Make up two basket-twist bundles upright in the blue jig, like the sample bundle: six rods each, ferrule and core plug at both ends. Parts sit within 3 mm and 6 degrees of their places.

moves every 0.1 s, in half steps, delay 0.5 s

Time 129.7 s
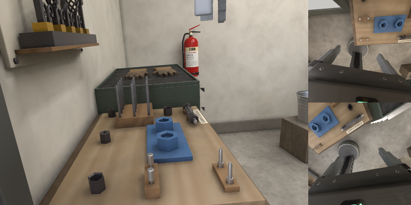C516 R560492441500600500526500597110e618404459 L523495337500600500526500597110e537400278

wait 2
R502498504
R506498510500502502500
R509496516500506504500
R513494523498508504500e528502507
R517494529498510504500e534500507
R521494533498510506500e542504510
R524494537498512506500e549510516
R530496541496514508500e555514516
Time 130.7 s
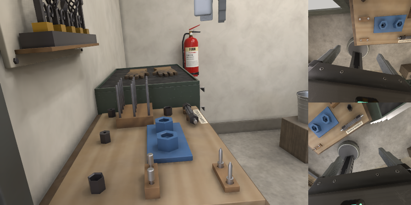C516 R560492443499600500527500596110e620404460 L523495337500600500526500597110e537400278

R534500543496514508500e561518519
R536504544494514510500e565524519
R538508542492516510500e567532521
R540514540490516510500e569540523
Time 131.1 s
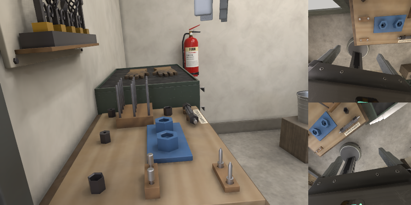C516 R564491450495600498534503594110e629405462 L523495337500600500526500597110e537400278

R541520536490514510500e567546523
R537528530488512509500e565552523
R535536521484512509500e561562525
R529542513482510509500e555570526
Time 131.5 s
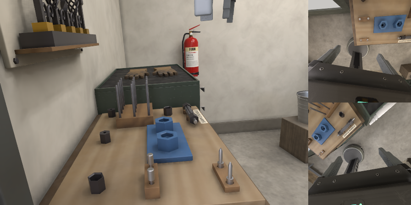C516 R572491459488599494544510589110e642410467 L523495337500600500526500597110e537400278

R524548505482508509500e549578526
R514554497482504509500e539582526
R505558484480500509500e527586525
R495560474478496511500e515592525
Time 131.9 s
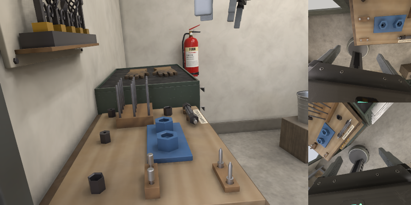C516 R579497465480597486550522583110e656421472 L523495337500600500526500597110e537400278

R486558463480492509500e503594526
R476558453480488509500e485590523
R468554445482484507500e469586523
R461550436484480507500e457582522
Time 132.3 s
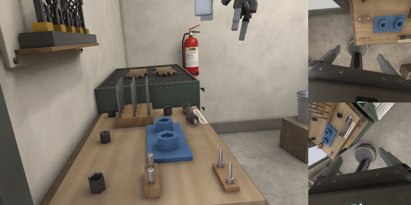C516 R583507465473593473551537577110e664438477 L523495337500600500526500597110e537400278

R455540432486478507500e445572518
R453536428488474507500e437566515
R455530426492472506500e427550513 Le500498502
R455522426496470506500e419536511
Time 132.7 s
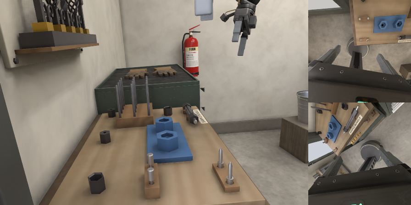C516 R578519456470586458542552575110e662456482 L523495337500600500526500597110e537400278

R453516424502466506500e408520508
R455512428506464506500e404506504
R462508442508466504500e410492500
R468504451512468502500e410482496
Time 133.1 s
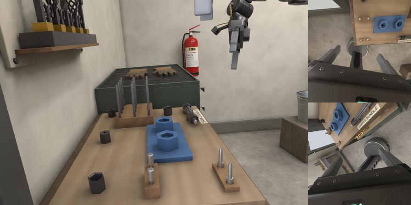C516 R570527442474580446527560576110e650470485 L523495337500600500526500597110e537400278

R474500461516468503500e412476492
R477498471520470503500e418466489
R479498481522472503500e427452485
R480494491524474503500e437442485
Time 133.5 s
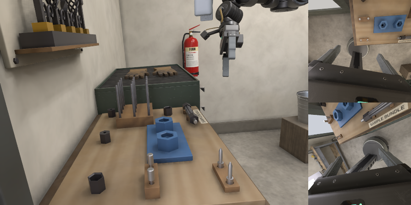C516 R560530427486581443503558582110e631472486 L523495337500600500526500597110e537400278

R484490501524474503500e443440480
R486488507526478503500e449440478
R487488515526480501500e455436476
R489484522526482501500e463434474
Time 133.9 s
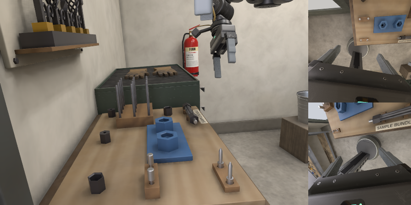C516 R556530422494587452487547587110e614465483 L523495337500600500526500597110e537400279

R491482526526486501500e471436475
R493480528526488503500e477442475
R495480528524490501500e481448477
R495480528520492501500e485448475
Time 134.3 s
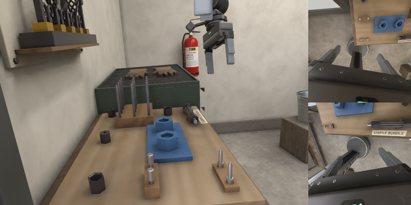C516 R553528423499594467471531591110e604453479 L523495337500600500526500597110e537400279

R495480528518494501500e489454478
R495482526516494501500e493460482
R497484522514494501500e495468484
R499486518512496501500e497474486
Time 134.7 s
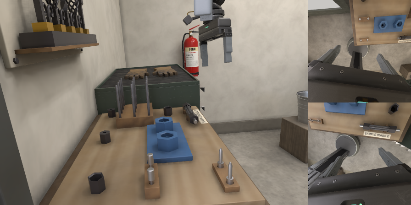C516 R551524428500599484463515592110e599440474 L523495337500600500526500597110e537400279

R499490512508498500500e498482490
R500494508506500500500
hold
R500498500
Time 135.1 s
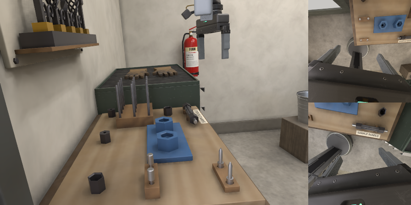C516 R550520434500600496459504591110e597432470 L523495337500600500526500597110e537400279

hold
hold
hold
B500500505
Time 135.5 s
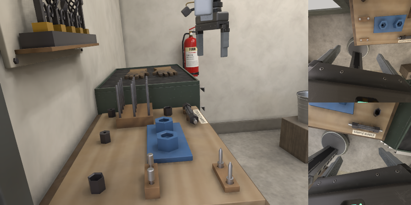C516 R550519436500600500458500591110e597429469 L523495337500600500526500597110e537400279

B501500518
L500500498 B503500535
R496500496 B504500550
B505500562
R496500494500498500500 L496500494 B505500570
R498498496 B506500574
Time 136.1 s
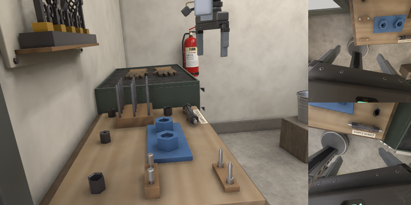C516 R549519435500600500457500590110e594429468 L523495336500600500525500597110e538400277

B506500574
L504500500 B505500569
L502500500 B504500561
R502500502 B504500549
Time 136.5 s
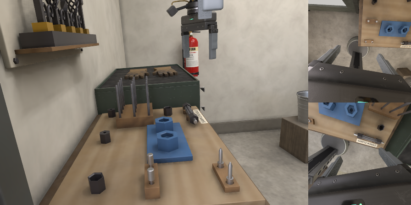C516 R531519421500600500444500583110e569429459 L520495319500600500510500599110e545400261

B503500534
R502500504 B502500516
R504500506 L500500506
R504500506500502500500
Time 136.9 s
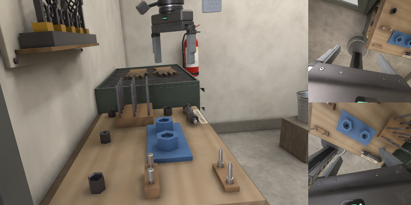C516 R510519395500600500427500568110e541429444 L522495293500600500488500599110e557400245

R502500504
hold
hold
hold
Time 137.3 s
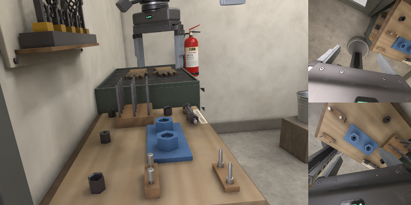C516 R505519387500600500422500563110e533430438 L523495286500600500482500598110e562400240

hold
hold
R508498492500500500460 L517500477
R517500479500500500460 L532500449
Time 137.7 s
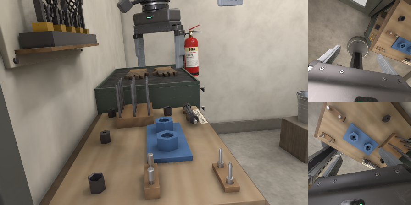C516 R505519388500600500423500564110e534430438 L523495287500600500482500598110e561400240

R534522457500500500460 L545500428
R546552442500500500460 L547500422
R551570438500500500460 L539500438
R551574440500500500463 L526500459
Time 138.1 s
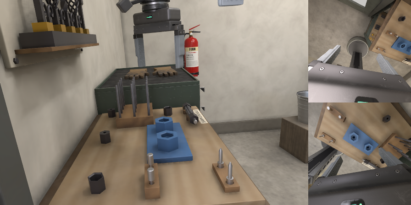C516 R505519388500600500423500564105e533429438 L524495286500600500482500598110e562400239

R550576442e449534434 L513500483
R551576440e449538426
R551572440e451546420
R553572438e451554418
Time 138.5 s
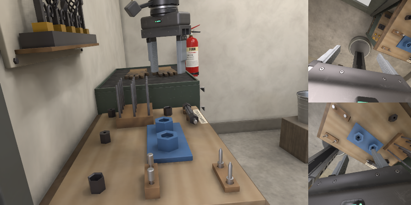C516 R513525379500600501423500564056e527433431 L532495273500600500482500598110e569398225

R548566442e459556416
R544562448e467554419
R534546461498500500500
R521530475
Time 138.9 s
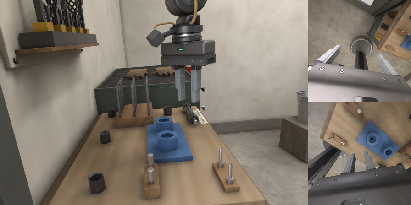C516 R523541367500600501423500564026e517441416 L534495269500600500482500598110e571399223

R510514488
R506506496
L500500500
R500500498
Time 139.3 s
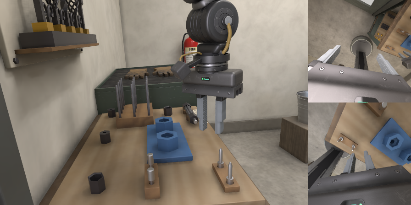C516 R533555355500600500423500564026e510452400 L534495269500600500482500598110e571399223

hold
hold
hold
R498526500
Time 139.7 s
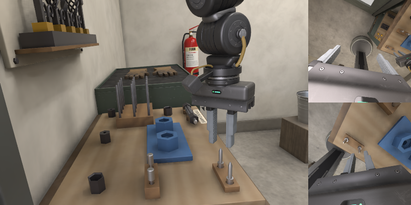C516 R534557353500600500423500564026e509454398 L534495269500600500482500598110e571398223

R496548498500500500474
R498542500
R498516500
hold
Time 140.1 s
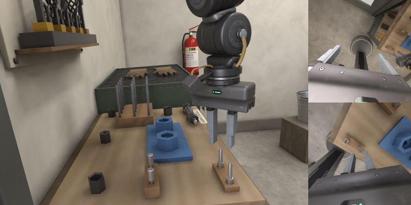C516 R534557353500600500423500564026e509454397 L534495269500600500482500598110e571399223

hold
hold
hold
hold
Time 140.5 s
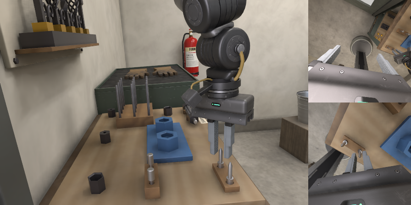C516 R534564353500600500423500564008e508460397 L534495269500600500482500598110e571398223

R500476500
R496454504
R479444519
R460450540
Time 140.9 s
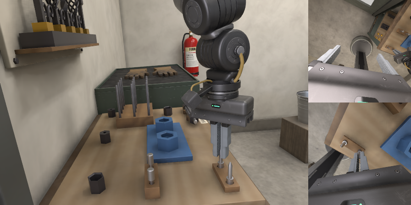C516 R534564353500600500423500564006e508460397 L535495269500600500482500598110e571399223

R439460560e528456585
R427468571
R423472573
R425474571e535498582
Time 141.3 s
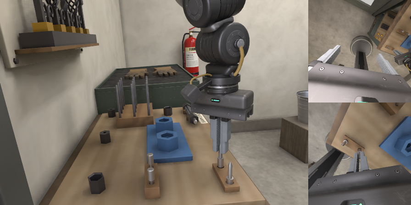C516 R533558353500600500423500564006e510454400 L534495269500600500482500598110e570399223

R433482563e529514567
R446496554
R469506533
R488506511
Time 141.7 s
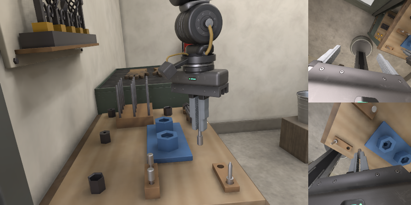C516 R519549367500600499423501564007e516447419 L534495269500600500482500598110e570398223

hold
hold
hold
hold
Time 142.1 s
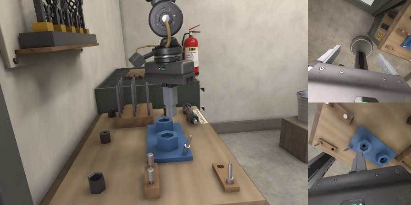C516 R508547377500600499423501564000e521449430 L534495269500600500482500598110e570398223

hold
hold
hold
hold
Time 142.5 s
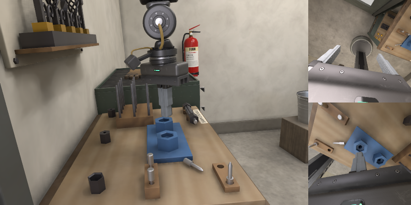C516 R507548378500600500423500564000e521449430 L534495269500600500482500598110e570398223

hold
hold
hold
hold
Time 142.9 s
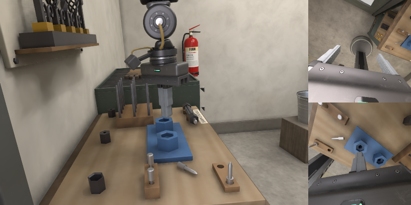C516 R507548378500600500423500564000e521449430 L534495269500600500482500598110e570398223

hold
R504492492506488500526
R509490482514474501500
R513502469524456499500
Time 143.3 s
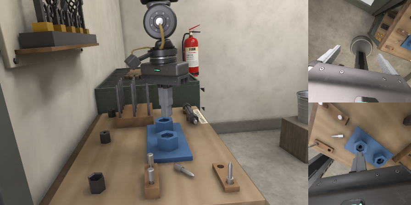C516 R507548378500600500423500564000e521449430 L534495269500600500482500598110e570398223

R516524459532444499500
R518536453536436500500
R518536453536434500500e462516344
R516534455536434500500e477516337
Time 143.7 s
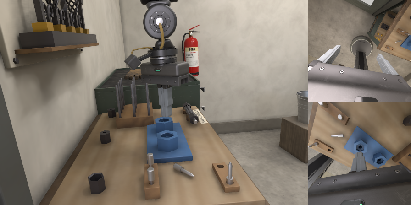C516 R508547377500600502420499560009e519448425 L534495270500600500482500598110e570398223

R516534455536434500500e493510326
R516534453534434501500e509518326
R516532451534434501500e525522327
R514530451534436499500e537528339
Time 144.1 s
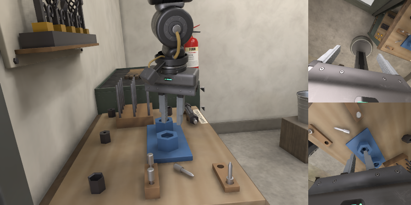C516 R511553368494596526402489517026e510450397 L534495269500600500482500598110e570398223

R510528454532442499500e544538360
R507522466524454501500e538536400
R505514478516470501500
R504508490508484500500
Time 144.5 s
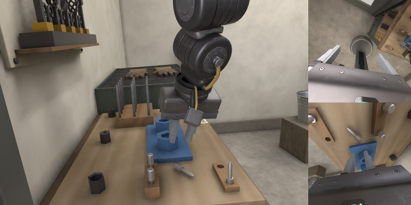C516 R515560358477588542406491468026e511453363 L534495269500600500482500598110e570398223

R502504496
hold
hold
R500500500
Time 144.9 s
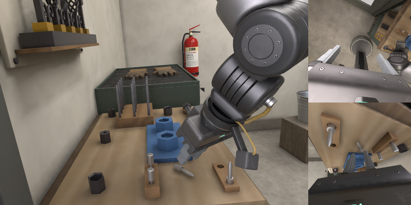C516 R516564351462579547422499438026e519460341 L534495269500600500482500598110e570398223

hold
hold
R494512506
R490524510
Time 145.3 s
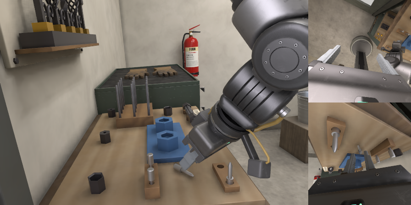C516 R517565350461579547423500436026e519460339 L534495269500600500482500598110e570398223

R492532510
R498530504
R500518500
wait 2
R500500500500500500474
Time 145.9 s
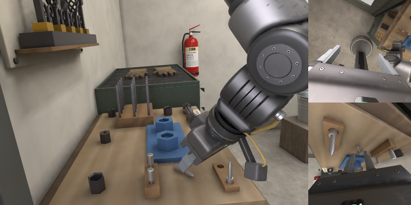C516 R515568351461579547423500436026e518464340 L534495269500600500482500598110e570398223

R500500500
hold
hold
hold
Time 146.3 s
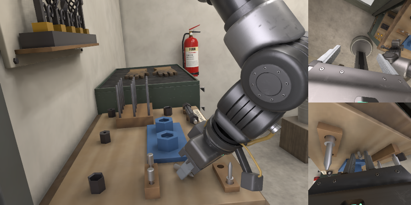C516 R515571352461579547423500436026e518466340 L534495269500600500482500598110e570398223

hold
hold
hold
R500484500
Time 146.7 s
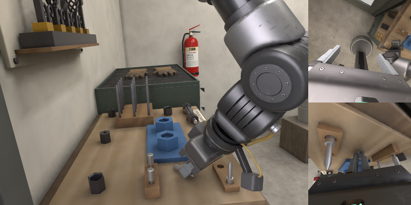C516 R515571352461579547423500436007e518466340 L534495269500600500482500598110e570398223

R500466500
R502454500
R504456502496502498500
R512470504478510491500
R522486505455516482500
R528494505441520476500e451466678
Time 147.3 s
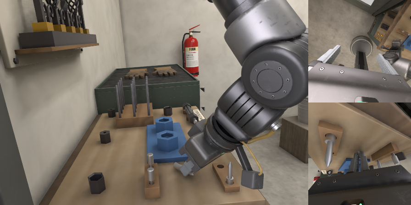C516 R515568351461579547423500436007e518463341 L534495269500600500482500598110e570398223

R530498505435520475500e457498718
R530498503435522475500e476532743
R530496501435522475500e506550746
R530492501437522475500
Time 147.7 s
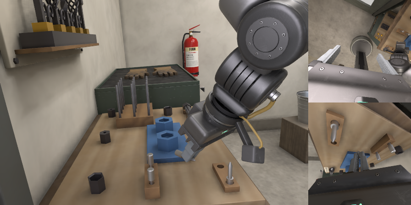C516 R517562352468587537420495441007e514454353 L535495269500600500482500598110e570398223

R530490499435522475500
R528488499435520475500
R528488501435520475500
R526484503435522475500
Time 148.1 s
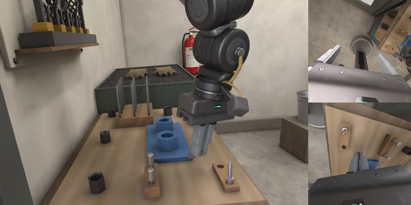C516 R524561352489599493409487460007e509457397 L534496269500600500482500598110e570398223

R524484503437522477500e615556625
R520490503443520480500e598544590
R518498503449516482500
R510514504468510489500
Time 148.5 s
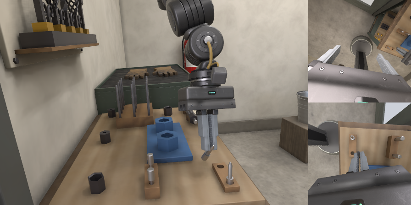C516 R529559352501590457403490476007e524470438 L534495269500600500482500598110e571399223

R504524504486504495500
R502518500
hold
R502502498
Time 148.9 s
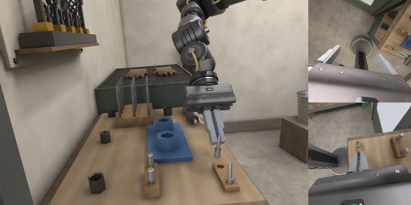C516 R533556353504566425400498492007e544480458 L535495269500600500482500598110e570398223

hold
hold
hold
hold
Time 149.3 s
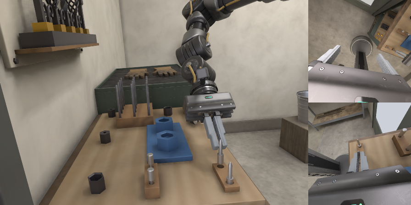C516 R534560353504561421400500494007e546483459 L534495269500600500482500598110e570398223

R500500500
R500504500
R498506502
R498508502
R500510502
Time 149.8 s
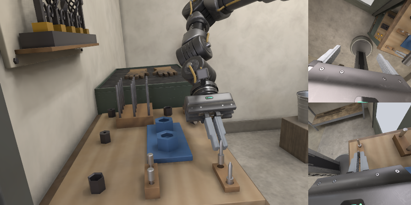C516 R534560353504561421400500494007e546483459 L534495269500600500482500598110e570398223

R500510500
R500508500
R500508500
R502508500
R502510500
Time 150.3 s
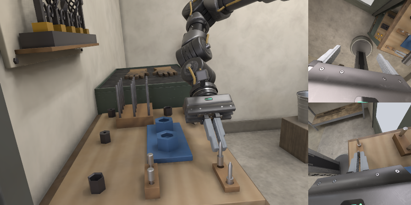C516 R534561354504561421400500494007e545484459 L534495269500600500482500598110e570398223

R500510500
hold
hold
R500500500
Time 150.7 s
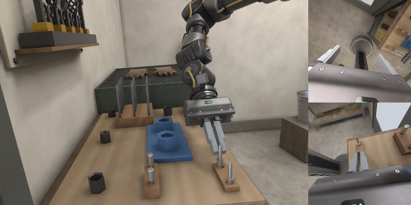C516 R534563354504561421400500494007e545485458 L534495269500600500482500598110e570398223

hold
hold
hold
hold
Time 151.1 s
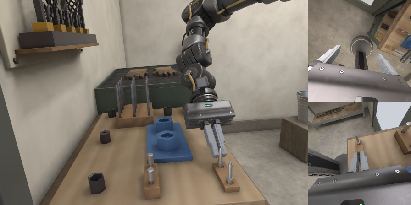C516 R534565354504561421400500494007e545485458 L534495269500600500482500598110e570398223

hold
R500500500500500500520
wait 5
R500498498508500500500
R500494496524500501500
R500490494542500502500
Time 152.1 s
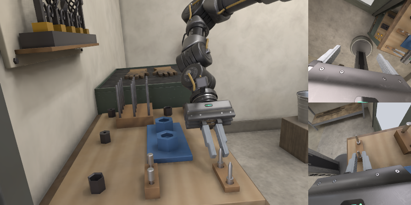C516 R534565354504561421400500494027e545485458 L534495269500600500482500598110e570398223

R502486494556500502500
R502484496564500503500
R500482498568500503500e374416351
R498480500568500503500e376400311
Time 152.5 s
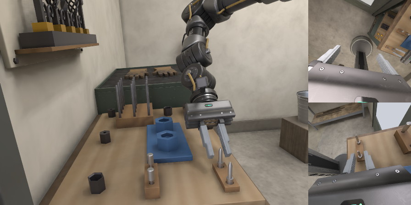C516 R534564354504564423400500494027e543484457 L534495269500600500482500598110e570398223

R498478500564500505500e402404302
R498480502556500504500e436420317
R500484504544500504500e464448356
R502490504528500501500e484468405
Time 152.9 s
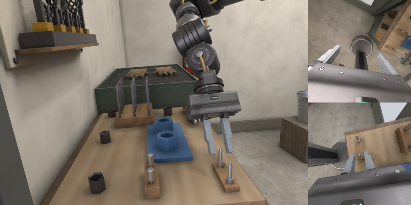C516 R534562353503588453400501495027e524473438 L534495269500600500482500598110e570398223

R502496504514500499500
R500498502
hold
hold
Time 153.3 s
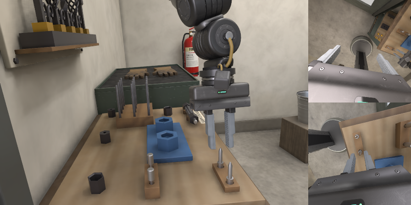C516 R534558353500600491400500495027e510457404 L534495269500600500482500598110e570398223

hold
hold
R500526500
R500550502498500502474
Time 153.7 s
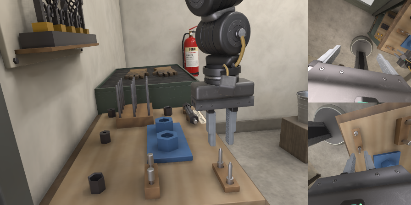C516 R534557353500600500400500495027e509455398 L534495269500600500482500598110e570398223

R500542502
R500516502
R500500500500500500500
hold
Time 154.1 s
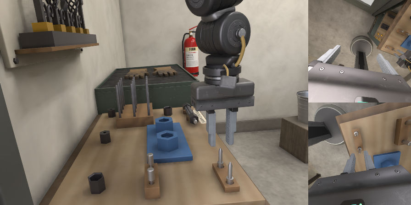C516 R534557353500600500400500495027e509456398 L534495269500600500482500598110e570398223

hold
hold
hold
R500476500
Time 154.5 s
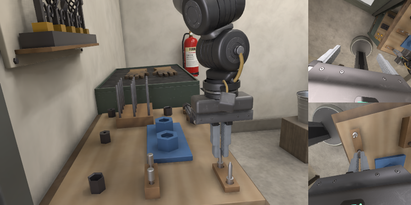C516 R534564353500600500400500495007e508462398 L534495269500600500482500598110e570398223

R498454504
R479444519
R460450538
R438460557
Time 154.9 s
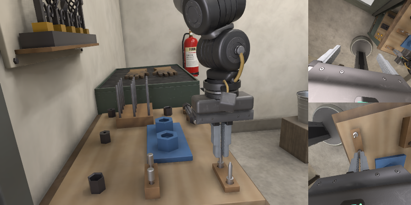C516 R534564353500600500400500495007e508462398 L534495269500600500482500598110e570398223

R427468569e534468592
R421474575e536472586
R425474571
R433484563
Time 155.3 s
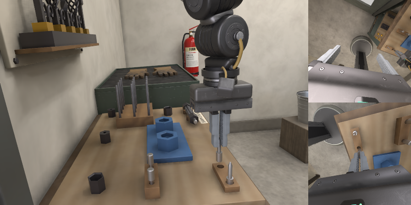C516 R531555355500600500400500495007e511453405 L535495269500600500482500598110e570398223

R446494552
R467510533
R483520515
R496518504
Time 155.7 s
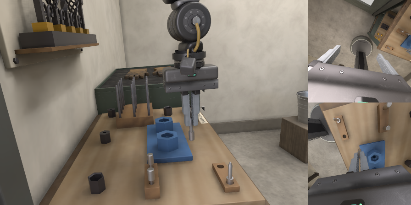C516 R516549369500600500400500495007e518447423 L534495270500600500482500598110e570398223

hold
hold
hold
hold
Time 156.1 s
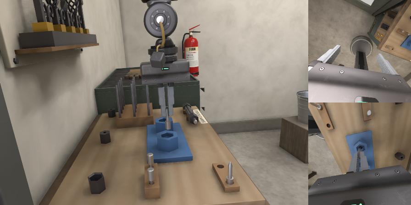C516 R507549378500600500400500495007e520449429 L534495269500600500482500598110e570398223

hold
hold
R500512498e498514502
R502526498e496534504
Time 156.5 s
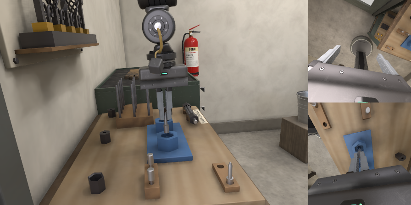C516 R507550378500600500400500495007e520450429 L534495269500600500482500598110e570398223

R502534500e494540500
R500534502
R500530502
R500526500
R500522500
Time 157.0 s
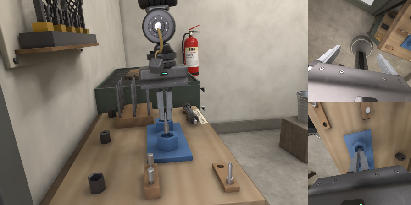C516 R507553378500600500400500495007e520453429 L535495269500600500482500598110e570398223

R500520500
R500514500
hold
R500508500
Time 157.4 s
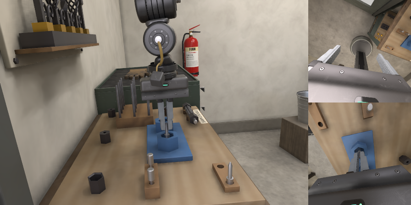C516 R507558378500600500400500495007e519458429 L534495269500600500482500598110e570398223

hold
hold
R498500500
hold
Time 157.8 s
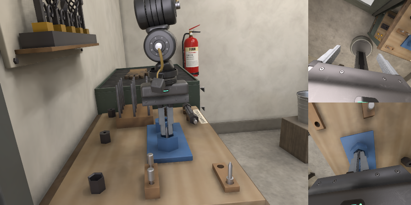C516 R507560378500600500400500495007e519459429 L535495269500600500482500598110e570398223

hold
hold
R500500500
R500500500500500500500
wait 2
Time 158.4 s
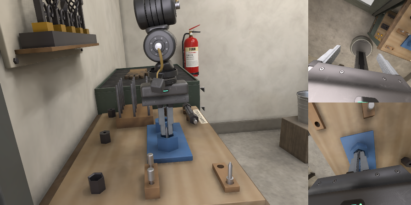C516 R507560378500600500400500495007e519459429 L534495269500600500482500598110e570398223

R500500500500500500510
hold
hold
hold
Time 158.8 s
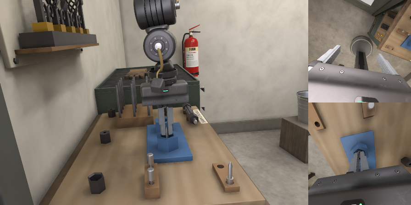C516 R507560378500600500400500495007e519459429 L534495269500600500482500598110e570398223

R502494500
R502476500
R502458498500500502510
R509448486
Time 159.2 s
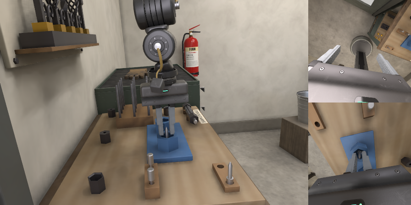C516 R507560378500600500400500495017e519459429 L534495269500600500482500598110e570398223

R521452469
R536474445
R551498426
R558514416e464506412
R560518414e464508402
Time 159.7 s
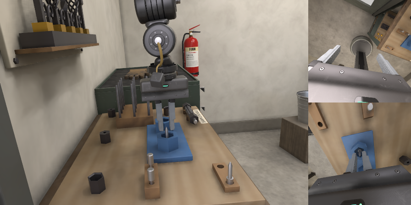C516 R507555378500600500400500495017e519455429 L534495269500600500482500598110e570398223

R560520414500500498500
R560518414
R557518420
R551514430
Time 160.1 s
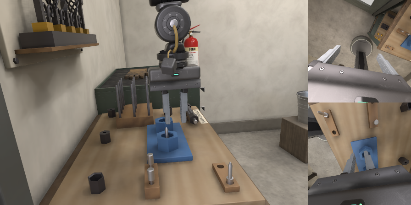C516 R515551366499600500400499495027e514453417 L534495269500600500482500598110e570398223

R538512448
R523506467
R511504484
hold
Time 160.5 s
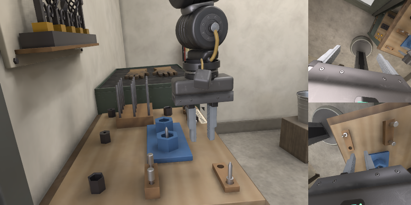C516 R527554349500600500400500495027e509457396 L534495269500600500482500598110e570398223

R500500500
hold
hold
R500526500
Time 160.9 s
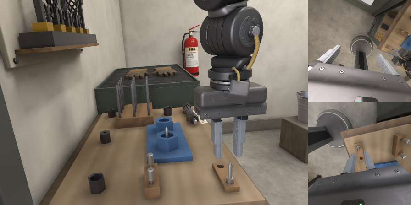C516 R534556339500600500400500495027e508459386 L534495269500600500482500598110e570398223

R500550500500500500474e498538490
R500544502e498532494
R498516500
hold
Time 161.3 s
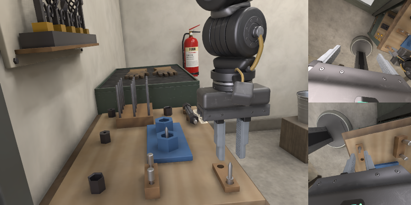C516 R534557339500600500400500495027e508459386 L534495269500600500482500598110e570398223

hold
hold
hold
hold
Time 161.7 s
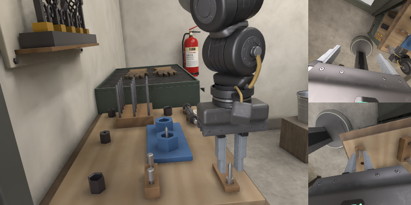C516 R534564339500600500400500495008e507465385 L534495269500600500482500598110e570398223

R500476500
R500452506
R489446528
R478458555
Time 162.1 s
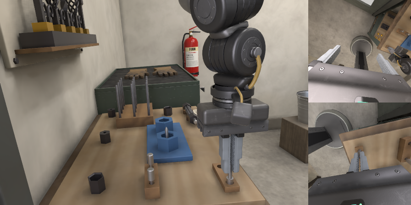C516 R534564339500600500400500495006e507465385 L534495269500600500482500598110e570398223

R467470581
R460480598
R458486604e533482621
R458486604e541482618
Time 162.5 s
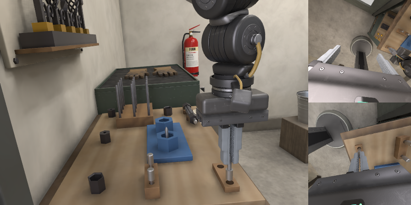C516 R533556341500600500400500495007e508458388 L534495269500600500482500598110e570398223

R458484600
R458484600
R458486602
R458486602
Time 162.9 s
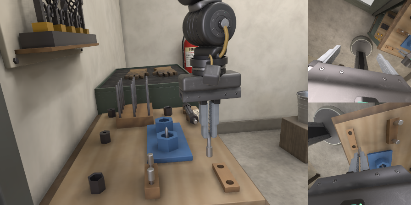C516 R526552359500600500400500495006e512454411 L534496269500600500482500598110e570398223

R456486602e557496578
R458486598e555492568
R462494589
R471504571
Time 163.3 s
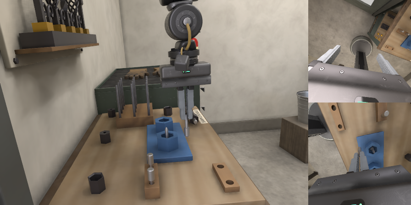C516 R517549380500600500400500495006e523452434 L534495269500600500482500598110e570398223

R482514543
R491522520
R498518506
hold
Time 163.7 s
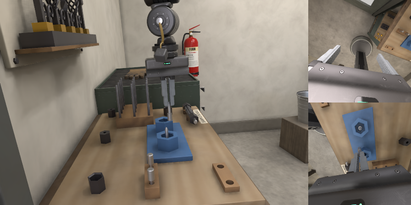C516 R508547400500600500400500495006e534452449 L534495269500600500482500598110e570398223

R500500498
hold
hold
R500500500
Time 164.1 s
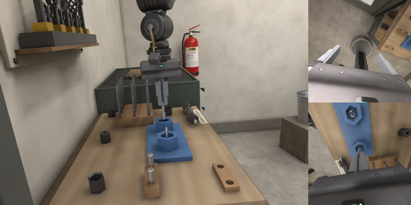C516 R506550406500600500400500495006e536455451 L534495269500600500482500598110e570398223

hold
hold
R502512502
R502524502
R500534502
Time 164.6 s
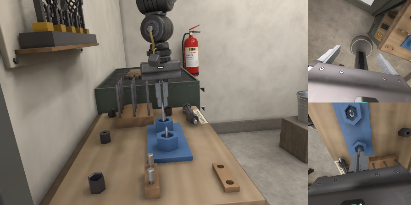C516 R506550406500600500400500495006e536455451 L534495269500600500482500598110e570398223

R500534500
R500532500
R500528500
R500526500e496522498
R500522500e500526502
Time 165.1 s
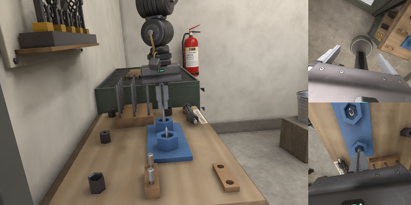C516 R506554406500600500400500495006e535457451 L534495269500600500482500598110e570398223

R500520500e500520502
hold
hold
R500520502
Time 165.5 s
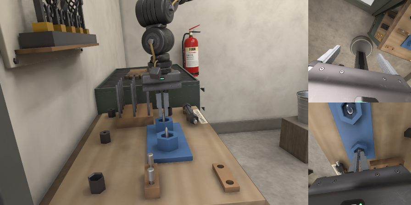C516 R506558406500600500400500495007e534460450 L535495269500600500482500598110e570398223

hold
hold
R496502502500500500500
hold
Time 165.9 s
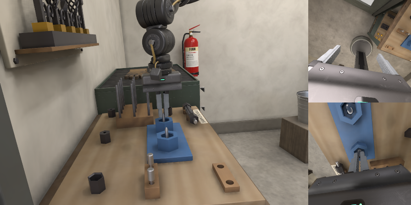C516 R506559406499600500400500495007e534461451 L535495269500600500482500598110e570398223

hold
R498502500
hold
R500500500500500500500
hold
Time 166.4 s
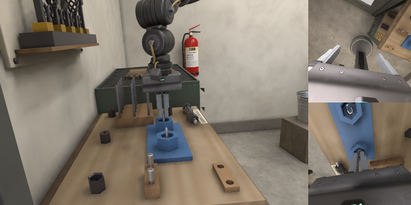C516 R506559406500600500400500494007e535461451 L535496269500600500482500598110e570398223

hold
hold
R500500500500500500510
hold
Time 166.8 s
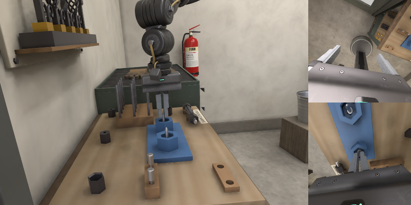C516 R506559406500600500400500495007e535461451 L535495269500600500482500598110e570398223

hold
hold
hold
R502494500
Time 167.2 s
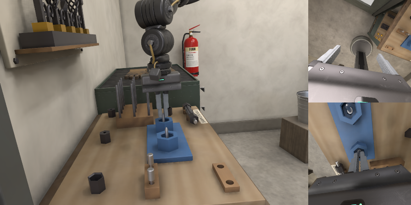C516 R506559406500600500400500494010e535461451 L534495269500600500482500598110e570398223

R504488500
R504476500
R504468500
R504464500
R504468500
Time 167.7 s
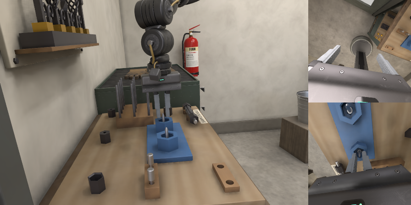C516 R506558406500600500400500494017e535461451 L534495269500600500482500598110e570398223

R502480498
hold
R500500500
R500502500500500500484
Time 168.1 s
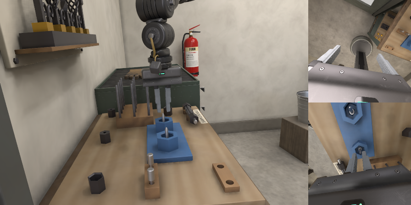C516 R506553406500600500400500494017e536459452 L534495269500600500482500598110e570398223

hold
hold
hold
hold
R500506500
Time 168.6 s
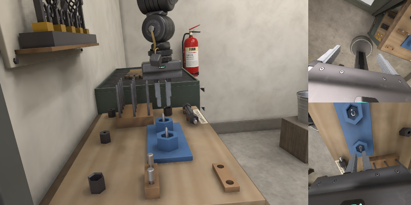C516 R507550406500600500400500494017e537457453 L534495269500600500482500598110e570398223

R500514500
R500520500
R500518500
R500512500
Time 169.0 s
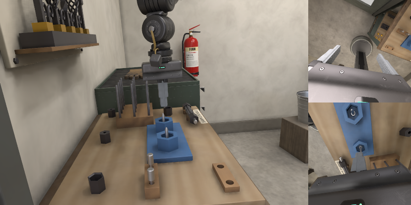C516 R507550406500600500400500494000e537457453 L534495269500600500482500598110e570398223

hold
hold
hold
hold
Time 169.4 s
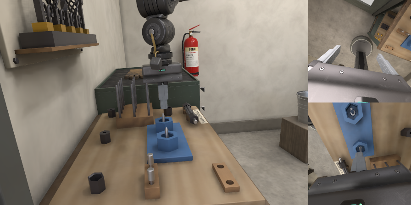C516 R507553406500600500400500494000e536459452 L534495269500600500482500598110e570398223

R500504500
R500510500
R502512500
R502510500
R500510500
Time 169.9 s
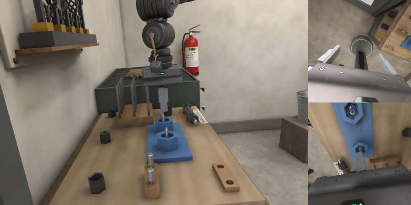C516 R507554406500600500400500494000e536460452 L534495269500600500482500598110e570398223

R500512500
hold
R500514500
hold
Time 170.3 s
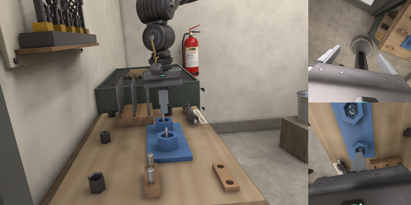C516 R507556406500600500400500494000e536460452 L534495269500600500482500598110e570398223

hold
hold
R500484504
R502456510500498500540
R502444536500488500540e537470532
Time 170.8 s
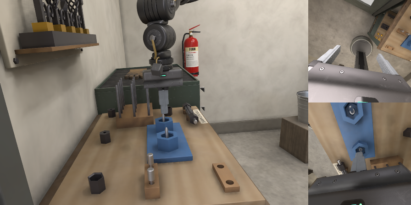C516 R507556406499600500400499494000e536461452 L535495269500600500482500598110e570398223

R509454568500478500540e554480544
R514474597500470500538e572496557
R513490613500464500500
R513502619500460498500
R511508615500460500500
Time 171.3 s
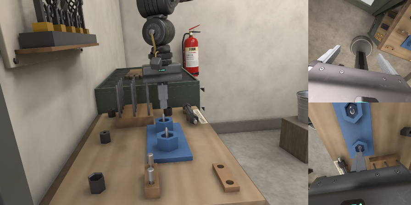C516 R507549409500600500400500491011e539457455 L534496269500600500482500598110e570398223

R510520597502464500500
R509536578502468500500
R508554556502480500500
R504568540
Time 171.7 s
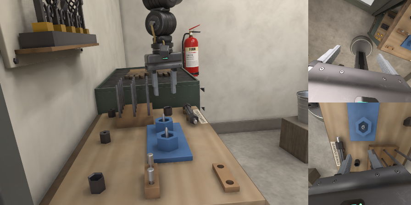C516 R509546430500600500405500468049e554459466 L535495269500600500482500598110e570398223

R501562522
R500546510
R500524500
hold
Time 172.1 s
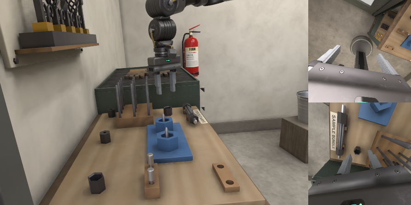C516 R511553447500600500414500449049e562463471 L535495269500600500482500598110e570398223

R500500498
R500500500
R500502500500498500500
hold
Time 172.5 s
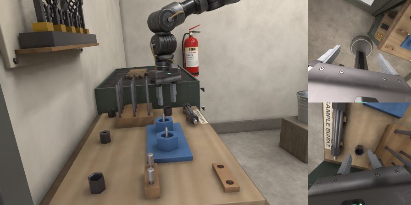C516 R511563450500600500414500448049e561466470 L534495269500600500482500598110e570398223

hold
R500498500
hold
hold
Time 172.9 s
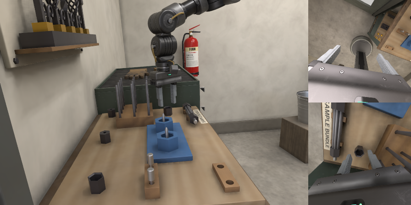C516 R511563450500600500415500448049e561466470 L534495269500600500482500598110e570398223

R500524500500492500500
R502544500498486500460e494520498 Le500500502
R502536500498488500460
R500514500500494500460
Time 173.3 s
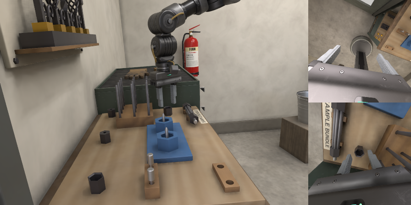C516 R511563450500600500415500447049e561466470 L534495269500600500482500598110e570398223

R498500500500498502466
hold
hold
hold
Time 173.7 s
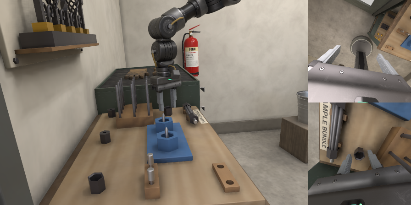C516 R512569450500600500419500442035e560469470 L534495269500600500482500598110e570398223

hold
hold
hold
R500470500
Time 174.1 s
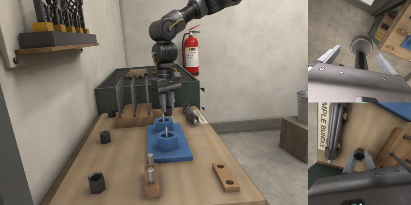C516 R511569450500600499419499441028e560469470 L534495269500600500482500598110e570398223

R500438498
R501416488
R501416478
R498426462502506498500
R494442446500514498500
R493462424500520498500
R494478410500524500500e451476472
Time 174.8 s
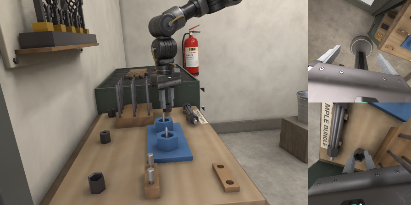C516 R511561450499600499419499441028e563467471 L534495269500600500482500598110e570398223

R494490398500526500500e438470461
R493494392500526500500e432472457
R493498390498526500500e428482449
R493498388498526500500e424478441
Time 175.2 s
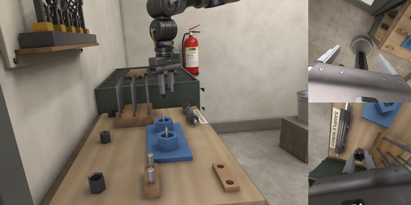C516 R511548442499600500415499447028e560463470 L534495269500600500482500598110e570398223

R493500388498528500500e423468431
R493498388500528500500
R493498390500526500500
R495500392500526498500
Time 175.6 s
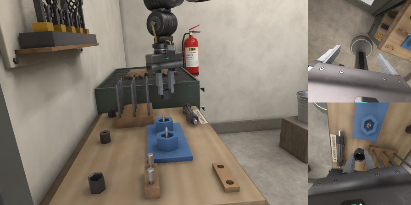C516 R509546421499600501407500462028e547458461 L534495269500600500482500598110e570398223

R494506404498524500500
R495512420498520500500
R496520452498512500500
R499524478500506500500
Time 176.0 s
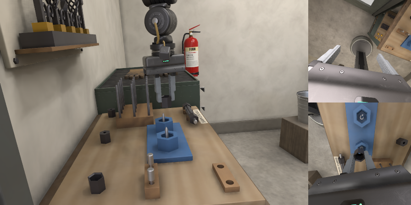C516 R508546395499600501402499483028e531453446 L534495269500600500482500598110e570398223

R500518496
hold
hold
R502500500
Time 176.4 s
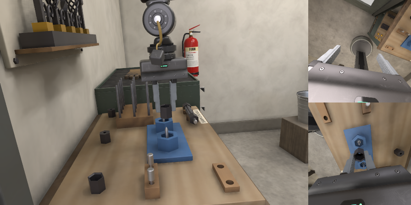C516 R507548379500600500400500496028e521455432 L534495269500600500482500598110e570398223

hold
R500500500
hold
hold
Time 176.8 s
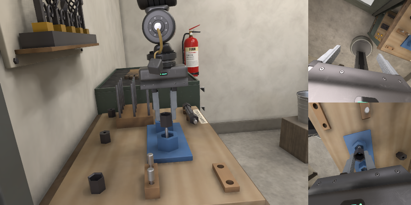C516 R507550378500600500400500497028e520456431 L534495269500600500482500598110e570398223

hold
R500510500e498500498
R500522500
R500530500
R500530500
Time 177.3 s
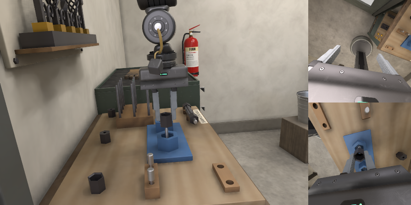C516 R507550378500600500400500497028e520456431 L534495269500600500482500598110e570398223

R500526500
R502522500
R500518500
R500516500
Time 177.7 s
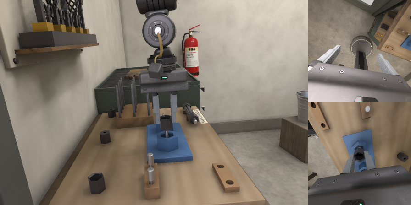C516 R507554378500600500400500497028e520458431 L534495269500600500482500598110e570398223

hold
R500502500
R500502500
hold
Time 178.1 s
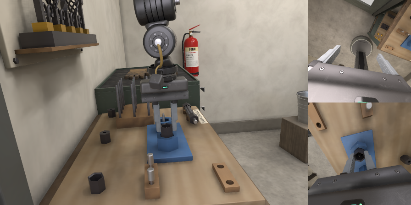C516 R507559378500600500400500497028e519462430 L534495269500600500482500598110e570398223

hold
hold
R500502500500500500514
hold
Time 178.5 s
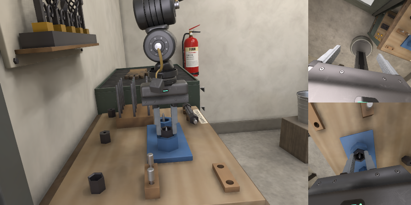C516 R507560379500600500400500497028e519462430 L534495269500600500482500598110e570398223

hold
hold
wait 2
R500484498
R500460498
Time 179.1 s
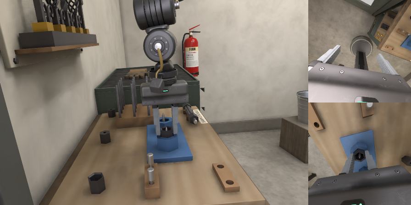C516 R507560379500600500400500497042e519463430 L534495269500600500482500598110e570398223

R490446492500496500506
R477448479502492500500
R456472460506486500500e474474445
R436502443508480502500e463486418
R423524433508476502500
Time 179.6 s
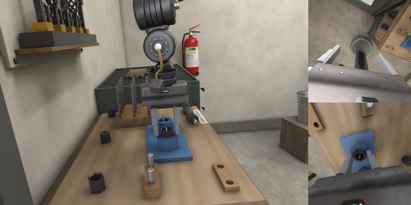C516 R507557378500600500400500497042e519460430 L534495269500600500482500598110e570398223

R419530429508474502500
R421530431508474502500
R421530431508474502500
R423530433508474502500
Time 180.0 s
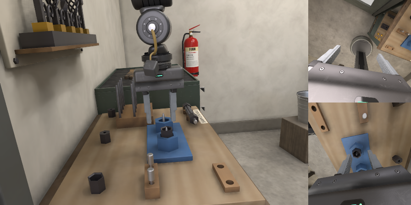C516 R501551373499600502401500490048e515455421 L535495270500600500482500598110e570398223

R427528435508476504500
R438524445506480504500
R456516460504484504500
R475510481502490502500
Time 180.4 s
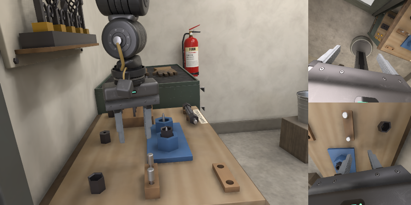C516 R484557359498600508404500472048e509459399 L534495269500600500482500598110e570398223

R488504494
hold
hold
R500500500
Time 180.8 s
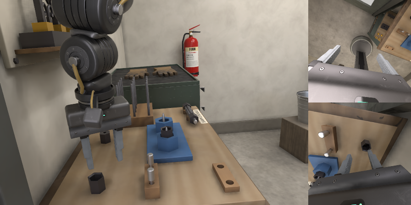C516 R471562346495599512409500458048e508464379 L534496269500600500482500598110e570398223

hold
hold
hold
R500524500502504500500
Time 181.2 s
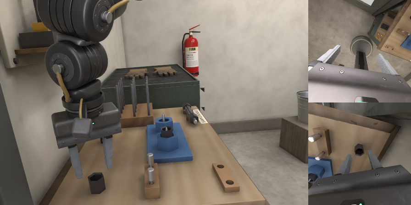C516 R468563345494599512411500455048e508465377 L534495269500600500482500598110e570398223

R500546500502506500460
R500540498500504500460
R498514498500500502460
R500500500500500502466
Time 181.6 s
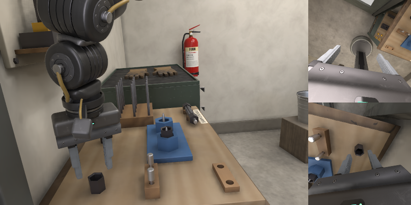C516 R468563345494599512411500455048e508465377 L534495269500600500482500598110e570398223

R502498502500500500500
hold
hold
R500500498
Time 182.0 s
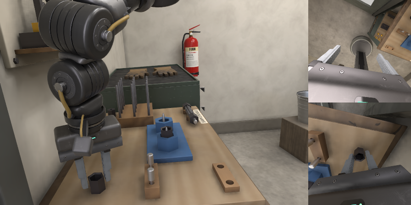C516 R468569344494599513410500457029e508470375 L534496269500600500482500598110e570398223

hold
hold
hold
R506470502e500470508
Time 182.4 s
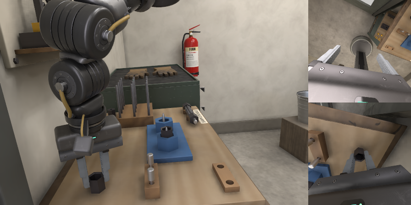C516 R468569345494599513410500457028e508470375 L534495269500600500482500598110e570398223

R514442507
R525424521500502500500
R536430538500506500500
R544444558500512500500
R549460576500516498500
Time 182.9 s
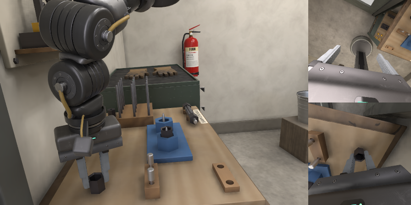C516 R468569344494599513410500457028e508469376 L534495269500600500482500598110e570398223

R554476590500518498500
R554484596500520498500e520480603
R556486600500520500500e526482603
R558486601500520500500e532486601
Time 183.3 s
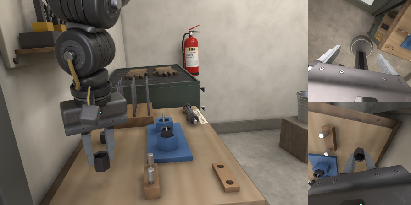C516 R474555349493599513409499459028e508457388 L534495269500600500482500598110e570398223

R558486599500520498500e538490602
R556488598500520498500e544492600
R556486598500518498500
R556488596500518500500
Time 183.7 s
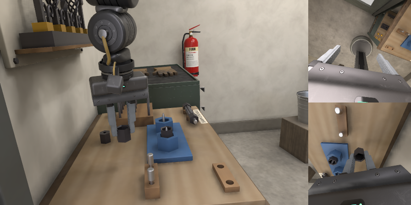C516 R484550368496599513404500471028e512453409 L534496269500600500482500598110e570398223

R550494588500518500500
R541502572500516498500
R526514545
R511522520502502500500
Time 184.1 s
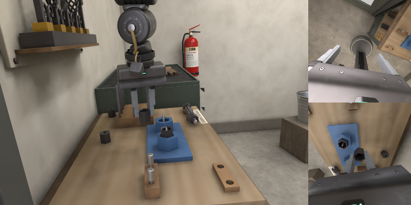C516 R496547388497599514401499485028e520451430 L534495269500600500482500598110e570398223

R502518504502500500500
hold
hold
hold
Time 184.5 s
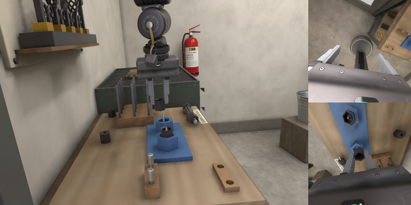C516 R505547405500599513400500497028e530453444 L535495270500600500482500598110e570398223

hold
R500500500
hold
hold
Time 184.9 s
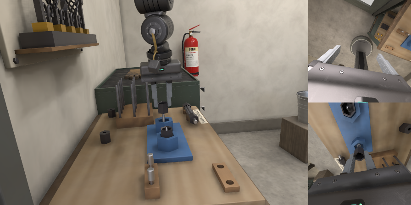C516 R506550406500599514400500497028e529454444 L534496269500600500482500598110e570398223

hold
hold
R500510498
R500522498
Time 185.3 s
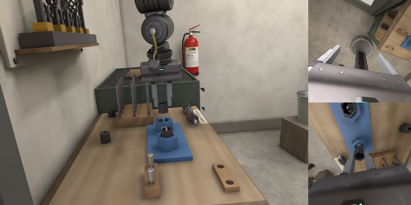C516 R506550406500599514400500497028e529454444 L534495269500600500482500598110e570398223

R500530498
R500530498
R500528500
R502524500e494506494
R500520498e496506496
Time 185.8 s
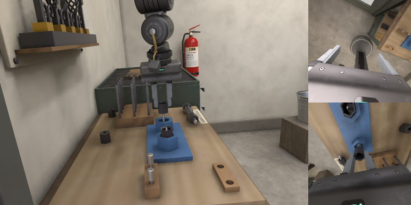C516 R506551406500599514400500497028e529456444 L534495269500600500482500598110e570398223

R498516498e496506496
hold
hold
R500508498
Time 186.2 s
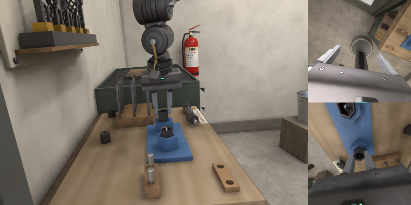C516 R506558406500599514400500497029e528459443 L534495269500600500482500598110e570398223

hold
hold
R498500500
hold
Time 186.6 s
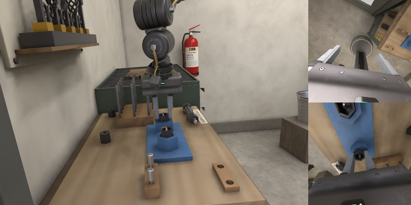C516 R506559406500599514400500497028e527459442 L535495269500600500482500598110e570398223

hold
hold
R500500500
hold
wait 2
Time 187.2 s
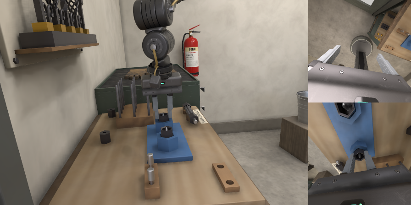C516 R506559406500599514400500497028e527459442 L534495269500600500482500598110e570398223

hold
R500500500500500500514
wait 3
R500486500
R500464498
R490442504498508502480
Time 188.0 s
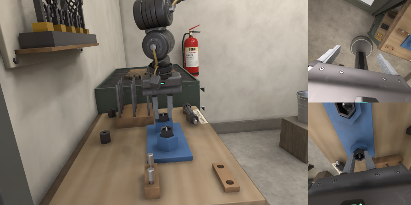C516 R506559406500599514400500497032e527459443 L534495269500600500482500598110e570398223

R473430515496522504500
R451432528492542506500
R434444539488556505500
R420452547486564507500
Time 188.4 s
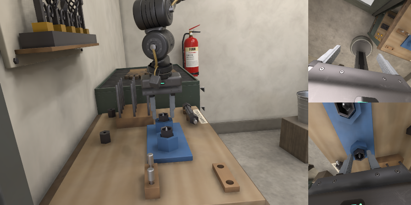C516 R506556406500599514400500497042e528458443 L534495269500600500482500598110e570398223

R416454551486568507500e514486511
R416454551486568509500e508484504
R416452551486568509500
R422460547488564507500
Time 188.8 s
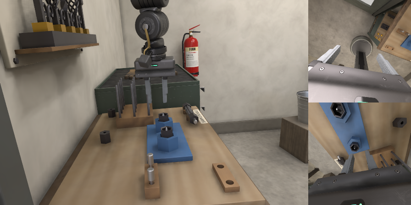C516 R499544409499599510401498517022e533452448 L535495269500600500482500598110e570398223

R432472539488558507500
R451492528492542506500
R471510517496522504500
R490516506
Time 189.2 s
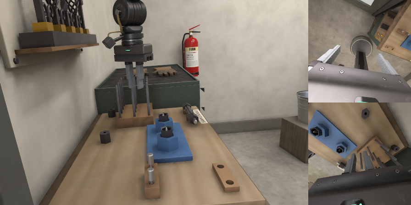C516 R480534421496600499424497565022e535450449 L534495269500600500482500598110e570398223

R498512502
hold
hold
hold
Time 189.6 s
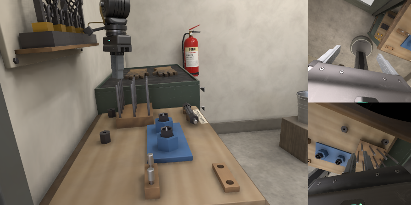C516 R470531427492600494446500584022e533451447 L534495269500600500482500598110e570398223

hold
R502522498
R502542498502500500478
R502536500
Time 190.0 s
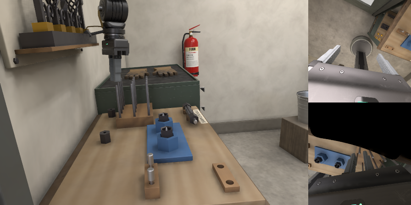C516 R469533427491599494447500585022e532452447 L534495269500600500482500598110e570398223

R500514500
hold
hold
hold
hold
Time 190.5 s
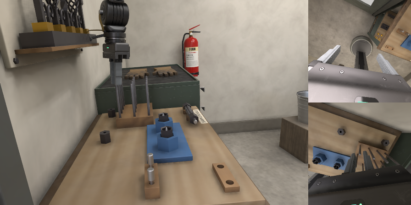C516 R469538427491600495447499585022e532454447 L534495269500600500482500598110e570398223

hold
R500476500
R500452500
R500432500
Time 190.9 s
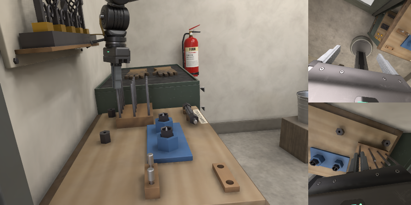C516 R469539427491599495447499585007e532455447 L534495269500600500482500598110e570398223

R502430496e508452494
R511430486e510446494
R521436471e514448497
R536458447e518460503
R551482428e516476507
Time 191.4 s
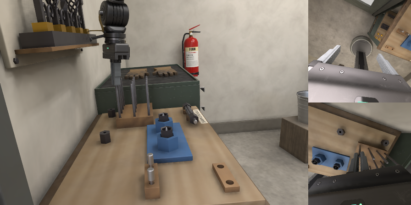C516 R469531427491599495447499585007e533451447 L534495269500600500482500598110e570398223

R560498416e510490506
R564504411e504496502
R564504409e496496494
R564506407e493486486
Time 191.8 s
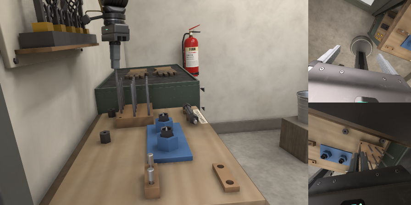C516 R473519422491599495447499585007e535441447 L534495269500600500482500598110e570398223

R564504407e487474473
R564506409e483474469
R562504413e479480467
R555504422
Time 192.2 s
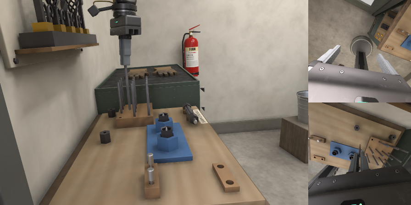C516 R484519407491599496447499585007e536439447 L534495269500600500482500598110e570398223

R540504442
R526504461498500498500
R513502479
hold
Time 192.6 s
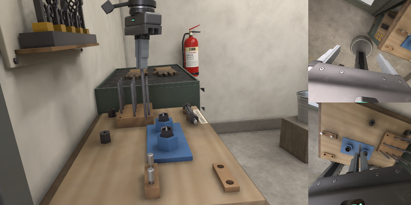C516 R497520389491599496447499585007e533435441 L534495269500600500482500598110e570398223

R502498498
hold
hold
hold
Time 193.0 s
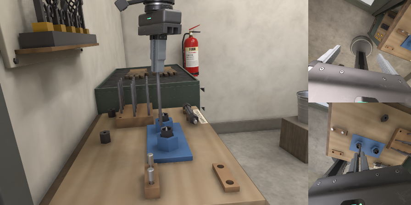C516 R504521378491599495447500585007e530433436 L534495269500600500482500598110e570398223

hold
R500502500
R500508498
R502510498
R502510498
R502510500
R500512500
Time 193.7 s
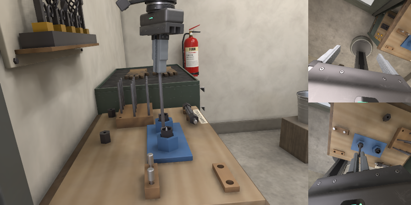C516 R505521377491599495447500585007e530433436 L534495269500600500482500598110e570398223

R500510500
R500510500
R500510500498500502500
R500510500
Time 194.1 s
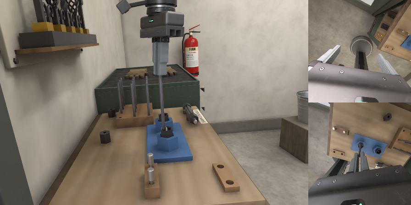C516 R505522377491599495447500585007e529435435 L534495269500600500482500598110e570398223

R500510500
R502512500
R500512500
R500512500
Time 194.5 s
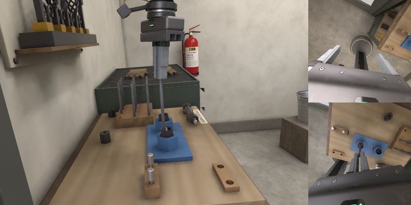C516 R505525377491599495447500585007e528436435 L534495269500600500482500598110e570398223

R500508500
hold
R500500500500500500510
R500500500500500500504
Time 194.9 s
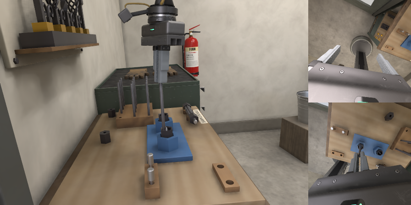C516 R505527377491599494447500585007e528438436 L534495269500600500482500598110e570398223

hold
hold
hold
R502500500
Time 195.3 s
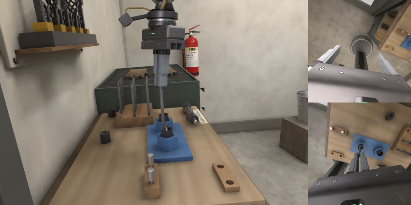C516 R505529377491599494447500585007e528439436 L534495269500600500482500598110e570398223

hold
hold
hold
hold
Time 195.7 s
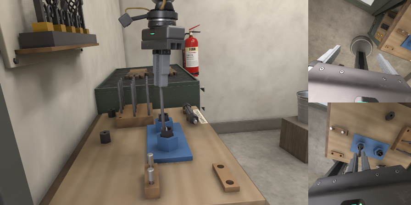C516 R505529377491599494447500585011e528439436 L534495269500600500482500598110e570398223

hold
hold
hold
hold
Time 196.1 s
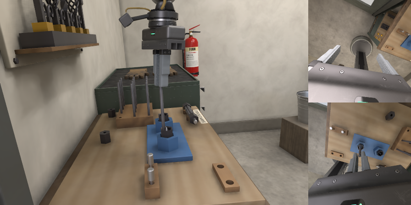C516 R505529377491599494447500585011e528439436 L534495269500600500482500598110e570398223

hold
hold
hold
hold
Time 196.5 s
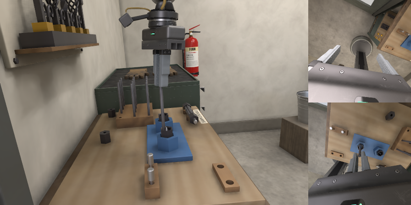C516 R505529377491599494447500585011e528439436 L534495269500600500482500598110e570398223

R500500500500500500509
hold
hold
hold
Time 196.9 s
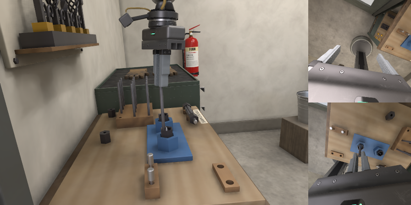C516 R505529377491599494447500585011e528439436 L534495269500600500482500598110e570398223

hold
hold
hold
hold
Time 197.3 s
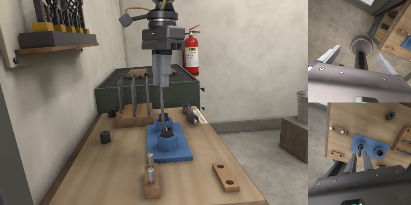C516 R505529377491599494447500585020e528439436 L534495269500600500482500598110e570398223

hold
hold
hold
R500476502
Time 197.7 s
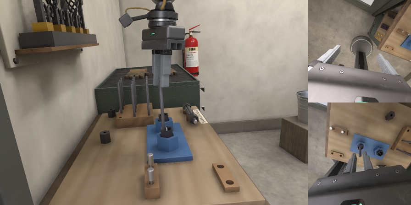C516 R505529377491599494447500585020e528439436 L534495269500600500482500598110e570398223

R496456510500500500503e518470509
R482464537500500498500
R471492569502500496500
R462514590504500494500
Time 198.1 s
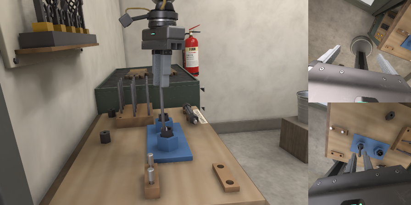C516 R505529377491599494447500585020e528439436 L534495269500600500482500598110e570398223

R456522598504500496500
R456524600504500496500e523520533
R458522598504500496500e519516527
R458520596504500496500e513514519
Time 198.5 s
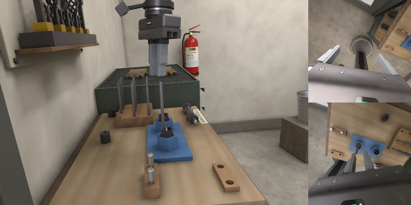C516 R502523384492600494447501585023e532437441 L535495269500600500482500598110e570398223

R460520594504500496500
R460522592504500496500
R462520585504500496500
R471514563
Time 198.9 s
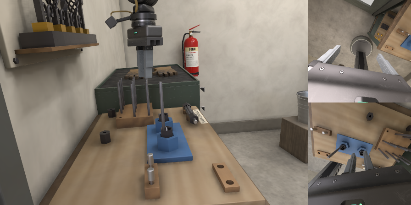C516 R493528404496600497447500585023e537441448 L534495269500600500482500598110e570398223

R482508539504500498500
R491502520
R496500506
hold
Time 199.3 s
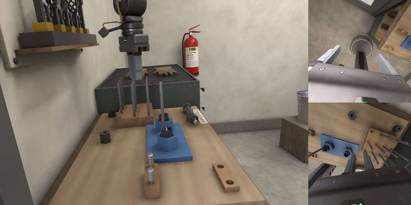C516 R485532423499600499447501585023e537444450 L534495269500600500482500598110e570398223

hold
hold
R500520502
R502538502500500500477
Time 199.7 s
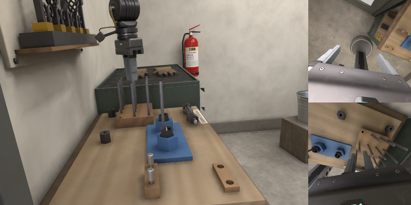C516 R482533428500600500447500585023e536445449 L534495269500600500482500598110e570398223

R502534502
hold
R500500500
hold
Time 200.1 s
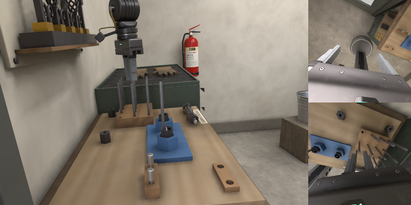C516 R482535428500600500447500585023e536446449 L534495269500600500482500598110e570398223

hold
hold
hold
R500474500e506480500
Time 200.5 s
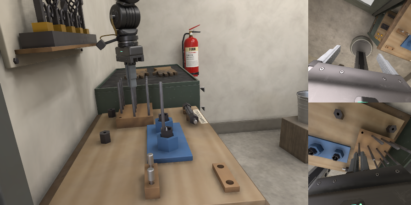C516 R482539429500600500447500585007e536448449 L534495269500600500482500598110e570398223

R500446500
R502426496
R509430486500496500500
R524448453500472500500
R539472420500448500500
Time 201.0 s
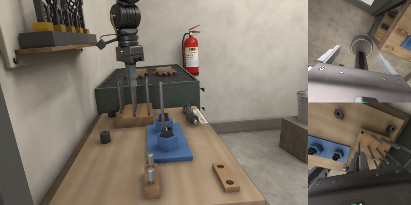C516 R482537429500600500447500585007e536447449 L534495269500600500482500598110e570398223

R552488400500432500500e497476486
R555492392500430498500e491472478
R557492390500430498500
R557494390498430498500
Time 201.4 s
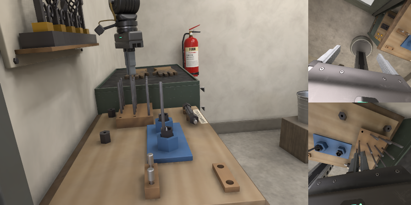C516 R483525427499600500445500584007e538441449 L534495269500600500482500598110e570398223

R554494396498434498500
R550494404498438498500e474476453
R539496424498452498500
R526498449498466498500
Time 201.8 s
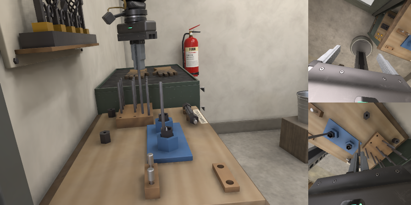C516 R494522407499600501414499550007e536436445 L534495269500600500482500598110e570398223

R515500473498482500500
R506500490
R500500500500500500500
R500500500
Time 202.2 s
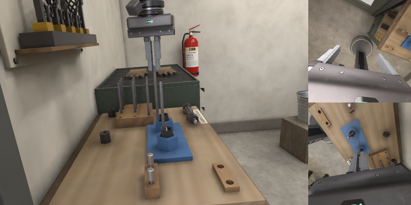C516 R504521387500600500400500508007e532431437 L534495269500600500482500598110e570398223

hold
hold
hold
hold
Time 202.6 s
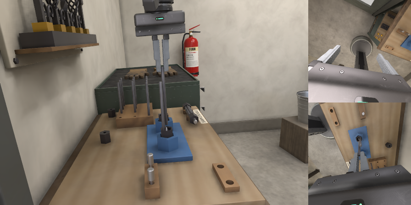C516 R507521382500600500400500497007e530431435 L534495269500600500482500598110e570398223

hold
R500502500
R502506500
R502508500
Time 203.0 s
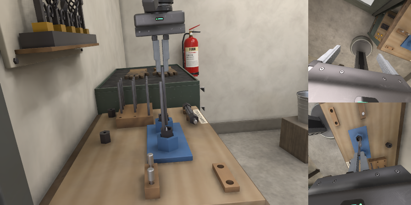C516 R507521382500600500400500497007e530431434 L534495269500600500482500598110e570398223

R502510500
R500510498502500502500
R500510498
R500510500
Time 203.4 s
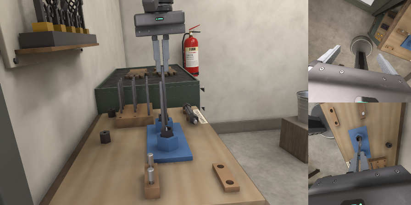C516 R507521382500600500400500497007e530431434 L534495269500600500482500598110e570398223

R500510500
R500510500
R500510500
R500512500500500498500
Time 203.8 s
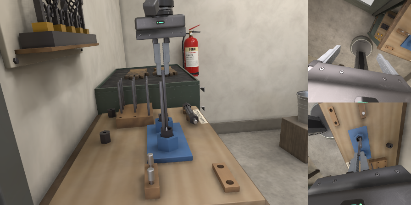C516 R507523382499600500400499497007e529432434 L534495269500600500482500598110e570398223

R500512500
R502512500
R502510500502500500500
R502508500
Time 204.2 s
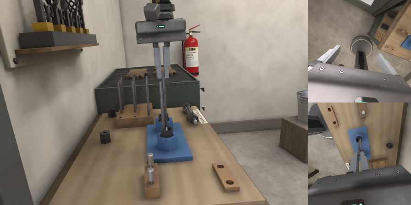C516 R507525382499600501400499497007e528434434 L534495269500600500482500598110e570398223

R500504500
R500502500500500500510
R500500500500500500504
hold
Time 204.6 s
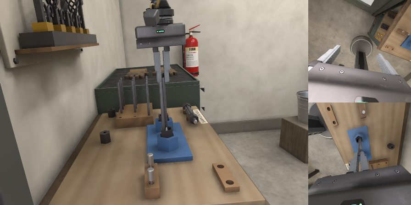C516 R507528382500600501400500497007e528435433 L534495269500600500482500598110e570398223

hold
hold
hold
hold
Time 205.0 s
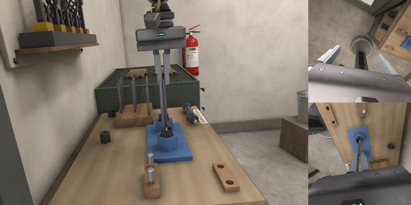C516 R507529382500600501400500497011e527436433 L534495269500600500482500598110e570398223

hold
hold
hold
hold
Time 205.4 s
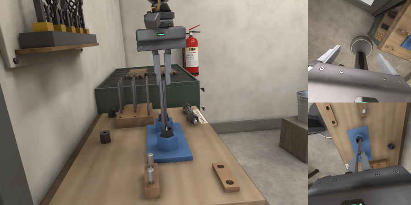C516 R507529382500600501400500497011e527436433 L534495269500600500482500598110e570398223

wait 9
R500500500500500500509
hold
hold
hold
hold
hold
hold
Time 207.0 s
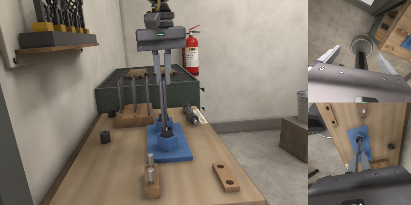C516 R507529382500600501400500497019e527436433 L534495269500600500482500598110e570398223

hold
R500498496
R500498494500500500480
R500500494
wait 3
R502498502
R502496504
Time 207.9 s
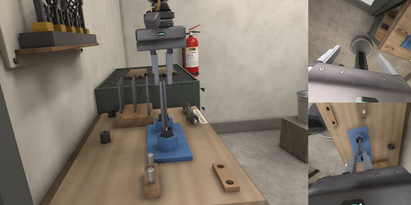C516 R507528381500600501400500497012e527435432 L534495269500600500482500598110e570398223

R500496504
R500498506
R500500504
R500502502
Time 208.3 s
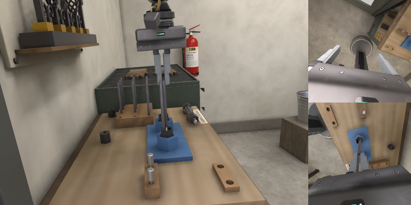C516 R507528381500600501400500497007e527435432 L534495269500600500482500598110e570398223

R500504500
R500502500500500500510
R500500500500500500504
hold
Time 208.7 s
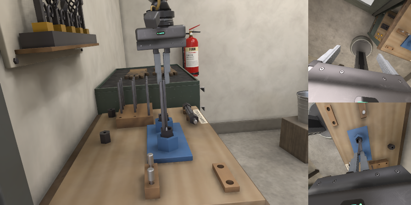C516 R507528382500600501400500497007e527435433 L534495269500600500482500598110e570398223

hold
hold
hold
hold
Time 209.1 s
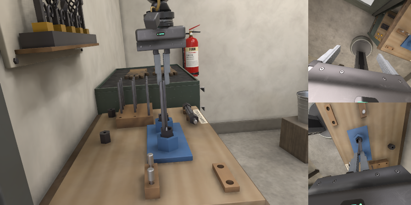C516 R507529382500600501400500497016e527436433 L534495269500600500482500598110e570398223

hold
hold
hold
hold
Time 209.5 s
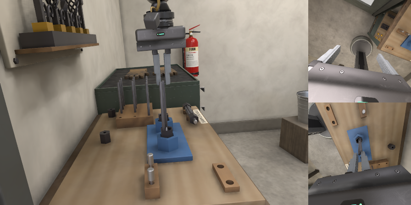C516 R507529382500600501400500497011e527436433 L534495269500600500482500598110e570398223

hold
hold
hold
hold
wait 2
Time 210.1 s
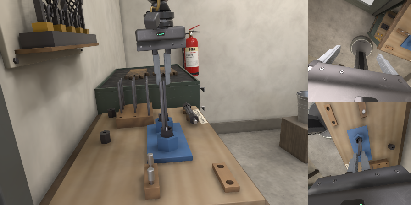C516 R507529382500600501400500497011e527436433 L534495269500600500482500598110e570398223

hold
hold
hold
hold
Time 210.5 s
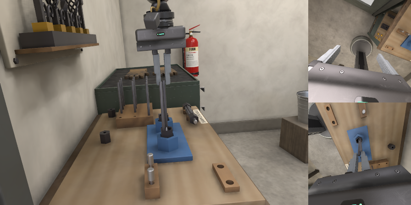C516 R507529382500600501400500497011e527436433 L534495269500600500482500598110e570398223

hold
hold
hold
R502500500500500500509
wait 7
R498474504e510478500
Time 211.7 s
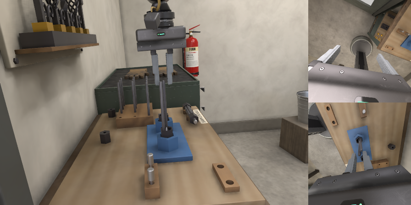C516 R507529382500600501400500497020e527436433 L534495269500600500482500598110e570398223

R496454512500500500503
R488466544
R481498577
R474520601
R470528607
R469530609500500500500e536532554
R472528605e536526548
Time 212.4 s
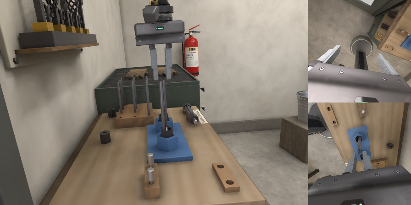C516 R506523385500600501400500497023e531432436 L534495269500600500482500598110e570398223

R474524599e532522539
R476522589500500502500
R479518567
R486514547
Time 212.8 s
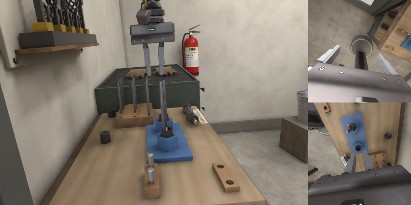C516 R501527403501600500400501497023e538439448 L534495270500600500482500598110e570398223

R493506524
hold
R500498498
R500498498
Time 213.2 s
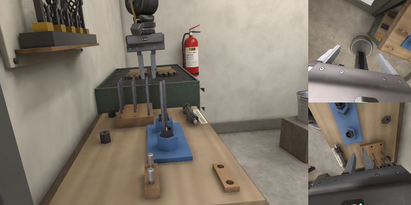C516 R495532424500600500400500497023e543444455 L535495269500600500482500598110e570398223

hold
hold
R500520500
R500536500500498500477
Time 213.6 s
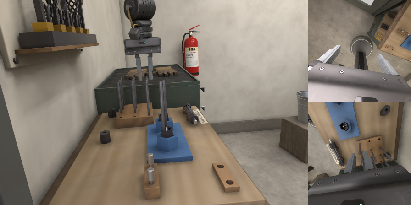C516 R494533427500600500400500497023e544444456 L534495269500600500482500598110e570398223

R502532500
hold
hold
hold
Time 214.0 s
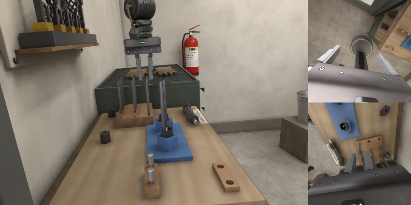C516 R494533427500600500400500497023e544445456 L534495269500600500482500598110e570398223

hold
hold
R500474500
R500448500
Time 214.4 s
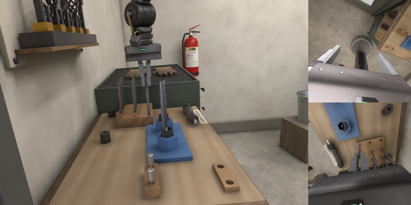C516 R494538427500600500400500496007e543447456 L534495269500600500482500598110e570398223

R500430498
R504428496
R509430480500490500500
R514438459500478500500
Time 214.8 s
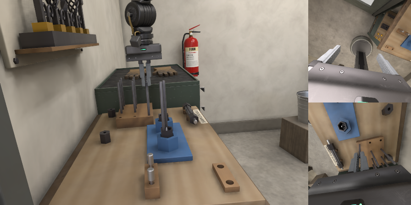C516 R494537427500600500400500496007e543446456 L534495269500600500482500598110e570398223

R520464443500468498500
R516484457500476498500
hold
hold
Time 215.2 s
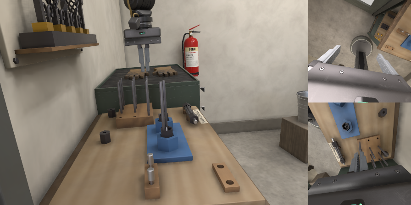C516 R495522426499600500400499494000e546441456 L534495269500600500482500598110e570398223

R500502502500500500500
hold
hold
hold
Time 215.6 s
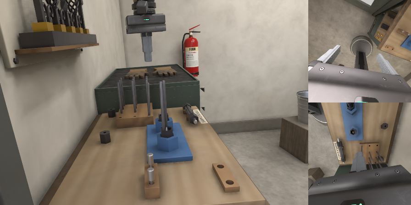C516 R498518418500600500402500479000e545437454 L534495269500600500482500598110e570398223

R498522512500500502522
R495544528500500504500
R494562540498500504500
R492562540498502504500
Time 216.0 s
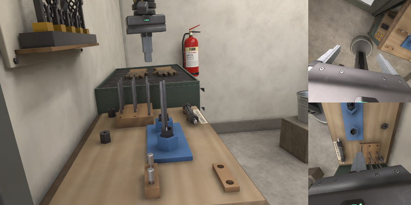C516 R498518418500600500402500479000e545437454 L534495269500600500482500598110e570398223

R495550532500502504500
R497532520
R500514508500500504500
R498504502
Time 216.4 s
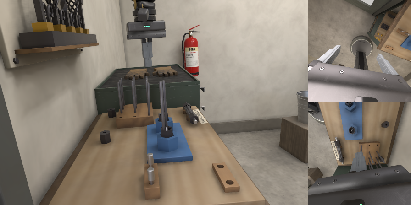C516 R496527423498600499402498479021e546442457 L534495269500600500482500598110e570398223

hold
hold
hold
hold
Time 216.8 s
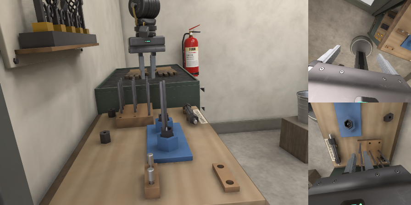C516 R496533427496600499402496480022e547447459 L534495269500600500482500598110e570398223

hold
hold
hold
R500516496504500500500
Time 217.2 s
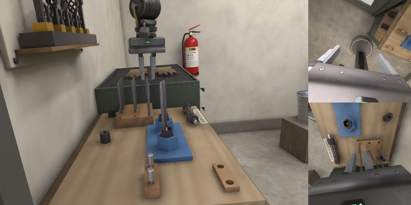C516 R495533427495600499402495480022e547447459 L534495269500600500482500598110e570398223

R500532492508500500500
R500538492508500500500
R500532496
R502520500e494502496
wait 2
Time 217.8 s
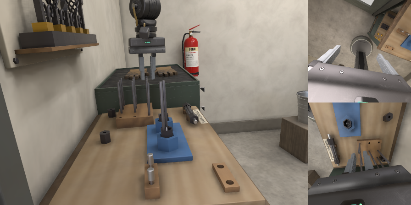C516 R496535427495600501402496479022e546448458 L535495269500600500482500598110e570398223

R500498498500500500478
hold
hold
hold
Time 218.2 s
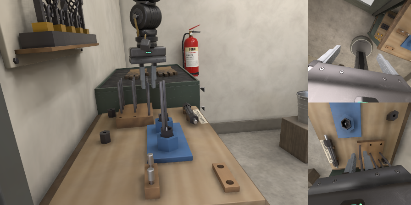C516 R496541426495600504402496479022e544449457 L534495269500600500482500598110e570398223

hold
hold
hold
R500500500
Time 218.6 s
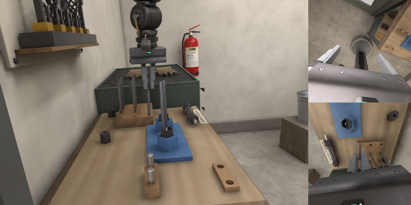C516 R496540426495600504402496479007e544448457 L534495269500600500482500598110e570398223

R500498500
R500488500
R500476500
R500464500
R502460500
R502472500
hold
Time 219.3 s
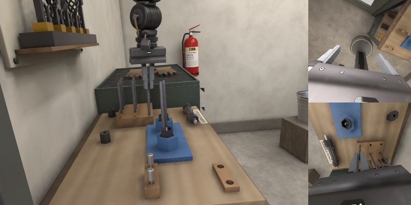C516 R496540426495600504402496479007e544448457 L534495269500600500482500598110e570398223

R500500500
hold
hold
R500474498
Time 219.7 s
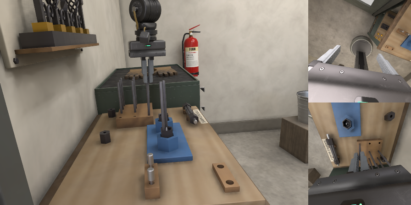C516 R496533426495600503402496479007e546446458 L534495269500600500482500598110e570398223

R502448496500498500500
R507434480500490500500
R516440459500482498500
R525462431500468496500e487464475
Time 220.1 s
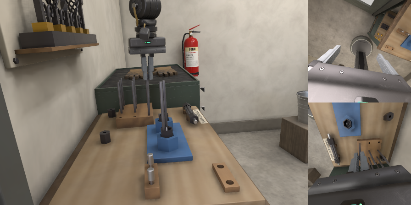C516 R496533426495600503402496479007e545446458 L534495269500600500482500598110e570398223

R532484407500456496500e475468467
R536498395500448496500e468474461
R537502391498446496500e462476454
R539504392498446496500
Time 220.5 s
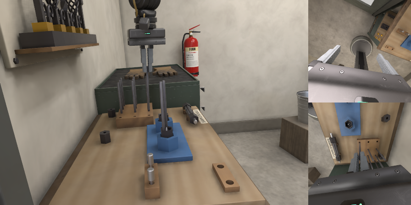C516 R497523424495600503403496475007e546441457 L534495269500600500482500598110e570398223

R541502390498448496500
R539504392498450496500
R536504399498452496500
R523504425498462496500e466484443
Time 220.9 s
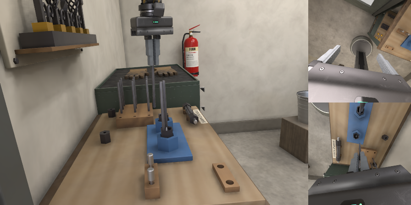C516 R503520406497600503415498447007e540435449 L534495269500600500482500598110e570398223

R508504452498474496500
R491506486498486498500
R480508505
R482506509
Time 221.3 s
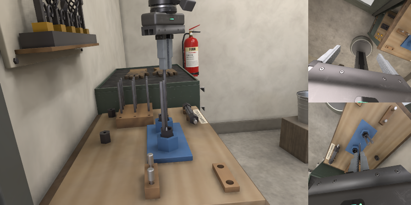C516 R511521384498600501439500421007e531431435 L534495269500600500482500598110e570398223

hold
R498500500
hold
hold
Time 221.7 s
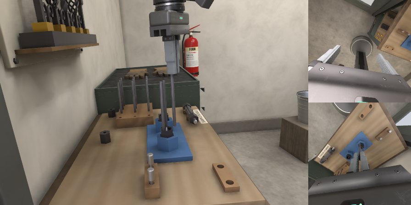C516 R512522376500600500453501412007e528430431 L534495269500600500482500598110e570398223

hold
hold
R500502500
R502506500500500502500
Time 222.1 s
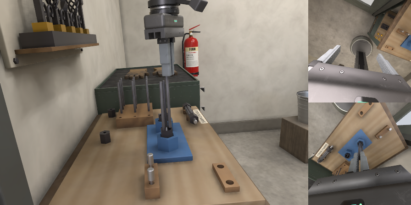C516 R510522377500600500453500412007e528431431 L534495269500600500482500598110e570398223

R502508498
R502508500
R500510500
R500510502
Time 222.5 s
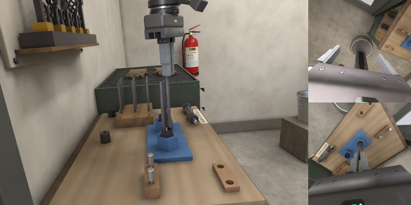C516 R510523377500600500453500412007e528431431 L534495269500600500482500598110e570398223

R500510500
R500510500
R500510500500500498500
R500510500
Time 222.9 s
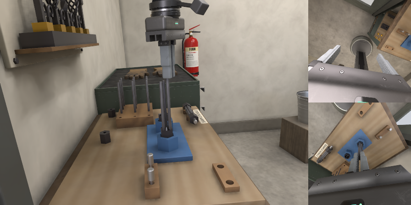C516 R510524377499600500453500412007e527432431 L534495269500600500482500598110e570398223

R502512500
R502512500
R502512500500500498500
R500510498
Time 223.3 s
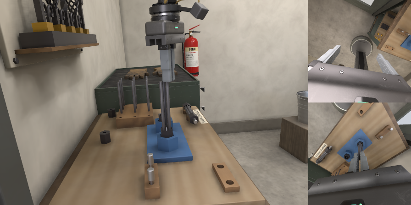C516 R510526377499600500453500412007e526434431 L534495269500600500482500598110e570398223

R502508498
R502504500
R502502500500500500510
R502500500500500500504
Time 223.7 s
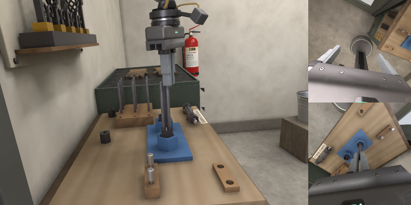C516 R510529377500600500453500412007e526435430 L534495269500600500482500598110e570398223

hold
hold
hold
hold
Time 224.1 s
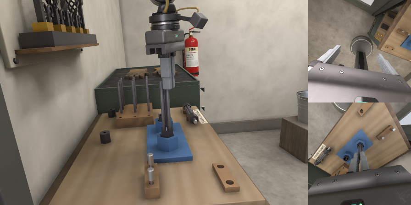C516 R510530377500600500453500412007e525436430 L534495269500600500482500598110e570398223

R500500500
hold
hold
hold
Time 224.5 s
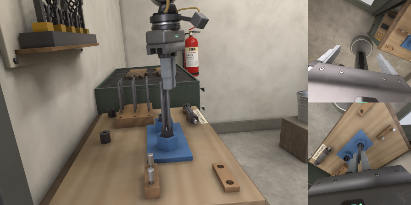C516 R510530377500600500453500412011e525436430 L534495269500600500482500598110e570398223

hold
hold
hold
hold
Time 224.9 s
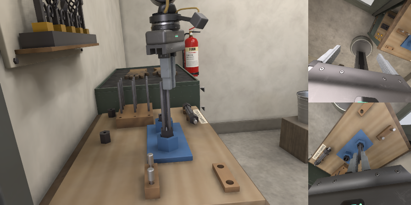C516 R510530377500600500453500412011e525436430 L534495269500600500482500598110e570398223

hold
hold
hold
hold
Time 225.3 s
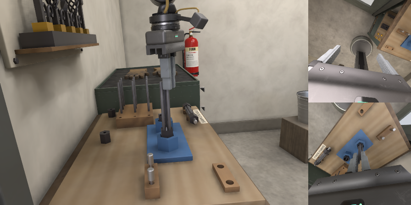C516 R510530377500600500453500412011e525436430 L534495269500600500482500598110e570398223

R500500500500500500509
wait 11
R500472500
R500446504500500500503
R495436520e531460519
R492452542
R483482571
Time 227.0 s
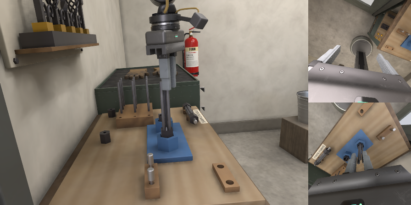C516 R510530377500600500453500412020e525436430 L534495269500600500482500598110e570398223

R476510597
R471526609
R471528613e541532562
R471528609e540530554
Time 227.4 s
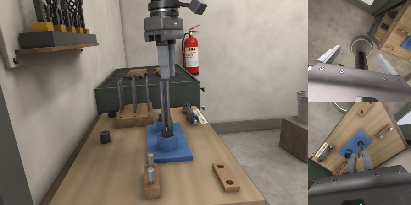C516 R509521379500600500453500412023e530430434 L534496269500600500482500598110e570398223

R474526607e536532548
R474526607e534532543
R472528607e529530535
R472528605e523526527
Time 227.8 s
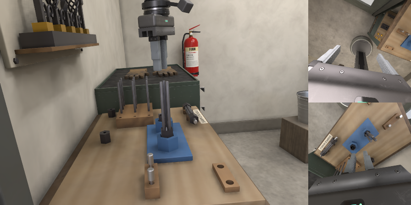C516 R504523398501600500453500412023e538436448 L534495269500600500482500598110e570398223

R474524595e519520521
R481516571e511512512
R488510548e506508506
R493504522
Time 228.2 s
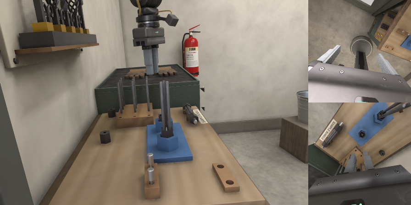C516 R499528420501600500453500412023e545443456 L535495269500600500482500598110e570398223

hold
R498500500
hold
hold
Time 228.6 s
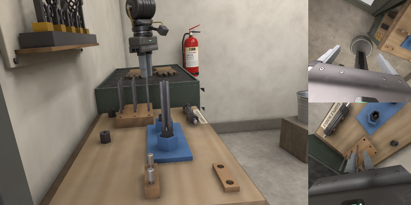C516 R494533439501600500453500412023e548446459 L534495269500600500482500598110e570398223

hold
R500520500
R500536500500500502477
R500532502
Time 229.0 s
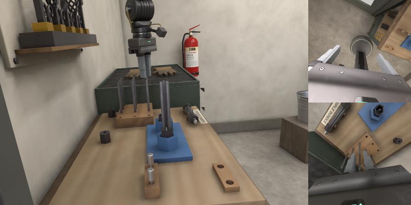C516 R493533440500600500453500412023e548446459 L534495269500600500482500598110e570398223

hold
R500502500
hold
hold
hold
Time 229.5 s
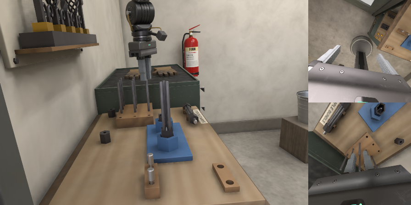C516 R493538440500600500453500412022e547448460 L534495269500600500482500598110e570398223

hold
hold
hold
R500498500
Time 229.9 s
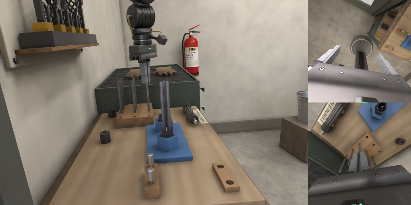C516 R493538440499600500453500412007e547449460 L534495269500600500482500598110e570398223

R500488500
R500476500
R500464498
R500460498
R500470498
hold
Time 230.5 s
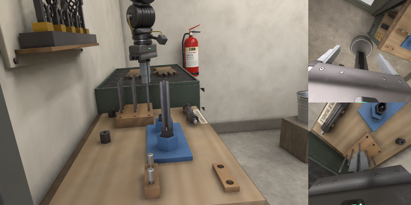C516 R493537440499600500453500412007e547448460 L534495269500600500482500598110e570398223

hold
hold
R502476500
R502450496
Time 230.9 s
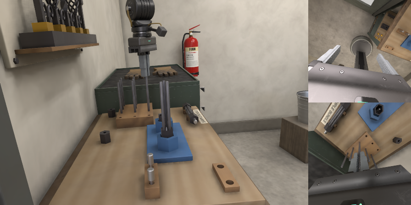C516 R493531440499600500453500412007e548446460 L534495269500600500482500598110e570398223

R503436480
R508440462
R511460434
R516484413
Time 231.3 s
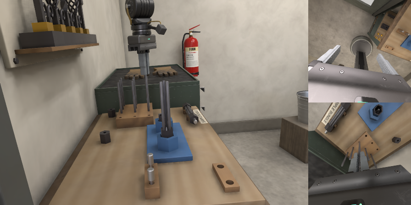C516 R493528440499600500453500412007e549445460 L534495269500600500482500598110e571398223

R518500399
R518504393e467482467
R520506393e462480458
R521506391e458482454
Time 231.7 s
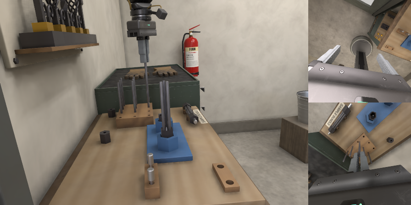C516 R495518433499600500453500412007e549440458 L535495269500600500482500598110e570398223

R521506391e454484448
R518506393e454482442
R516504399
R516504409
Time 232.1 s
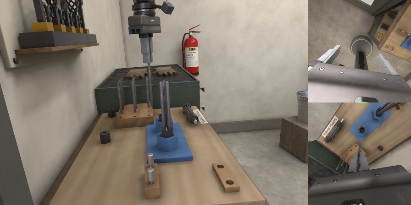C516 R499519409499600501453500412007e542437451 L534495269500600500482500598110e570398223

R513502432
R510502454
R505502478
hold
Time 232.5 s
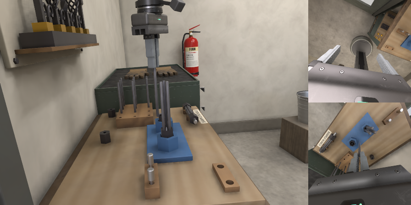C516 R502520391499600501453500412007e533433440 L534496269500600500482500598110e570398223

hold
R500498500
hold
R500498498
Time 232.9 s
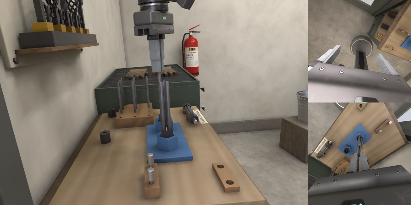C516 R504520380499600500453500412007e528432433 L534495269500600500482500598110e570398223

hold
hold
hold
R500502500
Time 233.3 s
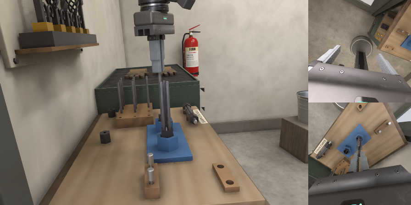C516 R504520380499600500453500412007e528432433 L534495269500600500482500598110e570398223

R500506500500502498500
R500510500
R500512500
R502512500
R502512500
R500512500
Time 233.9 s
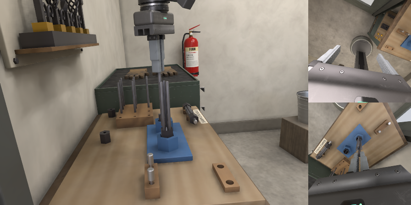C516 R504521380499600500453500412007e528433432 L534495269500600500482500598110e570398223

R500510500
R500508500
R502506498
R502504498500500502500
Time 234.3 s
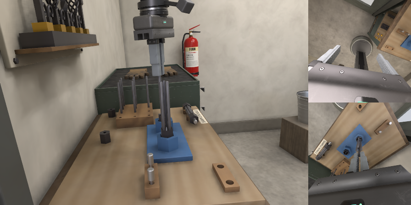C516 R504523380501600500452500412007e527434432 L534495269500600500482500598110e570398223

hold
R500500500500500500521
R500500500
hold
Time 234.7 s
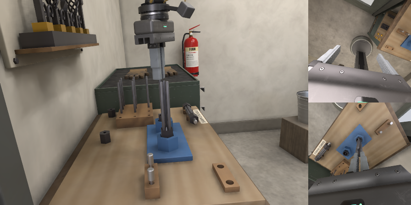C516 R504525380500600500452500412007e527436432 L534495269500600500482500598110e570398223

hold
hold
hold
hold
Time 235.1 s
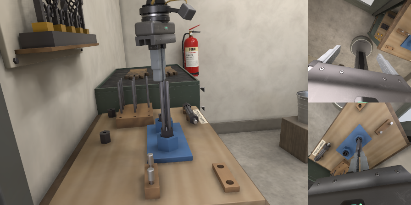C516 R504526380500600500452500412007e527436432 L534495269500600500482500598110e570398223

hold
hold
hold
R498474506
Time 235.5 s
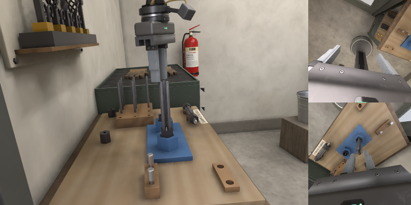C516 R504526380500600500452500412028e527436432 L534495269500600500482500598110e570398223

R495454516500500500494e521470513
R482468549e529484531
R468502585e530512549
R459524608e532530559
R455528612e530530553
R455530612e528526545
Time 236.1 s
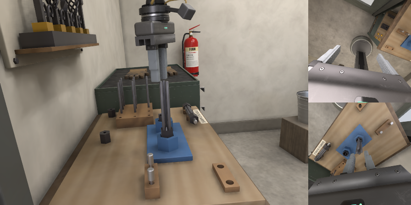C516 R504523380500600500452500412028e529433433 L534495269500600500482500598110e570398223

R457528610
R459526608
R460524606
R460526606
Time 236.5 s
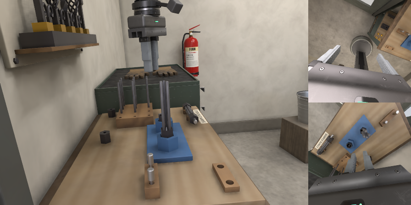C516 R498523397500600500452500412022e535437444 L535495269500600500482500598110e570398223

R460524598
R469520577
R478510547
R489504522502498502500
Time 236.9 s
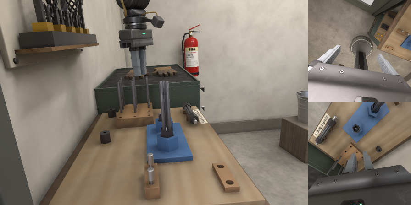C516 R488529422500600500452500412022e538442450 L535495269500600500482500598110e570398223

hold
R500500500
hold
hold
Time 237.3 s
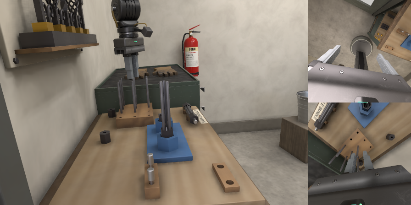C516 R481533438500600500452500412022e538446451 L534495270500600500482500598110e570398223

R500520502
R500536502500500500478
R502532502
R500512500
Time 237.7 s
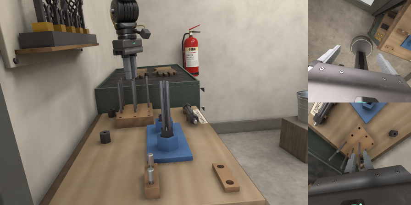C516 R481533439500600500453500412022e538446451 L534495269500600500482500598110e570398223

hold
hold
hold
hold
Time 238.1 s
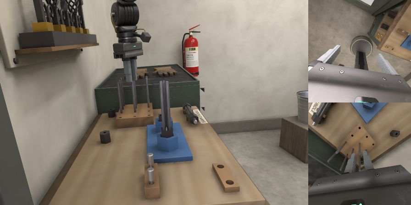C516 R481538439500600500453500412022e537449451 L534495269500600500482500598110e570398223

hold
hold
hold
R500496500
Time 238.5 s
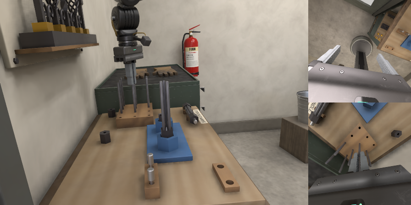C516 R481538439500600500453500412007e537449451 L534495269500600500482500598110e570398223

R500488500
R500476500
R500464500
R500460498
R502472498
hold
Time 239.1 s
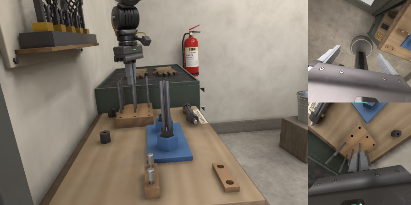C516 R481538439500600500453500412007e538448451 L534495269500600500482500598110e570398223

hold
hold
R500474500
R500446496
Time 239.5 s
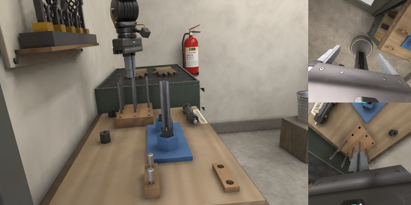C516 R481531439500600500453500412007e539445451 L534495269500600500482500598110e570398223

R505432478500508500500
R514438457500518500500
R521460427500532500500e502474492
R526484405500544500500e497472484
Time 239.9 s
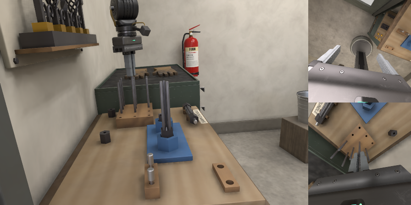C516 R481530440500600500453500412007e539445451 L534495269500600500482500598110e570398223

R529498391500550498500e487478477
R531500389498550498500e481486473
R531502389498550500500e475488469
R531502387498552500500e474478459
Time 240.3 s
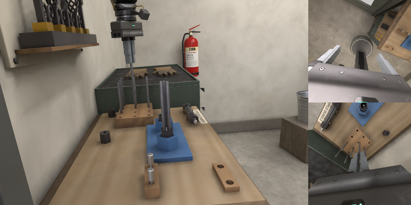C516 R483518431499600500443500418007e540439450 L534495269500600500482500598110e570398223

R531502389500552500500e470476451
R533502387498550498500e466482445
R533502387498550498500
R531500391498548500500
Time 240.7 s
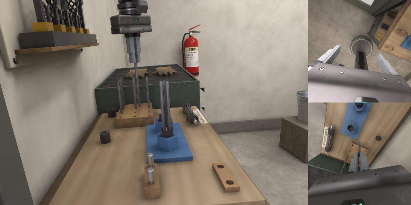C516 R489518409500600501418500443007e537435445 L534495269500600500482500598110e570398223

R534502409500540500500
R541504432500530500500
R544506464
R540508490498506500500
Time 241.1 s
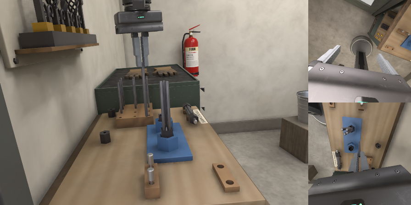C516 R496518387500600500403500475007e530431434 L534495269500600500482500598110e570398223

R525508513
R511508522e511500520
R503506518500500498500
R500502508
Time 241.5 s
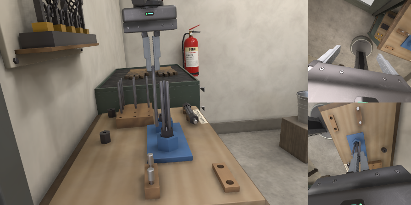C516 R504519372499600501400500496007e525431426 L534495269500600500482500598110e570398223

hold
hold
hold
hold
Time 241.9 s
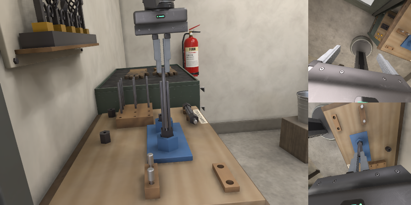C516 R507520375500600500400500497007e527431430 L534495270500600500482500598110e570398223

hold
hold
hold
R502502500
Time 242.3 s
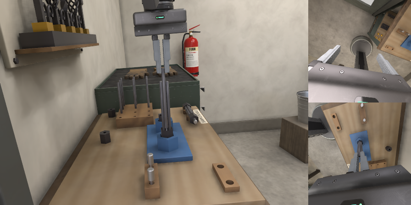C516 R507520376500600500400500497007e527431430 L534495269500600500482500598110e570398223

R502506502
R500510502
R500512502
R500512500
R500512500
R500510498
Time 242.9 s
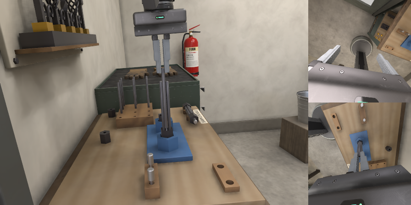C516 R507521376500600500400500497007e527432430 L534495269500600500482500598110e570398223

R500508500
R500506500
R500508502498500500500
hold
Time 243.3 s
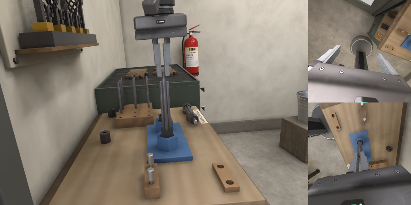C516 R507523376500600500400500497007e526433430 L534495269500600500482500598110e570398223

hold
R500500500500500500521
hold
hold
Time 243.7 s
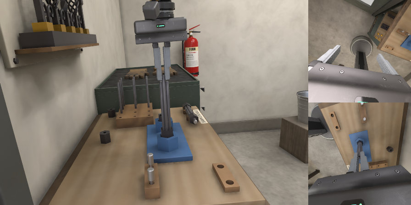C516 R507525376500600500400500497007e526434430 L534495269500600500482500598110e570398223

hold
hold
hold
hold
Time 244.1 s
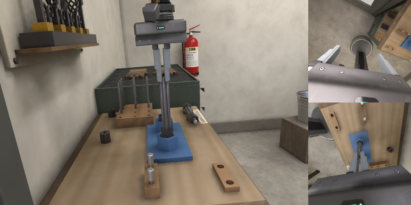C516 R507526376500600499400500497008e526435430 L534495269500600500482500598110e570398223

hold
hold
hold
R498474504500502500500
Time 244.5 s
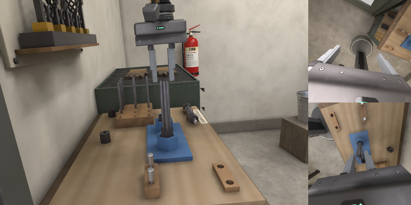C516 R507526376500600499400500497028e526435430 L534495269500600500482500598110e570398223

R494454512500506502494
R474466541498520502500
R457498574498536502500
R444518596496546502500e530528557
R440524600496548502500e528528551
R440524600496548502500e526528545
R442522598498546504500
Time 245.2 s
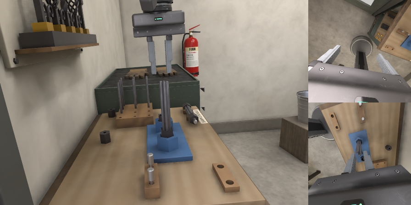C516 R504520379499600499400499502022e529432433 L534495269500600500482500598110e570398223

R442520596498546504500
R442522596498546504500
R440524598496548504500
R440524600496548504500e500520508
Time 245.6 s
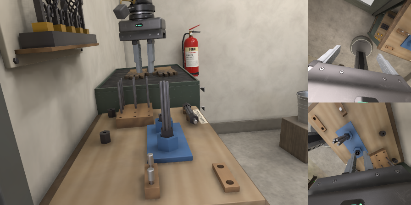C516 R493524399498600496406500535022e534438444 L534495270500600500482500598110e570398223

R442522596498546502500
R446518584498540502500
R461516562500532502500
R472510541500522504500
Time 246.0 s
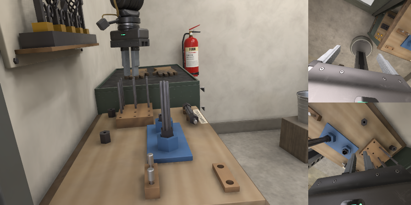C516 R481528418495600495422499563022e537444449 L534495269500600500482500598110e571398223

R485504521
R494500508500504502500
hold
hold
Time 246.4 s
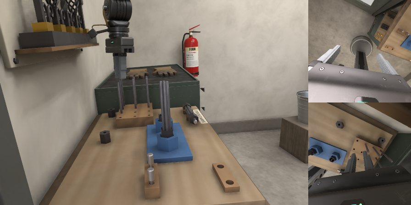C516 R470533437492600495445500583022e535448449 L534495269500600500482500598110e570398223

R500500498
hold
hold
R502520502
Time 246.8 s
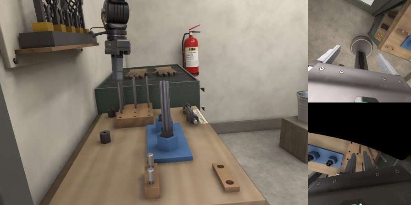C516 R469533439491599495448500585022e534449448 L534495269500600500482500598110e570398223

R502536502500498500478
R502530502
R500512500
hold
hold
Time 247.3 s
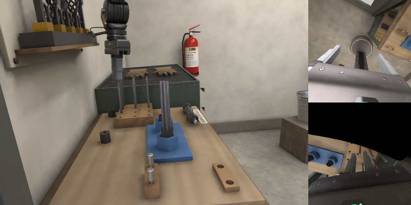C516 R469534439491599495447500585022e534450448 L534495269500600500482500598110e570398223

hold
R500500500
hold
hold
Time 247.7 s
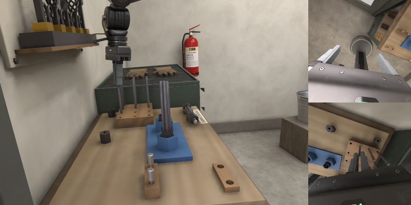C516 R469538439491599495447500585007e534452449 L534495269500600500482500598110e570398223

hold
R500498500
R500488500
R500476500
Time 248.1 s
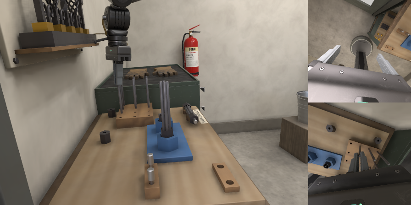C516 R469538439491599495447500585007e534452449 L534495269500600500482500598110e570398223

R500464498
R500460498
R500472500
R500488500
hold
R500500500
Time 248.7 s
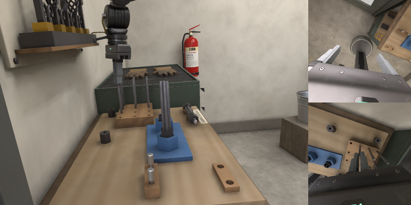C516 R469534439491599494447500585007e534450449 L534495269500600500482500598110e570398223

hold
R500484498
R502456498
R508438488
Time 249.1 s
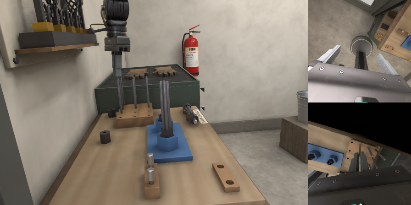C516 R469530439491599495447500585007e535448448 L534495269500600500482500598110e570398223

R523436471
R540450448
R557474428e529484521
R570494415e527480517
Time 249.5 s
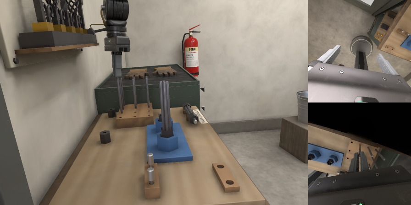C516 R469529439491599495447500585007e535447448 L534495269500600500482500598110e570398223

R574502407e521484513
R576502405e512490506
R574504405
R574504405498500498500
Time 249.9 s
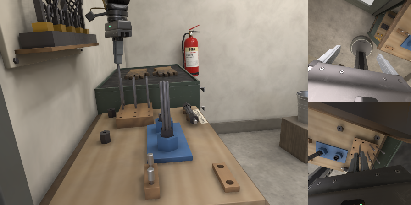C516 R474517432490599495447499585007e540442451 L534495269500600500482500598110e570398223

R576504403
R574504403
R574504405e474476463
R564504415
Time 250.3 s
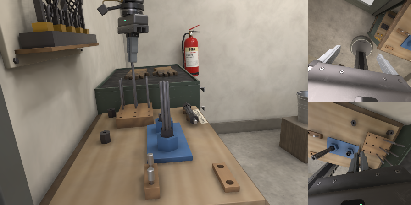C516 R489517413490599495447499585007e543439453 L534495269500600500482500598110e570398223

R545504430
R520506449
R495510468
R485510483
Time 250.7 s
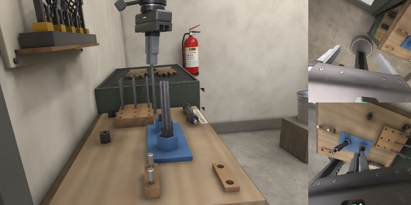C516 R504518394490599495447499585007e539437448 L534495269500600500482500598110e570398223

R488504492
hold
hold
hold
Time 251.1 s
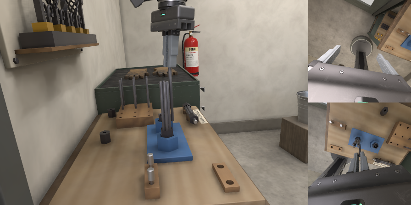C516 R511519382491599495447500585007e533434441 L535495269500600500482500598110e570398223

R500500500
hold
hold
hold
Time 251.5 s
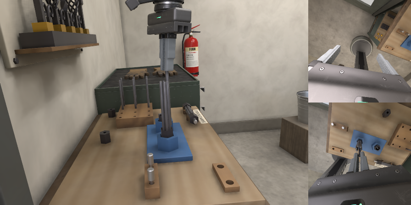C516 R509520380491599494447500585007e532434440 L534495269500600500482500598110e570398223

hold
R500502500
R498506498
R498510498
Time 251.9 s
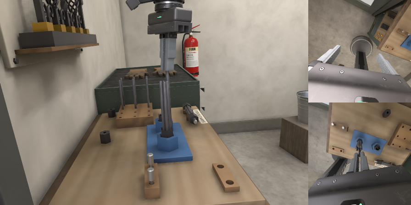C516 R509520380491599494447500585007e532434440 L534495269500600500482500598110e570398223

R498512500
R500512500
R502512500
R502510500
R500510500
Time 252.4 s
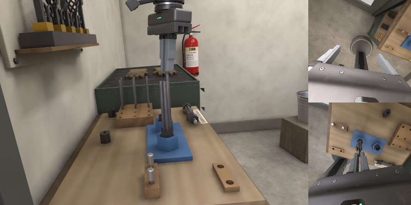C516 R509521380491599494447500585007e532435439 L534495269500600500482500598110e570398223

R498508500502500498500
R498508500
R500506500
hold
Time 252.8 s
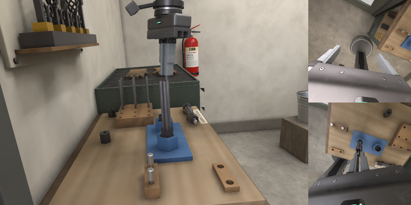C516 R509524380491599494447500585007e531437439 L534495269500600500482500598110e570398223

R502500500500500500521
hold
hold
hold
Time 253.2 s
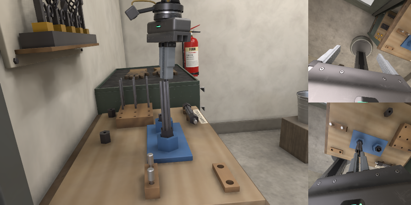C516 R509525380492600495447500585007e530438439 L534495269500600500482500598110e570398223

hold
hold
hold
R500500500
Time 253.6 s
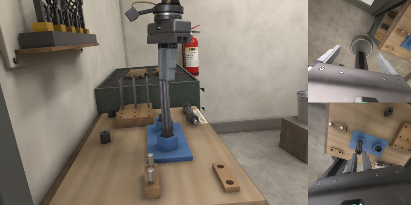C516 R509526380492600495447500585028e530438439 L534495269500600500482500598110e570398223

hold
hold
R498476504
R494456512500500500494
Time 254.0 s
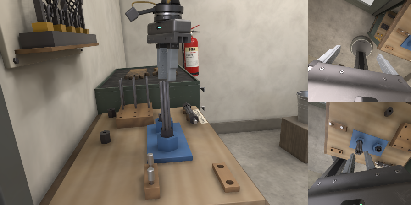C516 R509526380492600495447500585028e530438439 L534495269500600500482500598110e570398223

R476466541e529486529
R461494572e532508541
R448514592e534526551
R444520598e532530547
R444520598e526528539
R446518596e523522531
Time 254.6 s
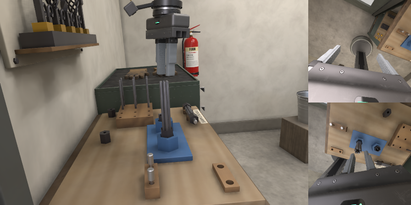C516 R508520381492600495447500585028e533435441 L534495269500600500482500598110e570398223

R446518594
R446520596
R444520596500502502500
R444520596
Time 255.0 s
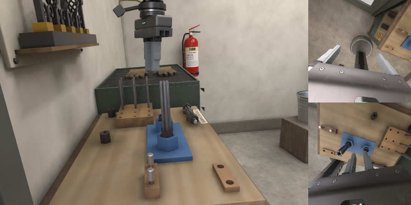C516 R496523402492600494447501585022e539441451 L534495270500600500482500598110e570398223

R444520598
R444518596e485506487
R446518588e473504477
R451514580e473512477
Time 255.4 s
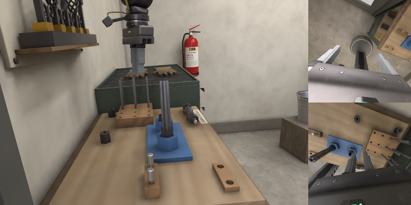C516 R486526419492600495447501585022e542445454 L535495269500600500482500598110e570398223

R463512561e475520481
R474508541502500502500e481518485
R485504519
hold
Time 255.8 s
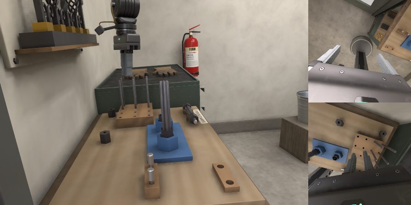C516 R475531439492599494448501585022e539447452 L534495269500600500482500598110e570398223

R500498500
hold
hold
hold
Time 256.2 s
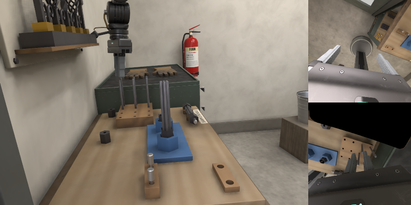C516 R468533450492599494447500585022e534450449 L534496269500600500482500598110e570398223

R502530500
R504552500500500500478
R504546500
hold
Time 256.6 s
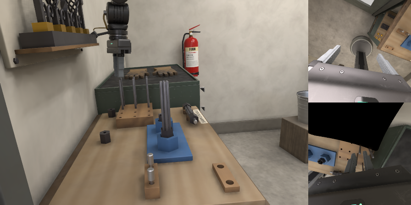C516 R468533450491599495447500585022e534450449 L534495269500600500482500598110e570398223

R500502500
hold
hold
hold
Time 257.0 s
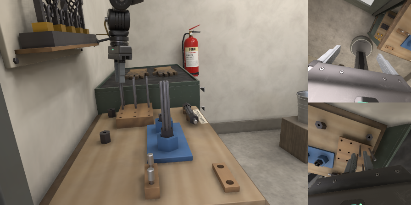C516 R469540450491599495447500585012e534454449 L534495269500600500482500598110e570398223

hold
hold
hold
R500498500
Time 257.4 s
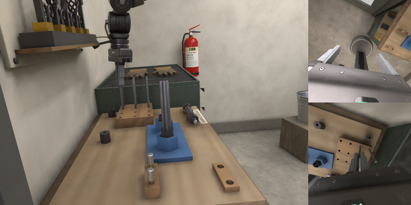C516 R469540450491599495447500585007e534454449 L534495269500600500482500598110e570398223

R500488500
R500476500
R500464500
R500460498
R502470498
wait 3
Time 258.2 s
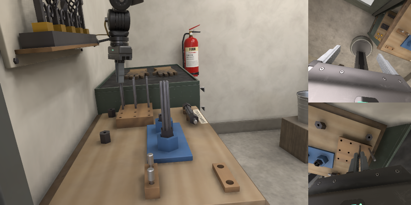C516 R468535450491599495447500585007e535452449 L534495269500600500482500598110e570398223

hold
R500472500
R504444494
R515430479
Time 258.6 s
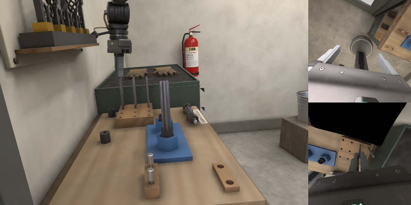C516 R469533450491599495447500585007e535451449 L534495269500600500482500598110e570398223

R532442459
R551466436
R563490419
R572502409e539492530
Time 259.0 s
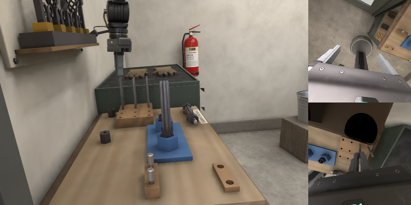C516 R469528450491599495447500585007e535448449 L534495269500600500482500598110e570398223

R574506405e529486519
R576508401
R574508401
R570506407
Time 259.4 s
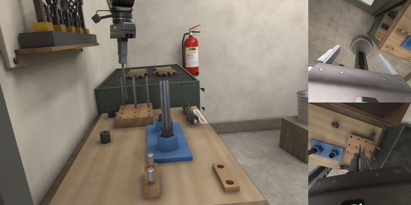C516 R478520438491599495448499585007e543445455 L534495269500600500482500598110e570398223

R564506417
R551506434
R536506453
R519504475
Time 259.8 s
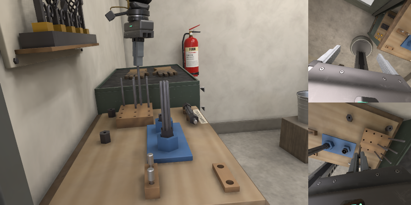C516 R494521417490599495447499585007e547444458 L534495269500600500482500598110e570398223

hold
hold
hold
hold
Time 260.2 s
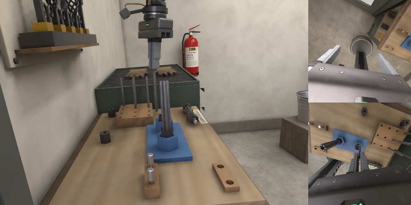C516 R503522406491599495447499585007e545443457 L534495269500600500482500598110e570398223

hold
hold
R502502498
R502506498
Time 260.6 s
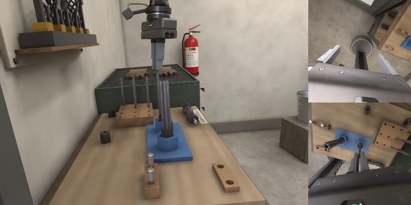C516 R504523405491599495447500585007e545443456 L534495269500600500482500598110e570398223

R502508498
R502510500e500500500
R502510500e500498500
R500510500
R500510498
R500510500498500500500
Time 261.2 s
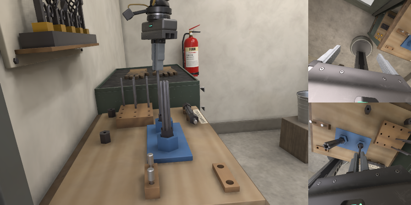C516 R504523405491599495447500585007e545444456 L534495269500600500482500598110e570398223

R500510500
R500510500
R500510498
R500510498
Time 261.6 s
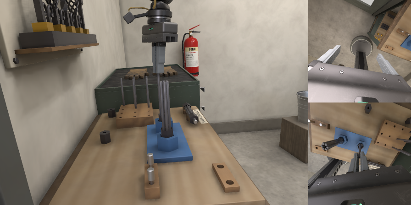C516 R504526405491599495447500585007e544444456 L534495269500600500482500598110e570398223

R500512498498500502500
R500512500
R500510500
hold
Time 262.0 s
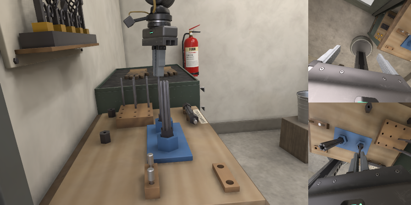C516 R504528405491599494447500585007e544445456 L534495269500600500482500598110e570398223

R500500498500500500510
R500500498500500500504
hold
hold
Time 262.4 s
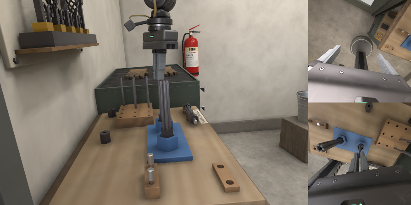C516 R504530405491599494447501585007e544447457 L534495269500600500482500598110e570398223

hold
hold
hold
hold
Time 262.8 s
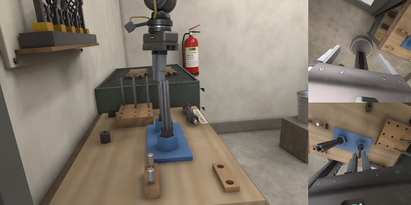C516 R504531404491599494447500585017e544447457 L534495269500600500482500598110e570398223

hold
hold
hold
hold
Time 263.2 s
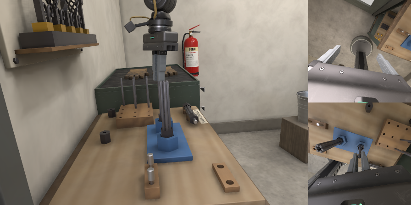C516 R504531405491599494447501585011e544447457 L534495269500600500482500598110e570398223

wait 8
R500500500500500500509
hold
hold
hold
hold
hold
hold
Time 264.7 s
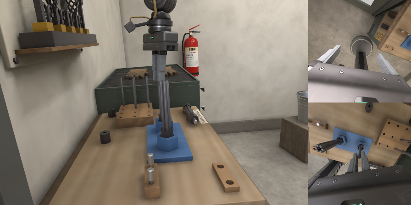C516 R504531405491599494447501585020e544447457 L534495269500600500482500598110e570398223

hold
R500472500
R498446502500500500503
R491438516
R485452535502500498500e518470503
R471484563502498494500e516480505
R458512586504500494500e510498506
R452532598504500494500e502514506
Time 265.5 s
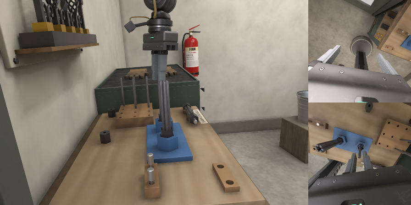C516 R504527405491599493447501585020e545445457 L534495269500600500482500598110e570398223

R452536600504500494500e496516502
R452536602504500494500
R454534598506500496500
R456532592506500496500
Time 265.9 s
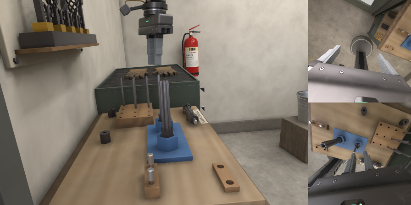C516 R500520413493600494447501585023e548442458 L535495269500600500482500598110e570398223

R458530584506500496500
R467522567
R478516545504500498500
R489508522
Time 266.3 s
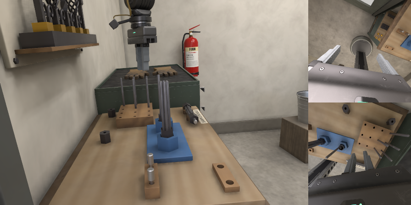C516 R490527434497600496447502585023e546445458 L534495269500600500482500598110e571398223

R496504508
R500500502
hold
hold
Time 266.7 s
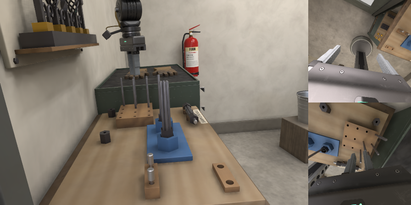C516 R482532449500600499447501585023e541447454 L534495269500600500482500598110e571398223

hold
R502528500
R504552502500500502477
R504546502
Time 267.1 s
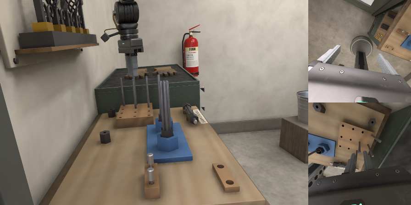C516 R481533451500600500447500585023e540448453 L534495269500600500482500598110e571398223

hold
hold
hold
hold
hold
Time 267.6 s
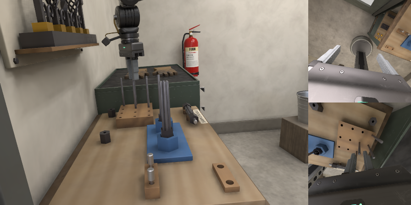C516 R482539451500600500447500585023e540451455 L534495269500600500482500598110e571398223

hold
hold
hold
hold
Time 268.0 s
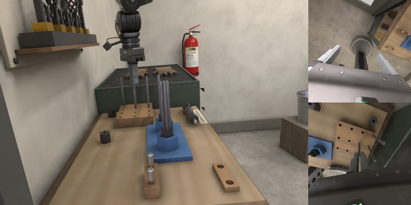C516 R482540451500600500447500585007e540451455 L534495269500600500482500598110e571398223

R500488500
R500476500
R500464500
R502460500
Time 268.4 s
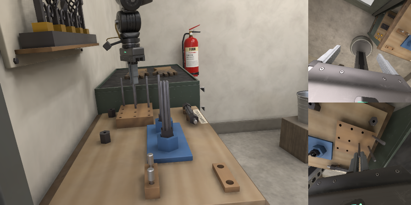C516 R482540452500600500447500585007e540451455 L534495269500600500482500598110e571398223

R502472500
R502488500
R500498500
hold
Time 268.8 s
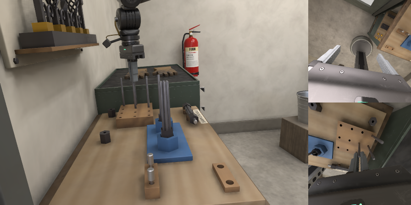C516 R482537452499600500447500585007e541450455 L534495269500600500482500598110e571398223

hold
R502474496
R506452488502496500500
R522452461502472500500
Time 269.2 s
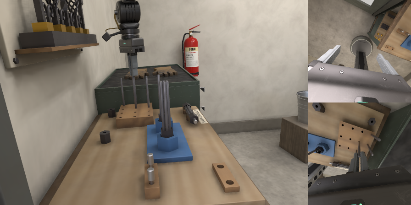C516 R482533452500600500447500585007e541448455 L534495269500600500482500598110e571398223

R539470430500448500500
R552486408500434498500
R556492402498430498500
R556494400498428498500e508486502
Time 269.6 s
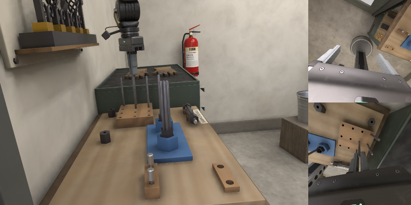C516 R482528451499600500446499584007e542446455 L534495269500600500482500598110e571398223

R556492400498428498500e502482496
R554494404500432498500e493482488
R550494412500438498500e489484486
R539494432498452498500e489486486
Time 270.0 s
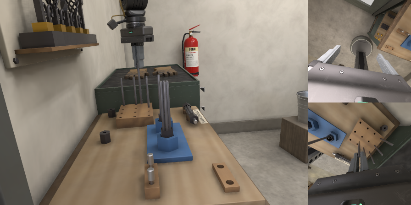C516 R491524435499600501417499556007e546444457 L534495269500600500482500598110e571398223

R526496453498466498500
R513500477498482500500
R504502490
hold
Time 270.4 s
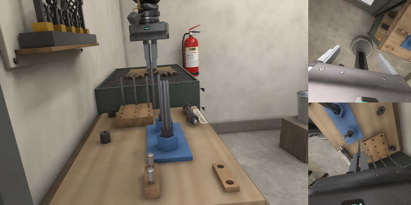C516 R502523416500600501401499512007e545440455 L534495269500600500482500598110e570398223

hold
hold
hold
hold
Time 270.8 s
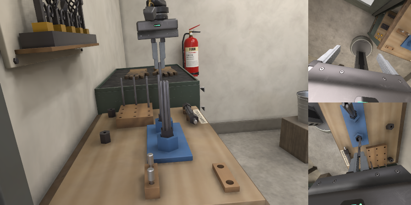C516 R506523410500600500400500496007e544439454 L534495269500600500482500598110e570398223

hold
R502488498
R502480494
R500492490502500500500
R501512486504500500500
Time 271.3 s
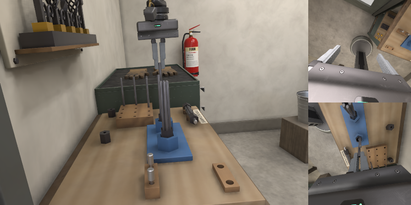C516 R506523409500600500400500496007e544439454 L534495269500600500482500598110e570398223

R500522490
R500520496
R500512502
R502512502
hold
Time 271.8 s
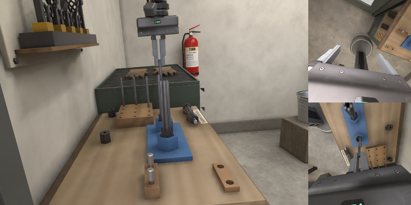C516 R506521408500600501400500496007e543438452 L535495269500600500482500598110e570398223

hold
hold
hold
hold
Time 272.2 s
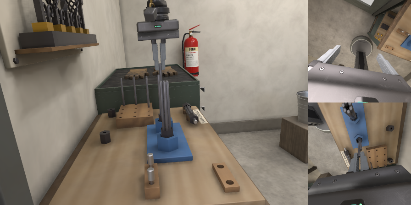C516 R506523407499600502400499496007e542439452 L535495269500600500482500598110e570398223

hold
R500514506500500498500
R500516508
R500518510502500498500
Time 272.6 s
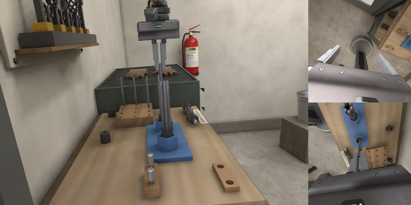C516 R506523407499600502400499496007e542439452 L535495269500600500482500598110e570398223

R499520512
R500524510
R498502502500500500500
hold
hold
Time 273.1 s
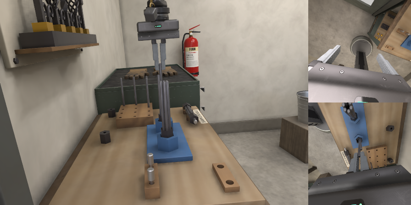C516 R506523407499600502400499496007e542439452 L535495269500600500482500598110e570398223

hold
hold
hold
hold
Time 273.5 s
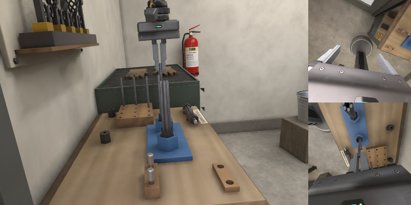C516 R505523408499600502400499496007e542439452 L534496269500600500482500598110e571398223

R500502504498500500500
R500502506496500498500
R502502506
R504502504498500500500
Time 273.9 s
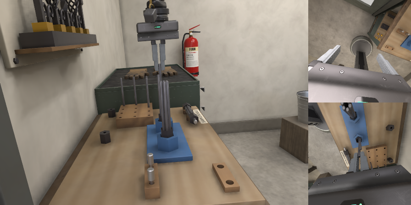C516 R506523408499600502400499496007e542439452 L535495269500600500482500598110e571398223

R504504502
R502508502
R500510500
R500510500
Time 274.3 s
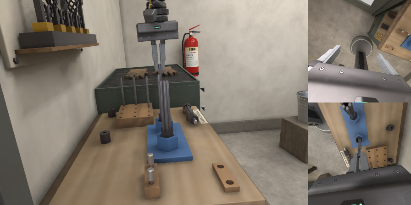C516 R506524409500600500400500496007e543440453 L534495269500600500482500598110e570398223

R500510498
R500510498
R500510498500500500500
R500510498
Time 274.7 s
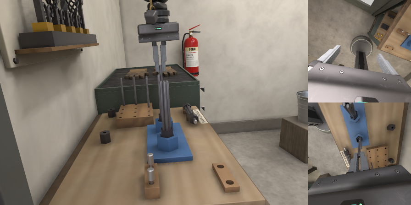C516 R506525409500600500400500496007e543441454 L534495269500600500482500598110e571398223

R500512500
R500512500500500500500
R500512500
R500510500
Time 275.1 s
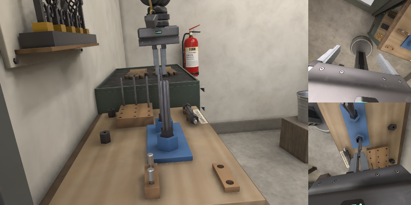C516 R506527409500600500400500496007e543442454 L534495269500600500482500598110e570398223

hold
R500502500500500500510
R500500498500500500504
hold
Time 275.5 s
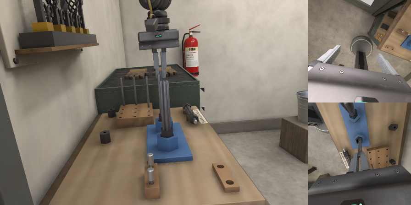C516 R506530409500600500400500496007e542443454 L534495269500600500482500598110e570398223

hold
hold
hold
hold
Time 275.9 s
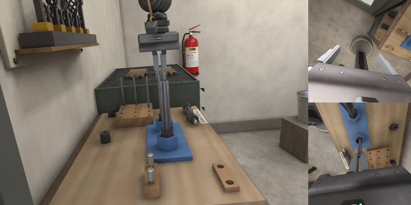C516 R506531409500600500400500496013e542444454 L534495269500600500482500598110e570398223

hold
hold
hold
hold
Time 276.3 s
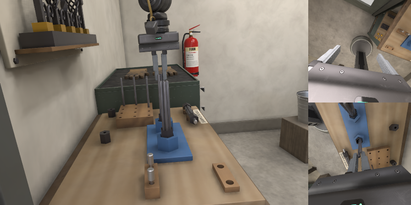C516 R506531409500600500400500496011e542444454 L534495269500600500482500598110e570398223

hold
hold
hold
hold
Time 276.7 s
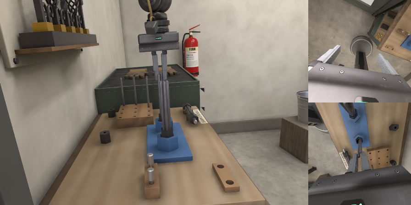C516 R506531409500600500400500496011e542444454 L534495269500600500482500598110e570398223

hold
hold
hold
R500500500500500500509
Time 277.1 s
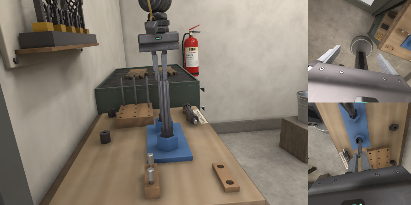C516 R506531409500600500400500496011e542444454 L534495269500600500482500598110e570398223

hold
hold
hold
hold
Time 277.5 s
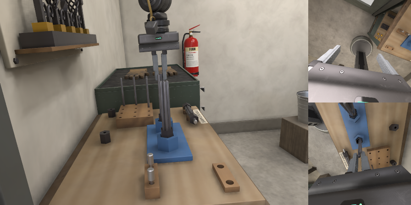C516 R506531409500600500400500496011e542444454 L534495269500600500482500598110e570398223

hold
hold
hold
hold
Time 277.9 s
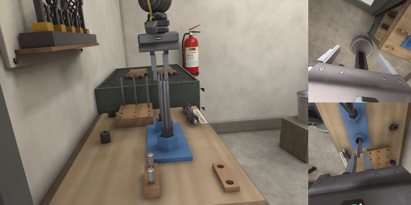C516 R506531409500600500400500496020e542444454 L534495269500600500482500598110e570398223

hold
hold
R500498502500500500480
hold
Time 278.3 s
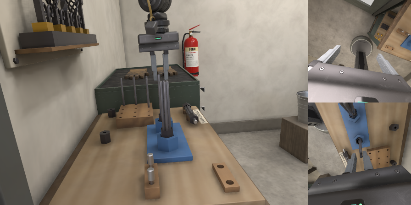C516 R506531409500600500400500496020e542444454 L534495269500600500482500598110e570398223

hold
R502500500
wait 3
R500498500
R500496498
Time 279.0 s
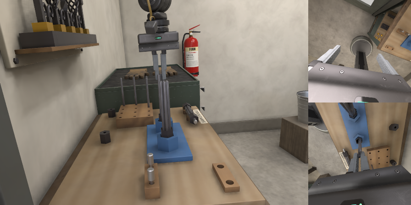C516 R506531409500600500400500496007e542444454 L534495269500600500482500598110e570398223

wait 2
R500500500
R500502500
R500504500
R502502498500500500510
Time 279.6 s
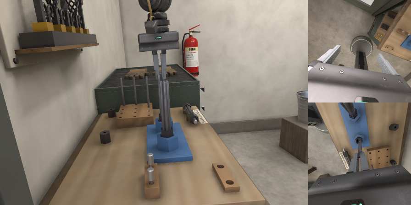C516 R506530409500600501400500496007e542443454 L534495269500600500482500598110e570398223

R500500498500500500504
hold
R500500500
hold
hold
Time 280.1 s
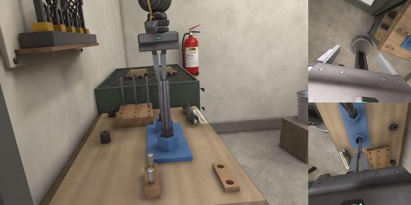C516 R506531409500600501400500496007e542444454 L534495269500600500482500598110e570398223

hold
hold
hold
hold
hold
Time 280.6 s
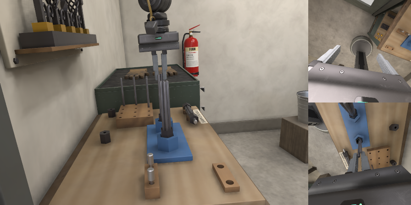C516 R506531409500600501400500496011e542444454 L534495269500600500482500598110e570398223

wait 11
R500500500500500500509
hold
hold
hold
hold
hold
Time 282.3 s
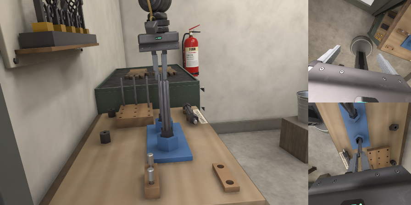C516 R506531409500600501400500496012e542444454 L534495269500600500482500598110e570398223

hold
hold
R500474500
R500450504500500500503
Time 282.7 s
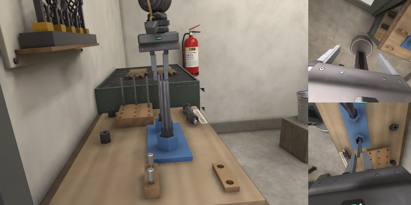C516 R506531409500600501400500496020e542444454 L534495269500600500482500598110e570398223

R493454528e522478511
R484480557
R475506583
R470524599
R468532607
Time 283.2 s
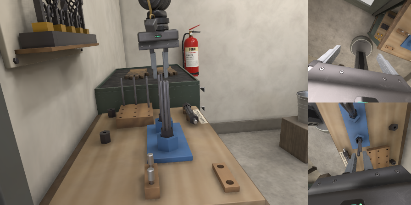C516 R506525410500600500400500496023e543442454 L534495269500600500482500598110e570398223

R468530605
R472528595e513514513
R474524585
R479518565500502502500
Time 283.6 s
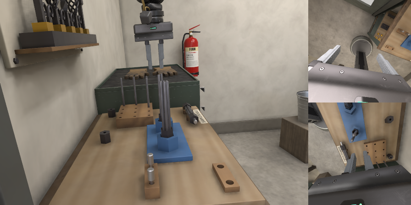C516 R501525424501600500400501496023e548444459 L535495269500600500482500598110e570398223

R486514545
R493508524
R498502510
hold
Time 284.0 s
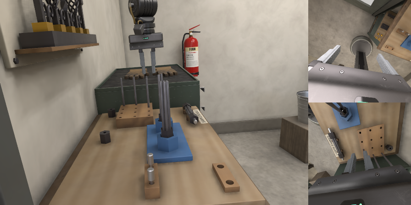C516 R495531446501600500400501496023e550448462 L534495269500600500482500598110e570398223

hold
hold
hold
hold
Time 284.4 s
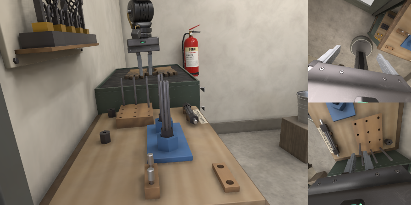C516 R493533450500600500400500497023e551449462 L534495269500600500482500598110e570398223

R500528500
R500552500500498500477
R500546500
R498520500500500502500
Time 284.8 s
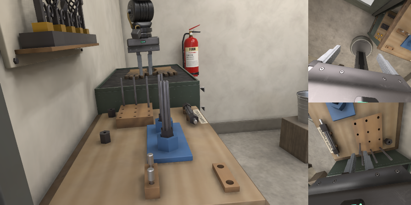C516 R493533450500600500400500497023e551449462 L534495269500600500482500598110e570398223

hold
hold
hold
hold
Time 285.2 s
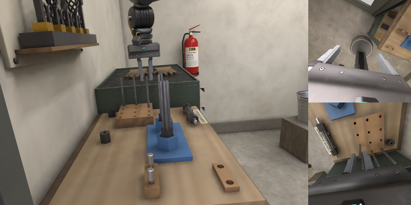C516 R493541450500600500400500496009e549452462 L534495269500600500482500598110e570398223

hold
hold
hold
R500496500
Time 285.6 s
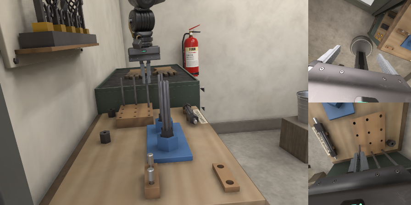C516 R493541450500600500400500497007e550452462 L535495269500600500482500598110e570398223

R500486500
R500476500
R500464498
R502460498
R502472498
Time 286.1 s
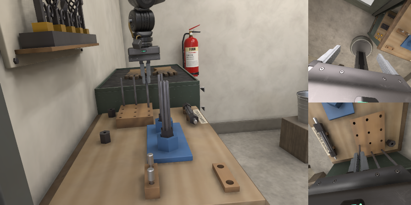C516 R493540450499600500400499497007e550452462 L534495269500600500482500598110e570398223

hold
R500498500
hold
hold
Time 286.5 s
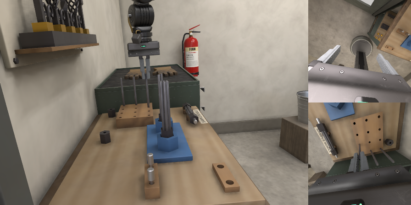C516 R493534450499600500400499497007e551450462 L534495269500600500482500598110e570398223

R500474500
R502450496500498500500e504474496
R507434480500490500500
R518440463502480500500
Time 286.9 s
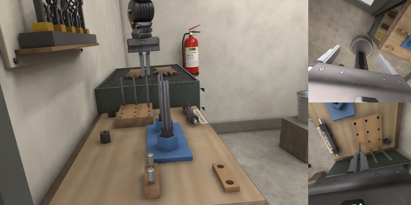C516 R493533450499600500400499497007e551450462 L534495269500600500482500598110e570398223

R527460437500462500500e508472496
R536484415500446498500
R540498404500438498500
R542502400500436500500
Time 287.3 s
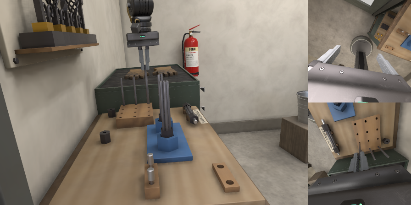C516 R494525449499600500400499494007e552446462 L534495269500600500482500598110e570398223

R542504398498436500500
R542504396498436498500e475478475
R542504398500438498500e467472467
R538504404500440498500e465472465
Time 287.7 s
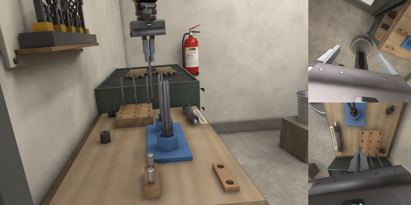C516 R500520434500600501408500462007e553441461 L534495269500600500482500598110e571398223

R525504429498454498500e471484471
R508506456498470498500e479492479
R491508486498484500500e487500487
R482508503
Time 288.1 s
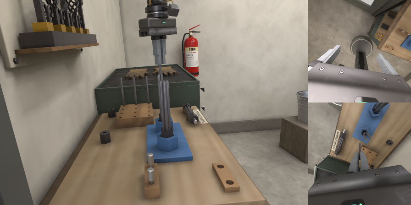C516 R510521411499600501437500422007e548437456 L534495269500600500482500598110e570398223

R484506507
hold
R498500500
hold
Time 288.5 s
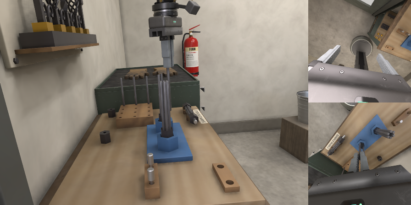C516 R511522403500600501453500412007e543435452 L534496269500600500482500598110e570398223

hold
hold
hold
R500500500
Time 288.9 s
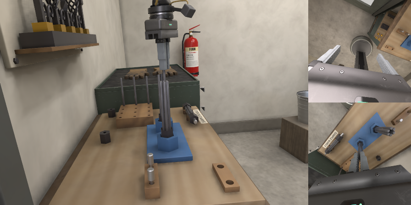C516 R509523404500600500453500412007e543436452 L534495269500600500482500598110e570398223

R500502500
R500506500
R500506500
R500506502
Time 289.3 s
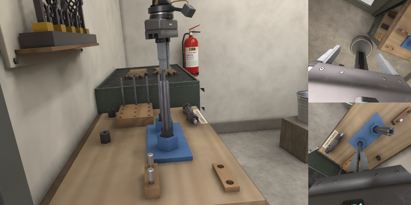C516 R509523404500600500453500412007e543436451 L534495269500600500482500598110e570398223

R498508502
R500510500
R500510498
R500510498
R500510500
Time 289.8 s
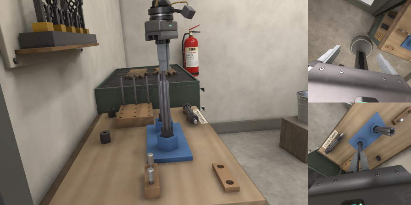C516 R509524404500600500453500412007e543436452 L534495269500600500482500598110e570398223

R500510500
R500510500500500498500
R500510500
R500510500
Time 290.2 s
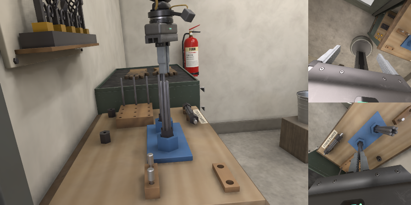C516 R509526404500600500453500412007e542438451 L534495269500600500482500598110e570398223

R500512500
R502512500
R502508500
R502504500
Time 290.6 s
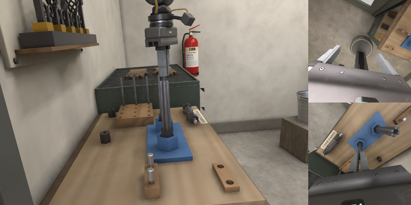C516 R508528404500600500453500412007e541439451 L534495269500600500482500598110e570398223

R500502500500500498510
R500500500500500498504
hold
R502498500500500500500
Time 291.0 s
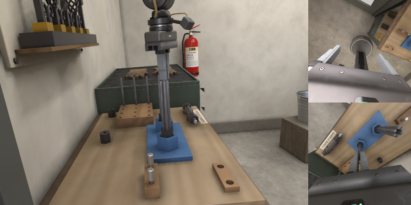C516 R508530405500600500453500412007e540440451 L534495269500600500482500598110e570398223

hold
hold
hold
hold
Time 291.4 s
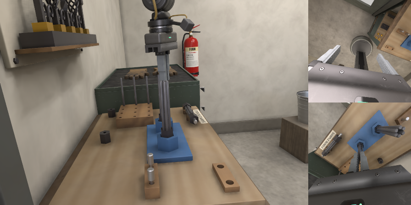C516 R508531405501600500453501412011e540440451 L534495269500600500482500598110e570398223

hold
hold
hold
hold
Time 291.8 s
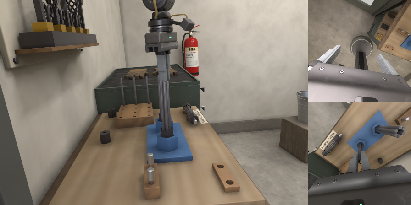C516 R509531405501600500453500412011e540440451 L534495269500600500482500598110e570398223

hold
hold
hold
hold
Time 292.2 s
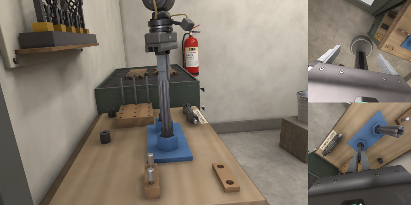C516 R509531405501600500453500412011e540440451 L534495269500600500482500598110e570398223

hold
hold
R500500498500500500510
hold
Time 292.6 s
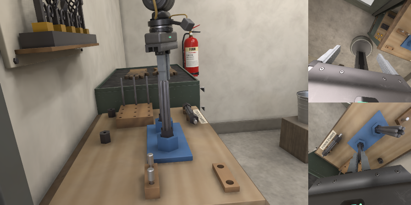C516 R509531405501600500453501412011e540440451 L534495269500600500482500598110e570398223

hold
R500500500
hold
hold
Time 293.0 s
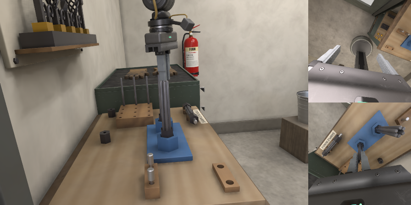C516 R509531405501600500453501412011e540440451 L534495269500600500482500598110e570398223

hold
hold
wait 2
R500474500
R500450502
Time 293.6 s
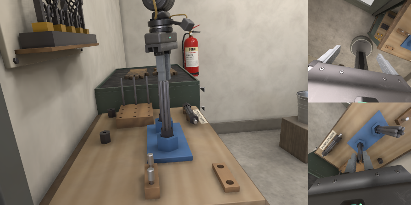C516 R508531404501600500453501412021e540440451 L534495269500600500482500598110e570398223

R497438516e524468507
R493448534
R483476563
R476506587
R474526601
R474530605
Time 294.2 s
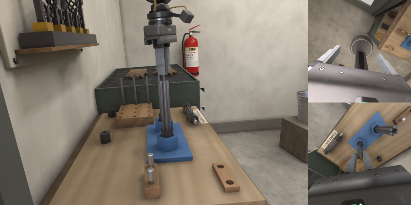C516 R508523406501600500453500412021e543436452 L534495269500600500482500598110e570398223

R474528603e523528525
R474528603502500502500e519520519
R472526601
R472528603
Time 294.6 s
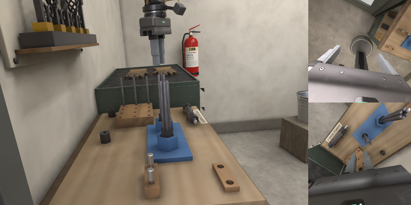C516 R503522424501600500453500412021e549440458 L534495269500600500482500598110e570398223

R474528597
R476526589
R481518567
R486510543502500502500
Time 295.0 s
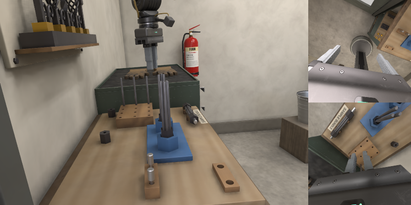C516 R498527442501600500453500412021e553445463 L534495269500600500482500598110e570398223

R493504520
hold
R498500502
hold
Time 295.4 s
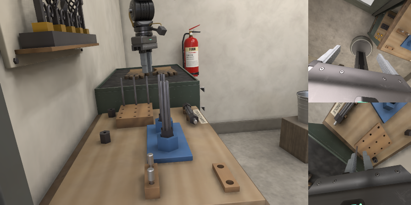C516 R494532460501600500453500412021e552448463 L534495270500600500482500598110e570398223

hold
hold
R500518500
R500534500500500500479e498526504
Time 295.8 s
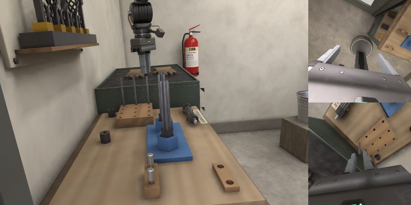C516 R493533462500600500453500412021e552448463 L534495269500600500482500598110e570398223

R500530502
R500512502
hold
hold
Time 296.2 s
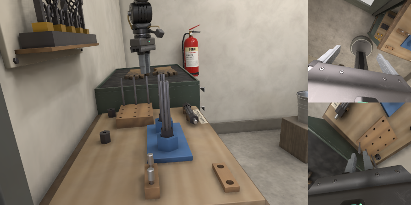C516 R492534463500600500453500412021e551449462 L534495269500600500482500598110e570398223

hold
hold
hold
hold
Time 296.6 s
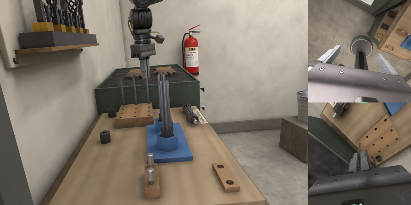C516 R492538463500600500453500412007e551452463 L534495269500600500482500598110e571398223

hold
R500498498
R500488498
R500476500
R500464500
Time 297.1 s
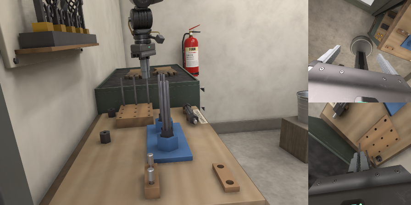C516 R493538463500600500453500412007e551452463 L534495269500600500482500598110e571398223

R502460500
R500470498
hold
hold
hold
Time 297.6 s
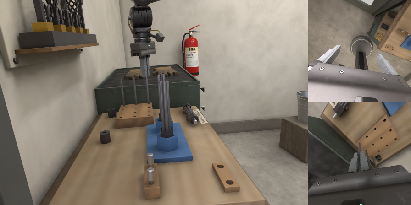C516 R492535463500600500453500412007e551450463 L534495269500600500482500598110e571398223

R500476500
R502454492
R508454458
R515470425
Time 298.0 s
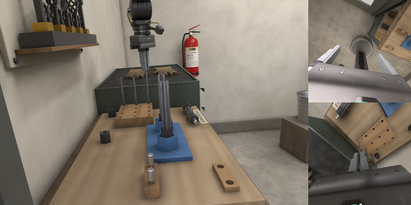C516 R492530463500600500453500412007e552449463 L534495269500600500482500598110e571398223

R520484403e502480496
R520490395e496480492
R521494391e490484490
R523496391e483484483
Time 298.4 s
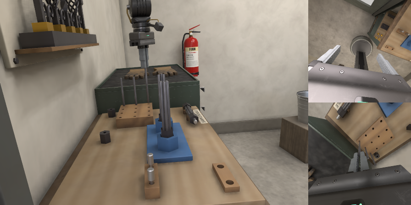C516 R493525462500600500453500412007e552447463 L534495269500600500482500598110e571398223

R523494391
R523494391
R520494395
R518496407
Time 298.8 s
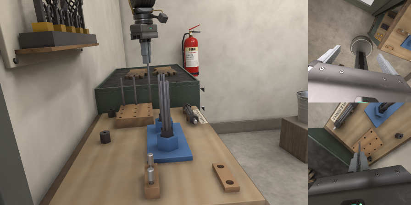C516 R496522442500600501453501412007e552443461 L534495269500600500482500598110e570398223

R513498430
R510498454
R505500476
R502500490
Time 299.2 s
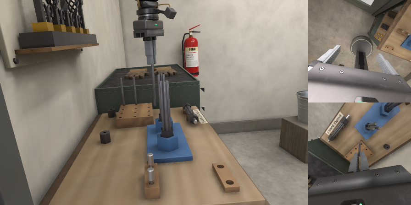C516 R501521421500600501453500412007e546439456 L534495269500600500482500598110e570398223

hold
hold
hold
hold
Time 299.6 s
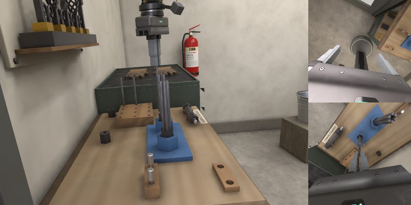C516 R503520408500600500453500412007e542438452 L534495269500600500482500598110e570398223

hold
R500500500
R500504500
R500506498
R500506500
R500506500
R500510500
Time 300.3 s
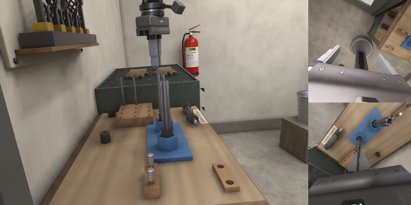C516 R503520407500600500453500412007e542438452 L534495269500600500482500598110e571398223

R502512500
R502512500
R500512500
R500510498
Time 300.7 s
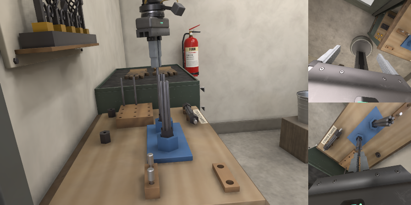C516 R503521407500600500453500412007e542438452 L534495269500600500482500598110e571398223

R500508498
R502506498
R502504500
R502502500
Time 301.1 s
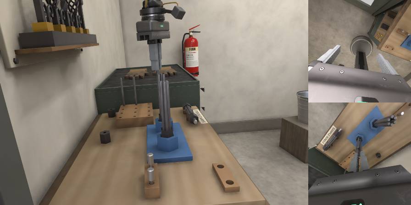C516 R503524407500600500453500412007e541440452 L534495269500600500482500598110e571398223

R502502500500500500521
hold
hold
hold
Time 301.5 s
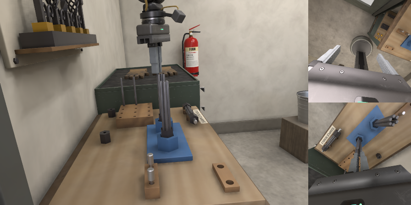C516 R503525407500600500453500412007e541440452 L534495269500600500482500598110e571398223

hold
hold
hold
hold
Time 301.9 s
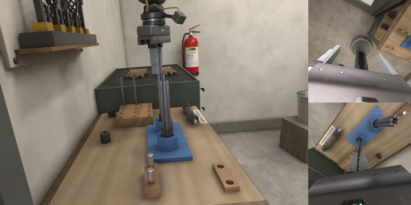C516 R504526407499600500453500412017e541440452 L534495269500600500482500598110e570398223

hold
hold
R498476504e508482500
R493456514500500500494
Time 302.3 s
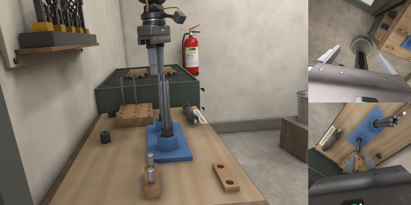C516 R504526407500600500453500412028e541440452 L534495269500600500482500598110e570398223

R480468545
R469500577
R460522600
R456528606e513520519
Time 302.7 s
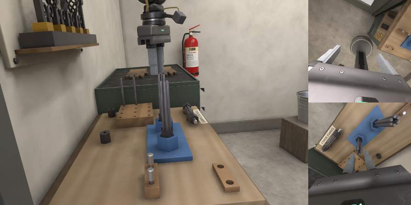C516 R503523408500600500453500412028e541439452 L534495269500600500482500598110e571398223

R456528604
R456526602
R458526600
R458526602
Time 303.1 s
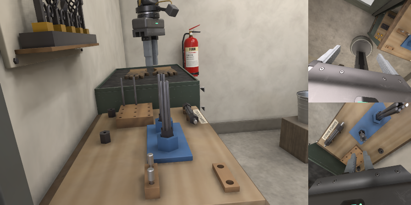C516 R497523423500600500453500412022e545441456 L535495269500600500482500598110e571398223

R458526598
R460524590
R471518567
R480512543
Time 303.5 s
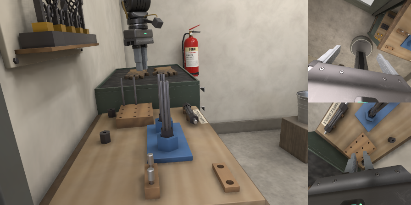C516 R488528444500600500453500412022e546444457 L535495269500600500482500598110e570398223

R491506522
R496500508
hold
R498500500
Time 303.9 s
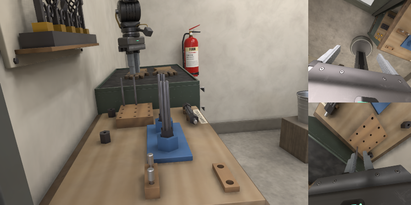C516 R481532459500600500453500412022e541448454 L534495270500600500482500598110e570398223

hold
hold
hold
R502518500
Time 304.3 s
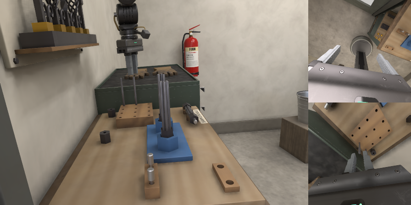C516 R480533462500600500453500412022e539449453 L534495269500600500482500598110e570398223

R502534500500500500478
R502530500
R500514500
hold
hold
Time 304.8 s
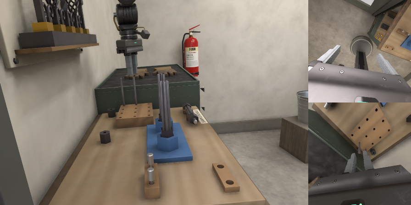C516 R480534462500600500453500412022e539449453 L534495269500600500482500598110e570398223

hold
hold
hold
R500500502
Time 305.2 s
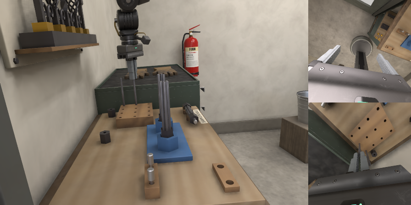C516 R480538462500600500453500412007e539451453 L534495269500600500482500598110e570398223

R500490500
R500476500
R500462500
R502460500
R500472498
hold
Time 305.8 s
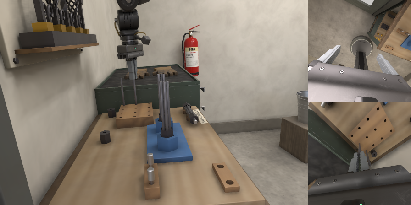C516 R480538462500600500453500412007e539451453 L534495269500600500482500598110e570398223

hold
hold
hold
R502472500
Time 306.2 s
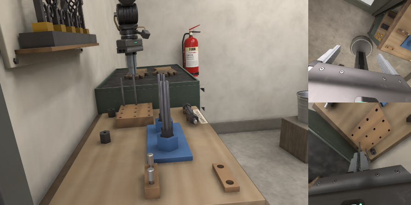C516 R480531462500600500453500412007e539448453 L534495269500600500482500598110e570398223

R502448496500502500500
R505434480500508500500
R512440460500516500500
R521458433500532500500
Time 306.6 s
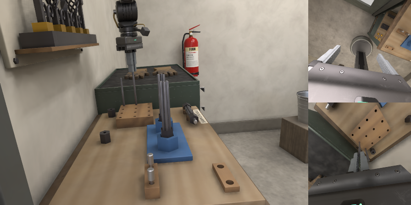C516 R480531462500600500453500412007e539448453 L534495269500600500482500598110e570398223

R528480413500544498500
R530496401500550498500
R530500395498552500500e510482500
R533502391498552500500e504478494
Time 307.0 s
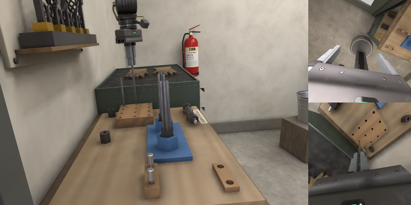C516 R481520459500600500448500414007e541442453 L534495269500600500482500598110e570398223

R533502389498552500500e495482488
R533502391498552498500
R533502391498552498500e479484475
R530502393498552500500e477474467
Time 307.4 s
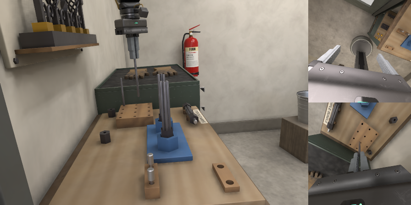C516 R486517443500600501426501432007e545440455 L534495269500600500482500598110e570398223

R532502395500550500500e474476463
R538502415498540498500e479488473
R543504440498526498500
R543508470
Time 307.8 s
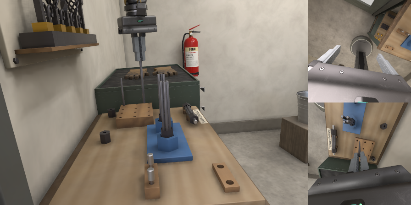C516 R493518421500600501407500463007e542437451 L534495269500600500482500598110e571398223

R538510494498504500500
R525510513
R511508520
R503506516
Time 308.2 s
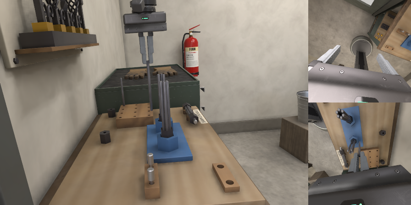C516 R499518402500600501400500493007e539433446 L534495269500600500482500598110e570398223

R500502506
hold
R500498500
hold
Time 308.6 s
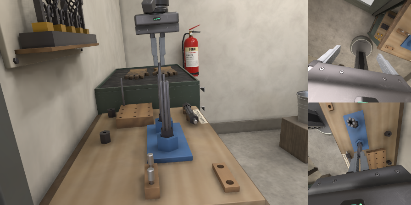C516 R506520402500600500400500497007e541435450 L534495269500600500482500598110e570398223

hold
hold
R500500500
hold
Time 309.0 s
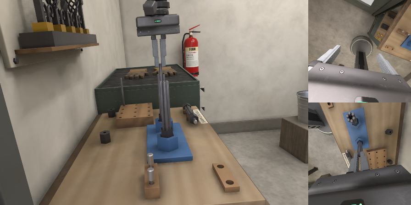C516 R506520403500600500400500497007e541436450 L534495269500600500482500598110e570398223

hold
R500502500
R500506500502500500500
R500510500
R500512500
R500512500
R502512500
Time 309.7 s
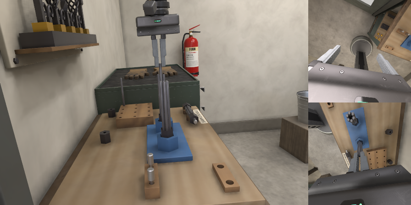C516 R506520403500600500400500497007e541436450 L534495269500600500482500598110e570398223

R502510500
R500508500
R500508500498500500500
R500508500
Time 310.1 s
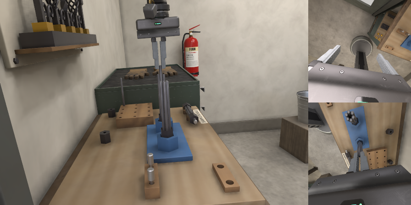C516 R506523403500600501400500497007e540437450 L534495269500600500482500598110e570398223

R500506500
hold
R500500500500500500521
hold
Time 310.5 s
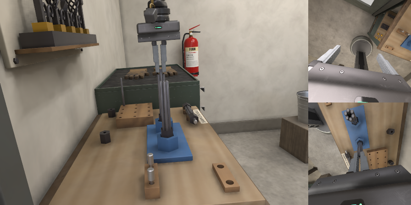C516 R506524403500600501400500497007e540438450 L534495269500600500482500598110e570398223

hold
hold
hold
hold
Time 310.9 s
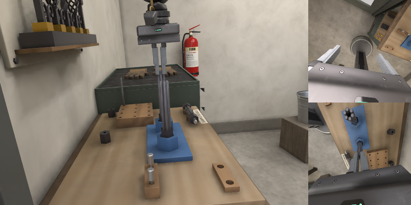C516 R506526404500600500400500497007e540439450 L534495269500600500482500598110e570398223

hold
hold
hold
hold
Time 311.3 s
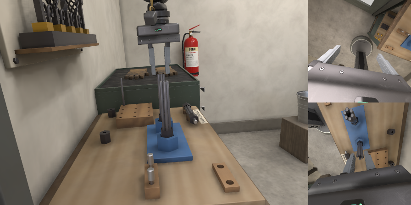C516 R506526403500600500400500497028e540439450 L534495269500600500482500598110e570398223

hold
R498476504
R491456514500500500494
R472464543e520486511
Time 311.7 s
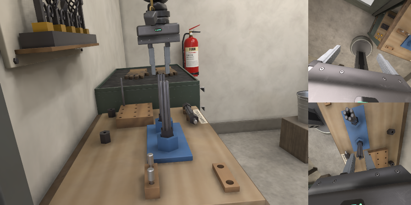C516 R506526403500600500400500497028e540439450 L534495269500600500482500598110e570398223

R457492576e519500517
R444512596
R440518602
R440520602
R440516600
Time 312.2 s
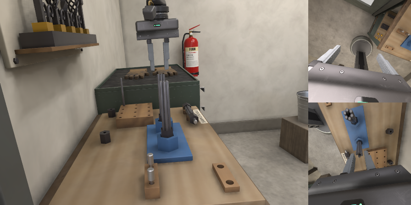C516 R505520405500600500400500496028e542436451 L534495269500600500482500598110e570398223

R440516598
R440516598e473506479
R440518602e461508468
R438518599
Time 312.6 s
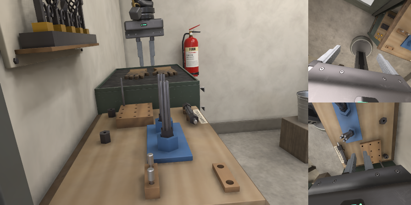C516 R493522424500600499400500496022e544440454 L534495269500600500482500598110e570398223

R440522590
R447526572
R462530544
R475530519
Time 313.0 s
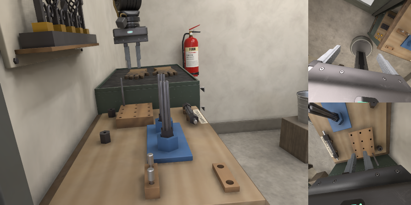C516 R481525444500600499400500497022e539442450 L535495269500600500482500598110e570398223

R488520503
R494508500
hold
hold
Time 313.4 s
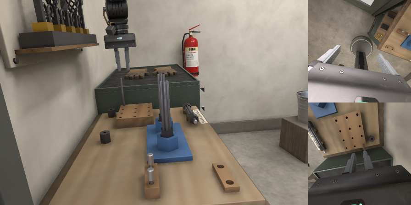C516 R469531461500600499400500497022e528449440 L534495269500600500482500598110e570398223

hold
R500518500e496522500
R500534502500500500478e494536502
R502532502
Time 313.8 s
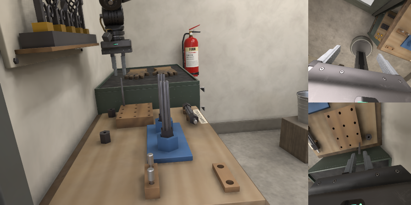C516 R468533462500600500400500497022e525452438 L534495269500600500482500598110e570398223

hold
hold
hold
R500498500
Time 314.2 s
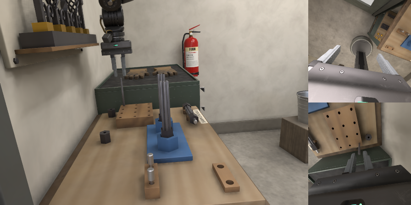C516 R468536462500600500400500496022e525455438 L534495269500600500482500598110e570398223

hold
hold
hold
hold
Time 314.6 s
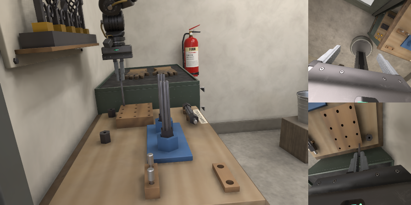C516 R468538462500600500400500497007e525456438 L534495269500600500482500598110e570398223

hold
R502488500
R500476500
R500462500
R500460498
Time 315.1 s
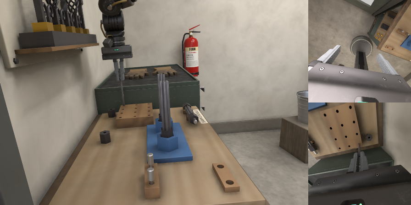C516 R468538462500600500400500497007e525456438 L534495269500600500482500598110e570398223

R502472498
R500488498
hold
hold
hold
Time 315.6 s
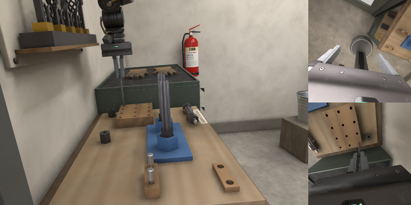C516 R468533462500600500400500497008e525453438 L534495269500600500482500598110e570398223

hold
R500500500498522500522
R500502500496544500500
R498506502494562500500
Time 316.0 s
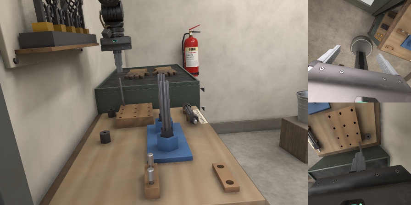C516 R468531462500600500400500497000e525452437 L534495269500600500482500598110e570398223

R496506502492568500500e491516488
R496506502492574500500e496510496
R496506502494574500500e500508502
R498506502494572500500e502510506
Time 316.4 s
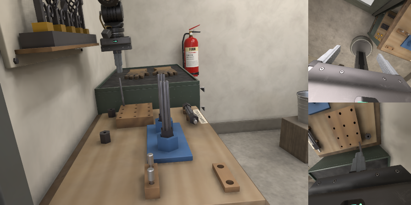C516 R468531462500600499401500511006e524454436 L535495269500600500482500598110e570398223

R498504502494566500500e502508508
R498502502494552500500e506502506
R498502502496536500500
R500502500498518500500
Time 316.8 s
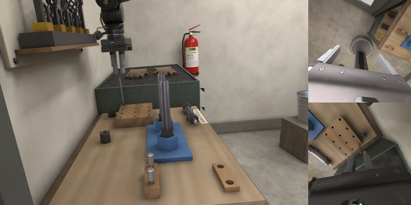C516 R467532462499600494414502552022e522457435 L534495269500600500482500598110e570398223

R500500500
Re504494504
hold
hold
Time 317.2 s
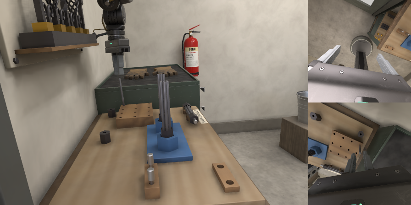C516 R466533463496600492443505582022e523458436 L534495269500600500482500598110e571398223

hold
R502520500
R502538498500500500478
R502534500
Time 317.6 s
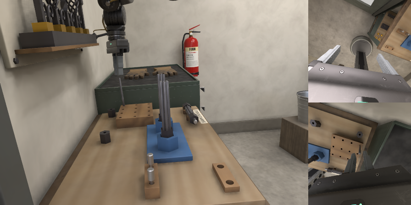C516 R466533463496600491447505585022e524457437 L534495269500600500482500598110e570398223

hold
hold
hold
hold
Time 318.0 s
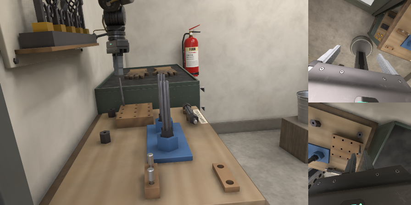C516 R466536463496600491447505585022e524459438 L534495269500600500482500598110e570398223

hold
R502500500
hold
hold
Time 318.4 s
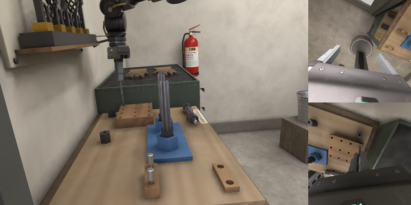C516 R466539463496600491447505585007e524460438 L534495269500600500482500598110e570398223

R502496498
R500488498
R500476500
R500464500
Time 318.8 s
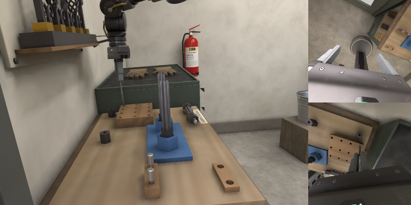C516 R466539463496600491447505585007e524460438 L534495269500600500482500598110e570398223

R502458498
R502470498
hold
hold
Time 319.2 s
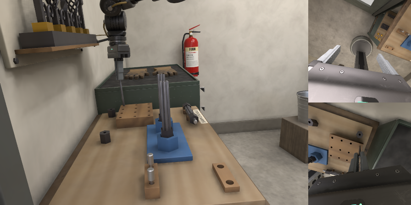C516 R466537463496600491447505585007e524459438 L534495269500600500482500598110e570398223

hold
R500474500
R504446496e506462498
R517432481e533438527
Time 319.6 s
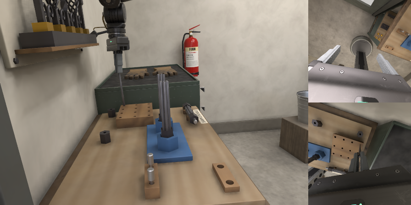C516 R467531463496600491447505585007e524456437 L534495269500600500482500598110e570398223

R534442463
R546462448
R555484440502500502500
R561496430e579496573
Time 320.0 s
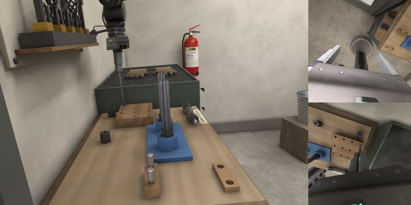C516 R467524462496600491447505585007e524453436 L534495269500600500482500598110e570398223

R569500419500500502500e570496559
R576502409e558502546
R578504407500500500500e547510536
R578504409500500500500e535508525
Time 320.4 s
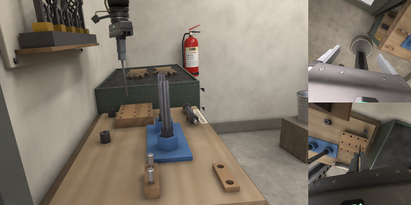C516 R475518454495600493447504585007e538444451 L535495269500600500482500598110e571398223

R578504411500500500500e527500517
R578504411500500500500e518490509
R576506413500500500500e508488502
R565506419
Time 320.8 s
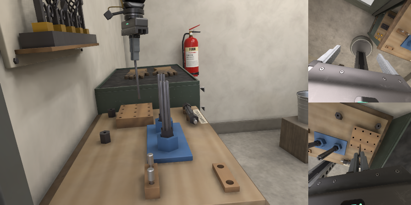C516 R489518437493600494447502585007e550445461 L534495269500600500482500598110e570398223

R547506434
R522506453500500498500
R497510470
R485510481
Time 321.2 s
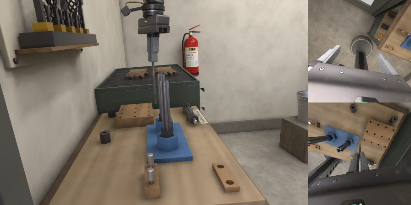C516 R504519419491599495447500585007e554443463 L534495269500600500482500598110e570398223

hold
R496500496
hold
hold
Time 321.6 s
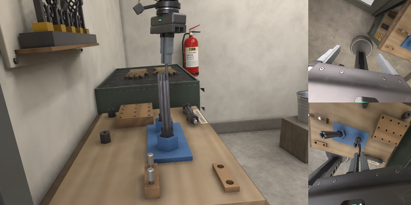C516 R509520408491599495447500585007e551442460 L534495269500600500482500598110e570398223

hold
hold
hold
R500502500
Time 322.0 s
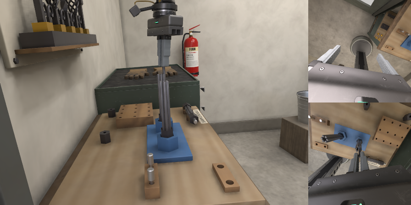C516 R508521408491599495447500585007e549441459 L534495269500600500482500598110e570398223

R500504498
R500504498
R500504498
R500506498
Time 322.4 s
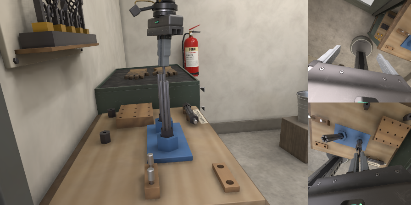C516 R508521408491599495447500585007e549441459 L534495269500600500482500598110e570398223

R500510500
R500512500
R500512500
R500512500
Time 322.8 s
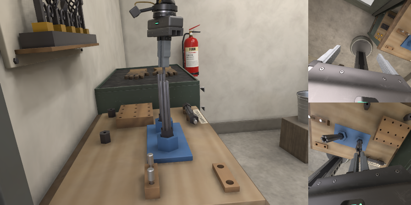C516 R508522407491599495447500585007e549442459 L534495269500600500482500598110e570398223

R500510500
R500508498
hold
R500500500500500500521
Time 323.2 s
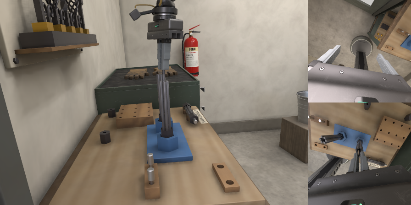C516 R508524407491599495447500585007e549443459 L534495269500600500482500598110e570398223

hold
R500500500
hold
hold
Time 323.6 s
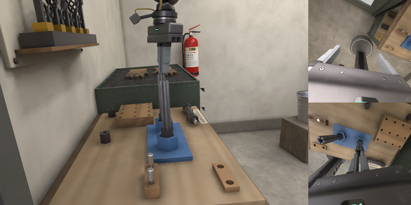C516 R508526407491599495447500585007e548443459 L534495269500600500482500598110e570398223

hold
hold
hold
hold
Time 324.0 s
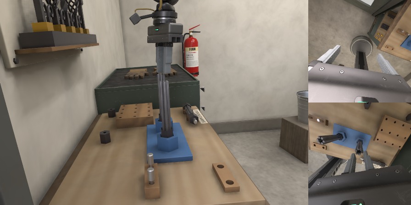C516 R508526407491599495447500585028e548443459 L534495269500600500482500598110e570398223

hold
R496474498
R488458496498496502520e506476496
R461488482492486512500
R433536473485478521500
R415570474485480521500
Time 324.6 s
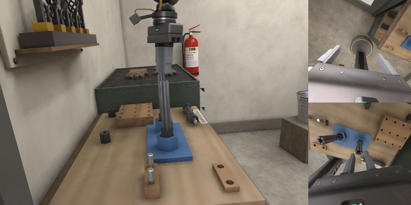C516 R508526407491599495447500585028e548443459 L534495269500600500482500598110e570398223

R409580482489486516500e464556489
R410586488494492508500e451548472
R414586490
R414586492
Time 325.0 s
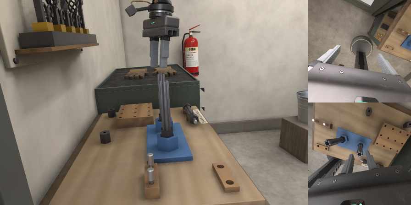C516 R501524404485598489440500580048e548444458 L535495269500600500482500598110e570398223

R414584496
R418582499
R426576499500500502500
R442560500
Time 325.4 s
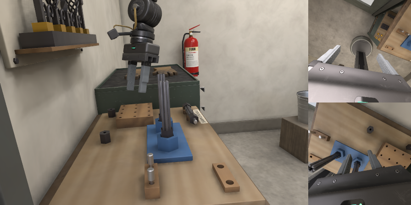C516 R483541401480596482435501576048e538453453 L534495270500600500482500598110e571398223

R460540498
R480520499
hold
hold
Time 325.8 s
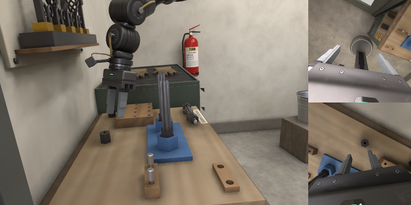C516 R467557400480596482435501576048e527461442 L534495269500600500482500598110e571398223

R500500500
hold
hold
hold
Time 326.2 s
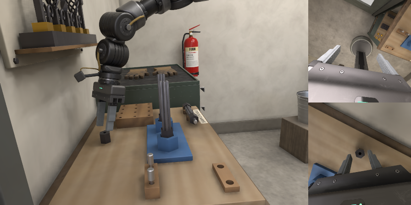C516 R461562400479596482435500576048e524465438 L534495269500600500482500598110e571398223

hold
hold
R500520500e494504494
R500538500
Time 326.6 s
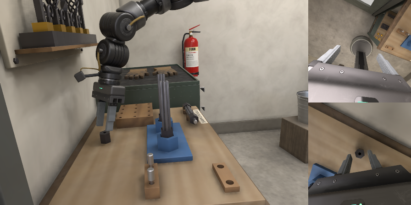C516 R461562400479596482435500576048e524465438 L534495269500600500482500598110e571398223

R500542500
R500532500
R500518500
hold
hold
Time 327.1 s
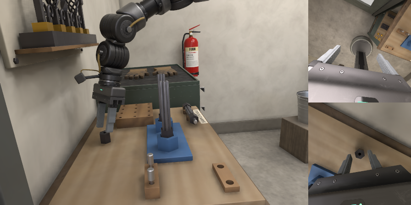C516 R461566400479596482435500576048e523467437 L534495269500600500482500598110e570398223

R502500498500500500460
R500500500500500500460
R500500500500500500460
R500500500500500500466
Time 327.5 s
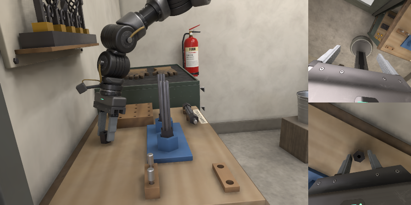C516 R461571400479596482435500576048e522470436 L534495269500600500482500598110e570398223

hold
hold
hold
hold
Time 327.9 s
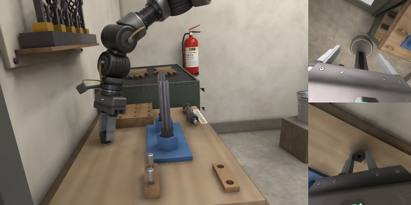C516 R461571400479596482435500576029e522470436 L534495269500600500482500598110e570398223

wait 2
R506470500
R512438501
R520410501
R528400499e527440531
R534398495e529438529
R538402490e529442525
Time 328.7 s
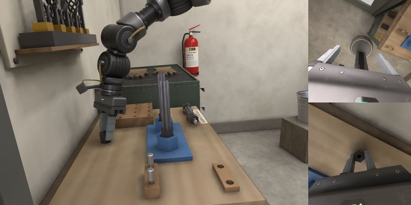C516 R461569400479596482435500576029e523469437 L534495269500600500482500598110e570398223

R547412482500502500500
R555420474500506500500
R567432467500508498500
R576438459500510498500
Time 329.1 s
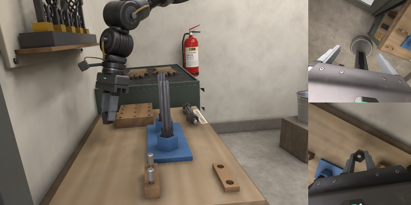C516 R468548400479596482435500576029e528457443 L534495269500600500482500598110e570398223

R582444453500510498500
R582448451500508500500e512466501
R584450451500508500500e510456494
R584450451500510498500e503456484
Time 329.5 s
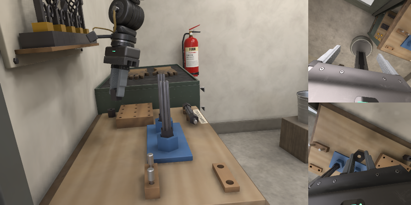C516 R477534395478596483438500578029e534449448 L534495269500600500482500598110e571398223

R576462457500510498500e499464482
R562478465500508498500e495474484
R537500478e493490488
R516514489e490502492
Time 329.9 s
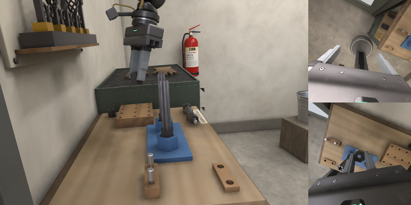C516 R494523386476596484443499582029e537442449 L534495269500600500482500598110e570398223

R504516496e494506498
hold
R502502500
hold
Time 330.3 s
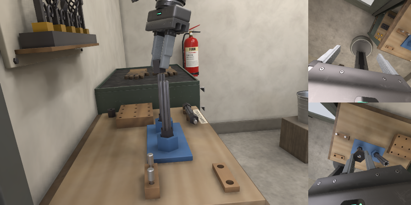C516 R506518379476596486447499585029e537437446 L535495269500600500482500598110e571398223

hold
hold
hold
R500502500
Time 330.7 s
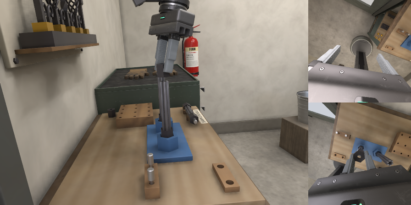C516 R507520379477596486447500585029e536438445 L534495269500600500482500598110e571398223

R500504498
R500508498
R500508498
R500508500
R500508500
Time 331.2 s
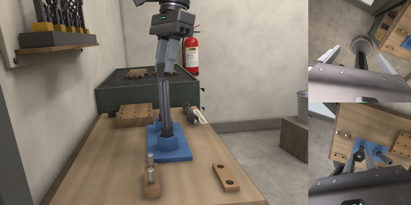C516 R507520379477596486447500585029e536438445 L534495269500600500482500598110e571398223

R500510500
R500510500
R500510500
R500510500
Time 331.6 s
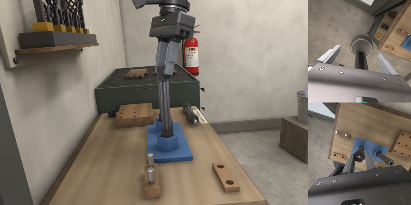C516 R507522378477596486447500585029e535439445 L534495269500600500482500598110e571398223

R500510500
R500512500
R500512500
R502510500
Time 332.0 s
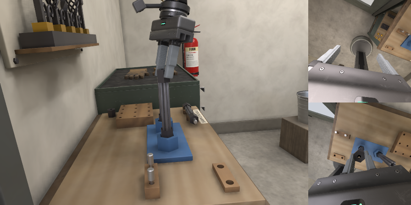C516 R507524378477596486447500585029e534440445 L534495269500600500482500598110e571398223

R500510500
R500510500
R500510500
R502510500
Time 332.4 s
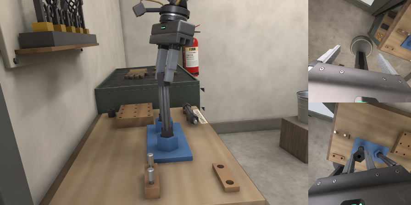C516 R507527378477596486447500585029e533442445 L534495269500600500482500598110e571398223

R502508500
hold
hold
R500500500500500500514
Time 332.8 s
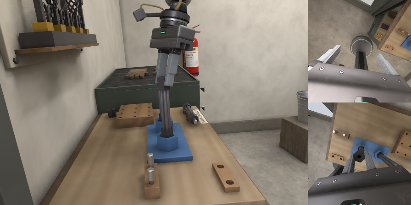C516 R507529378477596486447500585029e533443445 L534495269500600500482500598110e571398223

hold
hold
hold
R500496500
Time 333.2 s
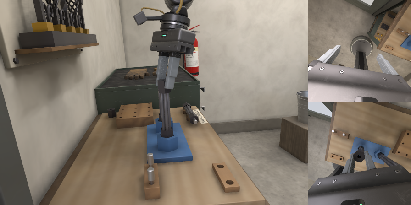C516 R507530378477596486447500585029e533444445 L534495269500600500482500598110e571398223

R500472500
R498446502500500500505
R489442518500506500500e525468515
R476458541500512500500e531482523
R461494568500520500500e532510537
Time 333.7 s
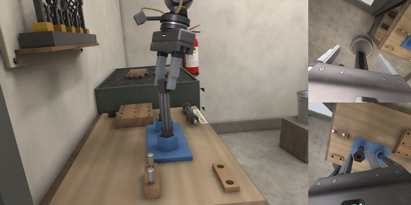C516 R507530378477596486447500585043e533444445 L534495269500600500482500598110e571398223

R448526590500528500500e532534545
R442546600500530500500e528544541
R442546600500530500500e525540533
R442544600502530502500
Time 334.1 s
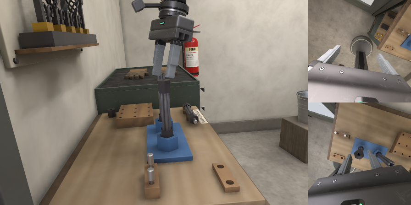C516 R505521381476596486449500586048e537439448 L534495269500600500482500598110e570398223

R444544598502532502500
R442544598500532502500
R440544600500530500500
R442544600500530500500
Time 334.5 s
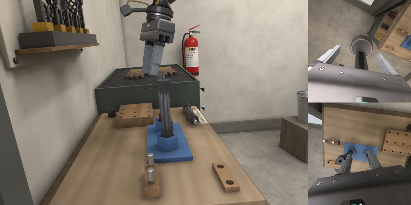C516 R495526398475596490466500594048e543446456 L534495269500600500482500598110e570398223

R442546600502530502500
R442546598502530502500
R442544598502530502500
R442544596500532502500
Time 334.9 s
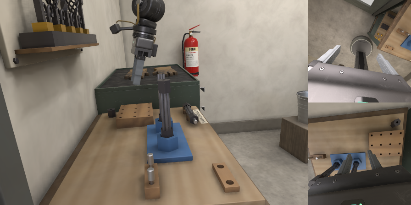C516 R482536421473596497490500599048e546453460 L535495269500600500482500598110e570398223

R442548590500530502500
R443558570502522500500
R448564548502516500500
R459558522
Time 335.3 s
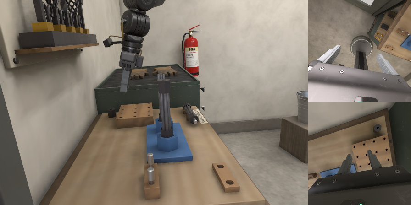C516 R471544438473596502508500600048e543458458 L534495269500600500482500598110e570398223

R472542505
R486522497
R494508498
hold
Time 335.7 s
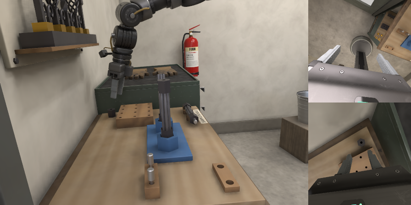C516 R460555455474596507526500597048e534466450 L534495269500600500482500598110e570398223

hold
hold
R500518498
R500536500
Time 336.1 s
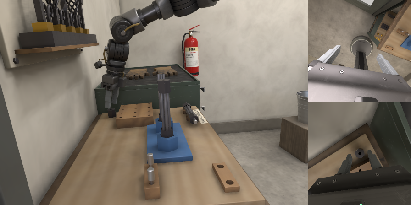C516 R455562457474596508528500596048e530470446 L534495269500600500482500598110e570398223

R502544500
R500534500
R500520498
hold
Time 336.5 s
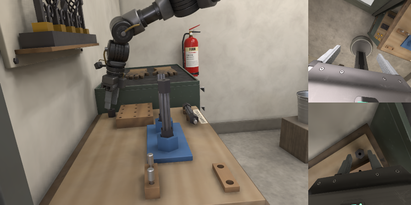C516 R455563457474596508528500596048e530471446 L534495269500600500482500598110e570398223

R502498500500502502500
R502498500500502502460
R500498502500500500460
R498500500500498500460
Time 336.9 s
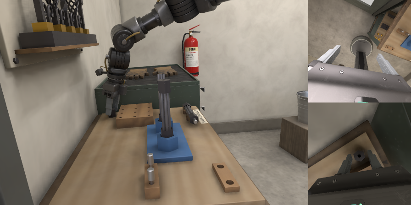C516 R455570457474596508528500596048e529476444 L534495269500600500482500598110e570398223

R500500500500500500471
hold
hold
hold
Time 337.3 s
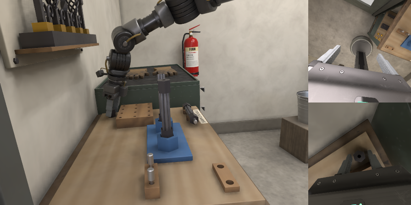C516 R456570457473596508529500596037e529476445 L534495269500600500482500598110e570398223

R500500500
hold
hold
R504468496e506470510
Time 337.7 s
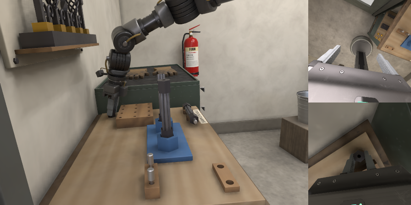C516 R455570457473596508529500596029e529476445 L534495269500600500482500598110e570398223

R510438488500498500500
R529418469500486500500
R550420450500474500500
R565424435500466500500
R571430427500464498500
R573434425500464498500
R571434425498464498500e547472532
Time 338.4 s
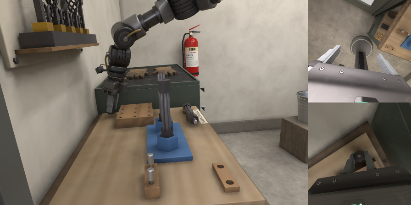C516 R457563456473596508528500596029e533468449 L534496269500600500482500598110e570398223

R573434423498464498500e547474530
R575432423500464498500e537476522
R575434425500464498500e531482517
R573434425500464498500e525478513
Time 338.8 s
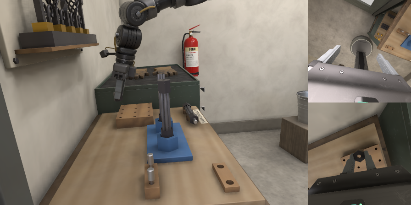C516 R470548443472596502505499600029e545460460 L535495269500600500482500598110e570398223

R573434423498464498500
R573436423500464498500
R569446431500466498500
R561460440500470498500
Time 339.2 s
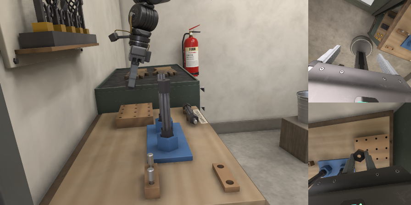C516 R484534428472596495480499598029e553455465 L534495269500600500482500598110e570398223

R540486462498482498500
R519510481
R504516494
R500510498
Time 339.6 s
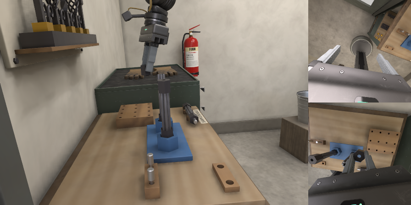C516 R499522413474596489457499590029e556451466 L534495269500600500482500598110e570398223

hold
hold
hold
hold
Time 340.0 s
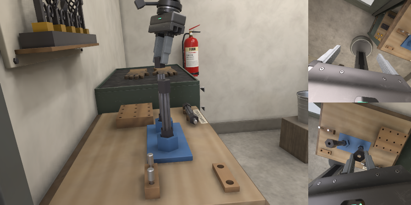C516 R506520406477596486447500585029e556451466 L535495269500600500482500598110e570398223

hold
hold
R500502500
R500506500
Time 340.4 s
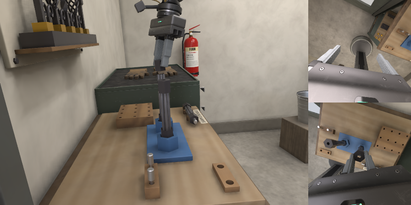C516 R506520406477596485447500585029e556451466 L534495269500600500482500598110e570398223

R500508500
R500508500
R500508500
R500508500
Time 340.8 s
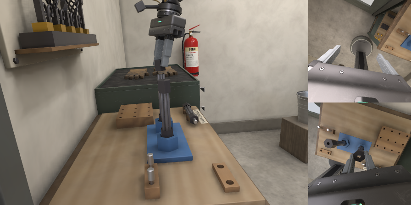C516 R506521406477596485447500585029e556451466 L534495269500600500482500598110e570398223

R500510498
R502510498
R502510498
R500510500
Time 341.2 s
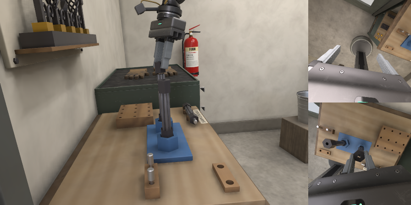C516 R506523406477596485447500585029e555452466 L534495269500600500482500598110e570398223

R500510500
R500510500
R500510500
R500510500
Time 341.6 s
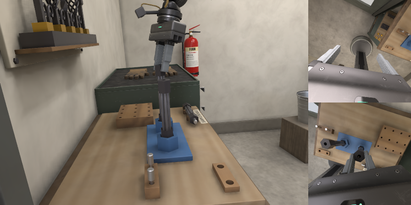C516 R506525406477596485448500585029e555453466 L534495269500600500482500598110e570398223

R502512500
R502512500
R502510500
R500508500
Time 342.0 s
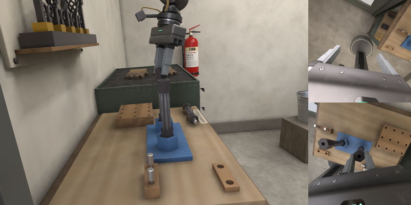C516 R506527406477596485447500585029e555453466 L534495269500600500482500598110e570398223

R500506500
hold
hold
R500500500500498500514
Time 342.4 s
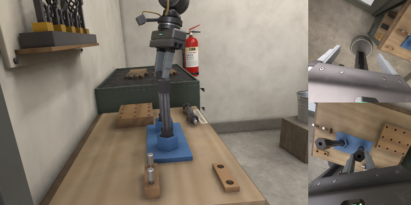C516 R506529406477596485447500585029e555454466 L534495269500600500482500598110e570398223

hold
hold
hold
R502496498
R502472498e502484498
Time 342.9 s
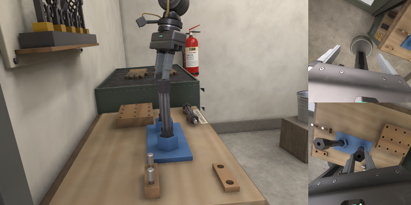C516 R506530406477596485447500585029e555455466 L534495269500600500482500598110e570398223

R500446496500500500488e502468494
R495436480502500498500e485458483
R492446458504500496500e462444462
R485470427506500490500e431430433
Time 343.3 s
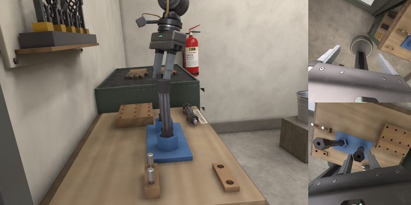C516 R506530406477596485447500585043e555455466 L534495269500600500482500598110e570398223

R480496403509500486500e408434406
R479512389509500486500e399450388
R481514387509500486500e405464382
R483512389509500486500e413474376
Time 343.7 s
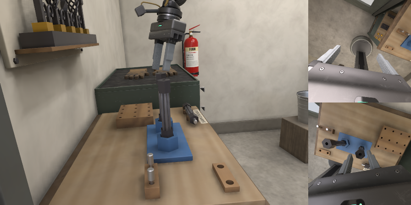C516 R506520404477596486447500585034e552447462 L535495270500600500482500598110e570398223

R482514393509500486500e423484375
R482522399507500486500e435496379
R484530409507500486500
R487546425506500490500
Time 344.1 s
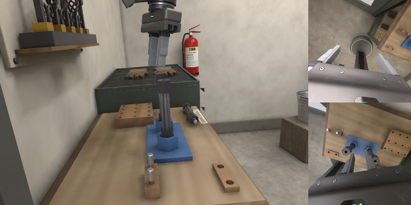C516 R502519384486599491447500585031e533436441 L534496269500600500482500598110e571398223

R490564444504500494500
R493582466
R495594482
R498600494
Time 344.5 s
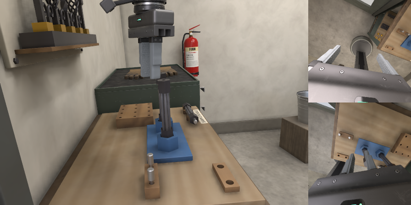C516 R498524361497600498447500585031e519434416 L534495269500600500482500598110e570398223

R500598498
R500576500
R500550500
R500524500
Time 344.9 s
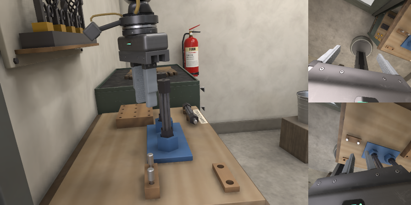C516 R497537352500600501447499585031e512445405 L534495269500600500482500598110e570398223

R502508500
hold
hold
R500500500
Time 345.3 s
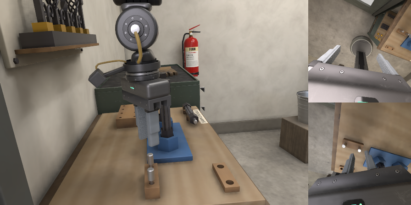C516 R496554352500600500447500585031e510456403 L534495269500600500482500598110e570398223

hold
hold
R500524500
R500544502500500500470
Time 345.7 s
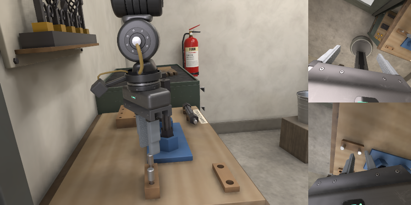C516 R496557352500600500447500585031e510457403 L534495269500600500482500598110e570398223

R502540502
hold
hold
hold
R500500500
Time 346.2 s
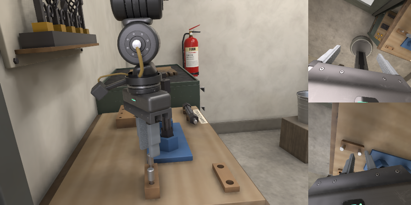C516 R496561352500600500447500585030e509461402 L535495269500600500482500598110e570398223

hold
hold
R500476500
R500450500
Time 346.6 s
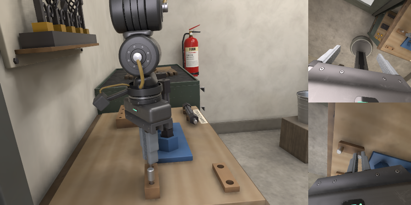C516 R496563352500600500447500585012e509462402 L534495269500600500482500598110e570398223

R500428500e508446508
R502418502e510442508
R504408506e515434519
R505402514500498498500e521430527
R511404526500492498500
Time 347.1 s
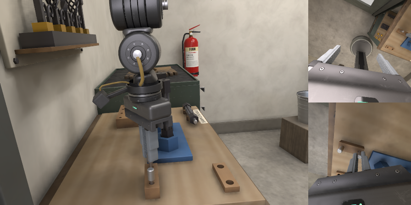C516 R496558352499600500447500585012e510459403 L534495269500600500482500598110e570398223

R514406539500486500500
R522412551500478500500
R525420563500474498500e548430554
R527424571502472498500e556428560
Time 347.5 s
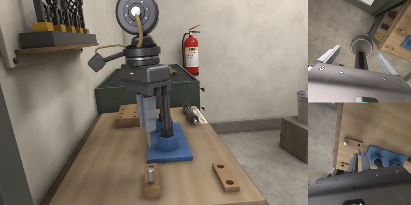C516 R497541353500600500447500585012e513446407 L534496269500600500482500598110e570398223

R529428573502472500500e559444567
R527442567500474500500e551470564
R524462555500478498500e540484552
R513488535500486498500
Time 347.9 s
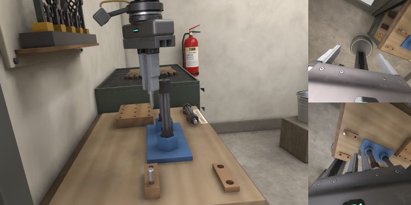C516 R501522363500600500436500576012e520433418 L534495269500600500482500598110e570398223

R505510516
R500516504
hold
hold
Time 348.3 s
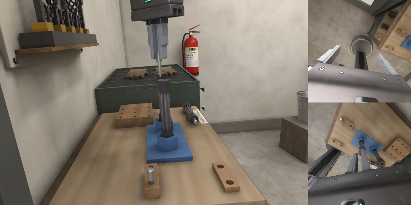C516 R507510377500600499422500562012e531425430 L535495269500600500482500598110e570398223

hold
hold
hold
hold
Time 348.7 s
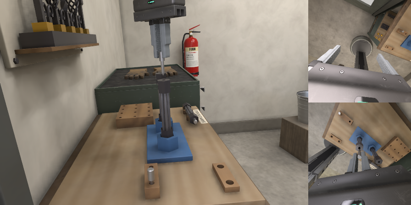C516 R507512379501600500421501562012e531426432 L534496269500600500482500598110e570398223

R500508498
R502516500502500502500
R502522500
R502522500
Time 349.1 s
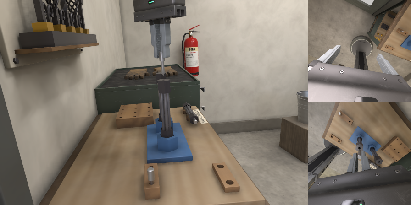C516 R507512379500600500421500562012e531426432 L534495269500600500482500598110e570398223

R500522500
R500520500
R500524500
R500526500
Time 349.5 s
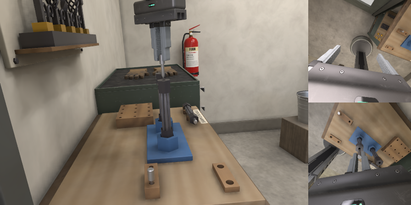C516 R507515379499600501421499562012e530428432 L534495269500600500482500598110e570398223

R500526500
R500524500
R500524502
R500520502
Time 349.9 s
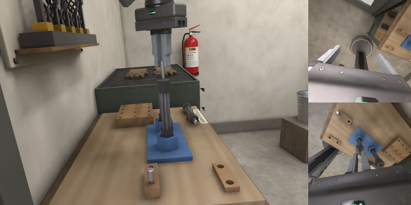C516 R507519378499600501421499562012e529430432 L535495269500600500482500598110e570398223

R500514502
R500510500
hold
hold
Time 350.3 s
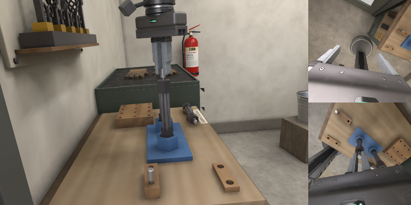C516 R507523378499600501421499562012e528433431 L534495269500600500482500598110e570398223

R500510502
hold
hold
R498500500500500500500
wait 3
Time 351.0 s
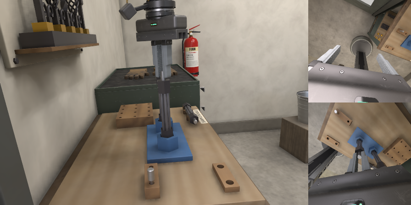C516 R507523378499600500421499562012e527433432 L535495269500600500482500598110e570398223

hold
R502502500500500500510
hold
hold
hold
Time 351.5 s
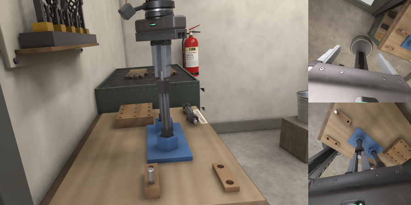C516 R506523378499600500421499562012e527433431 L534495269500600500482500598110e570398223

R500494500
R500474500
R500458498500500500509
R499460482
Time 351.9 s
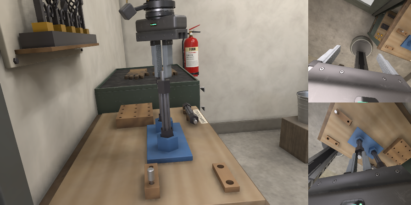C516 R507524378499600500421499562022e527433432 L534495269500600500482500598110e570398223

R494480464
R484518441
R479550425
R477570417e447534418
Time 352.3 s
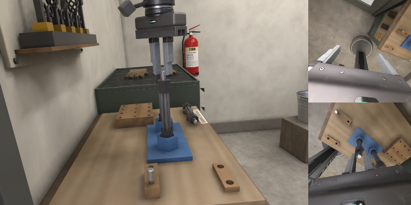C516 R506519378499600500421499562031e528431432 L534495269500600500482500598110e570398223

R477572417e451536416
R479570417e456542414
R481570417498500500500e460550412
R481572421e467550419
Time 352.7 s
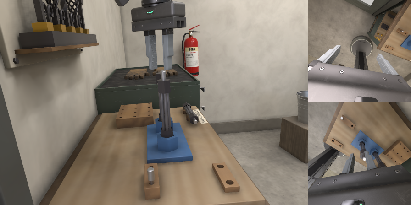C516 R504523366499600501421499562031e523431422 L534495269500600500482500598110e570398223

R481574429
R486576445
R492572464
R497558482
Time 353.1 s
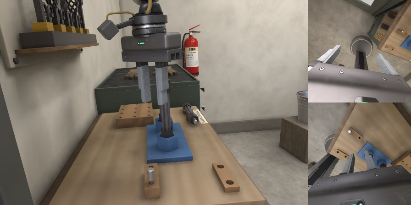C516 R500536351500600501421500562031e513440404 L534495269500600500482500598110e570398223

R498540494
R498520500
R500508500
R500500500
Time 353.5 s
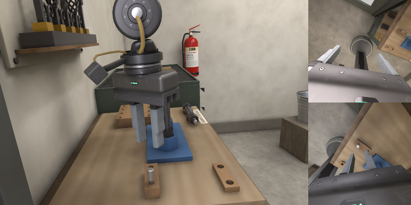C516 R497551339500600500422500562031e509451391 L534496269500600500482500598110e570398223

hold
hold
R500504500
R500524500
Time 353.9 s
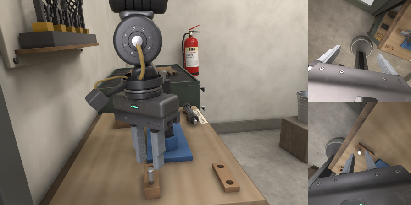C516 R497557338500600500421500562031e508456389 L534495269500600500482500598110e570398223

R500544500
R500536500
R500516500
hold
R502500502500498500470
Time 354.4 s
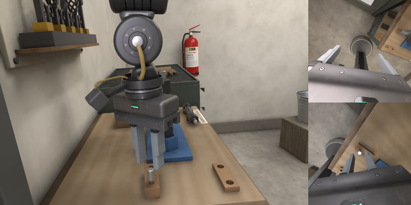C516 R497557338500600500421500562031e508457389 L534495269500600500482500598110e570398223

hold
R500498500
hold
hold
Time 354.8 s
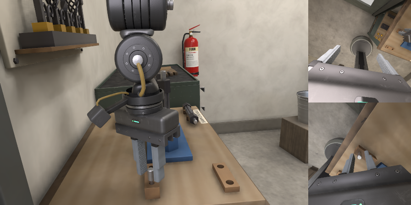C516 R497563338500600500421500562031e508461388 L534495269500600500482500598110e570398223

hold
hold
hold
hold
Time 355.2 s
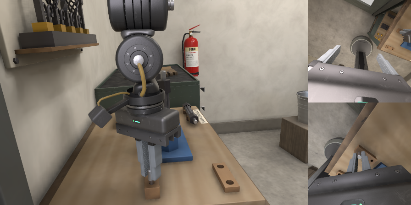C516 R497563338500600500421500561012e508460389 L534495269500600500482500598110e570398223

hold
R500474500e502478500
R500446500e506454504
R500420500
R502410500
R500394500
R500388500
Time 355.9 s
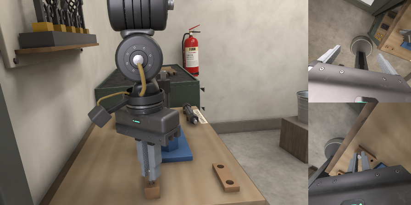C516 R497562338500600500421500561012e508459389 L534495269500600500482500598110e570398223

R500384504e523418513
R503392512e527420517
R505402526e529432531
R506420544
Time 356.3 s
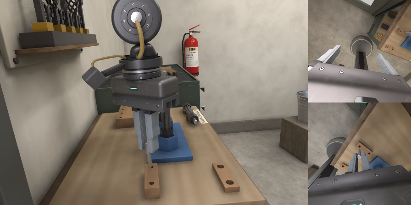C516 R497544338500600500421500561012e510446391 L534495269500600500482500598110e571399223

R509436566
R510452585e537460574
R514466601e545460584
R515474611e548472592
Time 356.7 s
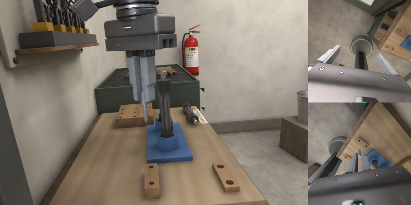C516 R497521340500600500421500561012e515431396 L534496269500600500482500598110e570398223

R517480615e548490598
R517482617e552500598
R515480617
R515480617
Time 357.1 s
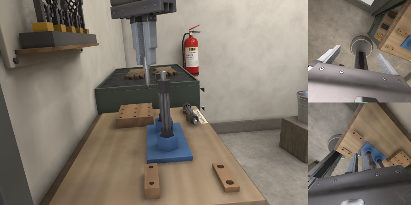C516 R499511357500600500421500561012e523423411 L534495269500600500482500598110e570398223

R515482615e561508583
R515488609e563498569
R512508587e548504552
R509530560502502500500
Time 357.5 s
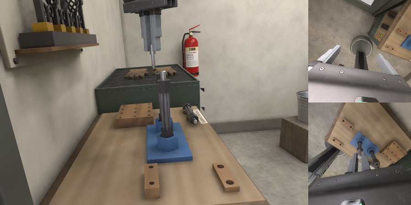C516 R503506383500600499421500561012e533422431 L534495269500600500482500598110e570398223

R505540532
R499536514
R500524504
hold
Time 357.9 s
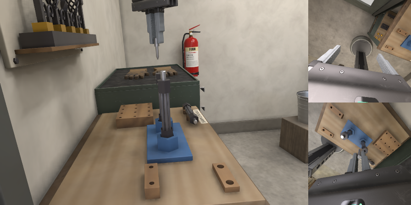C516 R505505401500600499421500561012e545423447 L535495269500600500482500598110e570398223

hold
hold
hold
hold
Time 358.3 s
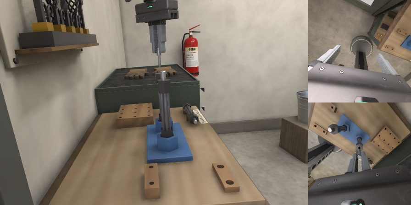C516 R506512406500600500421500562012e546428450 L534496269500600500482500598110e570398223

hold
hold
hold
R500508500
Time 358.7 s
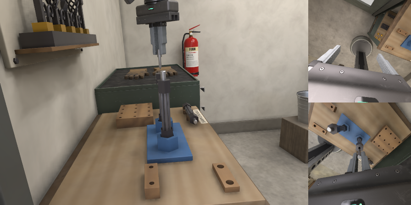C516 R506512406500600500421500562012e546428450 L535495269500600500482500598110e570398223

R500518500
R500522500
R500520500
R502520500
R502522500
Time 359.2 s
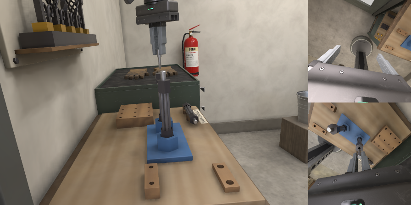C516 R506513406500600500421500562012e545428450 L534495269500600500482500598110e570398223

R502522500
R500524500
R500524500
R500522500
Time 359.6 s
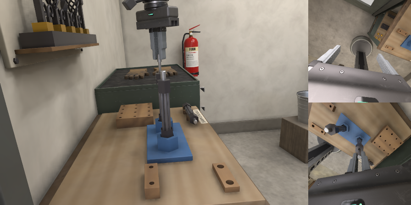C516 R506517406500600500421500562012e544431450 L534495269500600500482500598110e570398223

R500520500
R500518500
R500512500
R500508500
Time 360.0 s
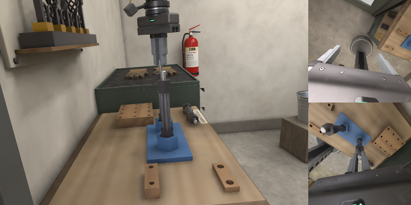C516 R506521406500600500421500562012e543433450 L535495269500600500482500598110e570398223

Re500498498
hold
hold
hold
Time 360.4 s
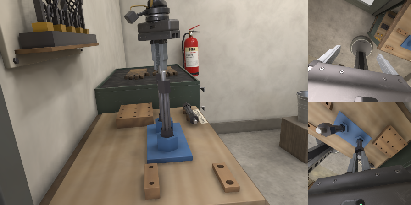C516 R506524406500600500421500562012e542434450 L535495269500600500482500598110e570398223

R498500500
hold
hold
hold
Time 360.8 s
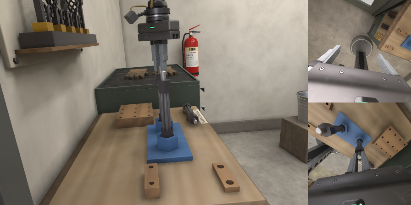C516 R506524406500600500421500562012e542434450 L535495269500600500482500598110e570398223

hold
R502502500500500500510
hold
hold
hold
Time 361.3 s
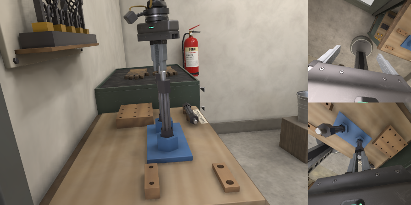C516 R506524406500600500421500562012e542433450 L534495269500600500482500598110e570398223

R500492500
R500474500
R504456500
R512444501
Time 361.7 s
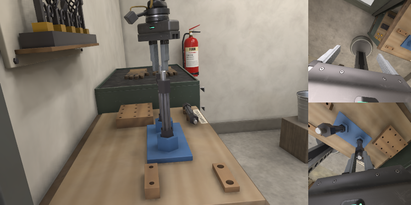C516 R506524406500600500421500562022e542434450 L534495269500600500482500598110e571398223

R524438501500500500539
R540442502
R550452502e537478516
R544464502
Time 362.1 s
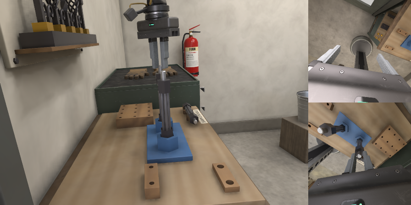C516 R506519406500600500421500562022e544432450 L534495269500600500482500598110e570398223

R530476501
R516490499
R504496498
hold
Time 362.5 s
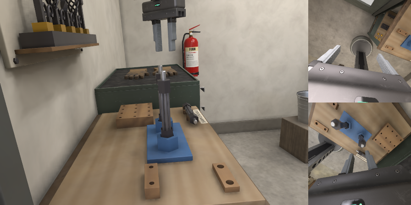C516 R513508406500600500421500562048e551427453 L534495269500600500482500598110e570398223

hold
R502500500
hold
hold
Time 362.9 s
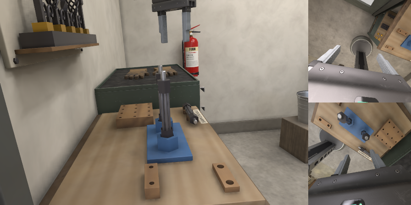C516 R517505406500600500421500562061e553426455 L534495269500600500482500598110e570398223

hold
hold
hold
hold
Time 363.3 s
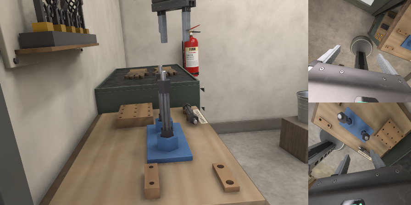C516 R517505406500600500421500562061e553426455 L534495269500600500482500598110e570398223

hold
hold
hold
hold
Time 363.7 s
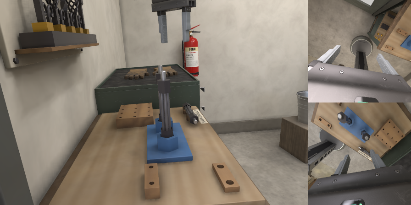C516 R517505406500600500421500562061e553426455 L534495269500600500482500598110e570398223

hold
hold
hold
hold
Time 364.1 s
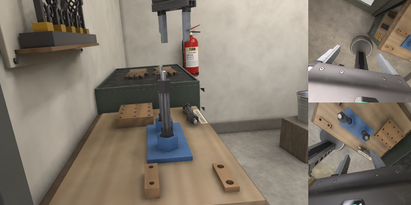C516 R517505406500600500421500562061e553426455 L534495269500600500482500598110e570398223

done
